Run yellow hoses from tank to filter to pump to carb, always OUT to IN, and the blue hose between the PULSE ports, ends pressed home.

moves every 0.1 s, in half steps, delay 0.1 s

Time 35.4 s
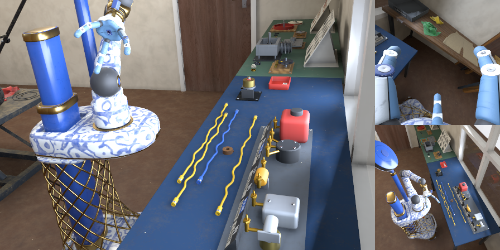C525 R429564508482547413402501521142t500418647i571541647m429541647e418554638

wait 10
R505500496t500506500i495497500m505497500
R509500493t500512500i490494500m510494500
Rt500511500i490494500m510494500
Rt500509499i491495499m509495499
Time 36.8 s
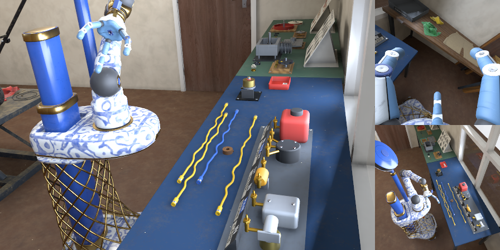C525 R430564507482547414402501521126t500429647i561535647m439535647e419553637

Rt500506500i491495500m509495500
Rt500505500i490495500m510495500
Rt500506500i490494500m510494500
R500496500t500507500i490494500m510494500
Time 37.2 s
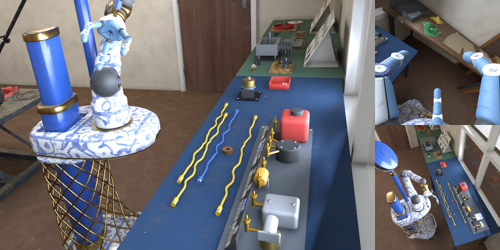C525 R430564508482547413402501521104t500437647i550529647m450529647e419553637

R500484500t500508500i490494500m510494500e500484500
R500468500t500508500i490494499m510494499e500466500
R500454500t500508500i490494494m510494494e500454500
R500448500t500508500i490494490m510494490e499452498
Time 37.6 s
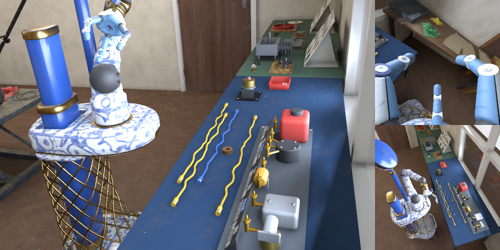C525 R430559508482547413402501521081t500445647i540523646m460523646e419550637

R500446500t500508500i489494488m511494488e500452497
R499450498t500511495i490494491m510494491e500454497
R500462500t500512491i490494495m510494495e500458500
R500480500t500512488i497499498m503498498e502470503
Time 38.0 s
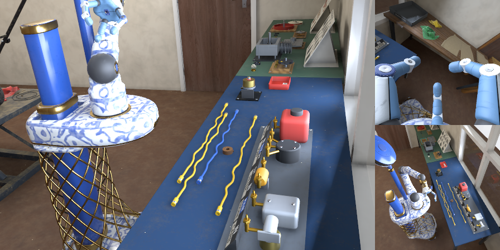C525 R430547508482547414402501521048t500460642i525514633m475514633e419537637

Rt500512491i496498500m504498500
Rt500509494i498499500m502499500
Rt500507498
Rt500503501
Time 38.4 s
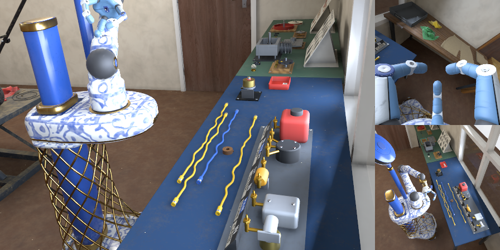C525 R430547508482547413402501521035t500473633i521513633m479512633e419536638

Rt500501501i490494495m510494495
Rt500497501i500499500m501500500 B502501500
Rt500502499 B509503500
B520507500
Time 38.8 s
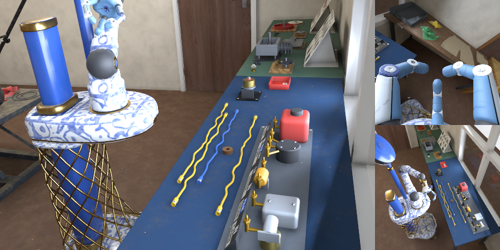C525 R431546508482547413402501521031t500473634i519510632m482511632e420536638

Rm497501501 B529511500
Ri501501500 B533512500
Rm499500500 B529511500
B520507500
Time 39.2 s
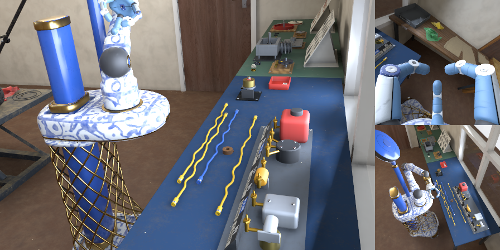C525 R446547509482547413402501521032t500476633i521512632m479512633e434536639

hold
hold
hold
hold
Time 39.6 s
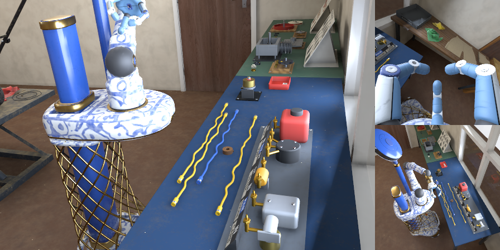C525 R447547510482547413402501521032t500476633i521512632m479512633e436536640

hold
hold
hold
R502500499
R504498495503498500500
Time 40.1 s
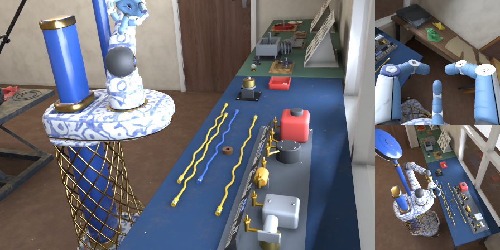C525 R447547510482547413402501521032t500476633i521512632m479512633e436535640

R506494488507494502500
R511492481508488504500e493474478
R515488473511484504500e494466469
R517486464514480505500e491456456
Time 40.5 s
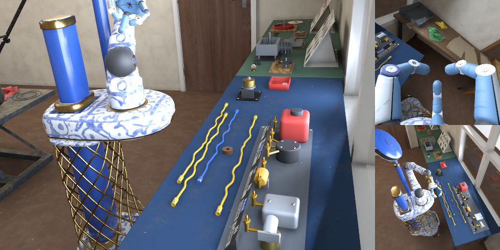C525 R449545507486551415401498515032t500476633i521512632m479512633e435530635

R520484454515476506500e487450444
R520484444516474508500e486446433
R521486436517470509500e486442420
R525494428518462517500e485442408
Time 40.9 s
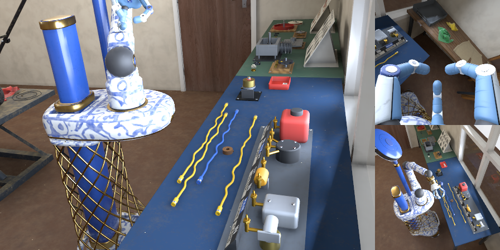C525 R454542496498560420400492497032t500476633i521512632m479512633e432518620

R533508424519454528500e483446397
R541524423518446537500e486452384
R549536419518440539500e493458376
R552548417519434541500e501468368
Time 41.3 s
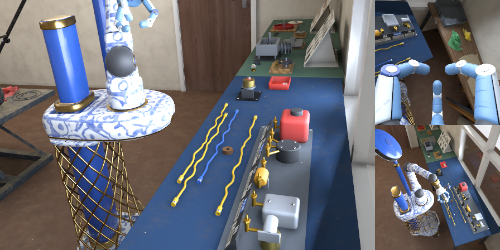C525 R462546480509573432412474460032t500476633i521512632m479512633e429507595

R556562416517430542500
R562576417515428539500
R566588421514426537500
R568600427514424537500
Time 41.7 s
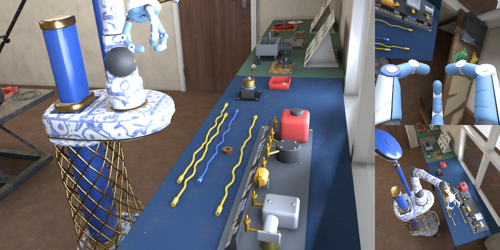C525 R472558465515584448448462424032t500476633i521512632m479512633e431505572

R569612436514424535500e544534367
R568622445514424532500e553546376
R567628456512424529500e557556388
R563630464512426526500e557564400
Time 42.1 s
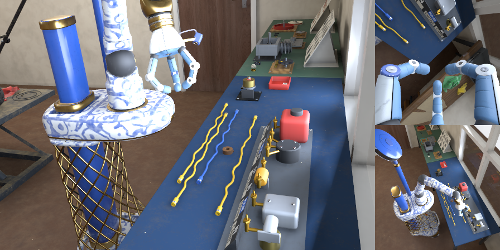C525 R489585450515594470515468406032t500476633i521512632m479512633e444515537

R558632478511428524500e558572412
R553630487510432520500e557574426
R546624495511436517500e552574437
R540616502509442515500e548572448
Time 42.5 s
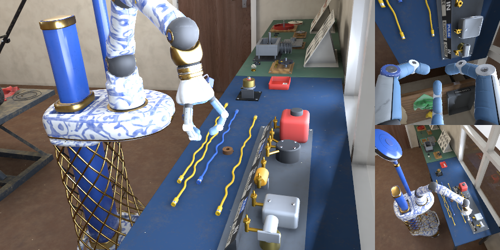C525 R499610445510598484559481422032t500476633i521512632m479512633e453527523

R535606506510448513500e545568460
R527594509509454511500e540562469
R521580511507462509500e532554476
R516564511506470505500e525544483
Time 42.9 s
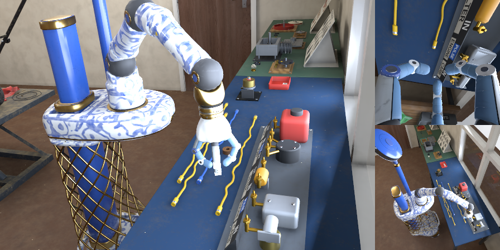C525 R507636447503600496589496454032t500476633i521512632m479512633e465546512

R512548509505478504500
R506530508502484503500
R504514505
R501504502500498500500
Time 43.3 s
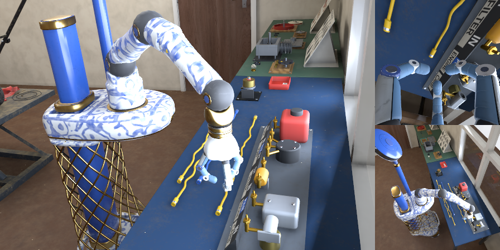C525 R510645449500600500595500468032t500476633i521512632m479512633e467551510

hold
hold
hold
R497514502
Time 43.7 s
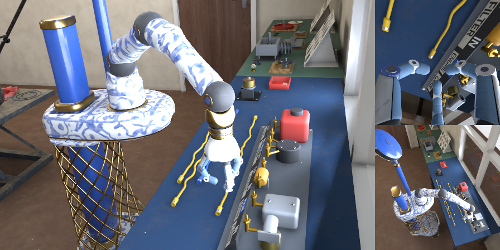C525 R510646449500600500595500468032t500476633i521512632m479512633e467551510

R495532504
R494544505
R495550506
R493554508
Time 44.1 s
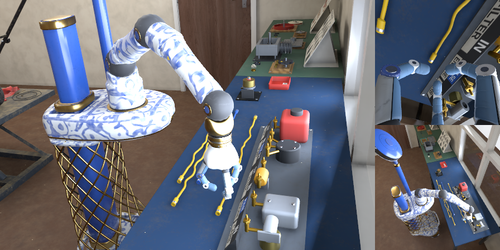C525 R509654450500600500595500468032t500476633i521512632m479512633e468554509

R495556506
R496554505
R498552504
R500540503
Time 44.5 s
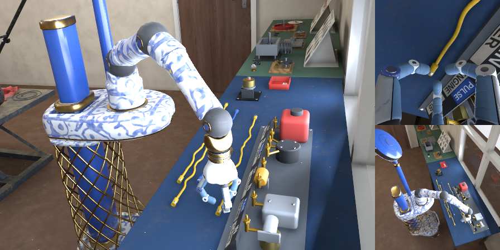C525 R508665451500600500595500468032t500476633i521512632m479512633e469558507

R498528501
R498514501
hold
hold
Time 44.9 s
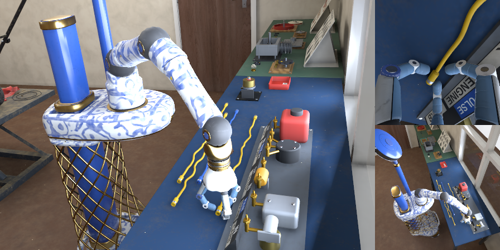C525 R508670451500600500595500468032t500476633i521512632m479511632e470561506

R498502501m500501501
R496500501
R494500502i499500501
R497502502
R498502501
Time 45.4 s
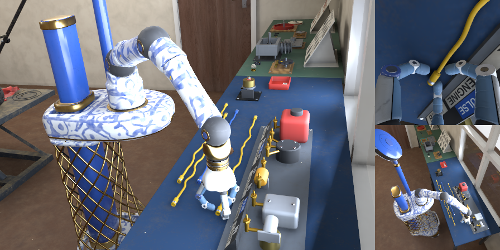C525 R507670451500600500595500468032t500476632i521512633m480512632e469560506

hold
Ri501500500m499500501
hold
Rt500503500i498499500m502498500
Rt500505500i496498500m504497500
hold
Rt500504500i496498500m504498500
Rt500503500i496498500m504498500
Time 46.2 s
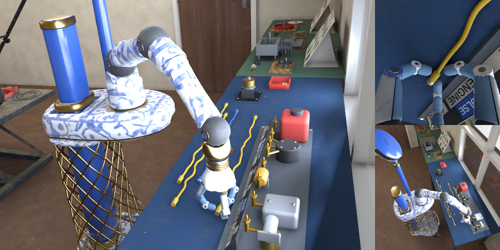C525 R507670451500600500595500468023t500481632i517510632m483510632e469560506

Rt500503500i496498500m504498500
Rt500501500i496498500m504497500
Rt500498500i496497500m499500500
Ri496497500
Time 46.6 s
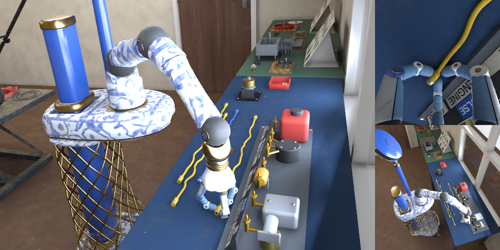C525 R507670451500600500595500468016t500483632i513508632m486508632e469560506

Ri496497500
Ri496498500
Ri496498500
Ri496498500
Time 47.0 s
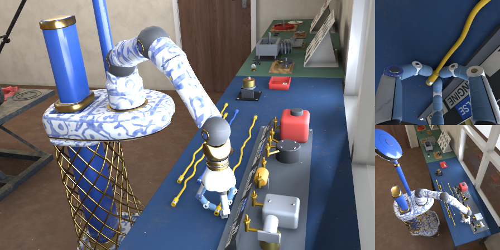C525 R507670451500600500595500468016t500481632i510506632m485509632e469560506

Ri496497500
Ri496497500
Ri496497500
Rt500506498i494496496m506497497
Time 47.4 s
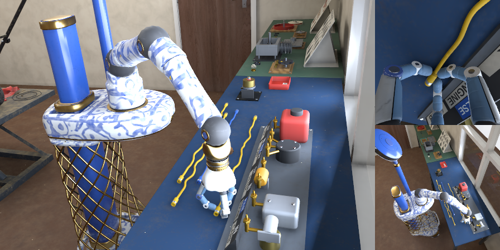C525 R507670452500600500595500468014t500480632i506504633m485509632e469560506

Rt500515491i484490484m517490487
Rt500522484i477486472m525485476
R500500500t500518488i481487478m519488483
Rt500516490i482489482m516490487
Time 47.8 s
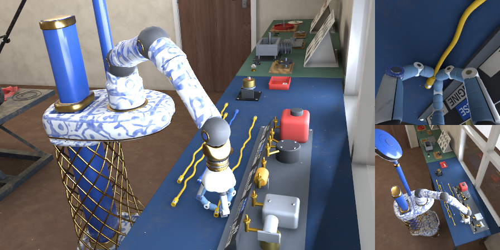C525 R507670451500600500595500468004t500484630i502503630m491506629e469561506

hold
Rt500516490i482488481m516489486
Ri481487481
Rt500517490
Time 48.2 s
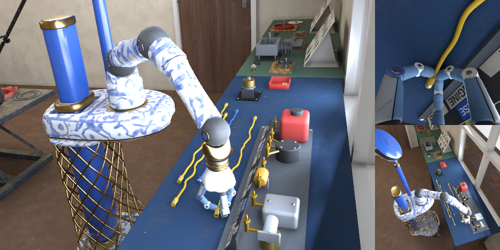C525 R507670451500600500595500468004t500485631i502503631m492507630e469561506

R500496500m516488485
R501476502t500517489i481487480
R504452505499502498500i480487479m517488484
R510426513494508499500t500517488
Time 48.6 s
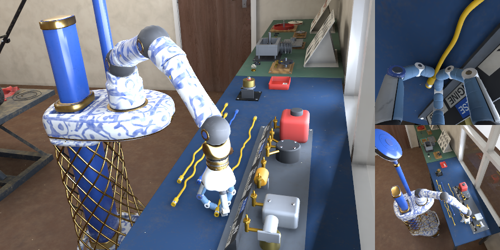C525 R507667452500600500595500468004t500485632i502504632m492507630e469557508

R515412519487514500500
R514422522482520499500t500518487i479486477m518487482
R513442523476524496500
R513458520477526493500t500520485i477485474m520486479
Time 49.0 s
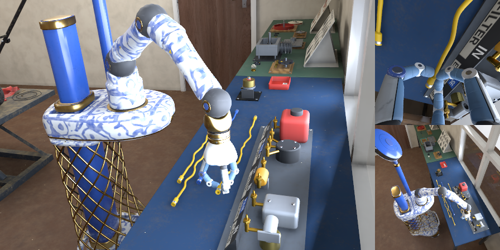C525 R510650455501599489590494457004t500485632i502504632m492507630e470541519

R513466520477526490500t500522483i475484470m522484475
R513470520477526487500t500520485i477485474m520486479
R515472519477526483500t500518487i479486477m518487482
R513474517480524480500t500520485i477484474m520485479
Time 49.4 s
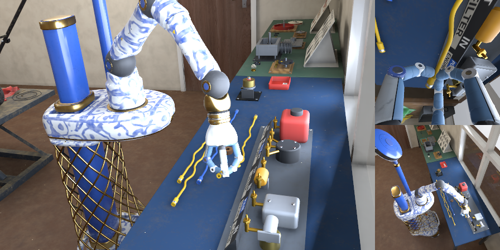C525 R513643459506595471579478443004t500486632i502504632m492507631e473532531

R513474520480522477500t500517488i480486479m517487483
R513476520483522475500
R513478520485520474500t500519487i479485477m518487482
R513480517485520471500t500518488i480486479m517487483
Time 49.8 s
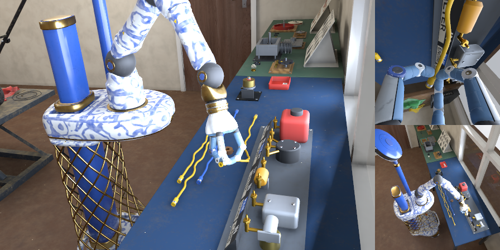C525 R516637463516588456562456435004t500485632i502504632m492507631e474526542

R515482519487518470500
R515484519490516467500
R515484519492516466500
R513486517494514466500i479486478
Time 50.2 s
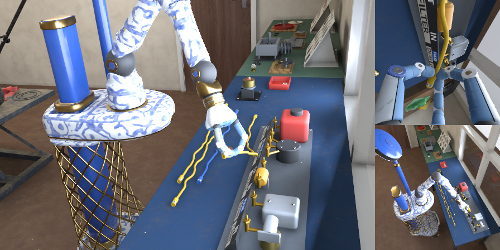C525 R519634466528580447544440433004t500486632i502504632m492507631e475524547

R515488516496512465500
R515488516497512464500
R515488516499510463500
R515490516502508463500
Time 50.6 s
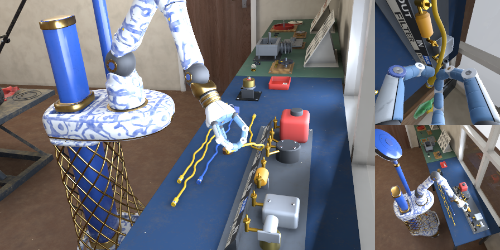C525 R523630470543567440517429432004t500486632i502504632m492507631e471522547

R514492515503506462500
R514494515506506462500
R514494515509504463500t500519486i478485476m519486481
R515496513509502463500t500518488i479486478m518487483
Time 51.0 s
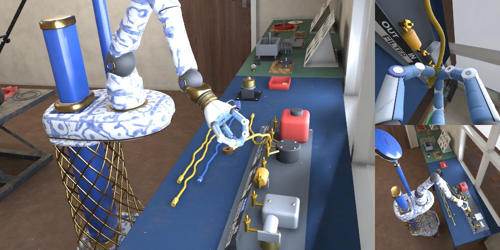C525 R526628473555557439496428430004t500486632i502504632m492507631e468522542

R514496512509502463500t500518487
R514498512512500463500t500520485i477484474m520486479
R513498510513498465500
R513500510513498465500
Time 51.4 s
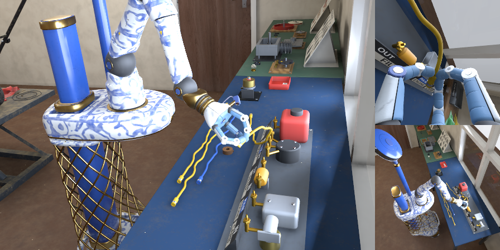C525 R530627476570543442475440425004t500486633i503504632m492507631e466526533

R515500509515498463500
R515500509516496465500
R513502507517494467500t500519486i478485475m519486480
R513504507520492467500
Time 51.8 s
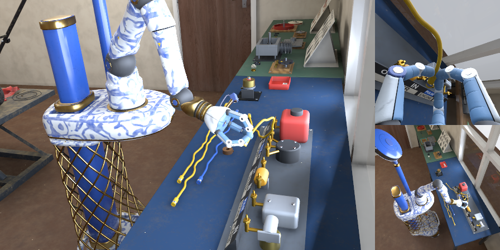C525 R534627478580529448462457418004t500486633i503504632m492507631e465532525

R512504506520492467500
R514504505518492468500t500521484i476484472m521485477
R515504506521492468500
R515508503522490470500t500519486i478485476m518486481
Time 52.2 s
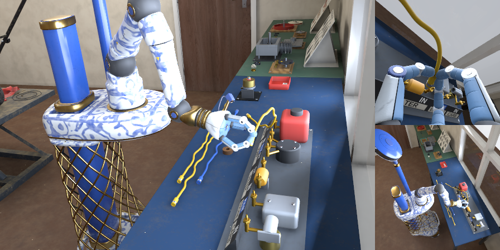C525 R537627480588516456459479411003t500486632i503504632m492507631e464540516

R518510504521488471500t500518487i479486477m518487482
R522516503522488473500t500519486i478485475m519486480
R527520502520490477500t500518487i479486477m518487482
R528522501513492485500
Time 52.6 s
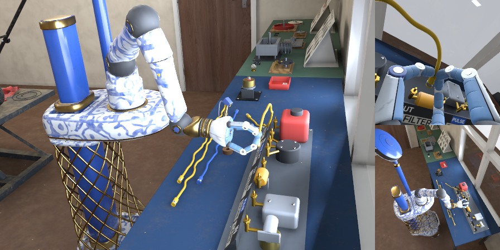C525 R542630481593504465465502406004t500486633i503504632m492507631e463550508

R524522499
R513514497
R504504499500500500500
hold
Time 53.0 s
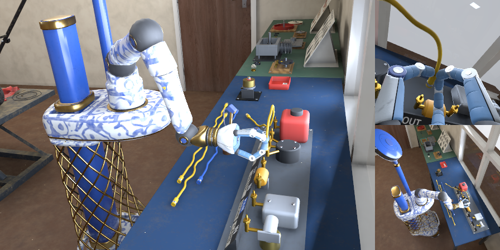C525 R546633480594501467467507406004t500486633i503504632m492508631e465555506

hold
hold
hold
R500500500502500499500
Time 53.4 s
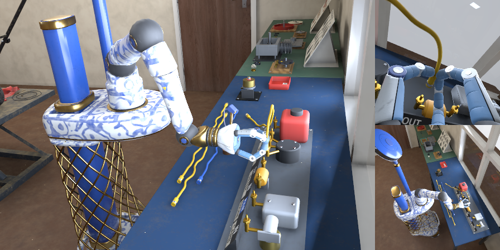C525 R546633480595501467467507406004t500486633i503504632m492508631e465555506

R498502501
R497504502
R495506504
R494508505503500500500
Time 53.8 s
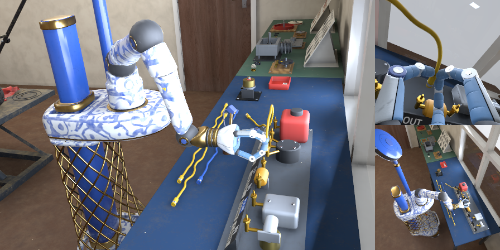C525 R546634481595501467467508406004t500486633i503504632m492508631e465556506

R492508503
R492508503
R494508505
R495508504502500499500
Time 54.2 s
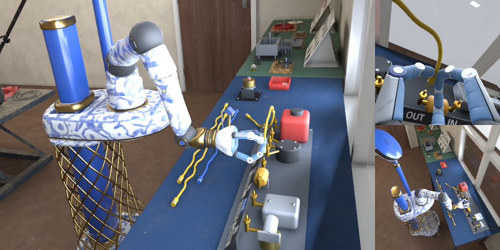C525 R544636482594501467467509406004t500486633i503504632m492508631e464557505

R495508504
R497510502
R500510500
R503510498
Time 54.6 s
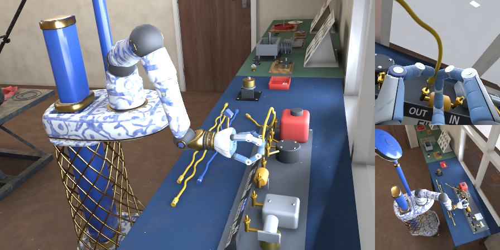C525 R543638482594501467467510406004t500486633i503504632m492508631e464559504

R505508496
R503508498
R501508502
R498510501
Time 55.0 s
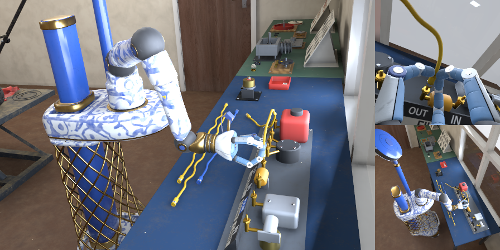C525 R544640482595501467467510406004t500486633i503504632m492508631e465561504

R500510500
R500510500501500502500t500519486i478485475m519486480
R500512500t500521484i476484472m521485477
Rt500523482i474483468m523484474
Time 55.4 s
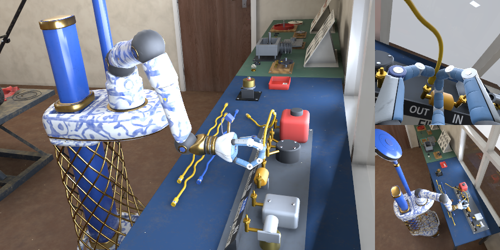C525 R544641482595501467467510406004t500486633i503504632m493508631e465562503

Rt500524481i473482466m524483472
hold
hold
R500510500t500524480m524483471
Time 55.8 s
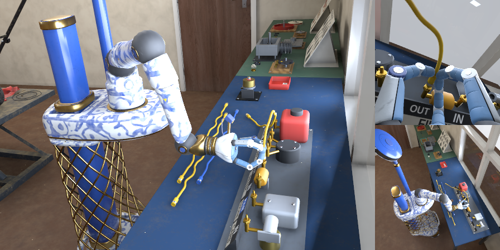C525 R544642482595501467467510406003t500486633i503504632m493507631e465562503

R500514500
R498518501
R498520501
R500524500e510516500
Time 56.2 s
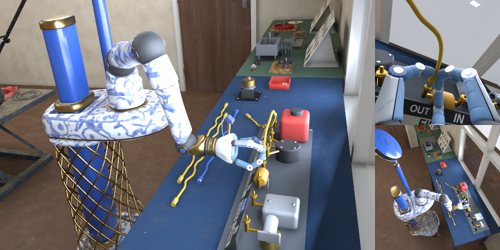C525 R544642482595500467468510406003t500486633i503504632m493507631e466564503

R500526500
R500520500
hold
Ri473482465
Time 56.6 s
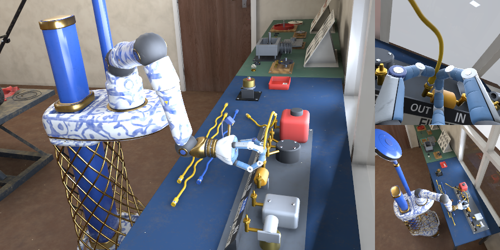C525 R544643482595500467468510406003t500486633i503504633m493508632e467564503

hold
R498518501
R498512501
R498504501
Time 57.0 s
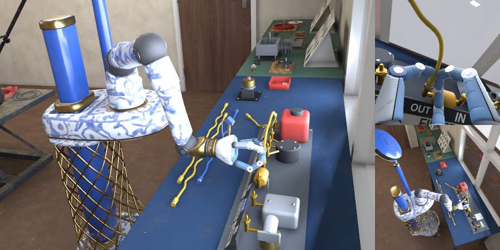C525 R544643482595501467467510406003t500486633i503504632m493508632e467564503

R498500501
R498498501
R498498501
Rt500523482i474482468m523483473
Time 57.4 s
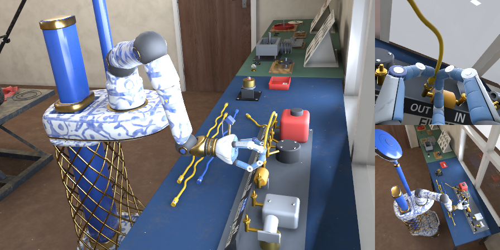C525 R544643482594502467467510406003t500486633i502504633m493508632e466563504

Rt500523481
Rt500524480i473482465m524483471
Ri473482466
R498500501t500517487i481487478m517487481
Rt500502496i501498493m501496494
Rt500491501i516507499m488504500
R497498502t500489500i520508500m487504501
R494496502t500489500i519509502m487504503
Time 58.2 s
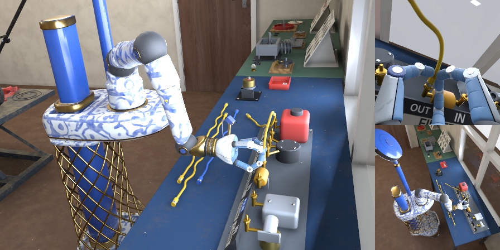C525 R544643482595501467467510406008t500484632i506505630m491509630e466563503

R494494502t500496500i508504502m491503502
R482492516500502503500m493502502
R470490530502506506500i499499501
R473490544504514515500t500501500m500500501
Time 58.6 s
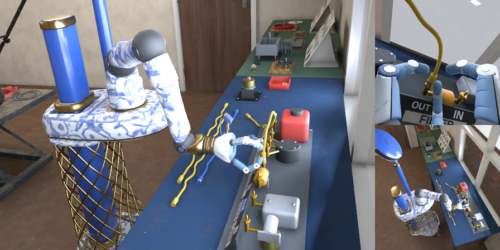C525 R541642484594503466466510406035t500475633i522512633m477513633e465559504

R481492550508522524500m503499500
R488494553511524527500i499500500m503499499
R492494549511524527500
R497496548512524529500
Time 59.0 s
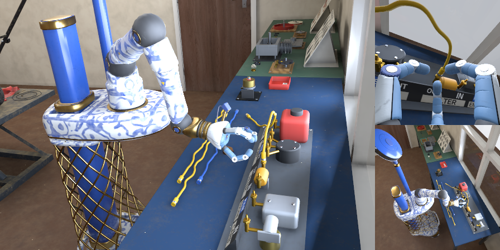C525 R537641493587518455453509412033t500476633i521512633m478512633e467551510

R499496551512524529500
R502498554514522527500
R503498556515522526500
R504498558516524528500
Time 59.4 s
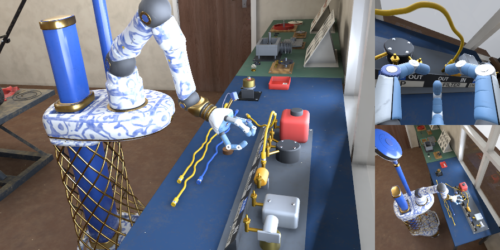C525 R536641505571541443436505424032t500476633i521512633m479512632e473537525

R505498559518524527500
R506498561520522525500
R508500562520522525500
R510500565522522526500
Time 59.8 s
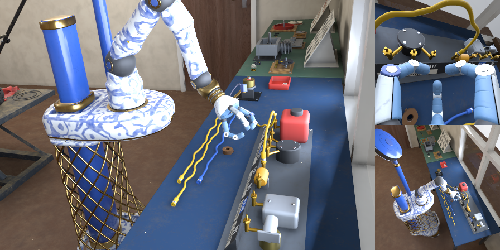C525 R537641518551561439424500436032t500476633i521512633m479512632e476529539

R511500567524522524500
R510502568526522523500
R510504568524520522500
R512504571526520520500
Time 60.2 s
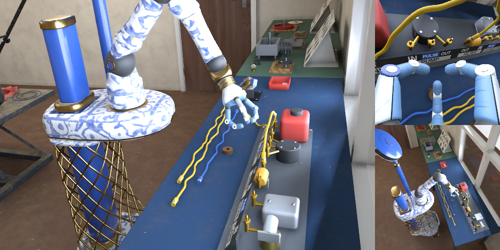C525 R539642532531578445415497448032t500476633i521512633m479512632e478527547

R512504571527520519500e517518492
R512504571531520517500e518522484
R511506570532518516500
R514506570534516514500
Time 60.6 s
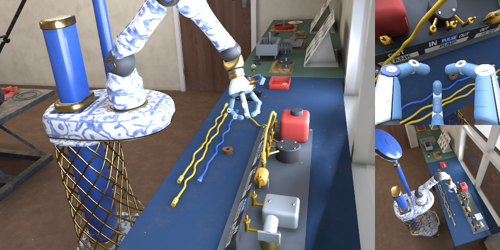C525 R541643548513591460409495460032t500476633i521512633m479512632e482531545

R515506572534516512500
R513508573535516509500
R513510576535516506500
R516512583532514503500
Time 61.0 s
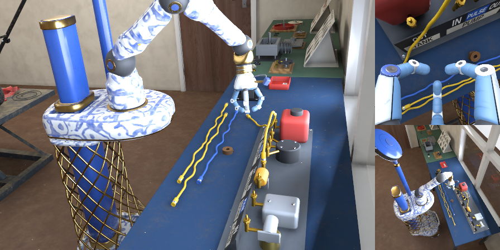C525 R544644563503598479405496468032t500476633i521512633m479512632e486535543

R519514594527512502500
R520516601518508501500
R518520602510504500500
R515524597
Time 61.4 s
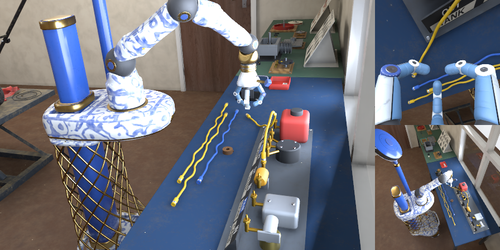C525 R548648586500600499403499476032t500476633i521512633m479512632e494544547

R510528588
R503526563
R498522537
R498512514
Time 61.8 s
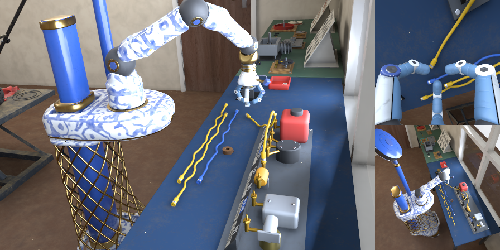C525 R550654603500600500403500476032t500476633i521512633m479512632e500549556

R498504504
R499500498
hold
hold
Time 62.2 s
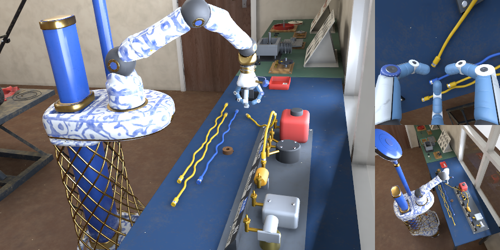C525 R550655604500600500403500476032t500476633i521512633m479512632e501549556

hold
R499510498
R495524496
R495536496
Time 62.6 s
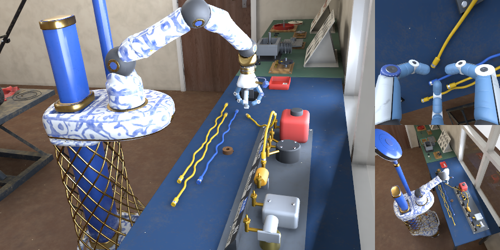C525 R550656603500600500403500476032t500476633i521512633m479512632e501549556

R495540496500502500500
R496542498
R497542500
R499534498
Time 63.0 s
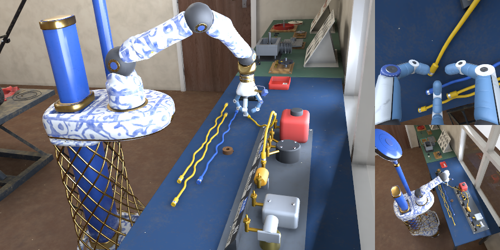C525 R549666603500600500403500477032t500476633i521512633m479512632e504554557

R500520500
R500510500
hold
hold
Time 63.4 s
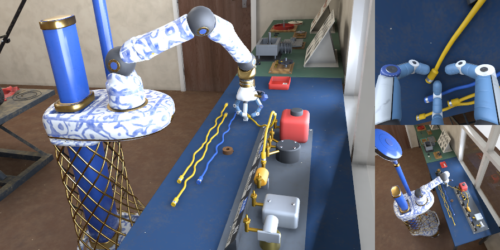C525 R549669603500600500403500477032t500476633i521512633m479512632e505556557

hold
Rt500504500i495497500m504498500
hold
Rt500504500m504498500
Rt500504500i495497500m504498500
Ri495497500m504498500
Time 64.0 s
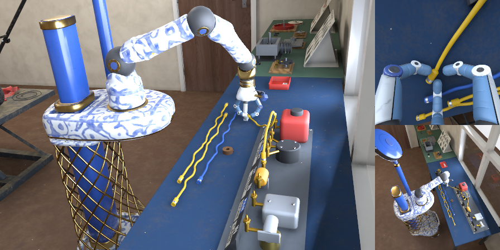C525 R549669603500600500403500477023t500480633i516509633m483510632e505556557

Rt500498500i495497500m504498500
Ri495497500m504497500
Ri495497500m504497500
Ri495497500m504497500
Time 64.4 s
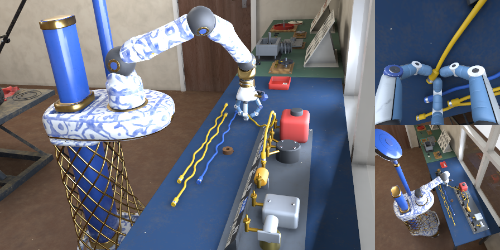C525 R549669603500600500403500477015t500479633i510506633m487507633e505556557

Ri495497500m505497500
Ri499499499m505497500
Rm505497500
Rt500503499i498499498m501500499
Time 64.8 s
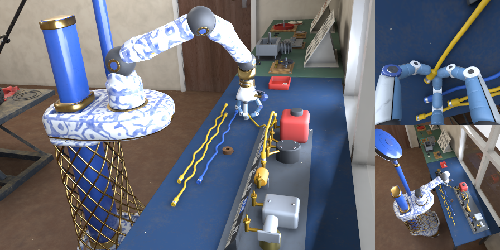C525 R549669603500600500403500477010t500478633i507504633m492504633e505556557

Rt500512494i486492489m511494489
Rt500518489i478488480m519489480
Rt500518488i478487478m521488479
Rt500517489i478487478
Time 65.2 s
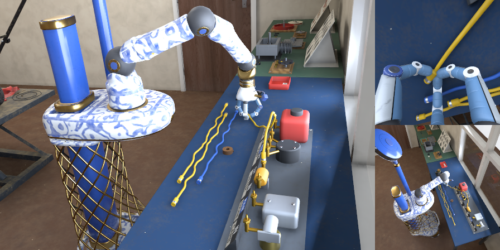C525 R549669603500600500403500477005t500481632i505503632m494504632e505556557

Rt500517489i478486477m521487479
Rt500518489m521487478
Rt500518488i477486475m522486477
Rt500519487i476485474m523486476
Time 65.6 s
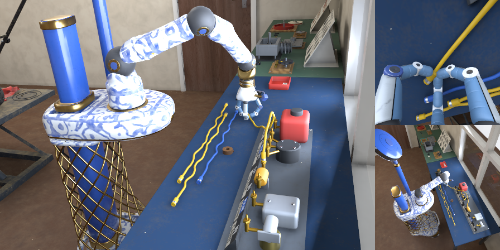C525 R549669603500600500403500477005t500482631i505504632m494505632e505556557

R499486498t500520487i475485473m523485475
R499464496t500520486i475485472m524485474
R498438484496498498500t500521485i474484470m524485472
R500418470492494496500m525484471
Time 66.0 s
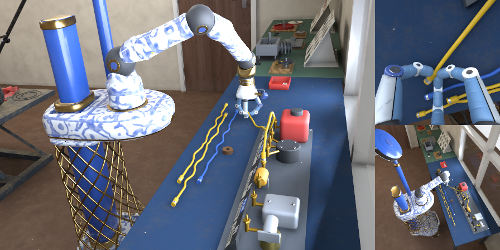C525 R549664602500600500403500477004t500483632i505504633m494505633e502551556

R498416458484490492500t500522483i472483467m526483469
R499430456476486488500t500523482i472482465m527483467
R497448457472482486500
R497460460472482484500i472483465
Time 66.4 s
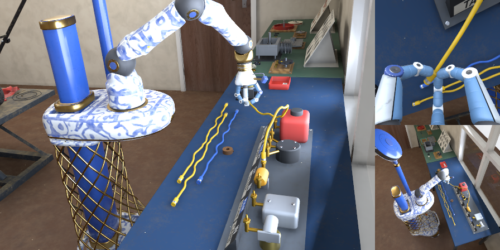C525 R548648593508599487405504468004t500483632i504504633m494505633e494538557

R498466458471482482500
R497468457471480482500e472464519
R499470456471480482500
R499474453473480481500
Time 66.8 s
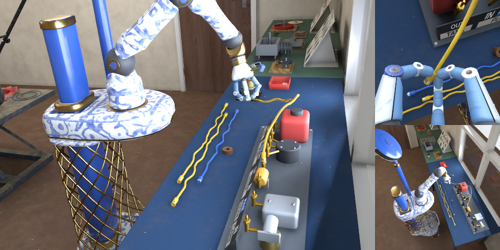C525 R548641583524592469412508454004t500483632i504504633m494505633e487529561

R499476453474480482500
R499478453474480482500
R499480450474482480500
R500482447474482480500
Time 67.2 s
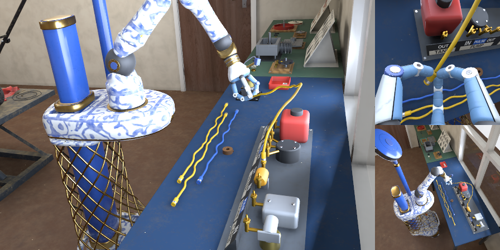C525 R549636574539582458420509441004t500483632i504504633m494505633e483525564

R500484447474480480500
R501486449474480480500
R502488450476480478500
R504490449474480477500e510512480
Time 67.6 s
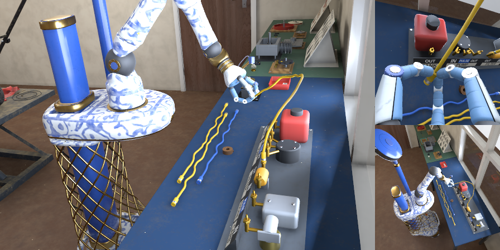C525 R549631561559564451432507427004t500483632i504504633m494505633e480522564

R502492448474480477500
R504496449476480476500
R506498452476482476500
R506500452477482477500
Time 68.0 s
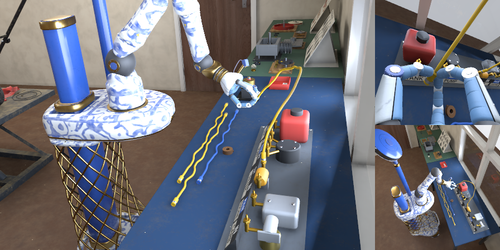C525 R550629550576543451444504417004t500483632i504504633m494505633e484528558

R507502454476482476500
R509504455476482476500
R511508456476482476500
R513510457476482473500
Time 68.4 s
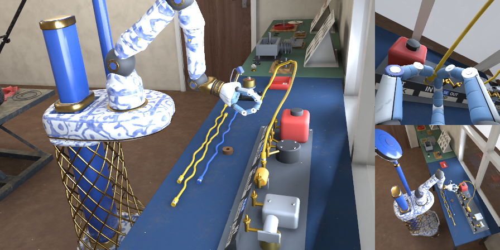C525 R552629542586524455455498411004t500483632i504504633m494505633e490535553

R517516457478482474500
R525524453480484475500
R525530458485490481500
R522530473491494489500
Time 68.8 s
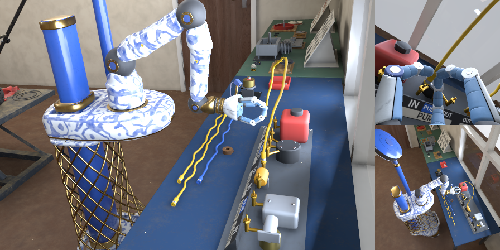C525 R557633531594498466466490406004t500483632i504504633m494505633e500555544

R516520488
R506508495
hold
hold
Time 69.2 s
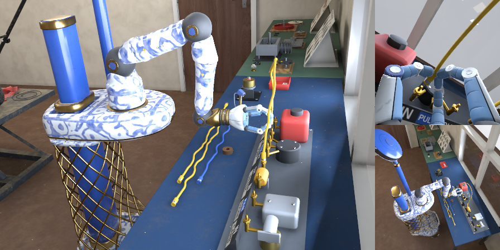C525 R560636528595495468467489406004t500483632i504504633m494505633e501559543

hold
hold
hold
hold
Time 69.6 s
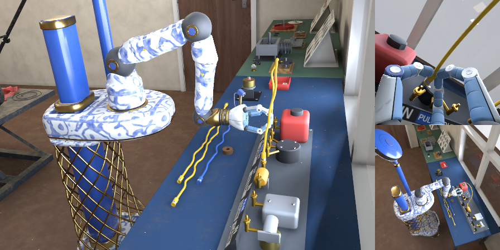C525 R560636528594495468467489406004t500483632i504504633m494505633e501559543

hold
hold
hold
hold
R500500500
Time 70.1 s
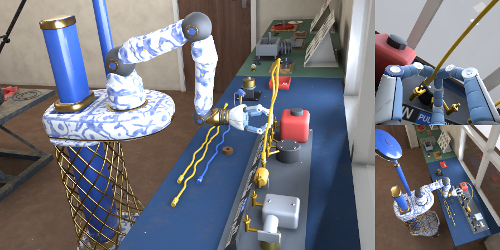C525 R560636529594495468467489406004t500483632i504504633m494505633e501559543

R501504502
R501510502
R504510502
R504510502
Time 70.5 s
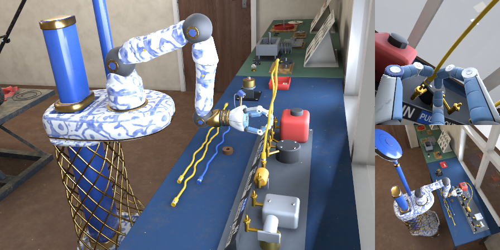C525 R560638529594495468467489406004t500483632i504504633m494505633e502560543

R501510502
R502512499
R502510496
R504508495
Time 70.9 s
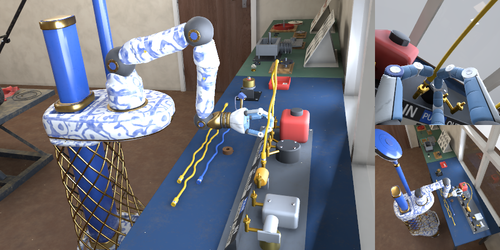C525 R561640529594495468467489406004t500483632i504504633m494505633e502563543

R503508498
R500510500
R498512501
R500512500
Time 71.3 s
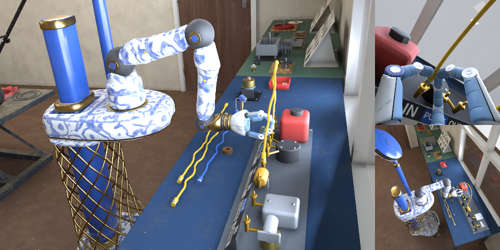C525 R561642528594494468467489406004t500483632i505504633m495505633e503565542

R500516500
R500518500
R500518500
R500520500
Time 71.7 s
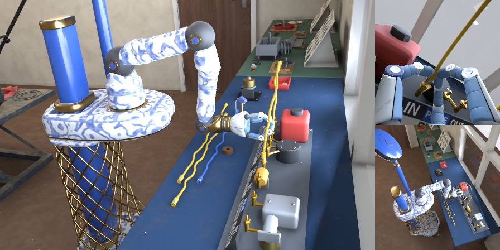C525 R561643529594494468467489406004t500483632i505504633m496505633e503566542

R502524499
R500526497
R500520497
hold
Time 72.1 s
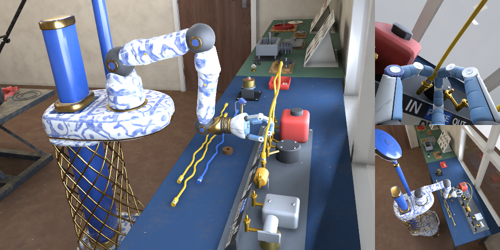C525 R561644529594494468467489406004t500483632i506503633m496505633e504568542

hold
Rt500524482i469482464m526483466
R503516498
R503510498
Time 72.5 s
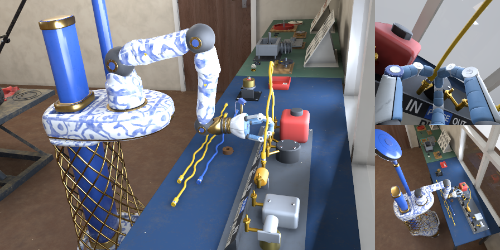C525 R561644529594494468467490406004t500483632i506503634m496505633e504568542

R503502498
R503498498
R503496498
hold
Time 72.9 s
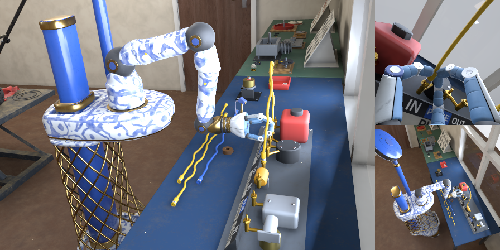C525 R560644529595495468467489406004t500483632i505503633m496505633e503566542

hold
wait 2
R503498498t500523483i472483466m525483468
Rt500514490i484490481m514490482
Rt500501498i504502495m495501495
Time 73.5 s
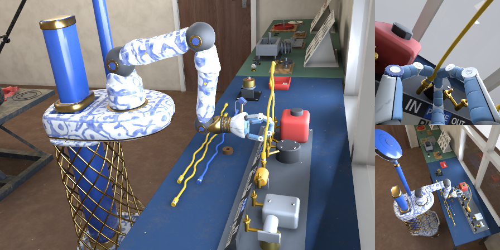C525 R560644529595495468467489406004t500483632i505503633m495505633e503566542

R502496499t500494501i515509499m484507499
R500494500t500493501i517509500
R493492501t500493503m487506503
R474490502t500497500i506503501m495503501
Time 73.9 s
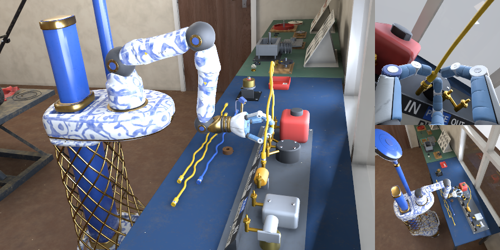C525 R561643529594495468467489406027t500477632i518511632m482510632e503566542

R454488503501498504500i501500501
R441484495502492516500t500501500
R438484485502486526500t500501500
R444486477502484532500
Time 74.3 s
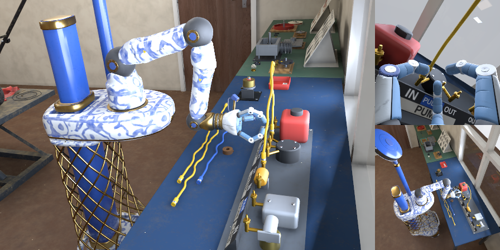C525 R550641528596503471472487405033t500475633i521512633m479512632e499557540

R454490477501482534500
R459492476500482536500e456420511
R462492474500482536500
R465492474497482535500
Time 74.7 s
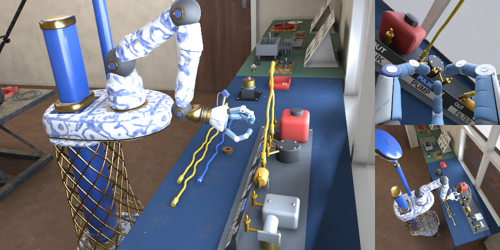C525 R540639524595527484488483402032t500476632i521512633m479512632e489540542

R464494473496482534500
R465494471496480534500
R466496468493478533500
R466496468492478532500
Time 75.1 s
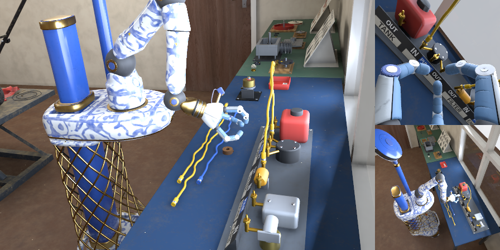C525 R532639518587549496507479402032t500476632i521512633m479512632e479529543

R467498470492480532500
R468498469490478533500
R471498469489478531500
R471500469489478529500
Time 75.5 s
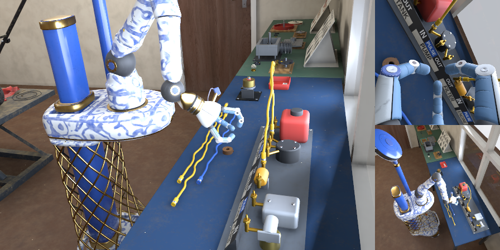C525 R525639512573568504528476407032t500476632i521512633m479512632e472523545

R471502472489476529500e500496510
R472502471488474530500
R472504471486474528500
R474504472488476527500
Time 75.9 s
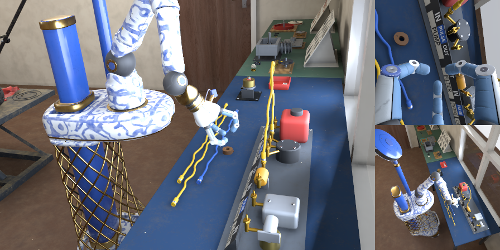C525 R518640505556582509549476416032t500476632i521512633m479512632e473523547

R475504474488476527500
R476506476487474525500
R476508476487472525500
R477508477487472525500
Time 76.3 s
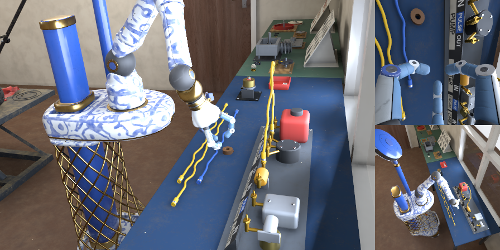C525 R512641500540591510565480427032t500476632i521512633m479512632e475524548

R478510479488474524500
R480510480487472523500
R478512479487472523500
R477512477487472523500
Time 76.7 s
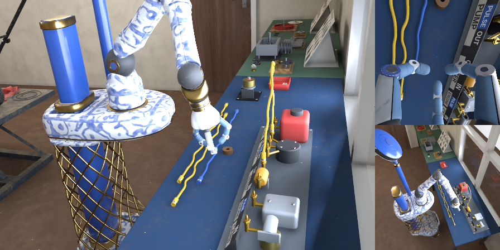C525 R506643495519598507584488447032t500476632i521512633m479512632e482528550

R474518477488472524500
R466532473490476520500
R459544473491482515500
R465542481495490509500
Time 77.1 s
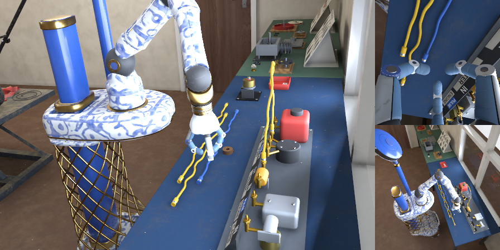C525 R499649489503600502593498464032t500476632i521512633m479512632e487534548

R479534493
R492518499
hold
R500500500
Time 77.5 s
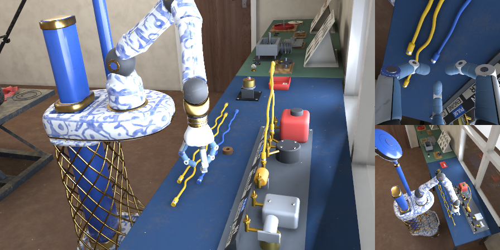C525 R495655487500600500594500467032t500476632i521512633m479512632e488536546

R500500500
R500502500
R501510504
R503522510
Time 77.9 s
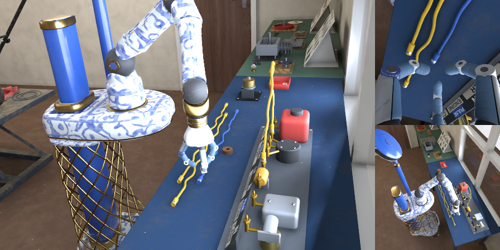C525 R495656488500600500594500467032t500476632i521512633m479512632e489537546

R504534512
R503540510
R501544507500500497500e504518479
R501542504e502518476
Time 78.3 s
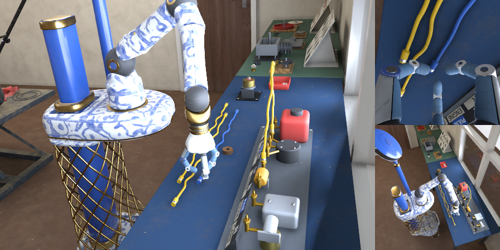C525 R496663490500600500594500467032t500476632i521512633m479512632e491540545

R500532503e504516482
R501522502e504512489
Re501506494
hold
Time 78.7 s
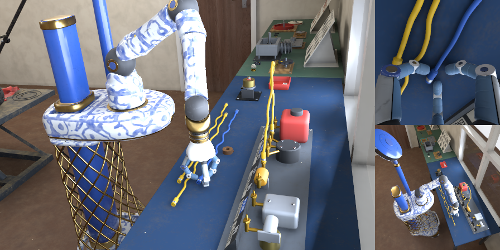C525 R496669490501600500594499467032t500476632i521512633m479512632e491543541

R500500500
hold
Rt500502500i498499500m502499500
Rt500504500i496498500m504498500
Rt500504500i496497500
Rt500504500i496497500m504498500
Rt500504500i496497500m504497500
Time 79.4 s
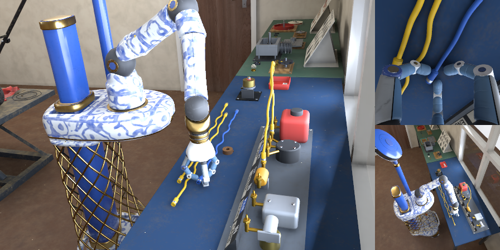C525 R496669490501600500594499467025t500479633i517510633m482511632e491543541

Rt500504500i495498500m504497500
Rt500504500i495498500m504497500
Rt500500499i495498500m504498500
Rt500499499i496497500m499500500
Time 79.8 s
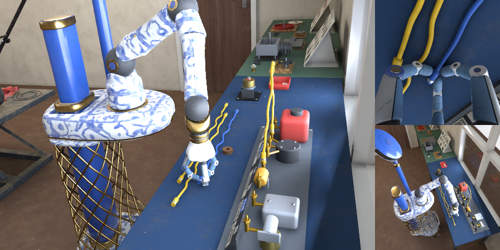C525 R496669490501600500594499467016t500482633i512507633m486508633e491543541

Ri496497500m499500500
Ri495497500
Rt500504498i495497496m505497497
Rt500511495i488493490m513492491
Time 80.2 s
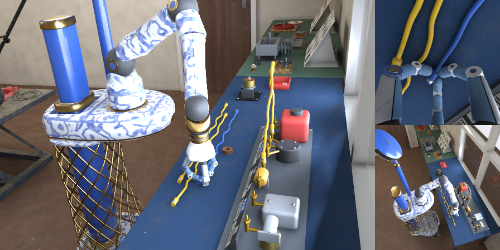C525 R496669490501600500594499467014t500480632i509505633m486508633e491543541

Rt500513493i487492487m515491489
Rt500513493i486491487m513492490
Rt500515491i485489485m514490487
Rt500517490i482488482m516488485
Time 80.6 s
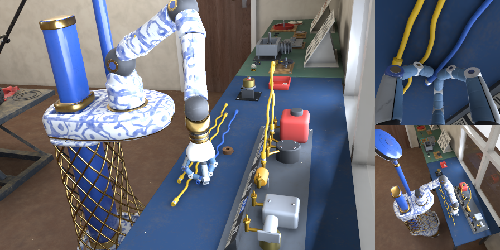C525 R496669490501600500594499467006t500483631i505505631m493507630e491543541

Rm516488484
Rm516488484
Ri482487482m517487484
R500490500
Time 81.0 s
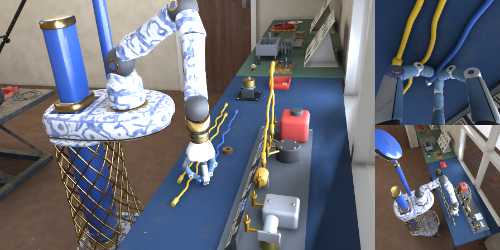C525 R496669490501600500594499467006t500484631i504505631m493507630e491543541

R500468497
R503442490500502497500t500517489i481487481m517487483
R508418478504508492500
R511414471509512485500t500518488i480486479m518486481
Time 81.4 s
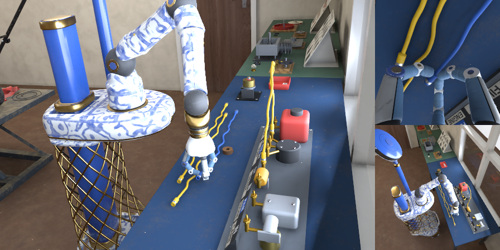C525 R497663489502600500594498466005t500484632i504505631m493507631e490540544

R511428469511516479500t500520486i478485475m521485477
R511446469512520473500t500522483i476483471m523484473e453474465
R510460470512522470500t500523482i475483469m524483471e454480460
R511466471512522470500e459488463
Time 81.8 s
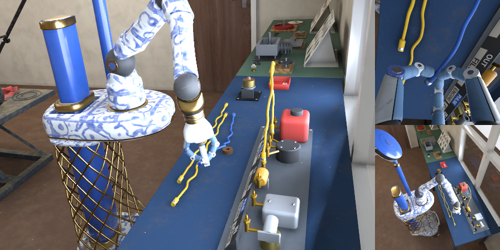C525 R499647483517598506588488455005t500485631i504505631m494507631e481532541

R511470471511522471500e464494467
R512470470511522471500t500520485i477484474m521484476e467496467
R512472470511522471500t500518488i480485478m519486480
R512476470511522471500t500517489i481486480m518486482
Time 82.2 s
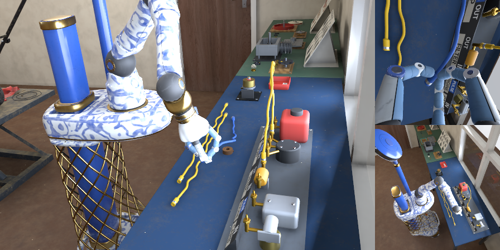C525 R503639476541591509574473438005t500485631i504505632m494507631e472530532

R512478470511522471500
R514480469511524471500t500519488i480485478m519486480
R516482468511524471500t500521485i477484474m521484476
R516484468511522471500t500519487i479485477m519485479
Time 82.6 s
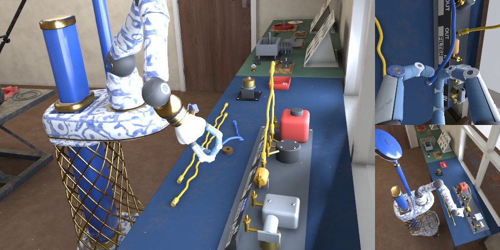C525 R506634470560580507555465424005t500485632i504505632m494507631e467532526

R514486469510522470500
R515488471510524470500t500520485i477484474m521484476
R517488469511524471500t500522483i476483470m523483472
R518490471511522471500t500520485i477484474m522484476
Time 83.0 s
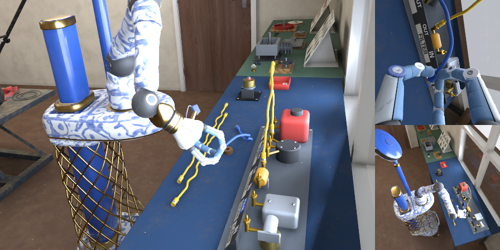C525 R510631463576565501534462414005t500485632i504506632m494507631e463535520

R518494471510522470500t500518487i480485477m519485479
R518496471510522470500t500520485i477484474m522484476
R516496472510522470500t500522483i475483470m524483472
R518498474510522470500t500523482i475482468m524482471
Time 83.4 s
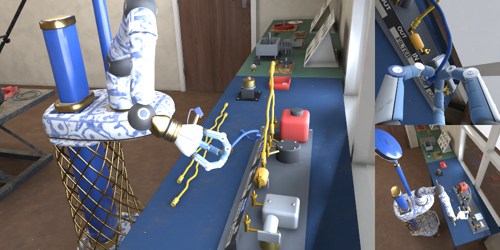C525 R515629456588547492511464407005t500485632i504506632m494507632e461540514

R518500474511520469500
R519502475511520469500
R519506475511520469500
R520508477511518469500
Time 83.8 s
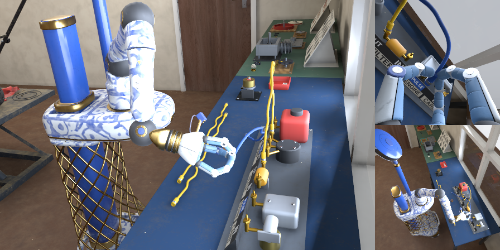C525 R519629450594527481490471405005t500485632i504505632m494507632e459547508

R523510477511518469500
R526514475511518469500
R532522473510514470500
R533528474507512477500
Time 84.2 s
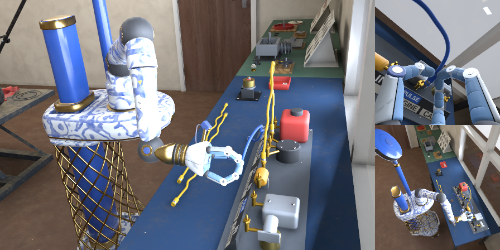C525 R524631444595508471472484405005t500485632i504505632m494507632e458558502

R529528482505506486500
R521520491501502494500
R510510497i475483470m524483472
Rt500522483
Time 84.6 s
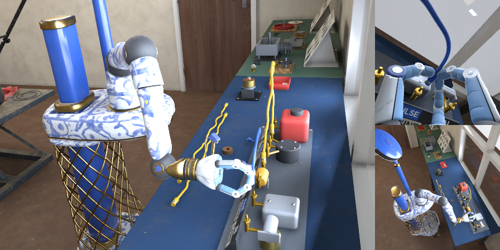C525 R530636440595499467468489406005t500485632i504505632m494507632e460566500

Rt500523482i474482468m524482470
R500500500t500522483i475482470m524483472
Rt500519486i478484475m520484477
Rt500518488i480485479m518486481
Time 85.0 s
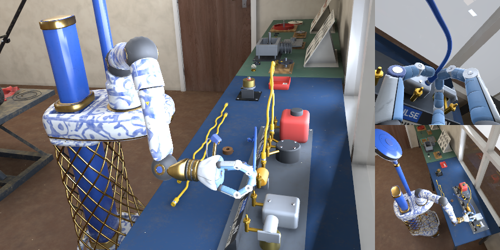C525 R530636440595500467468488406005t500485632i504506632m494507632e460566500

hold
hold
R498502501
R500506503
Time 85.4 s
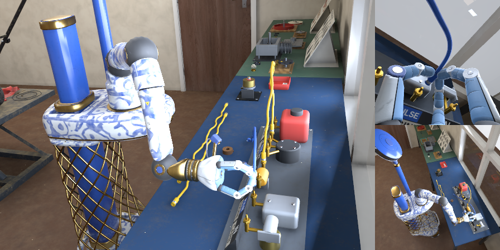C525 R530636440595500467468488406005t500485632i504506632m494507632e460566500

R500510503
R498510504
R497510502
R500510500
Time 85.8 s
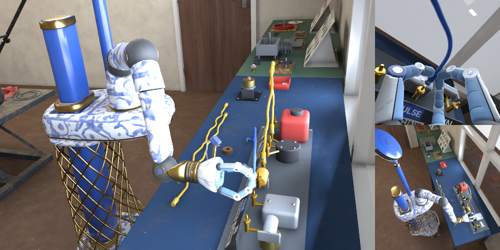C525 R529638441595500467468488406005t500485632i504506632m494507632e460567499

R503510498
R503510498
R503510498
R502510499
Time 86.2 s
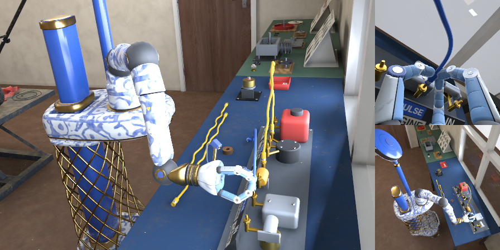C525 R530641441595500467468488406005t500485632i504506632m494507632e460570499

R500510500
R500510500
R500514500t500520486i478484475m521484477
R500516500t500522483i476483471m523483473
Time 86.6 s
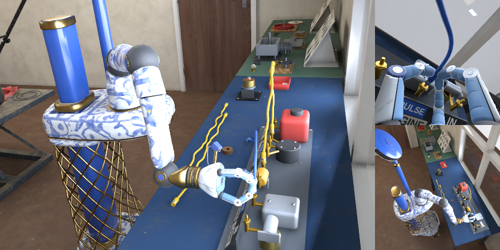C525 R530642441595499467468488406005t500485632i504506632m494507632e460572498

R500516500t500524481i474482467m525482470
R500520500
R500522500
R500526500m524482469
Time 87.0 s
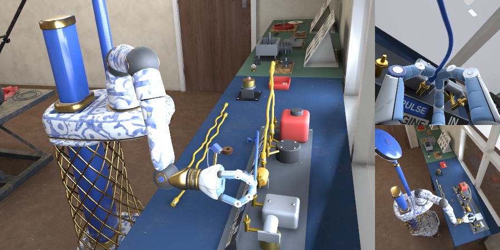C525 R530643441595499468468488406005t500485632i505506633m495507632e460573498

R500524500
hold
hold
R500512500
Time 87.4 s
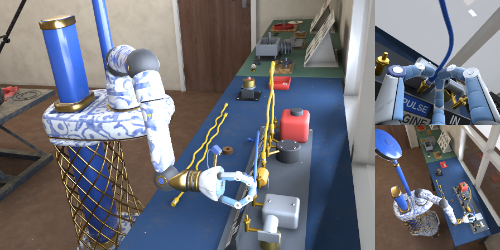C525 R530644441595499467468488406005t500486632i505506633m495507632e460574498

R500506500
R500500500
R500498500
R502498499
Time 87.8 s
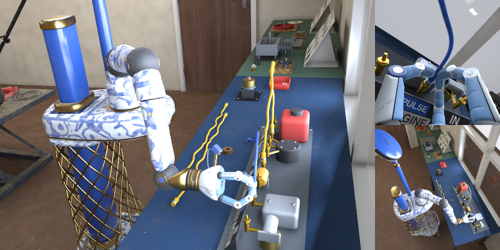C525 R530644441595500467468489406004t500486632i505505633m495507632e460573498

Rt500523483i474482469m523482472
Rt500520486i477484475m520484477
Rt500521484i476483472m521483474
Rt500522484i475483471m522484473
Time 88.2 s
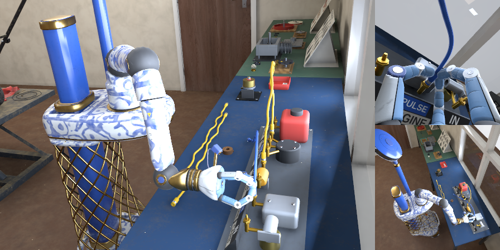C525 R530644441595500467468488406004t500485632i505505633m495507632e460573498

Rt500515489i483488481m515488482
R500500500t500502497i501498494m499497494
Rt500492501i514506499m487504500
R499498498t500490501i517507500m486505501
R496494501t500490502i518507502m486505503
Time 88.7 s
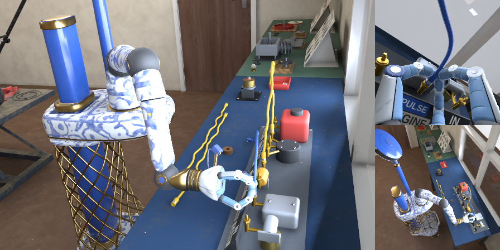C525 R530644441595500467468488406021t500479632i514509631m486510631e460573498

R495492504t500496500i508503501m493502501
R482490516t500500499i502500501
R468486534502502503500t500502500i498499501
R466482561506508511500t500501500
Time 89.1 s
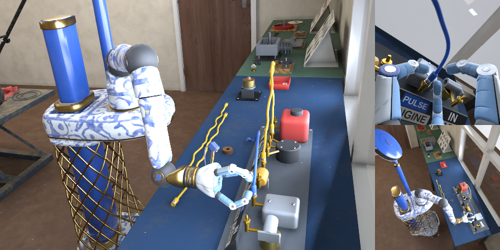C525 R526642444594501467467489406033t500475632i522512633m479512632e459568499

R473482586512514519500i499500500e513408540
R487484594516516523500
R494488590520518525500
R501492590521520524500m501500500
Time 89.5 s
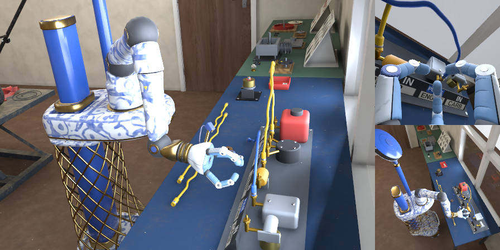C525 R522639462588519456457493410032t500476633i521512633m479512632e462548509

R505494595523520523500
R509496597524522522500
R511496595525522519500
R512498597526522518500
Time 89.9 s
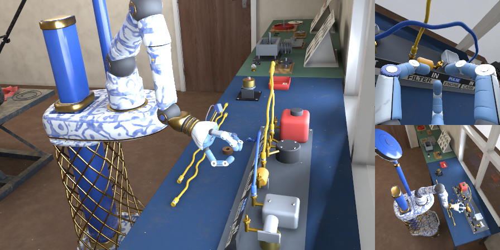C525 R523639482576540448443500418032t500476633i521512633m480512632e466534523

R515500597527522515500
R516502596528524514500
R518502595528524514500
R518502592527524512500
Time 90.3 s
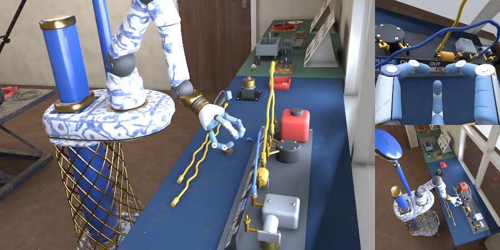C525 R526639503562557446430510430032t500476633i521512633m480512632e470524540

R519504587527526509500
R518504582526526508500
R517506581526526508500
R516508576528528506500
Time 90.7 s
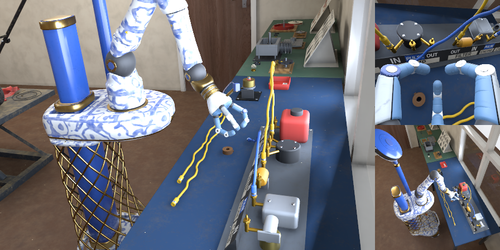C525 R529641519550569448419517444032t500476633i521512633m480512632e472521550

R517508571528528506500
R516510566526528505500
R515512562525528503500
R515514562525530503500
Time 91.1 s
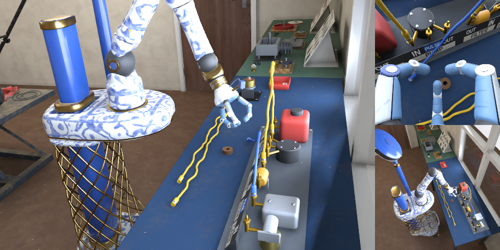C525 R533643536536581454408524469032t500476633i521512633m480512632e475520561

R516518563524528502500
R517528568520524503500
R516540566515518503500
R509540544508512501500
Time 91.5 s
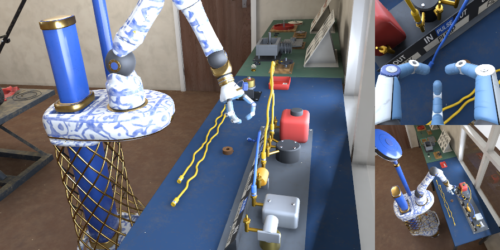C525 R537650550527588461404525490032t500476633i521512633m480512632e481524564

R502534519
R501518504502500499500
R500506500
hold
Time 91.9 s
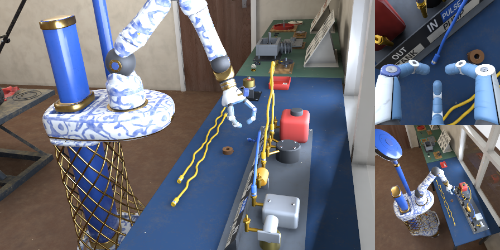C525 R537654553527589462404525492032t500476633i521512633m480512632e485527565

hold
R507506492499500506500
R512516486500502513500
R514524482502504519500
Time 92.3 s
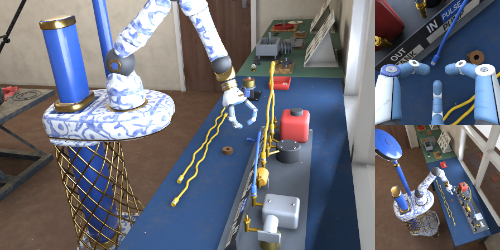C525 R538656551522590462403521493032t500476633i521512633m480512632e487529563

R515528481503504520500
R511532479502504522500
R508534481502502522500
R505528486502502516500
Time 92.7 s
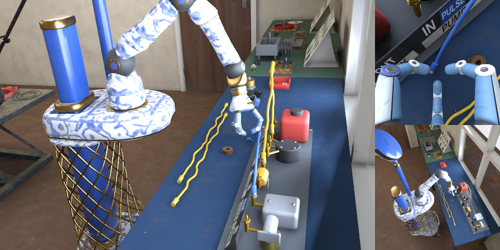C525 R540662548508592463400507495032t500476633i521512633m480512632e491535558

R501520492501502512500
R491510495
R482506496
R489508496
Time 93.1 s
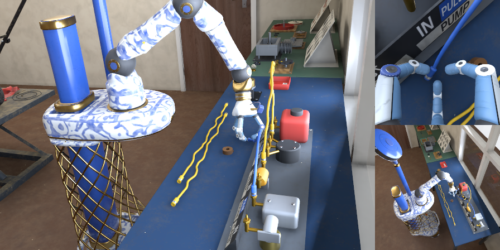C525 R538666546501593464400500496032t500476633i521512633m480512632e495540555

R502510496
R505508496
hold
hold
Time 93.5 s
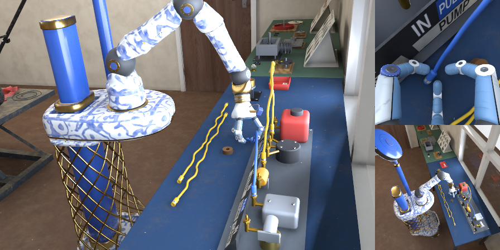C525 R539667545501593463400500496032t500476633i521512633m480512632e495541554

hold
hold
Rt500502500i498499500m501499500
Rt500505500i496497500m504498500
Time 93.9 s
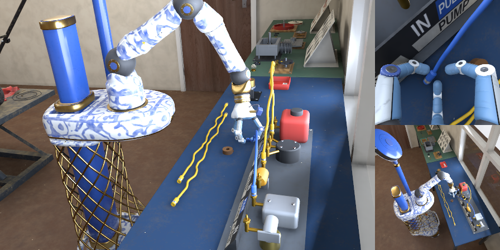C525 R539667545502593463400500496031t500476633i521512633m480512632e495541554

Ri496497500
Rt500504500i496497500m504498500
Rt500503500i495498500m504498500
Rt500503500i495498500m504498500
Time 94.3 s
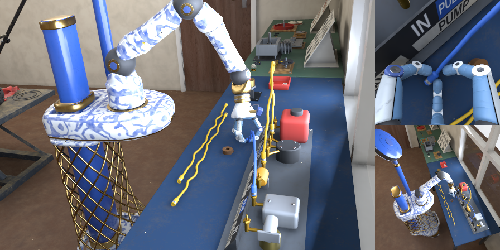C525 R539667545502593463400500496022t500481633i516509633m484510632e495541554

Rt500504500i495498500m504497500
Rt500499500i495497500m504497500
Ri495497499m499500500
Ri494496499m499500500
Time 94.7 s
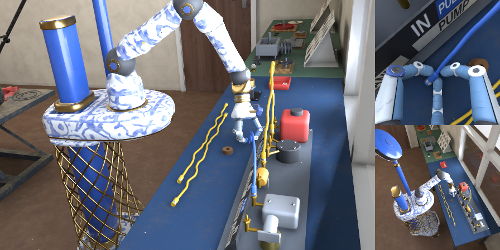C525 R539667545502593464400500496015t500481633i511507633m487508633e495541554

Ri495497499
Ri495497500
Ri495497500
Ri495497499
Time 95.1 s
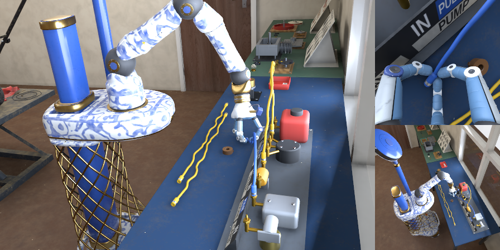C525 R539667545502593463400500496012t500481633i506504634m486508633e495541554

Ri494496499
Rt500505498i495497496m505497497
Rt500512493i488493488m513492490
Rt500514492i486492485m515491488
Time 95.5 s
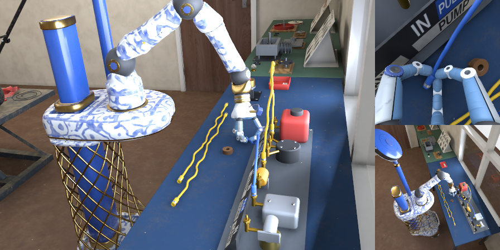C525 R539667545502593463400500496005t500483632i502502632m490506631e495541554

Rt500513492i485491485m514492489
Rt500515491i483489482m516490487
Rt500517489i480488479m518489484
Ri480487478m519488483
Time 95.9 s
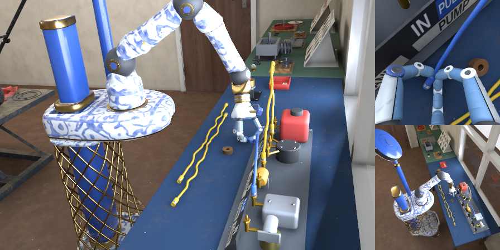C525 R539667545502593463400500496003t500484632i502502632m491506630e495541554

Rt500517488i479487477m519488482
Rt500518487i479486476
R500488500i478486475m520487480
R502466499t500519487
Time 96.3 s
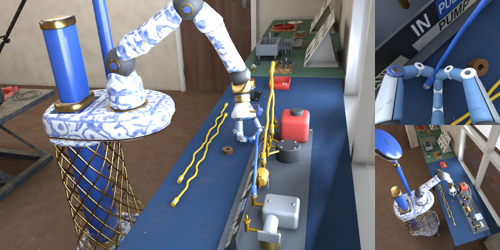C525 R539667545501593463400500496003t500485631i502502632m492506631e495541554

R501442494497498500500t500519486i477485474m521487479
R501418489493494498500t500520486i477485473m522486478
R502412486488488497500t500520485i476485472m522486477
R502426483479480496500t500521484i475484470m523485475
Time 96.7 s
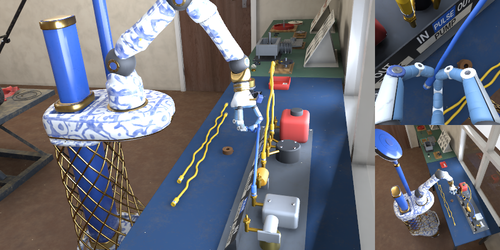C525 R539651543505591459400502491003t500485632i502503632m492506631e487531556

R502446483474476492500t500523482i474483466m525484472
R503458485473476491500i474483467
R502464486473476491500
R502468483474476490500
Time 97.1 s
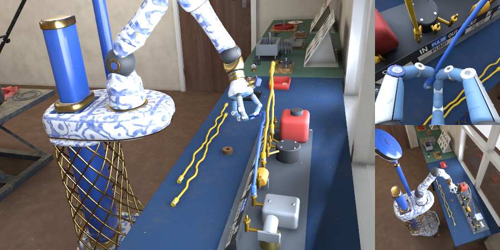C525 R540641540517582446403504476002t500486631i502503632m492506631e482526561

R504470482476476488500
R504472482476474488500
R503474480475474487500
R503478480476476486500
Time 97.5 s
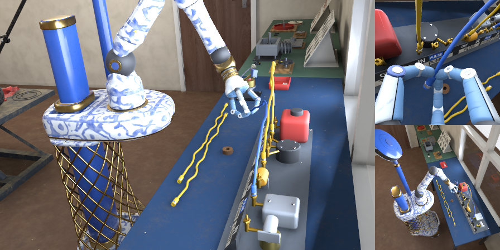C525 R541634535537568436411506455002t500486632i502503632m492506631e478522566

R504480479476476486500
R506482478478474484500
R507484479478474484500i473483467
R507486477477474483500
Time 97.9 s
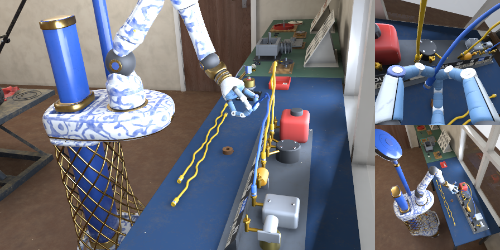C525 R543630530555552435422506438002t500486632i502503632m492506631e479522565

R510490477478474482500
R510494477481474482500i473483466
R508494478480474480500
R508496478480476480500
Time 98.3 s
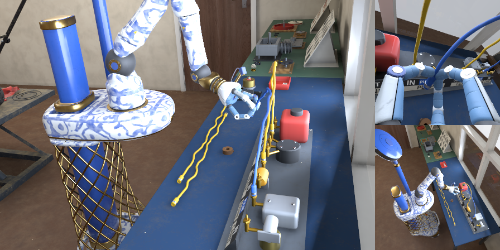C525 R545627526573533440436505424002t500486632i502503632m492506631e484527560

R511500479481476479500
R513504477481474479500
R514506479481474479500
R515508481483474478500
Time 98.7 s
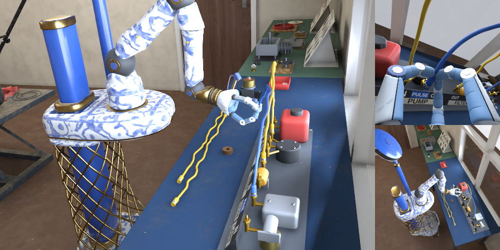C525 R548627521587514452451502413002t500486632i502503632m492506631e492537552

R518514478484476477500
R528524474484478477500
R529530475488482481500
R525530483
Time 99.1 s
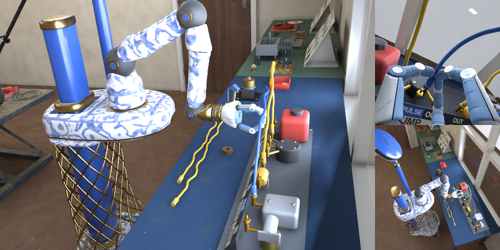C525 R554632517594496466466499406002t500486632i502503632m492506631e499553544

R518522491498498497500
hold
hold
hold
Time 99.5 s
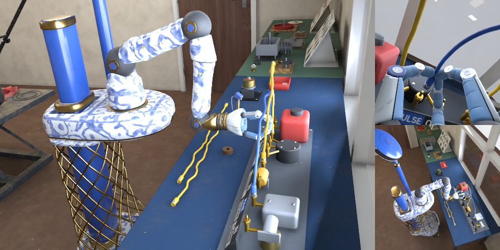C525 R556634516594494467467498406002t500486632i502503632m492506631e501558543

hold
R500502500
R500506500
R500510500
R500512500
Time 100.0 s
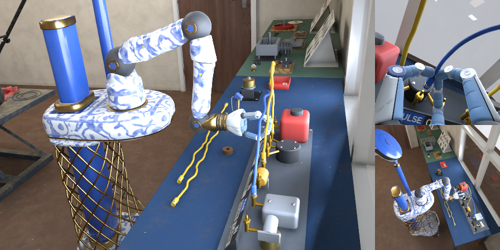C525 R556636516594494467467498406002t500486632i502503632m492506631e501559543

R500512500
R500510500
R502510499
R503510498
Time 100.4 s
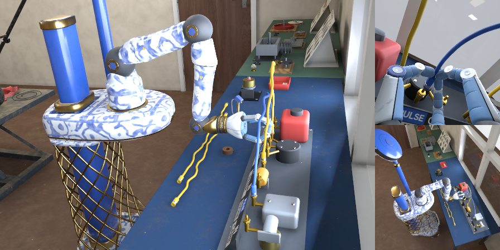C525 R556638516594494467467498406002t500486632i502503632m492506631e501561543

R505508496
R503508498
R500510500
R498512501
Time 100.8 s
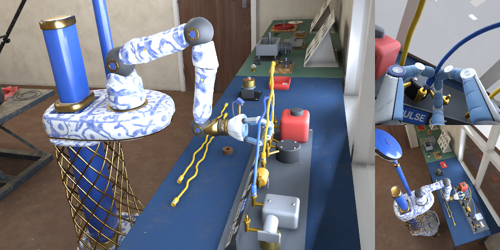C525 R557640515594494467467498406002t500486632i502503632m492506631e502563542

R500514500
R500514500
R500514500e506512505
R500518500
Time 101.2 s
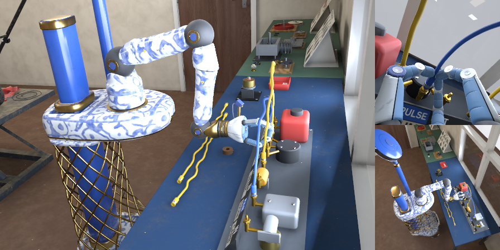C525 R557641515594493467467499406002t500486632i502503632m492506631e503565542

R500522500500500503500
R499522498
R499520498
hold
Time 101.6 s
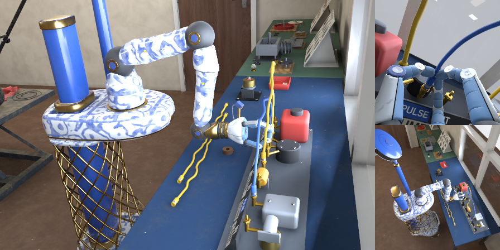C525 R557643516594494467467499406002t500486632i502503632m492506631e503566542

hold
R500512497
R500504497
R500500497
R502496499
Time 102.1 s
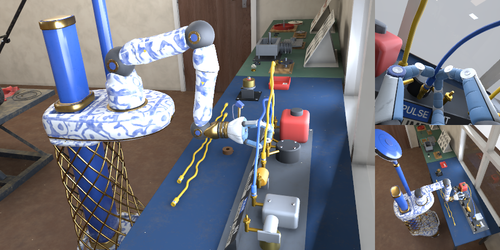C525 R557642516594495467467499406002t500486632i502503632m492506631e503565542

hold
hold
Ri474483467
R499500498t500516488i482488478m518488481
R499498498t500502497i502499494m502497494
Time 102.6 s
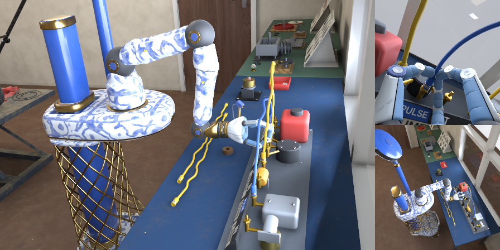C525 R557642515594495467467498406002t500485632i502503632m492506631e503565542

Rt500491502i517508500m489505501
R497494500t500490503i520510501m487506502
R491492502t500490502i521510502
R474492505t500496500i509505502
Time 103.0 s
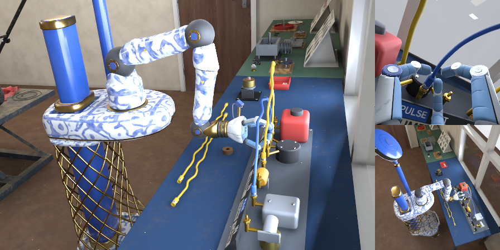C525 R556641515594495467467498406029t500476634i519511632m481511632e503564542

R452490507501498502500t500500499i502501501
R426488496501494512500
R411486486503488520500i498499500e480458490
R414486478504484528500
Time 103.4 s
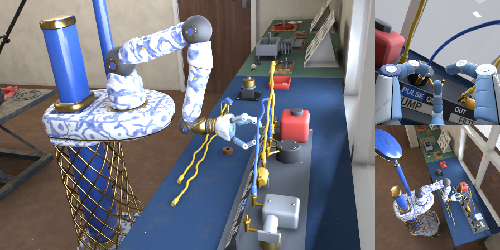C525 R544639515595500470470497405033t500476633i522512633m479512633e501561541

R429490474503484533500
R438492469501482534500
R442494467498482534500
R443496466497482535500
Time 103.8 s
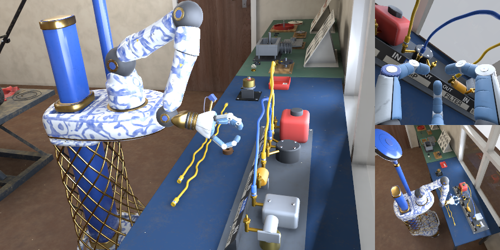C525 R529638510596523482483493402032t500476633i521512633m479512633e494549540

R445496464497480535500e473458508
R447496460496480534500
R448496459493480533500
R450496458492480532500
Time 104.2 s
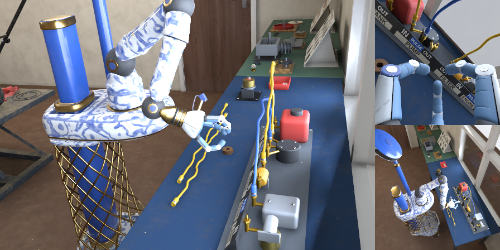C525 R515638502587549495502487401032t500476633i521512633m479512633e487539540

R451498460490480533500
R453500458490478533500e497494502
R455502459490478530500e504504499
R457504457490478530500
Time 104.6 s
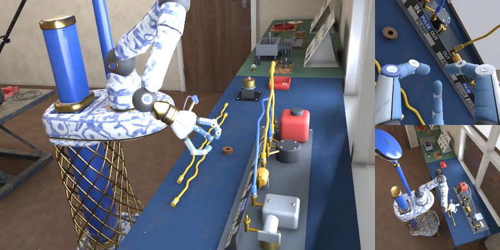C525 R504638493574568504521483404032t500476633i521512633m479512633e486537540

R458504459488476530500
R459504461486476528500
R463506463488476527500
R466506463488476527500
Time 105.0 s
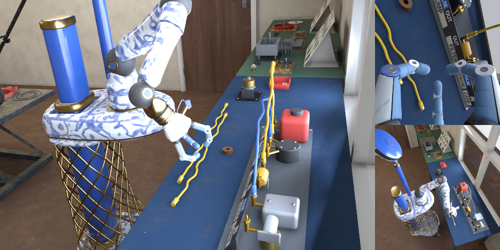C525 R496639486559581509539481410032t500476633i521512633m479512633e486539539

R466506463488474527500
R467508464487474525500e518526497
R472510466487474525500
R476510468487472525500
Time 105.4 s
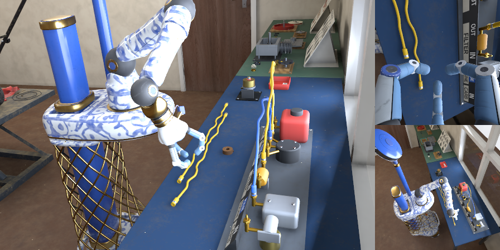C525 R487642477537592510562484423032t500476633i521512633m479512633e490545537

R474510470486472524500
R475512471487472523500
R479514473487472523500
R481516472487472523500
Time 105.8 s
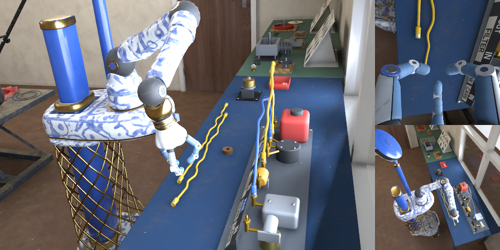C525 R482644471521597508577488437032t500476633i521512633m479512633e492548537

R481518472487472523500
R480528467487474523500
R483536468489476519500
R489538476494486512500
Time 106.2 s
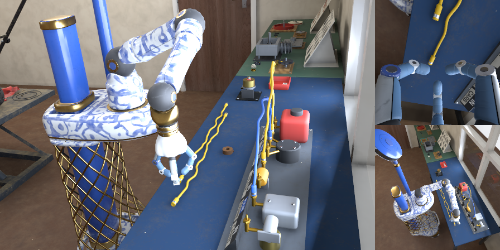C525 R477649464504600502589497455032t500476633i521512633m479512633e496555536

R496534485
R501520494
hold
hold
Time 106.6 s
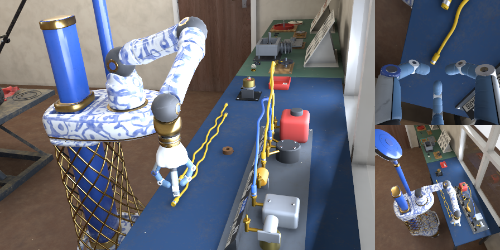C525 R476655462500600500591500459032t500476633i521512633m479512633e497560534

hold
R501512504500498500500
R502524506
R503534508
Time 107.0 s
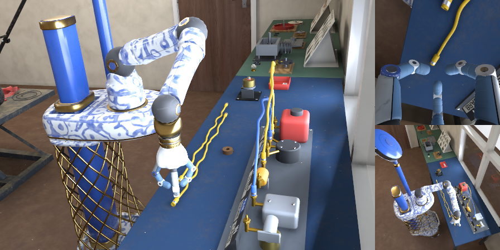C525 R477657462500600500591500459032t500476633i521512633m479512633e497561534

R502540509
R501542507
R501542504497500500500
R501532502
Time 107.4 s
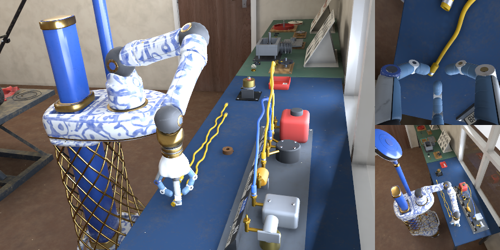C525 R477666464500600500591500459032t500476633i521512633m479512633e498566533

R501520502
R501510502
hold
R500500500
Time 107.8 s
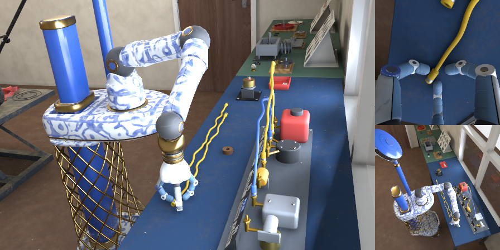C525 R477669464500600499591500459032t500476633i521512633m479512633e499567532

hold
Rt500502500i498499500m502498500
Rt500505500i496497500m504497500
Ri496497500m504497500
Rt500504500i496497500m505498500
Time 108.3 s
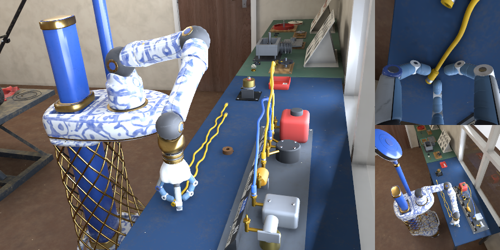C525 R477669464500600499591500459025t500480633i518510633m482510633e499567532

Rt500503500i495498500m505498500
Rt500503500i495498500m505498500
Rt500499500i495498500m505497500
Ri496497500m505497500
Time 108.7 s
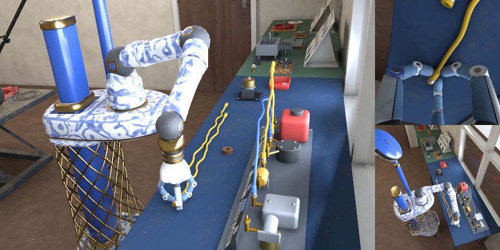C525 R477669464500600499591500459016t500482633i512507633m487509633e499567532

Ri496497500m500499500
Ri495497500
Rt500505497i495497496m506496496
Rt500515491i485491485m518489485
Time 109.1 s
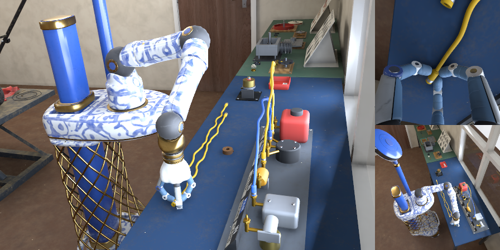C525 R477669464500600499591500459012t500480633i508505633m489507633e499567532

Rt500519488i480488479m523487479
Ri482488482m518488483
Rt500517489i482488482
Rt500517489i481488482m517487483
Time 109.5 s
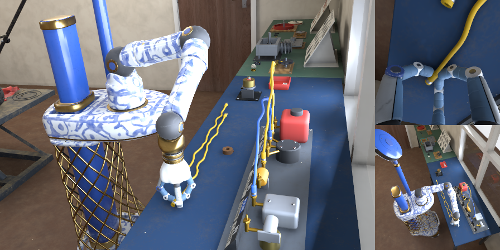C525 R477669464500600499591500459006t500483631i507505630m495506630e499567532

Rt500518488i480487481m518486482
Ri480487480m519486481
Rt500519487i479486479m519486480
R500496500t500520486i478486477m520485478
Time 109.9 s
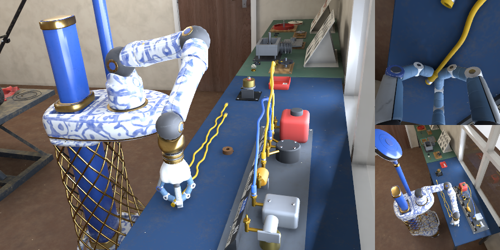C525 R477669464500600499591500459006t500483632i507505631m495506631e499567532

R502476499t500521485i477486476m521485477
R504452495502500499500i477485475m521484476
R509428485504504495500t500521484i476485474m522484475
R516414475506508488500t500522484m522484474
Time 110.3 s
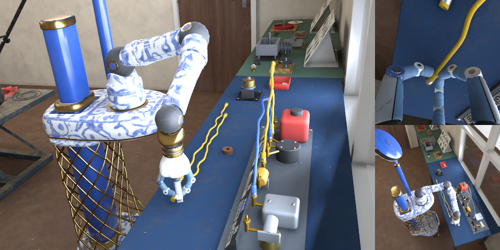C525 R478660462502600500591498458005t500484632i506505631m495506631e497562533

R518422471510514480500t500523482i475484471m523483472
R518440471512518476500i474483470m524482471
R518456471512522473500t500523482
R518464474512522470500
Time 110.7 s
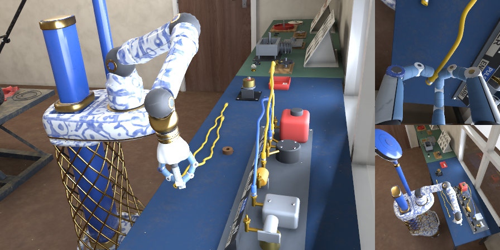C525 R483646456518598506584488447005t500484632i506505632m496506631e490556527

R518468474512522470500
R516470472511522471500
R519474473511522471500
R521474471511522471500
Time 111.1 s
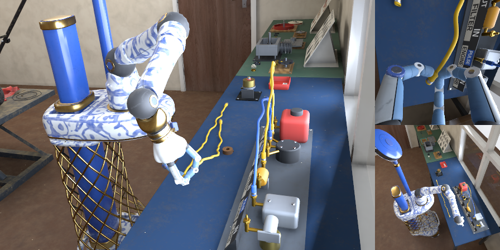C525 R487640451540591509570476433005t500484632i506505632m496506631e481554519

R521476471511522471500
R521478471508524471500
R522482470508524471500
R522484470511522471500
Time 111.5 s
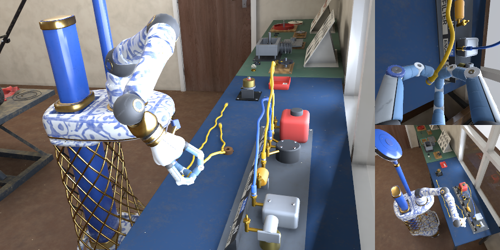C525 R492635444559581507552469420005t500484632i507505632m496506631e475554513

R522486470511522471500
R524486472509524473500
R522488473509524473500
R524490472508522471500
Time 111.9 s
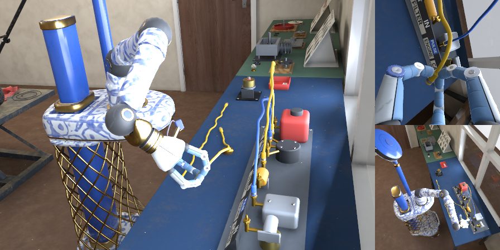C525 R497632439573569502533467412005t500484632i507505632m496506631e471555510

R524494472510522470500
R525494473511522471500
R523496474511522471500e492518486
R523498474510522470500
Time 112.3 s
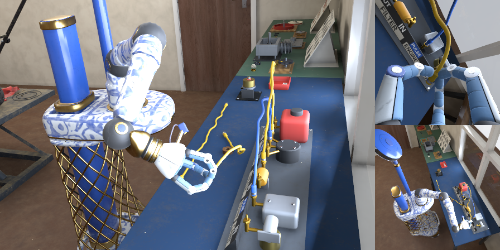C525 R503630432585552494512469406005t500484632i507505632m496506631e466558506

R524502476510522470500
R524502476510522470500
R526504478510520470500
R526506478510520470500
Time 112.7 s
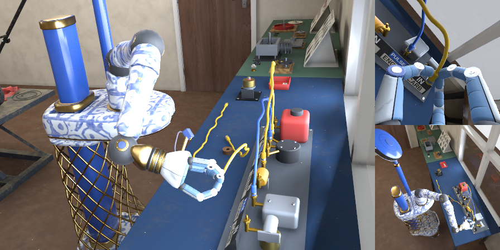C525 R509630426593530481488477403005t500484632i507505632m496506631e464563502

R526508478510518470500
R528512478510518470500
R535520473510516470500
R540526474508514474500
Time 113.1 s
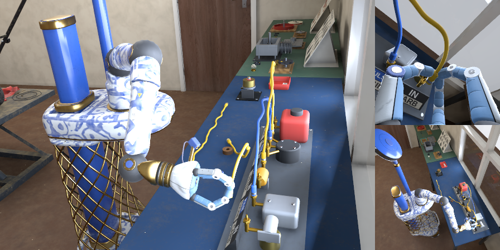C525 R515631421595513472474487404005t500484632i507505632m496506631e463568500

R534530479505510484500
R526524488
R514514495
hold
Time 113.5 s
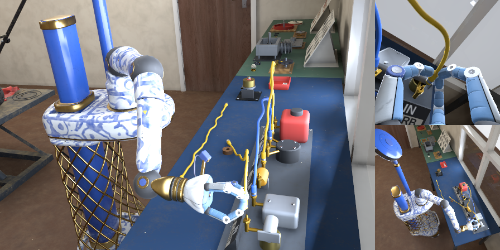C525 R521637417594505467468493406005t500484632i507505632m496506631e462579498

hold
hold
hold
hold
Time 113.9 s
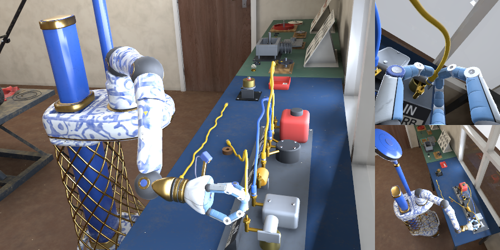C525 R521637417594505467468493406005t500484632i507505632m496506631e463579498

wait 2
R501502502
R500506503
R500508503
R500510503
R500510503
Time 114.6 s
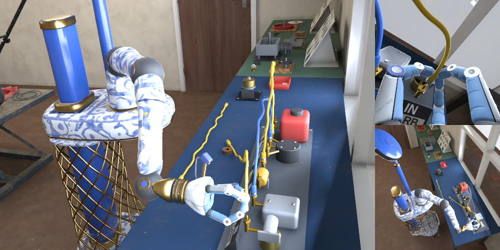C525 R521638417594505467468493406005t500484632i507505632m496506631e463580498

R498510501
R502510499
R505508496
R505508496
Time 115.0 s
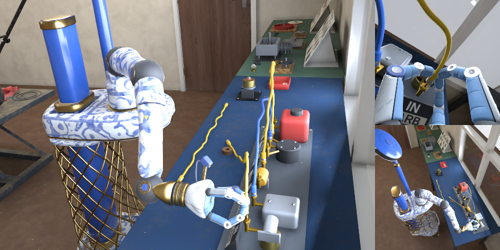C525 R522641417594505467468493406005t500484632i507505632m496506631e462583497

R502510499
R498510501
R498510501
R500510500
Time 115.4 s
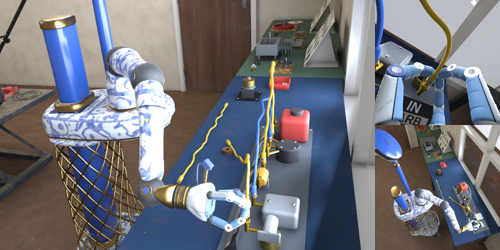C525 R522642417594505467468493406005t500484632i507505632m496506631e462584497

R500512500
R500514500
R500514500t500524481i473483469m524482470
R498518501
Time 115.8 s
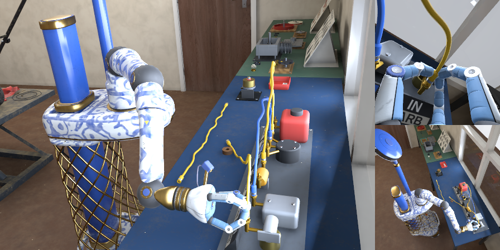C525 R522643417594504467468492406005t500484632i507505632m496506632e462586497

R500520500
R500522500
R499524498
R500522500
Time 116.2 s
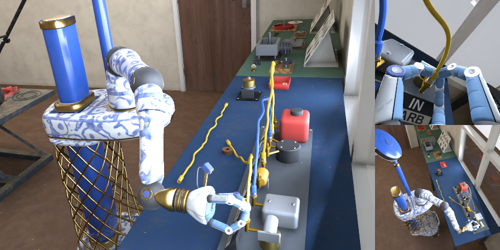C525 R522645417594504467468493406005t500484632i508505632m497506632e462587497

hold
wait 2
R500512500
R500504500
R500500500
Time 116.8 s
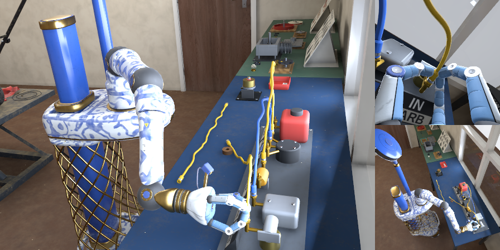C525 R522645417594504467468493406005t500484632i508505632m497506632e462587497

R500496500
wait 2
R500498500t500522483i475485472m521484473
R500500500t500511491i488493486m508492487
R500498500t500498498i506503498m490502498
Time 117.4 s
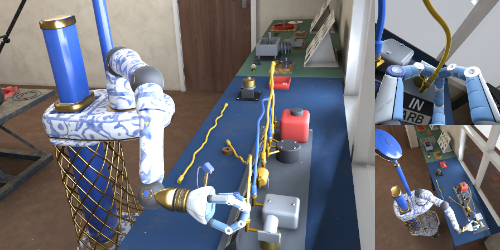C525 R522645417594505467468493406005t500484633i507505632m497506632e462586497

R498496501t500492501i514507501m483506501
R497494502t500491501i516507502m482507502
R492494503t500493501i511505502m485505503
R480492513t500498500i504502500m495501501
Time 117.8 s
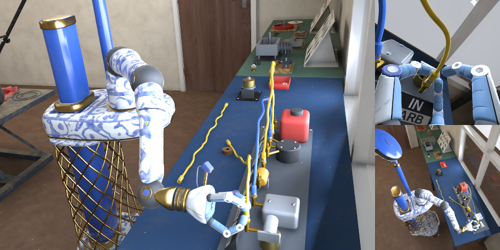C525 R522644417594505467468493406030t500476633i520511632m481512632e462585497

R462486529503502500500m500499500e505458506
R454480558509506505500t500501500i499500500m502499500e516424518
R456480580517510512500t500501500e524398532
R467482588523512517500
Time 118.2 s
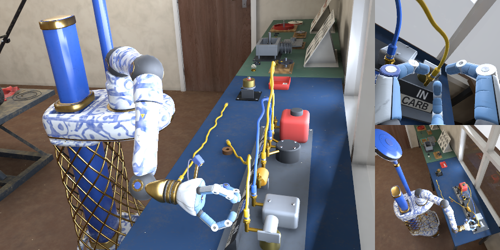C525 R515642424593507465465495406033t500475633i522512632m478512632e463576499

R479486584527514519500
R487488578529518521500
R492490577529518521500
R496492579527518519500
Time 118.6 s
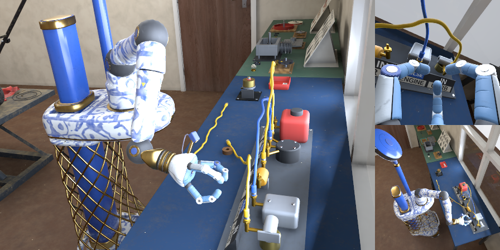C525 R509639443585529456452508413032t500476633i521512632m479512633e469549512

R498494582529520518500e516424573
R500496586529522518500e514426580
R503496589527522519500e505428582
R504496590527522519500e498432582
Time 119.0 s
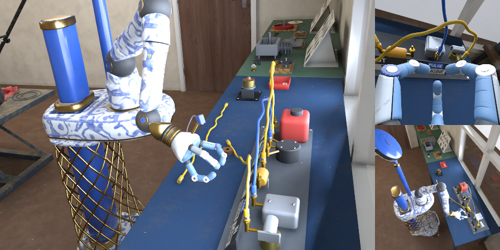C525 R508638461573548452438518424032t500476633i521512632m479512633e472533528

R504498590527522519500e494438583
R507500591527522519500e488444583
R508500592529524518500e484450581
R511500593529524518500
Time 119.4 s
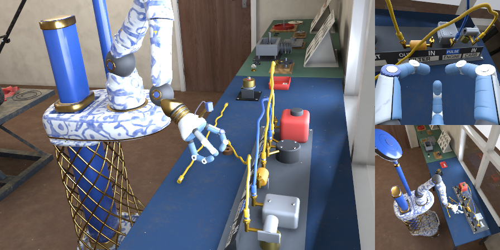C525 R509638480557566452424523440032t500476633i521512632m479512633e470521546

R511502593526524518500
R513502591526524518500
R514504590526524518500
R516506589526524518500
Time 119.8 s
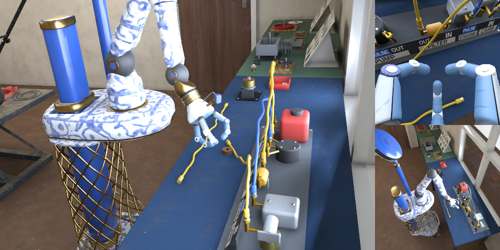C525 R511639500540581458412523459032t500476633i521512632m479512633e467515560

R517508588527524519500
R516510583527522519500
R517510578528522516500
R517512575528522516500e512504509
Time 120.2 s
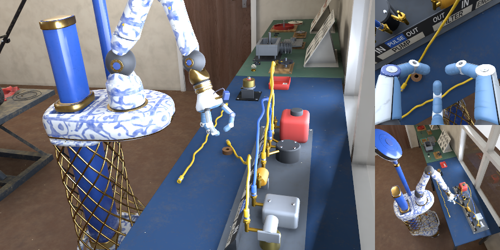C525 R513641516524592468404518477032t500476633i521512632m479512633e468515567

R518514572528522516500e517508499
R518516569528522516500e524514494
R520522568529522515500e528518491
R521532570525520513500e538526491
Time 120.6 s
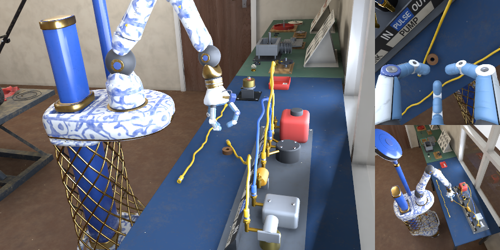C525 R517645535507599487400507499032t500476633i521512632m479512633e473518568

R524542567521516511500
R520540545515508506500
R512534521
R505518506
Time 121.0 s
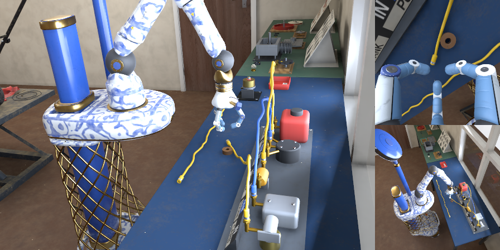C525 R521653547500600500400500509032t500476633i521512632m479512633e482524567

hold
R500500500
R499500498500502500500
hold
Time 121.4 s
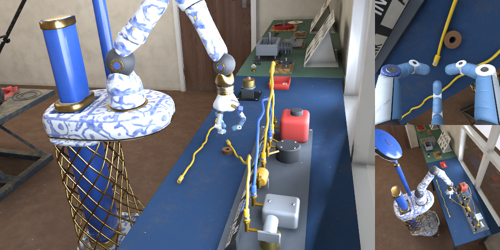C525 R522655547500600500400500508032t500476633i521512632m479512633e482524567

R500500500500500500500
R500502500
R498512497
R496524495
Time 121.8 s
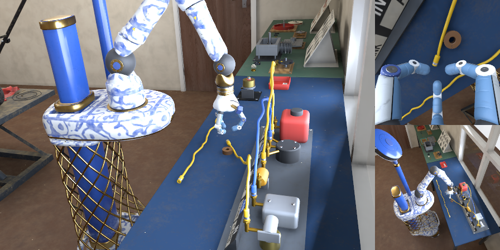C525 R522655547500600500400500509032t500476633i521512632m479512633e483525567

R496534495
R495540494
R496542495
R496540498
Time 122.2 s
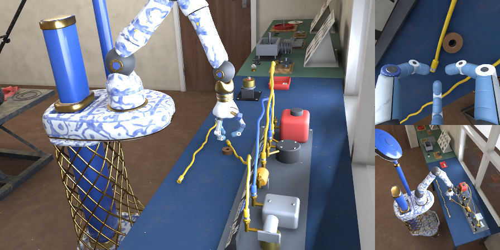C525 R521663546500600500400500509032t500476633i521512632m479512633e488530564

R496532498
R499522498
R500510500
hold
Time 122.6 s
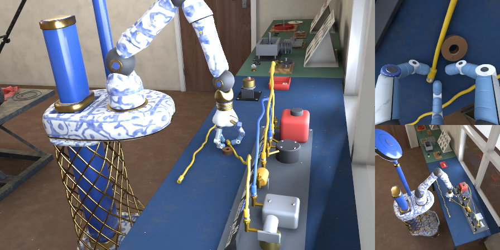C525 R521669546500600500400500509032t500476633i521512632m479512633e491533562

hold
Rt500502500i498499500m502499500
Rt500504500i496497500m504498500
Rt500504500m504498500
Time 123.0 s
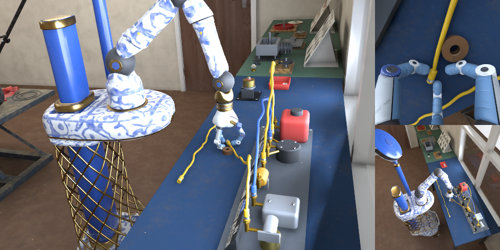C525 R521669546500600500400500509030t500477633i520512632m480511633e491533562

Rt500504500i496497500m504498500
Rt500498500i496498500m504497500
Ri496498500m504497500
Ri496498500m505497500
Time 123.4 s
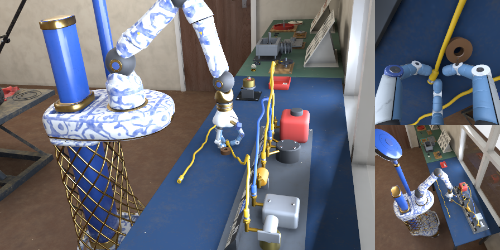C525 R521669546500600500400500509022t500479633i515509633m484509633e491533562

Ri496498500m505497500
Ri496498500m505497500
Ri496498500m505497500
Ri496497500m505497499
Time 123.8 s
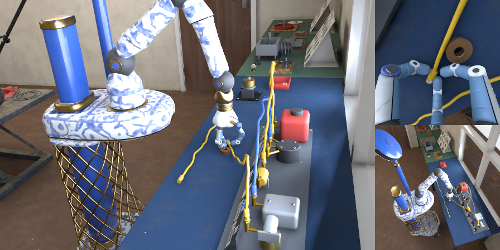C525 R521669546500600500400500509016t500477633i511506633m490506633e491533562

Ri496497500m505497499
Ri496497500m505497499
Rt500503499i499500499m501499499
Rt500512494i489494490m511493489
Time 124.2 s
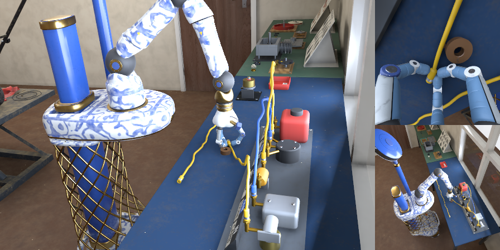C525 R521669546500600500400500509010t500476633i507503633m493504634e491533562

Rt500520488i479489478m521488477
Rt500524482i474486469m526484467
Rt500522484i475486470m526484469
Rt500522485i474485470
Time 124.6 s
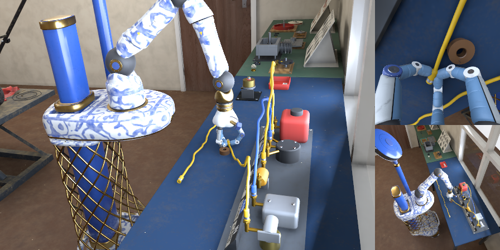C525 R521669546500600500400500509005t500481631i505504631m495504631e491533562

hold
hold
Ri475484469m527483468
hold
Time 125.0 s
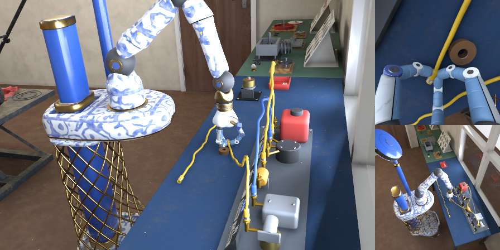C525 R521669546500600500400500509005t500482631i505504632m494505632e491533562

Rt500511493i485491486m516490485
Rt500501500i499500500m501500500
Rt500499500i500501500m499500500
Rt500499499i501501499m499500499
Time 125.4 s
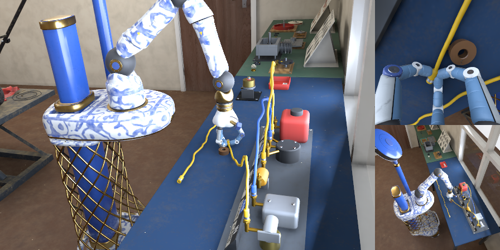C525 R521669546500600500400500509007t500481632i506505633m494506633e491533562

Rt500499499i501500499m499500499
Rt500498499i502501499m498500499
Rt500492500i511505500m489505499
Rt500489502i513506500m487506500
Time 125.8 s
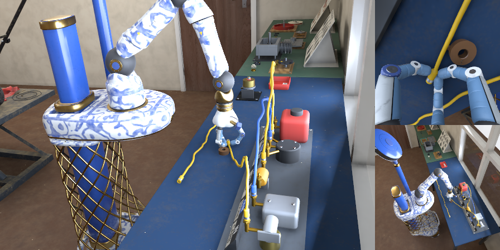C525 R521669546500600500400500509012t500478631i508506632m492507632e491533562

Rt500494501
Rt500501501
Rt500505500
Rt500505500m499500500
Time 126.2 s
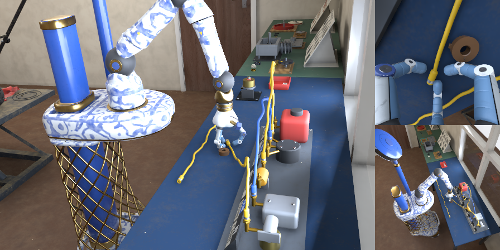C525 R521669546500600500400500509034t500472633i520512632m480512633e491533562

hold
Rt500502500
hold
hold
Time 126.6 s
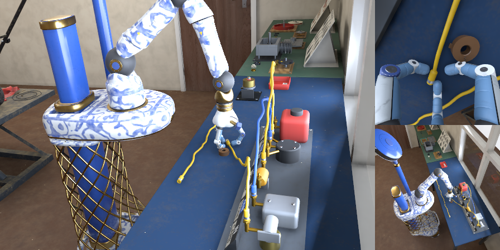C525 R521669546500600500400500509032t500476633i520512632m479512633e491533562

hold
hold
Rt500504500i497498501m504498500
Rt500505500i496498501m504497500
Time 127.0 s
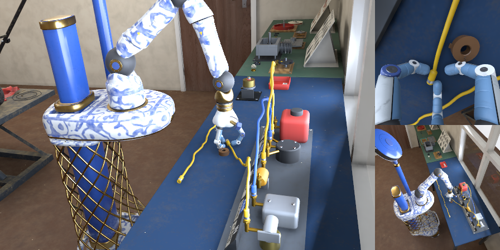C525 R521669546500600500400500509031t500476633i520512632m479512633e491533562

Ri496498500m504497500
Rt500499500i495497500m505497500
Ri495497500m505497500
Rm505497500
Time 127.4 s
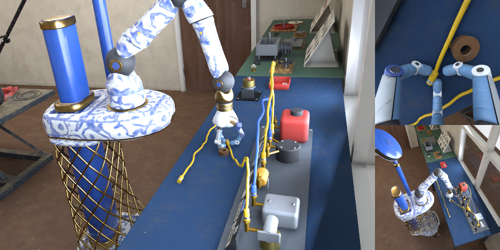C525 R521669546500600500400500509021t500479633i515509633m484509633e491533562

Ri495497500m505497500
Ri495497500m505497500
Ri495497500m505497500
Ri495497499m505497499
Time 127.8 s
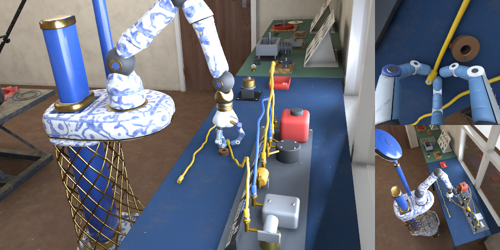C525 R521669546500600500400500509014t500478633i509506633m490506634e491533562

Ri495497500m501500499
Rt500509496i491495493m509494492
Rt500518489i482490482m519488481
Rt500525482i476486469m527484469
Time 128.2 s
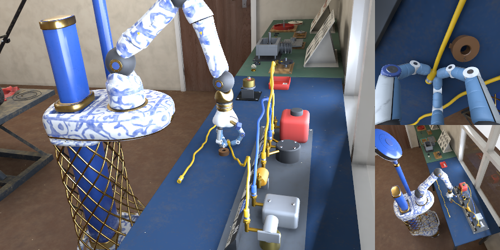C525 R521669546500600500400500509007t500479632i505503632m492505632e491533562

Rt500521485i478486473m524486474
Rt500516490i482488479m520488480
Rt500514491i482488480m519488481
Rt500514491
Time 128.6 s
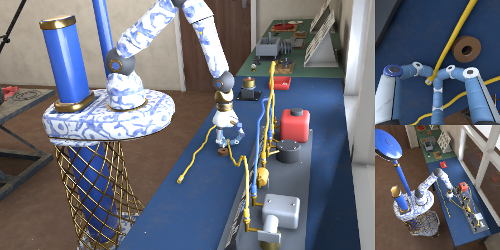C525 R521669546500600500400500509005t500482631i504504632m494505631e491533562

hold
hold
R505476496
R511450491
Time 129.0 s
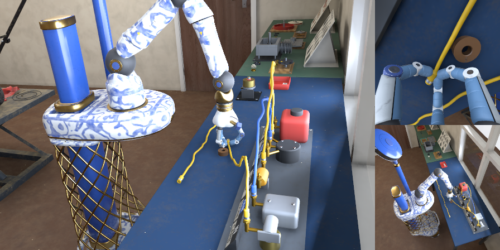C525 R521668545500600500400500509005t500482631i504504632m494505631e490532563

R521424481
R527410469499498498500
R528414461494492492500t500516490i480487476m521487478
R525428458489484486500t500518488i478485472m523485474
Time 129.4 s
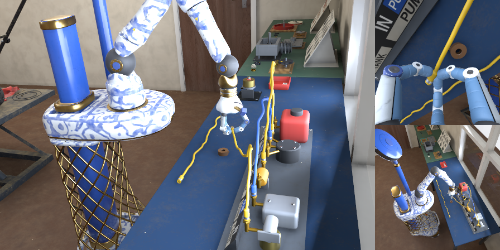C525 R526650540503600498400503506005t500482631i504504632m494505631e481523565

R520448464485478481500t500520486i476484468m525484470
R514464472483476478500
R512474476479476476500t500519488i477485471m524485473
R510478477479476476500t500515491i480487477m521487479
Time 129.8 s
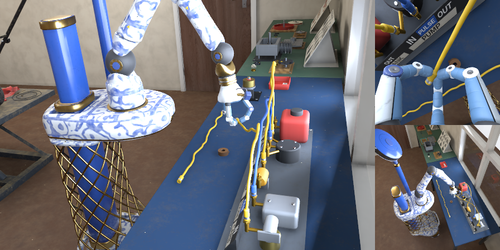C525 R530641533520597487402518488005t500482631i504504632m494505631e473518566

R508480478480476477500t500514492i482488479m519488481
R508482478480478477500
R510484477477478477500i482488478
R510484477477478477500
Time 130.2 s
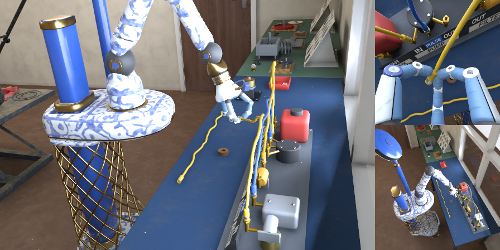C525 R533637527538590478410530468005t500482631i504504632m494505631e467515564

R510486477476478478500
R512486476476478478500t500515491i480487476m520487479e497500490
R512488476476478478500t500514492i482488478m519488481e505504491
R510490477476480478500e511508489
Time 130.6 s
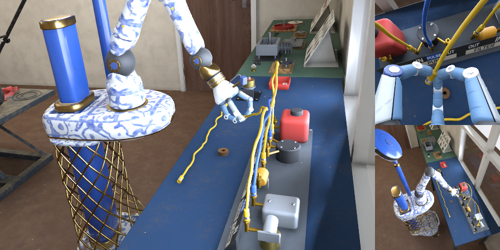C525 R535634523554579471421535450005t500482631i504504632m494505631e466514562

R510492477473480478500
R512494476473482478500
R512494476473482478500t500517490i479487474m521487477
R512496476473482478500t500515491i480487476m520487479
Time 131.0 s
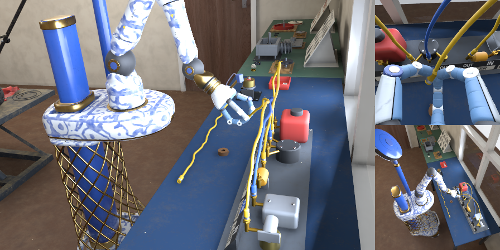C525 R538632518570563466435535432005t500481632i504504632m494505631e469517559

R512498476473484478500t500517489i478486472m522486476
R512500476470486478500t500520487i477485468m524485472
R513502477470486478500i476485466m525485470
R514502479470486478500
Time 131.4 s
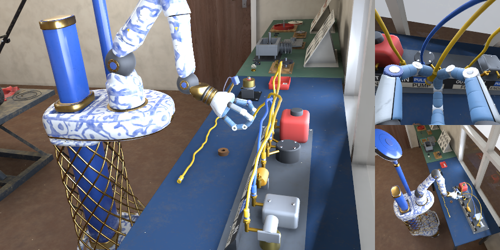C525 R541631512584541464451527417005t500482631i504504632m494505631e481526552

R514504479470488478500
R513504480469490476500
R514508482469490476500
R515510481469490476500e550584474
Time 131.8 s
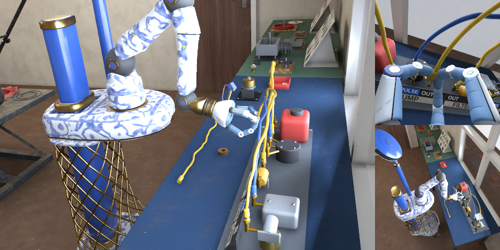C525 R544631508592519464462514409005t500482631i504504632m494505631e491540546

R521514478472492476500
R524520479474494480500
R524524482482498486500t500518488i477485468m524485473
R520522487491500492500t500519488m524485472
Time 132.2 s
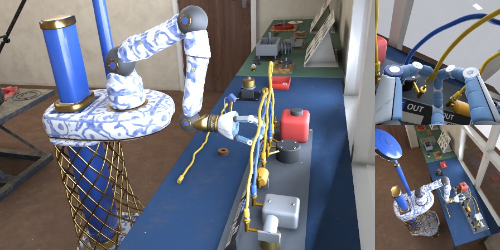C525 R549635503594499467467502406005t500482631i504504632m494505631e499556541

R512514493m524485473
Rt500515492i479487474m521487479
Rt500513493i481488476m519488481
hold
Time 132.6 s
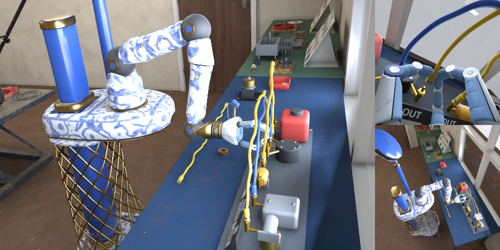C525 R551637502594497467467501406005t500482632i504504632m494505631e500560540

hold
R500502500t500514492i483488481
R498506501
R498508501
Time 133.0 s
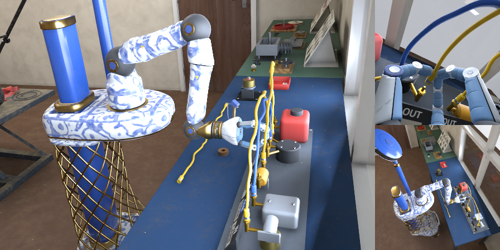C525 R551637503594498467467501406005t500481632i504504632m494504631e500560540

R500510503
R501510502
R500510500
R502510499
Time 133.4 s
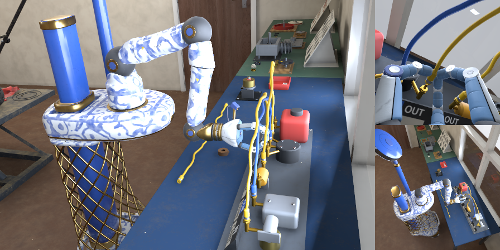C525 R551639503594498467467501406005t500481632i504504632m494504631e501562540

R505510496
R505510496
R502510499
R500510500
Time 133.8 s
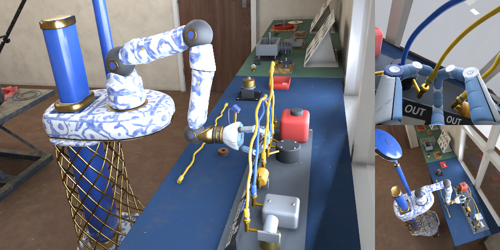C525 R552642502594498467467501406005t500481632i504504632m494504631e501564539

R498510501
R497512500t500516491i481488479m520488479
R499514498t500518489i479487475m522486476
R500514500t500520487i477485471m524485472
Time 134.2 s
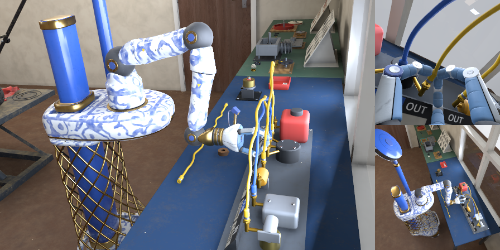C525 R552643502594497467467501406005t500481632i505504632m494504631e502566538

R500516500t500521486i476485469m524485470
R500520500m524485470
R500522500
R500518500t500522483
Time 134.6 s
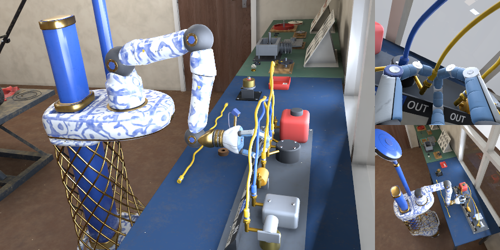C525 R552645502594497467467501406005t500482632i505504632m495504631e502568538

hold
hold
R497510500t500521484
R497502500
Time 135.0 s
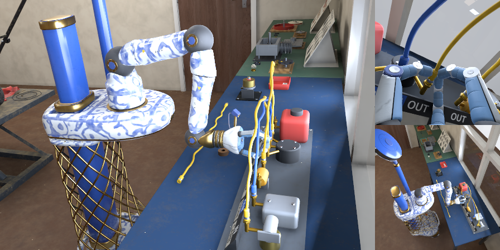C525 R552645502594497467467502406005t500482631i505504632m495505632e502568538

R499498498
R500496500
Re503500508
hold
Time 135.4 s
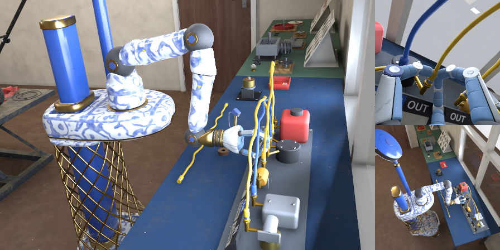C525 R552645502594498467467501406005t500482631i505504632m495505632e502567539

hold
Rt500519486i478485473m522485473
Rt500515490i481488480m519488480
Rt500506497i492495494m508495494
R499500498t500499500i500500501m501500500
R499498498i501500500m499500500
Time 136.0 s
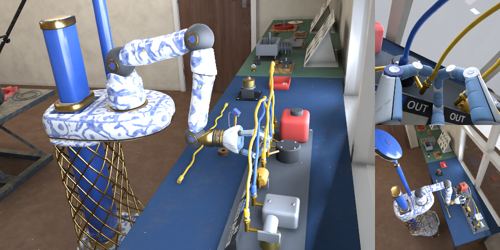C525 R552645502594498467467501406006t500481632i505505632m494505632e502567539

R500496500t500499499i502501499m499501499
R498496501t500499499i502501499m499501499
R494494502t500496499i506503499m494503499
R474492505501500504500t500490500i513507500m485507500
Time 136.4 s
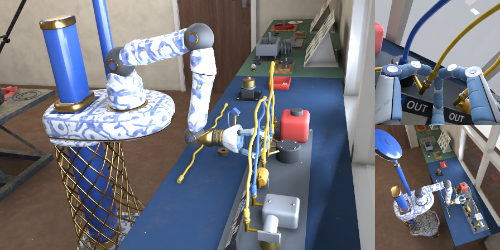C525 R551644503594498467467501406013t500478631i509506632m491507632e502566539

R456492509500500510500t500493501m487506501
R448492508499498521500t500498501m492503501
R448492505498498530500t500503501
R453494501497498535500t500505500e486438528
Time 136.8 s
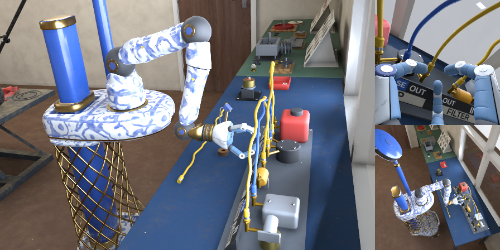C525 R540642504594511467468496405034t500473632i520512632m479512632e499558540

R462494499497496538500t500503500e484436535
R465496497494496538500
R466496496494494538500
R468496494493492536500
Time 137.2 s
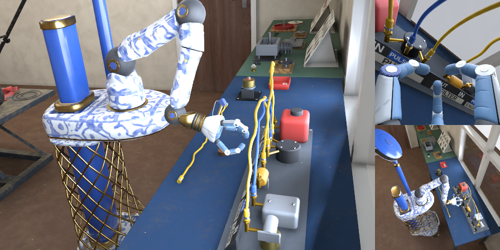C525 R532642504589535470474484405032t500476632i520512632m479512632e495545547

R468496494493492536500
R468498494491490535500
R468498494490488536500
R469498493490486536500e478464530
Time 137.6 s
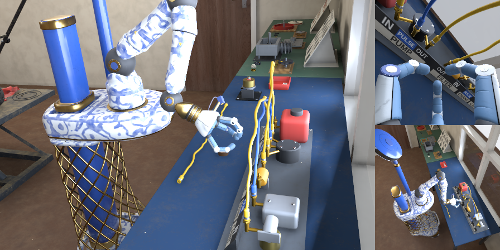C525 R525642503579555473487472405032t500476632i520512632m479512632e490535553

R471498492491486535500
R471500492492484532500
R471500492492482532500
R474500492492482532500
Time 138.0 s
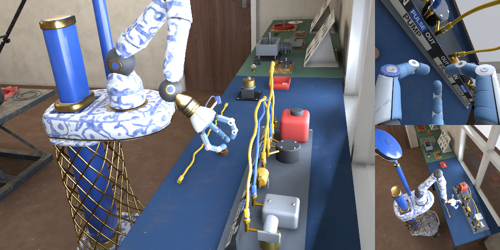C525 R518643501567571478506465407032t500476632i520512632m479512632e485529557

R474500492490480530500
R474500492490478530500
R475500491492478529500
R475502491494478528500e496494508
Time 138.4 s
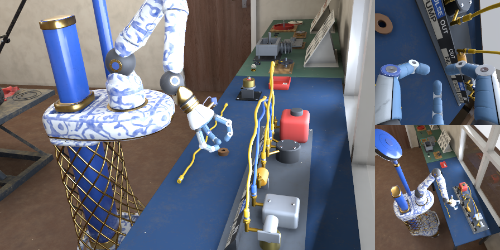C525 R512643500553583482528463412032t500476632i520512632m479512632e481525558

R477502493494476528500e502500509
R478502494495474529500
R477502493495474526500
R478504492497472525500
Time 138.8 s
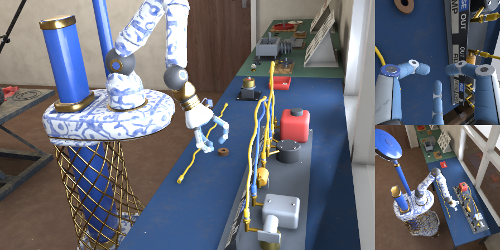C525 R507644499540591486549466420032t500476632i520512632m479512632e482525560

R479504493497472525500
R479504493498472524500
R479504493500470523500
R479504493500470523500
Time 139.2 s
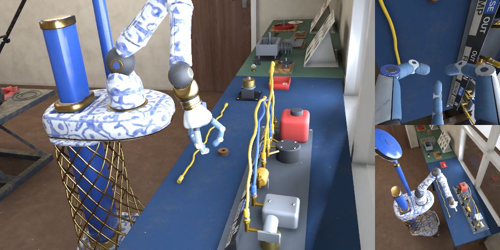C525 R501645497524597492573477435032t500476632i520512632m479512632e485528560

R479504493500470523500
R479506493502470522500
R477506490503468520500
R469510489505468519500
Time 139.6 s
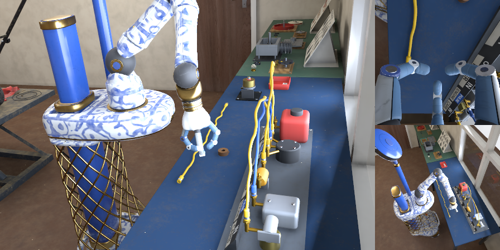C525 R497646496511599496586489451032t500476632i520512632m479512632e488531560

R457514487503470518500
R441524482501482512500
R430532481502492506500
R442532487
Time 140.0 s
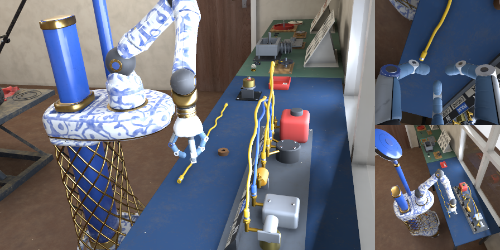C525 R484651492500600500595500467032t500476632i520512632m479512632e490535553

R465526494
R486514501
hold
R500500500
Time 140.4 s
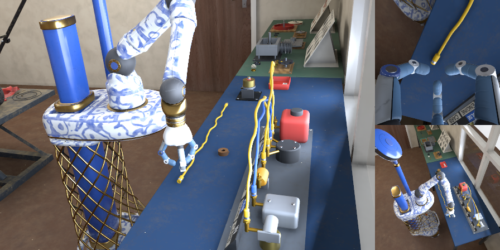C525 R480655491500600500595500468032t500476632i520512632m479512632e490536550

hold
R500502500
R501510504
R503522508
R505534509
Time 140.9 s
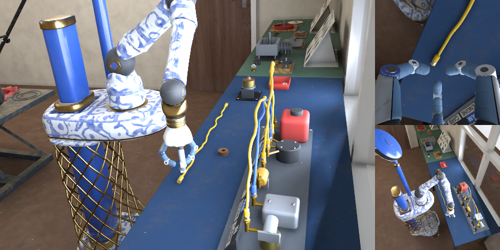C525 R480657492500600500595500468032t500476632i520512632m479512632e491538549

R503540508
R502542506
R501542504499502498500
R501532502
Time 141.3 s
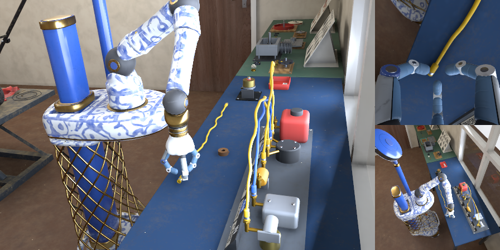C525 R480666493500600500594500467032t500476632i520512632m479512632e493542545

R501520502
R500510500
R500504500
hold
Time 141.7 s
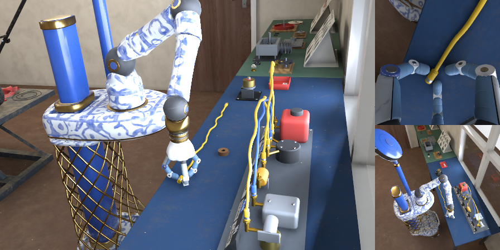C525 R481669494501600500594499467032t500476632i520512632m479512632e493544544

hold
Rt500505500i496497500m504498500
hold
Rm504498500
Rt500503500i496497500m504498500
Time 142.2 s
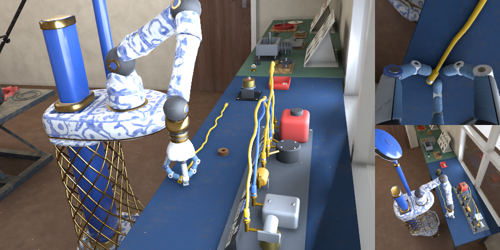C525 R481669494501600500594499467024t500480632i517510632m483510632e493544544

Rt500503500i496498500m504498500
Rt500503500i496498500m504497500
Rt500499500i496498500m504497500
Rt500498500i496497500m500499500
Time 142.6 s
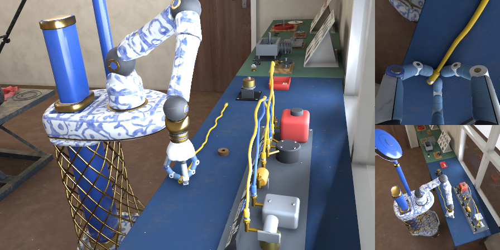C525 R481669494501600500594499467016t500482633i513508632m486508633e493544544

Ri496497500
Ri496497500
Ri496498500
Rt500505498i495497497m506497497
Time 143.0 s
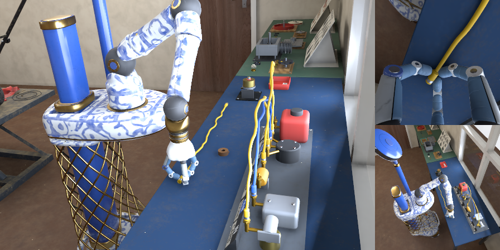C525 R481669494501600500594499467015t500480633i509505633m486508633e493544544

Rt500512494i488493490m514492491
Rt500513492i486492487m516491488
Rt500513492i486491487m514492489
Rt500515491i484489485m514490487
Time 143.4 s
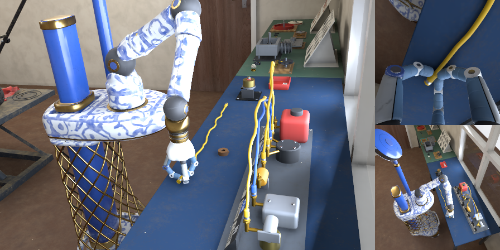C525 R481669494501600500594499467006t500483631i505505631m493507630e493544544

Rt500517489i482488481m516488484
hold
Ri482487482m516487484
R500486500
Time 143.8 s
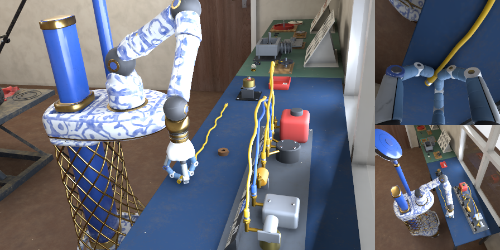C525 R481669494501600500594499467006t500484631i505505631m494507630e493544544

R502464499
R509438493500502497500
R519416485504506492500
R525414480508512484500t500519487i479486478m519486480
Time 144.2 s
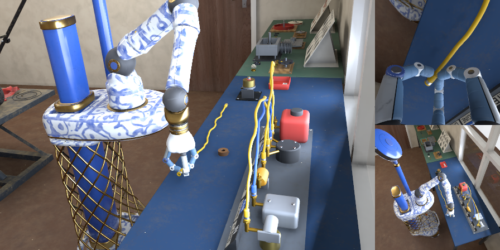C525 R482660493502600500594498466005t500484631i505505631m494507630e492540548

R527430479513518477500t500521485i477485474m521485476
R527448479514520472500t500523483i475483471m523483473
R525460480512522470500i475483470
R524466482512522470500
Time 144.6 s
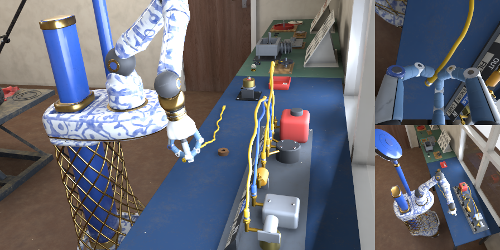C525 R489645488523597507586484451005t500485632i504505631m494507631e483531545

R525470480512522470500i476483472m523483474
R525472480511522471500t500519487i479485478m519485480
R527474482511522471500t500521485i478484474m521484476
R528476481511524471500t500518488i480486479m518486481
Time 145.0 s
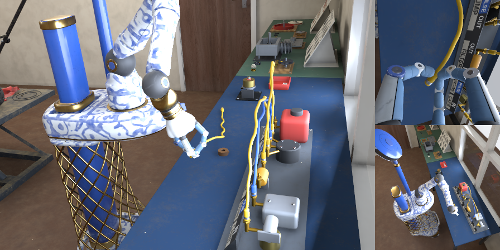C525 R494639485541591509574473438005t500485632i504505632m494507631e478530541

R530478480511524471500t500519487i479485478m519485480
R530480480511524471500
R528482481511524471500t500521485i477484474m521484476
R528484481511524471500t500523482i475483470m523483472
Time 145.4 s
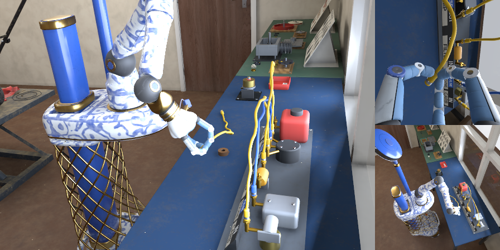C525 R502634480563578506552465422005t500485632i504505632m494507632e474530534

R530486480510522470500
R531488481510522470500
R531490481511524471500t500524481i474482468m524482470
R531492481512524470500
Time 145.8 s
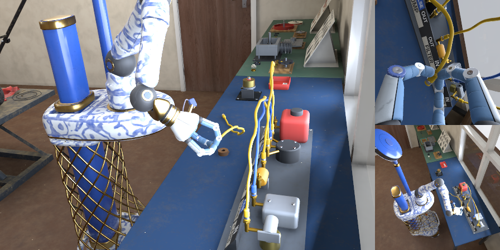C525 R508631476576564501533462414005t500485632i504505632m494507632e472531531

R531494481512522470500t500522484i476483472m523483474
R531496481511522471500t500524481i474482468m525482470
R532496483510522470500
R531498484511522469500i474482467
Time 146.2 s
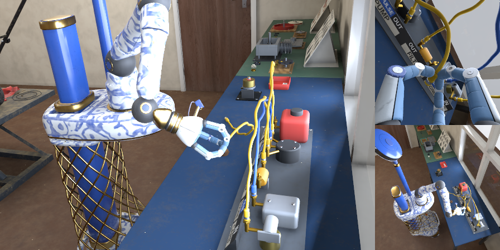C525 R517629471589545491507466406005t500485632i504505632m494507632e471536524

R531502484511520469500
R531504484511520469500
R531504484511520469500
R531506484511520469500
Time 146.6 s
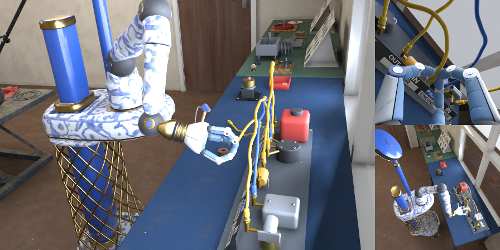C525 R524629467595525480486475404005t500485632i504505632m494507632e471543518

R532510486511518469500
R538516483511516469500
R545524480510514470500
R543528480507512477500t500522483i476483471m523483473
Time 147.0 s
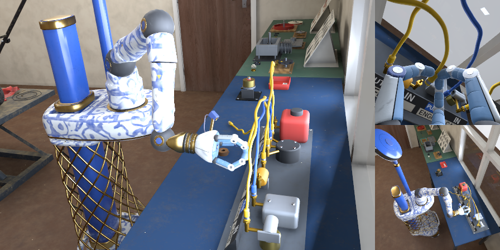C525 R532632462595505470470487405005t500485632i504505632m494507632e473554512

R533528487t500524481i474482467m525482470e517546489
R521520494502502496500e514526499
hold
Rt500523482i475483470m523482472
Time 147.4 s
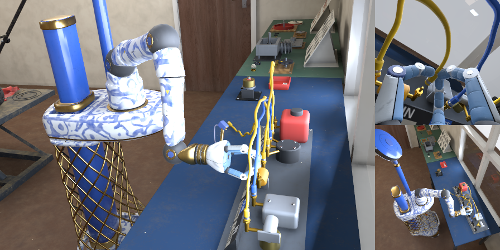C525 R537636460594500467467491406005t500486632i504506632m494507632e476561511

Rt500520486i478484476m520484478
R500500500t500521484i477483473m522483475
Rt500523482i475482469m524482471
Rt500520485i478484475m520484477
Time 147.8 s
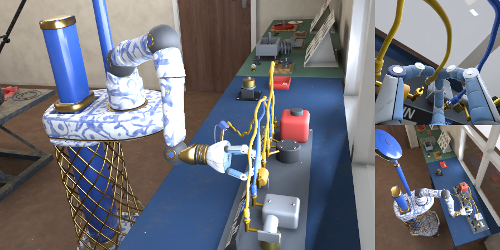C525 R537636460594500467467491406005t500485632i504506632m494507632e476561511

Rt500519486i479485476m520485478
Rt500518487i480485478m518485480
R500500500
R500504500
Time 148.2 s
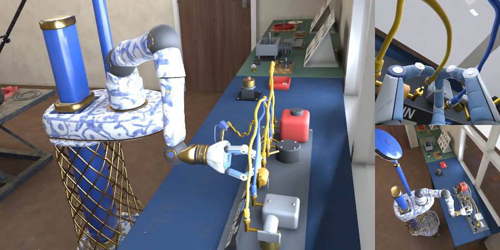C525 R537636460594500467467491406005t500485632i504506632m494507632e476561511

R500508503
R500510503498500501500
R500510503
R498510501t500520485i478484475m520484477
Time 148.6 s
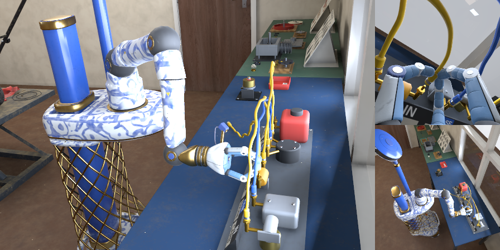C525 R537638461594500467467490406005t500485632i504505632m494507632e476562510

R500510500t500519487i480485478m519485480
R502510499
R505510496501500502500
R503508498
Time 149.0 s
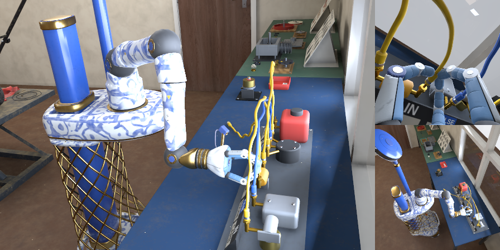C525 R537641460594501467467490406005t500485632i504506633m494507632e476564510

R500510500
R500510500
R500512500i479485477m519485479
R500516500t500521484i477484473m521484475
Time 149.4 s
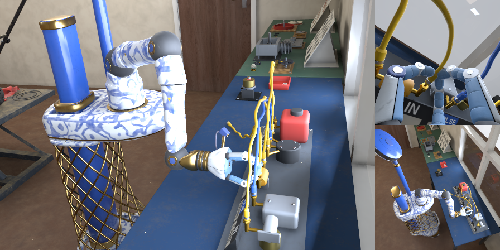C525 R537642460594501467467490406005t500485632i504506633m494507632e477565509

R500518500t500523482i475483469m523483472
R500518500t500524481i474482467m524482470
R500520500
R500524500
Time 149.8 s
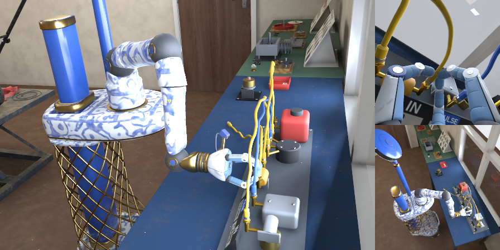C525 R537643461594500467467490406005t500485632i505505633m495507632e477567509

R500528500
hold
R502520499
hold
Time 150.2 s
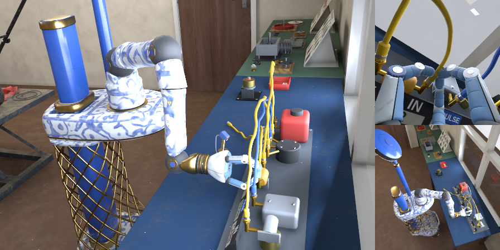C525 R537644461594500467467490406005t500485632i506505633m496507632e477568508

hold
hold
R502512499
R502504499
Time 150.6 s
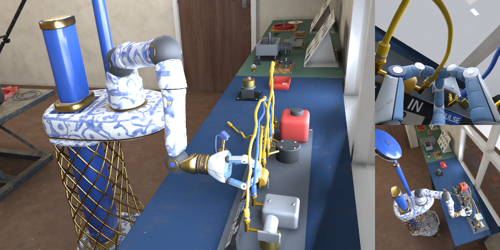C525 R537644461594501467467490406005t500485632i506505633m495507632e477568508

R502500499
R502498499
hold
R502498499
hold
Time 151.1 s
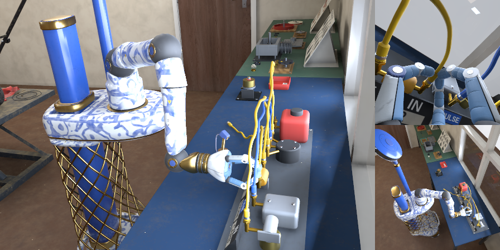C525 R537644461594501467467490406004t500485632i505505633m495507632e477567509

hold
Rt500522483i476484471m521484473
R502500499t500511491i490492486m509491487
R500498497t500496499i508503498m492502498
R500496497t500491501i516507501m485505501
R497494500t500491501i518507501
R494494505t500492502i512505502m489504503
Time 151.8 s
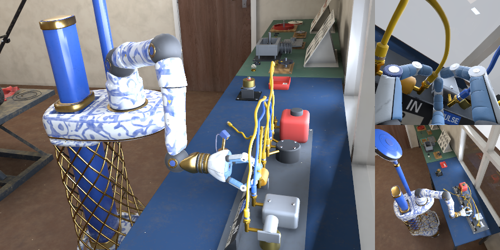C525 R537643460594501467467490406025t500477633i517510632m484511632e476566509

R481492517501500502500t500498500i504502501m495501501
R469490532505502506500m498500500
R467490546511506514500i499500500
R473492556517510522500t500501500e506426541
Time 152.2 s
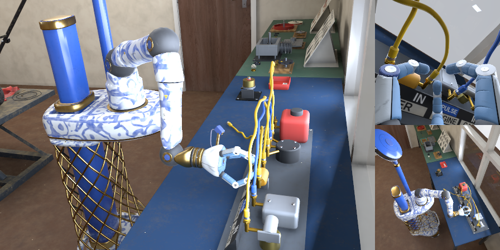C525 R531642467593507465466492406033t500475633i521512633m479512633e476559511

R480494559522512526500e506418551
R486494557524514527500e503422556
R491496557525514526500e501424560
R492496559525514526500
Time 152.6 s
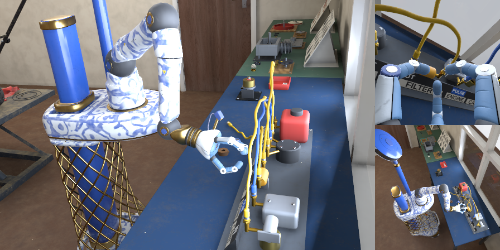C525 R528641479586531459457501410032t500476633i521512633m479512633e477543523

R492496562525514526500
R493498563524514524500
R497498565524516524500
R499498567524516524500
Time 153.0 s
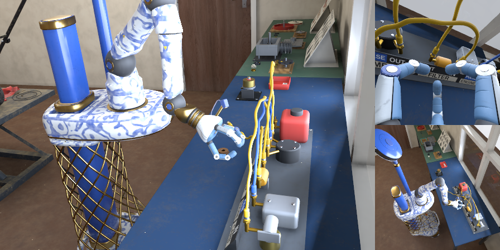C525 R526642490576550458448507415032t500476633i521512633m479512633e475532533

R497498568524518524500
R498500570524518524500
R501500570526518523500
R502502572526518523500
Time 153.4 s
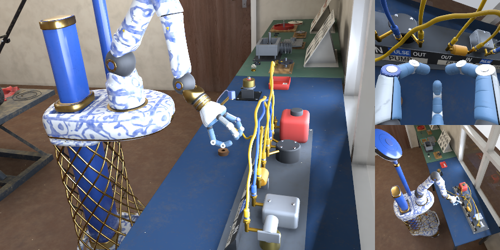C525 R525642505560569460435512424032t500476633i521512633m479512633e472522547

R502502572526518523500
R502502572526520523500
R503502573524520522500
R505504575524520522500
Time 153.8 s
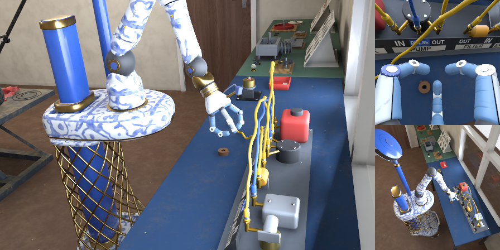C525 R525643523540586468422513439032t500476633i521512633m479512633e471517564

R505504572524520522500
R504506570523520523500
R504506570523520523500e520514565
R507506571524520522500
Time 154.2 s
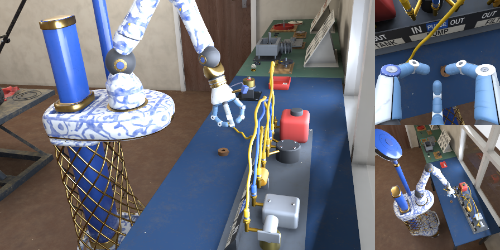C525 R526644537524595478413511452032t500476633i521512633m479512633e474518577

R504506570524520522500
R504508578523520520500
R504512588520520520500
R506514596518516517500
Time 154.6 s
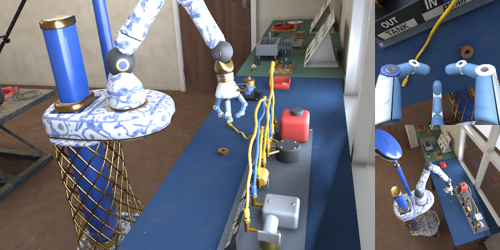C525 R527646556505600494405503469032t500476633i521512633m479512633e479522587

R505516602513510510500
R504518603
R500522598
R499526587
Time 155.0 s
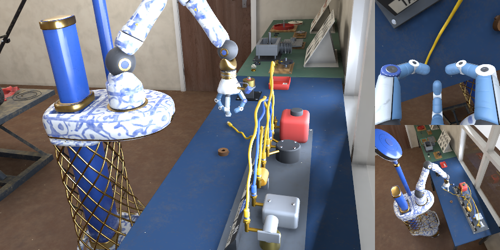C525 R528650576500600499404500473032t500476633i521512633m479512633e479525594

R495526562
R494520535
R497512515
R498504504
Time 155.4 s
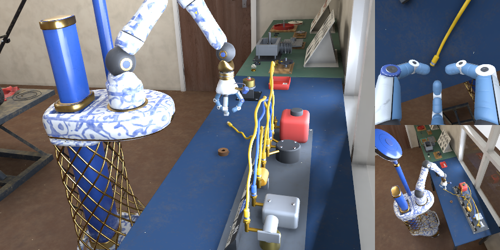C525 R527655588500600499404500473032t500476633i521512633m479512633e480528602

hold
hold
hold
hold
R500510497
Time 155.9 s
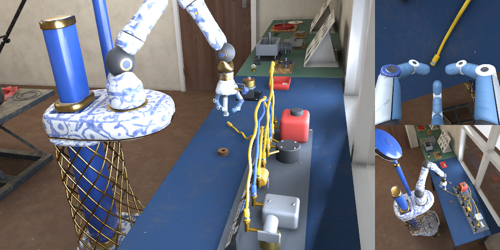C525 R527655588500600500404500473032t500476633i521512633m479512633e480527602

R501524494
R502536493
R501540494501498502500
R501542494
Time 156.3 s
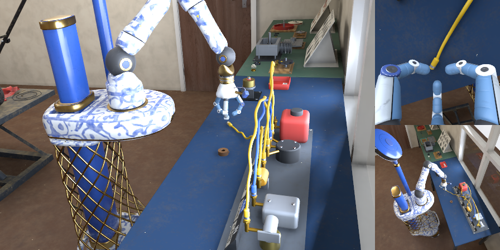C525 R527661587500600500404500473032t500476633i521512633m479512633e485532601

R499542496
R499532498
R500520500
R500510500
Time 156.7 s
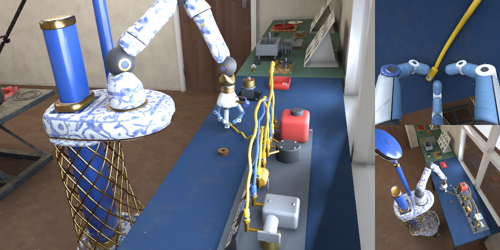C525 R527668586499600500404499472032t500476633i521512633m479512633e489536600

hold
hold
hold
Rt500505500i496497500m504498500
hold
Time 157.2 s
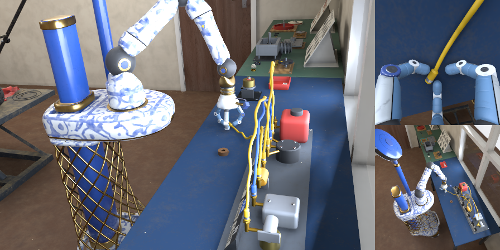C525 R527669586500600500404500472032t500476633i521512633m479512633e489536600

Ri496497500m504498500
Rt500503500i495498500m504498500
Rt500503500i495498500m504498500
Rt500504500i495498500m504498500
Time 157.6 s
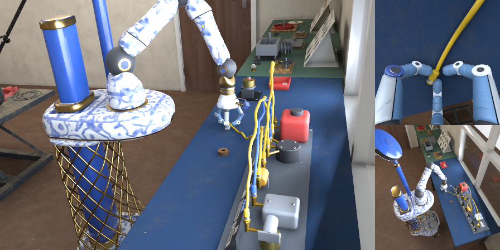C525 R527669586500600500404500472021t500481633i515509633m484509633e489536600

Rt500498500i496497500m505497500
Ri496497500m500500499
Ri496497500
Ri495497500m498501500
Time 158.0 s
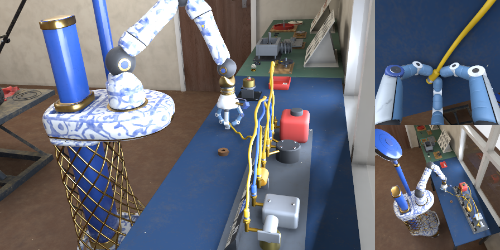C525 R527669586500600500404500472015t500480633i511506633m487508633e489536600

Ri495497500
Ri495497500
Rt500506498i495497496m505497497
Rt500513493i488493488m513492490
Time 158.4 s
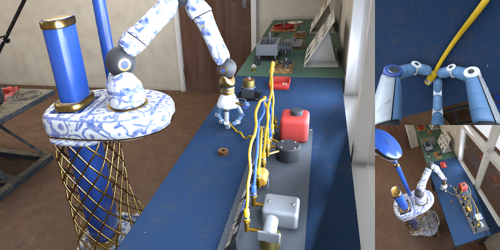C525 R527669586500600500404500472013t500479633i506503633m485509633e489536600

Rt500514492i487492486m515491489
Rt500513492i487490486m513492490
Rt500514491i484489484m514490488
Rt500517489i482487481m516488485
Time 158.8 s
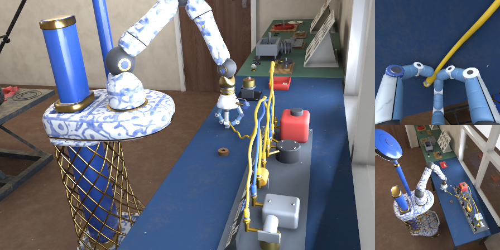C525 R527669586500600500404500472006t500484631i503504631m492507630e489536600

Rm517488485
Rt500517489i481487480m517487484
Rt500518488i480486479m518487483
Rm518487482
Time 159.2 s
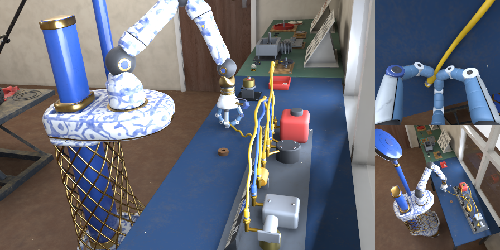C525 R527669586500600500404500472004t500485631i503504631m493507630e489536600

Rt500517489i481487481m517487484
hold
R500496500i481487480
R506480498t500518488i480487480m517487483
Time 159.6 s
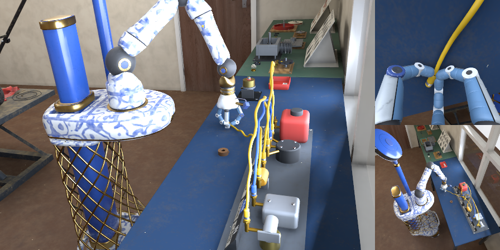C525 R527669586500600500404500472004t500485632i503504631m493507631e489536600

R511456494
R521432488
R531416478500498500500i480486479
R536414472499494493500t500520485i478485475m520485479
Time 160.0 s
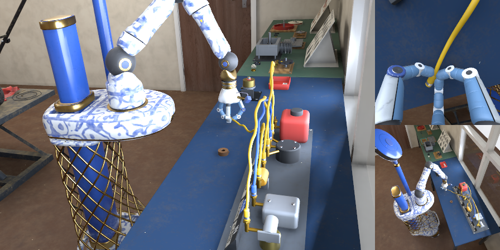C525 R530658584500600500404500472004t500485632i503504632m493507631e483530600

R538422468498490484500t500522483i476484471m522484475
R532440470496486478500t500524481i474483468m524483472
R525458473494482472500
R520472480491480469500
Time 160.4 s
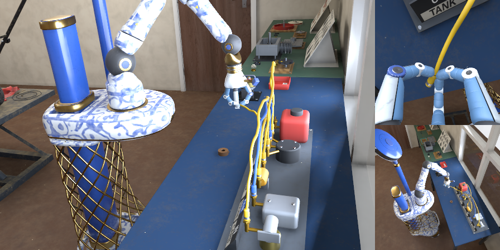C525 R538643577513599499407511464003t500486632i503504632m493507631e476522594

R517476482491482469500t500523482i475483469m523483473
R517478482490482470500t500520485i478485475m520485478
R518480481488482471500t500518488i479486479m518486482
R518482481487482470500t500518487
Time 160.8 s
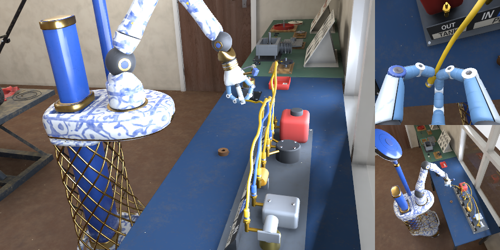C525 R543638573535594495418528450003t500486632i503504632m493508631e470517588

R517484482485484471500t500519486i478485476m519485480
R515484481482484471500m519485479
R519484483482484471500t500518487i479486478m518486481
R521486481481486472500
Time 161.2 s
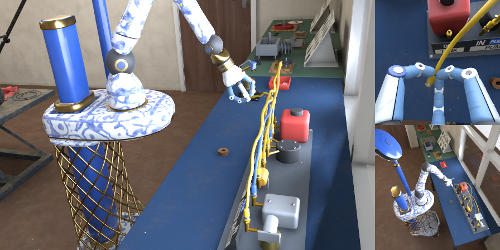C525 R547634569555583490432537436003t500486633i503504632m493507632e468514577

R519488483479486473500t500520485i477484474m520485478
R518492484479488473500t500518487i479486478m518486481
R519494483479488473500e527516502
R519494483476490473500e532520508
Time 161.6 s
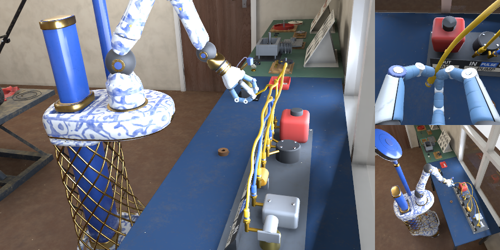C525 R551632565571568484447538424003t500486633i503504632m493507632e472517575

R518496484475490474500e537524509
R518498484473492475500e543530510
R519498485473492475500
R518500484472494476500t500520485i477484474m520485478
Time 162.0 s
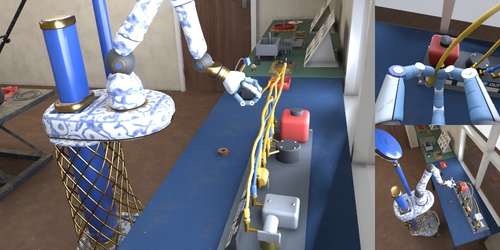C525 R556630561584550478459531414003t500486633i503504632m493507632e480522577

R518502484470496475500t500522482i475483470m523484474
R519504485470498475500t500524480i473482466m524482470
R519506485470498478500
R517508487470498478500
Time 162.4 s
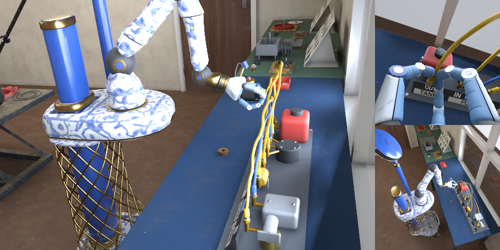C525 R560630558591530472466518408003t500486633i503504632m493507632e492533580

R519508485470500478500t500522482i475483470m522484474
R523514484471502479500t500524480i474482466m524482470
R528520484473502481500t500521483i476484471m522484475
R526522485480502487500t500520485i477485474m520485478
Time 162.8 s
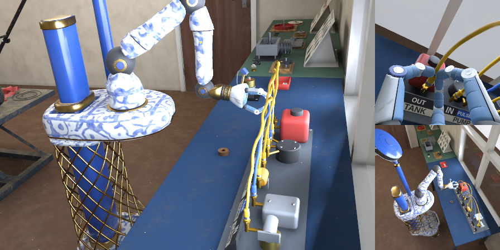C525 R565632555594509468468503405003t500486633i503504632m493507632e502548584

R521522488491502495500t500522482i475483470m523484474
R511514494t500520485i478485475m520485478
R504506499t500518487i479486478m518486481
hold
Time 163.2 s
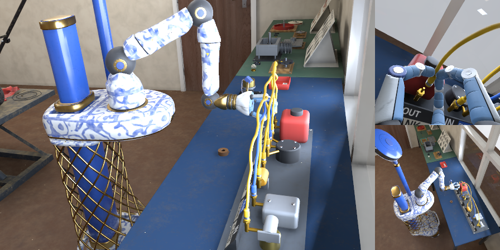C525 R569636553594503467467498406003t500486633i503504632m493507632e505554584

hold
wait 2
R498504501504500499500
R497510502
R497512502504500499500
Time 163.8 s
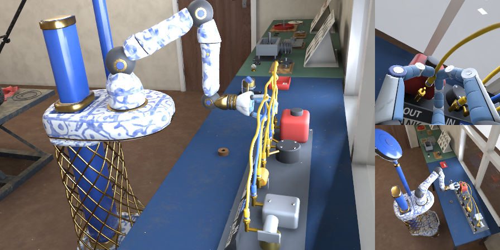C525 R569637553594503467467500406003t500486633i503504632m493507632e505554584

R500510500
R500508497
R502508496
R505510496
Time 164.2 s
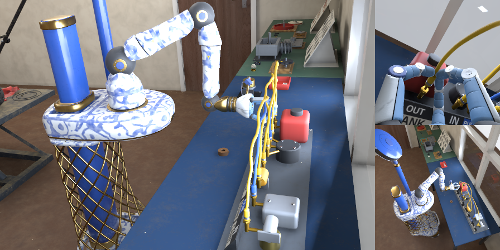C525 R569639553594504467467501406003t500486633i503504632m493507632e506556583

R503510498
R500510500
R498510501
R500514500t500521485i477484474m521485478
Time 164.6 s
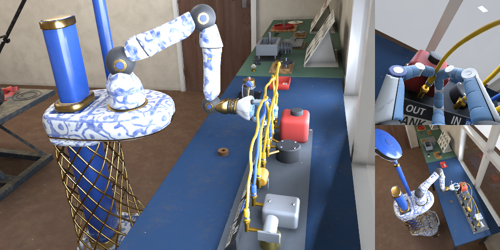C525 R569640553594503467467501406003t500486633i503504632m493507632e507558583

R500516500t500522482i475483470m523483474e505514506
R499520498t500524480i473482466m524482470e505516506
R500520500
R500522500
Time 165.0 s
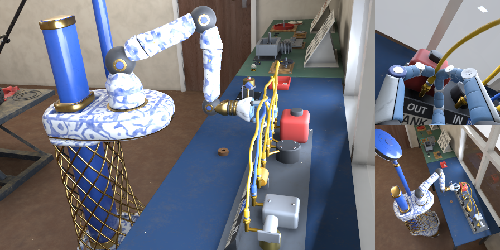C525 R569642553594503467467502406003t500486633i503504632m494507632e508560584

R500526500
R500528497
hold
hold
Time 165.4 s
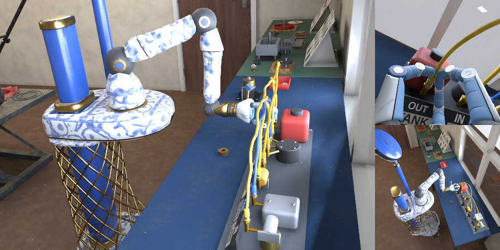C525 R569643553594502467467502406003t500486633i503504632m494507632e508561583

R502520499
hold
R502514499
R502506499
R502500499
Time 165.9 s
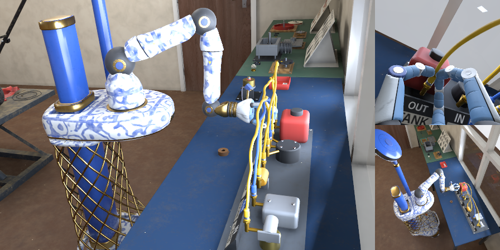C525 R569643553594503467467502406003t500486633i503504632m493507632e508561583

R502496499
R502496499
hold
hold
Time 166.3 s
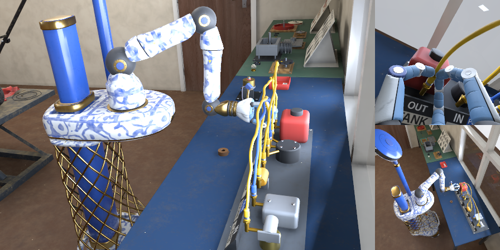C525 R569643553594504467467501406003t500486633i503504632m493507632e507560583

hold
hold
R502498499t500519485i479486475m519486478
Rt500505494i497496491m504494492
R500496500t500493500i514506500m489503500
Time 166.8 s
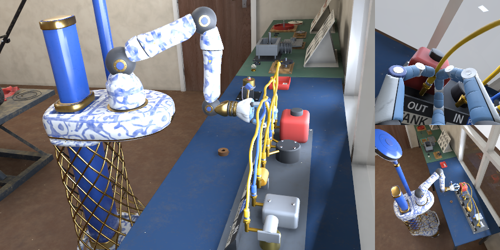C525 R569643553594504467467501406003t500486632i503504632m493507631e508560583

R498494501t500490501i519508501m486505502
R492492503t500490501i520510502m487504503
R476490508500500503500i510505502m492503502
R458486515499502506500t500499500i503502501
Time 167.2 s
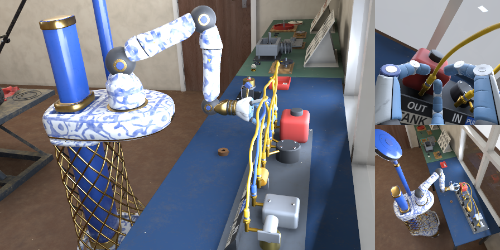C525 R567641553594504467467501406033t500475632i522512632m480512633e507558584

R451482518498508517500i499500500m499500500
R453478518498512527500
R459474516500512533500
R464474513503510536500
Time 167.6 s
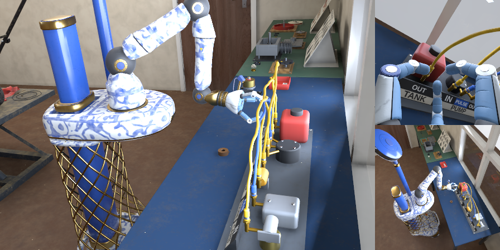C525 R557637557590520461461494408033t500476633i521512632m479512633e499544586

R470474510507506538500
R475472510513502536500
R478472507518498534500
R479472506522494531500
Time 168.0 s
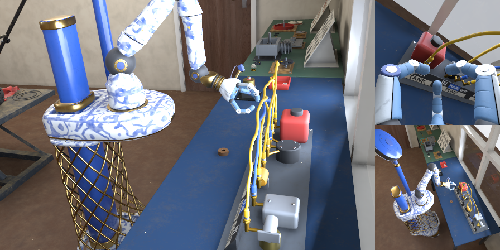C525 R551632559581545462462491408033t500476633i521512632m479512633e482525583

R481470505522494528500
R481470505521494524500
R481470505517494515500
R484472505509496508500
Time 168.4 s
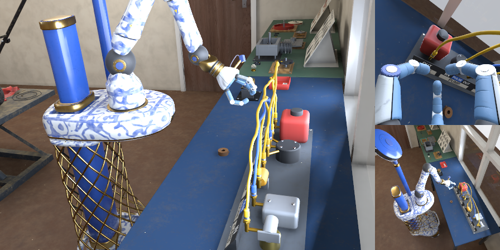C525 R546626560573562473467499406033t500476633i521512632m479512633e466514577

R491484505
R498494501501500502500
hold
hold
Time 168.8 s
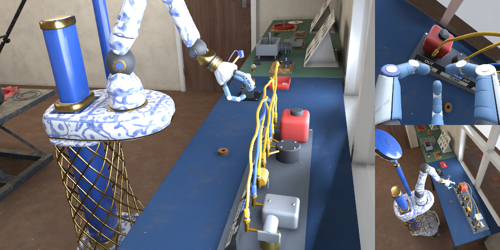C525 R545624561572564475467500405033t500476633i521512632m479512633e462512577

hold
hold
hold
hold
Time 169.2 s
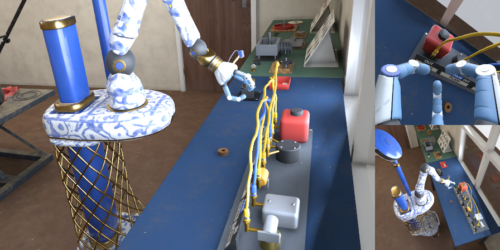C525 R545624561572564475467500405033t500476633i521512632m479512633e462512577

hold
hold
hold
hold
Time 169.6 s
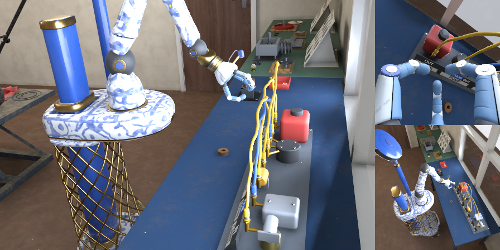C525 R545624561572564475467500405033t500476633i521512632m479512633e462512577

done
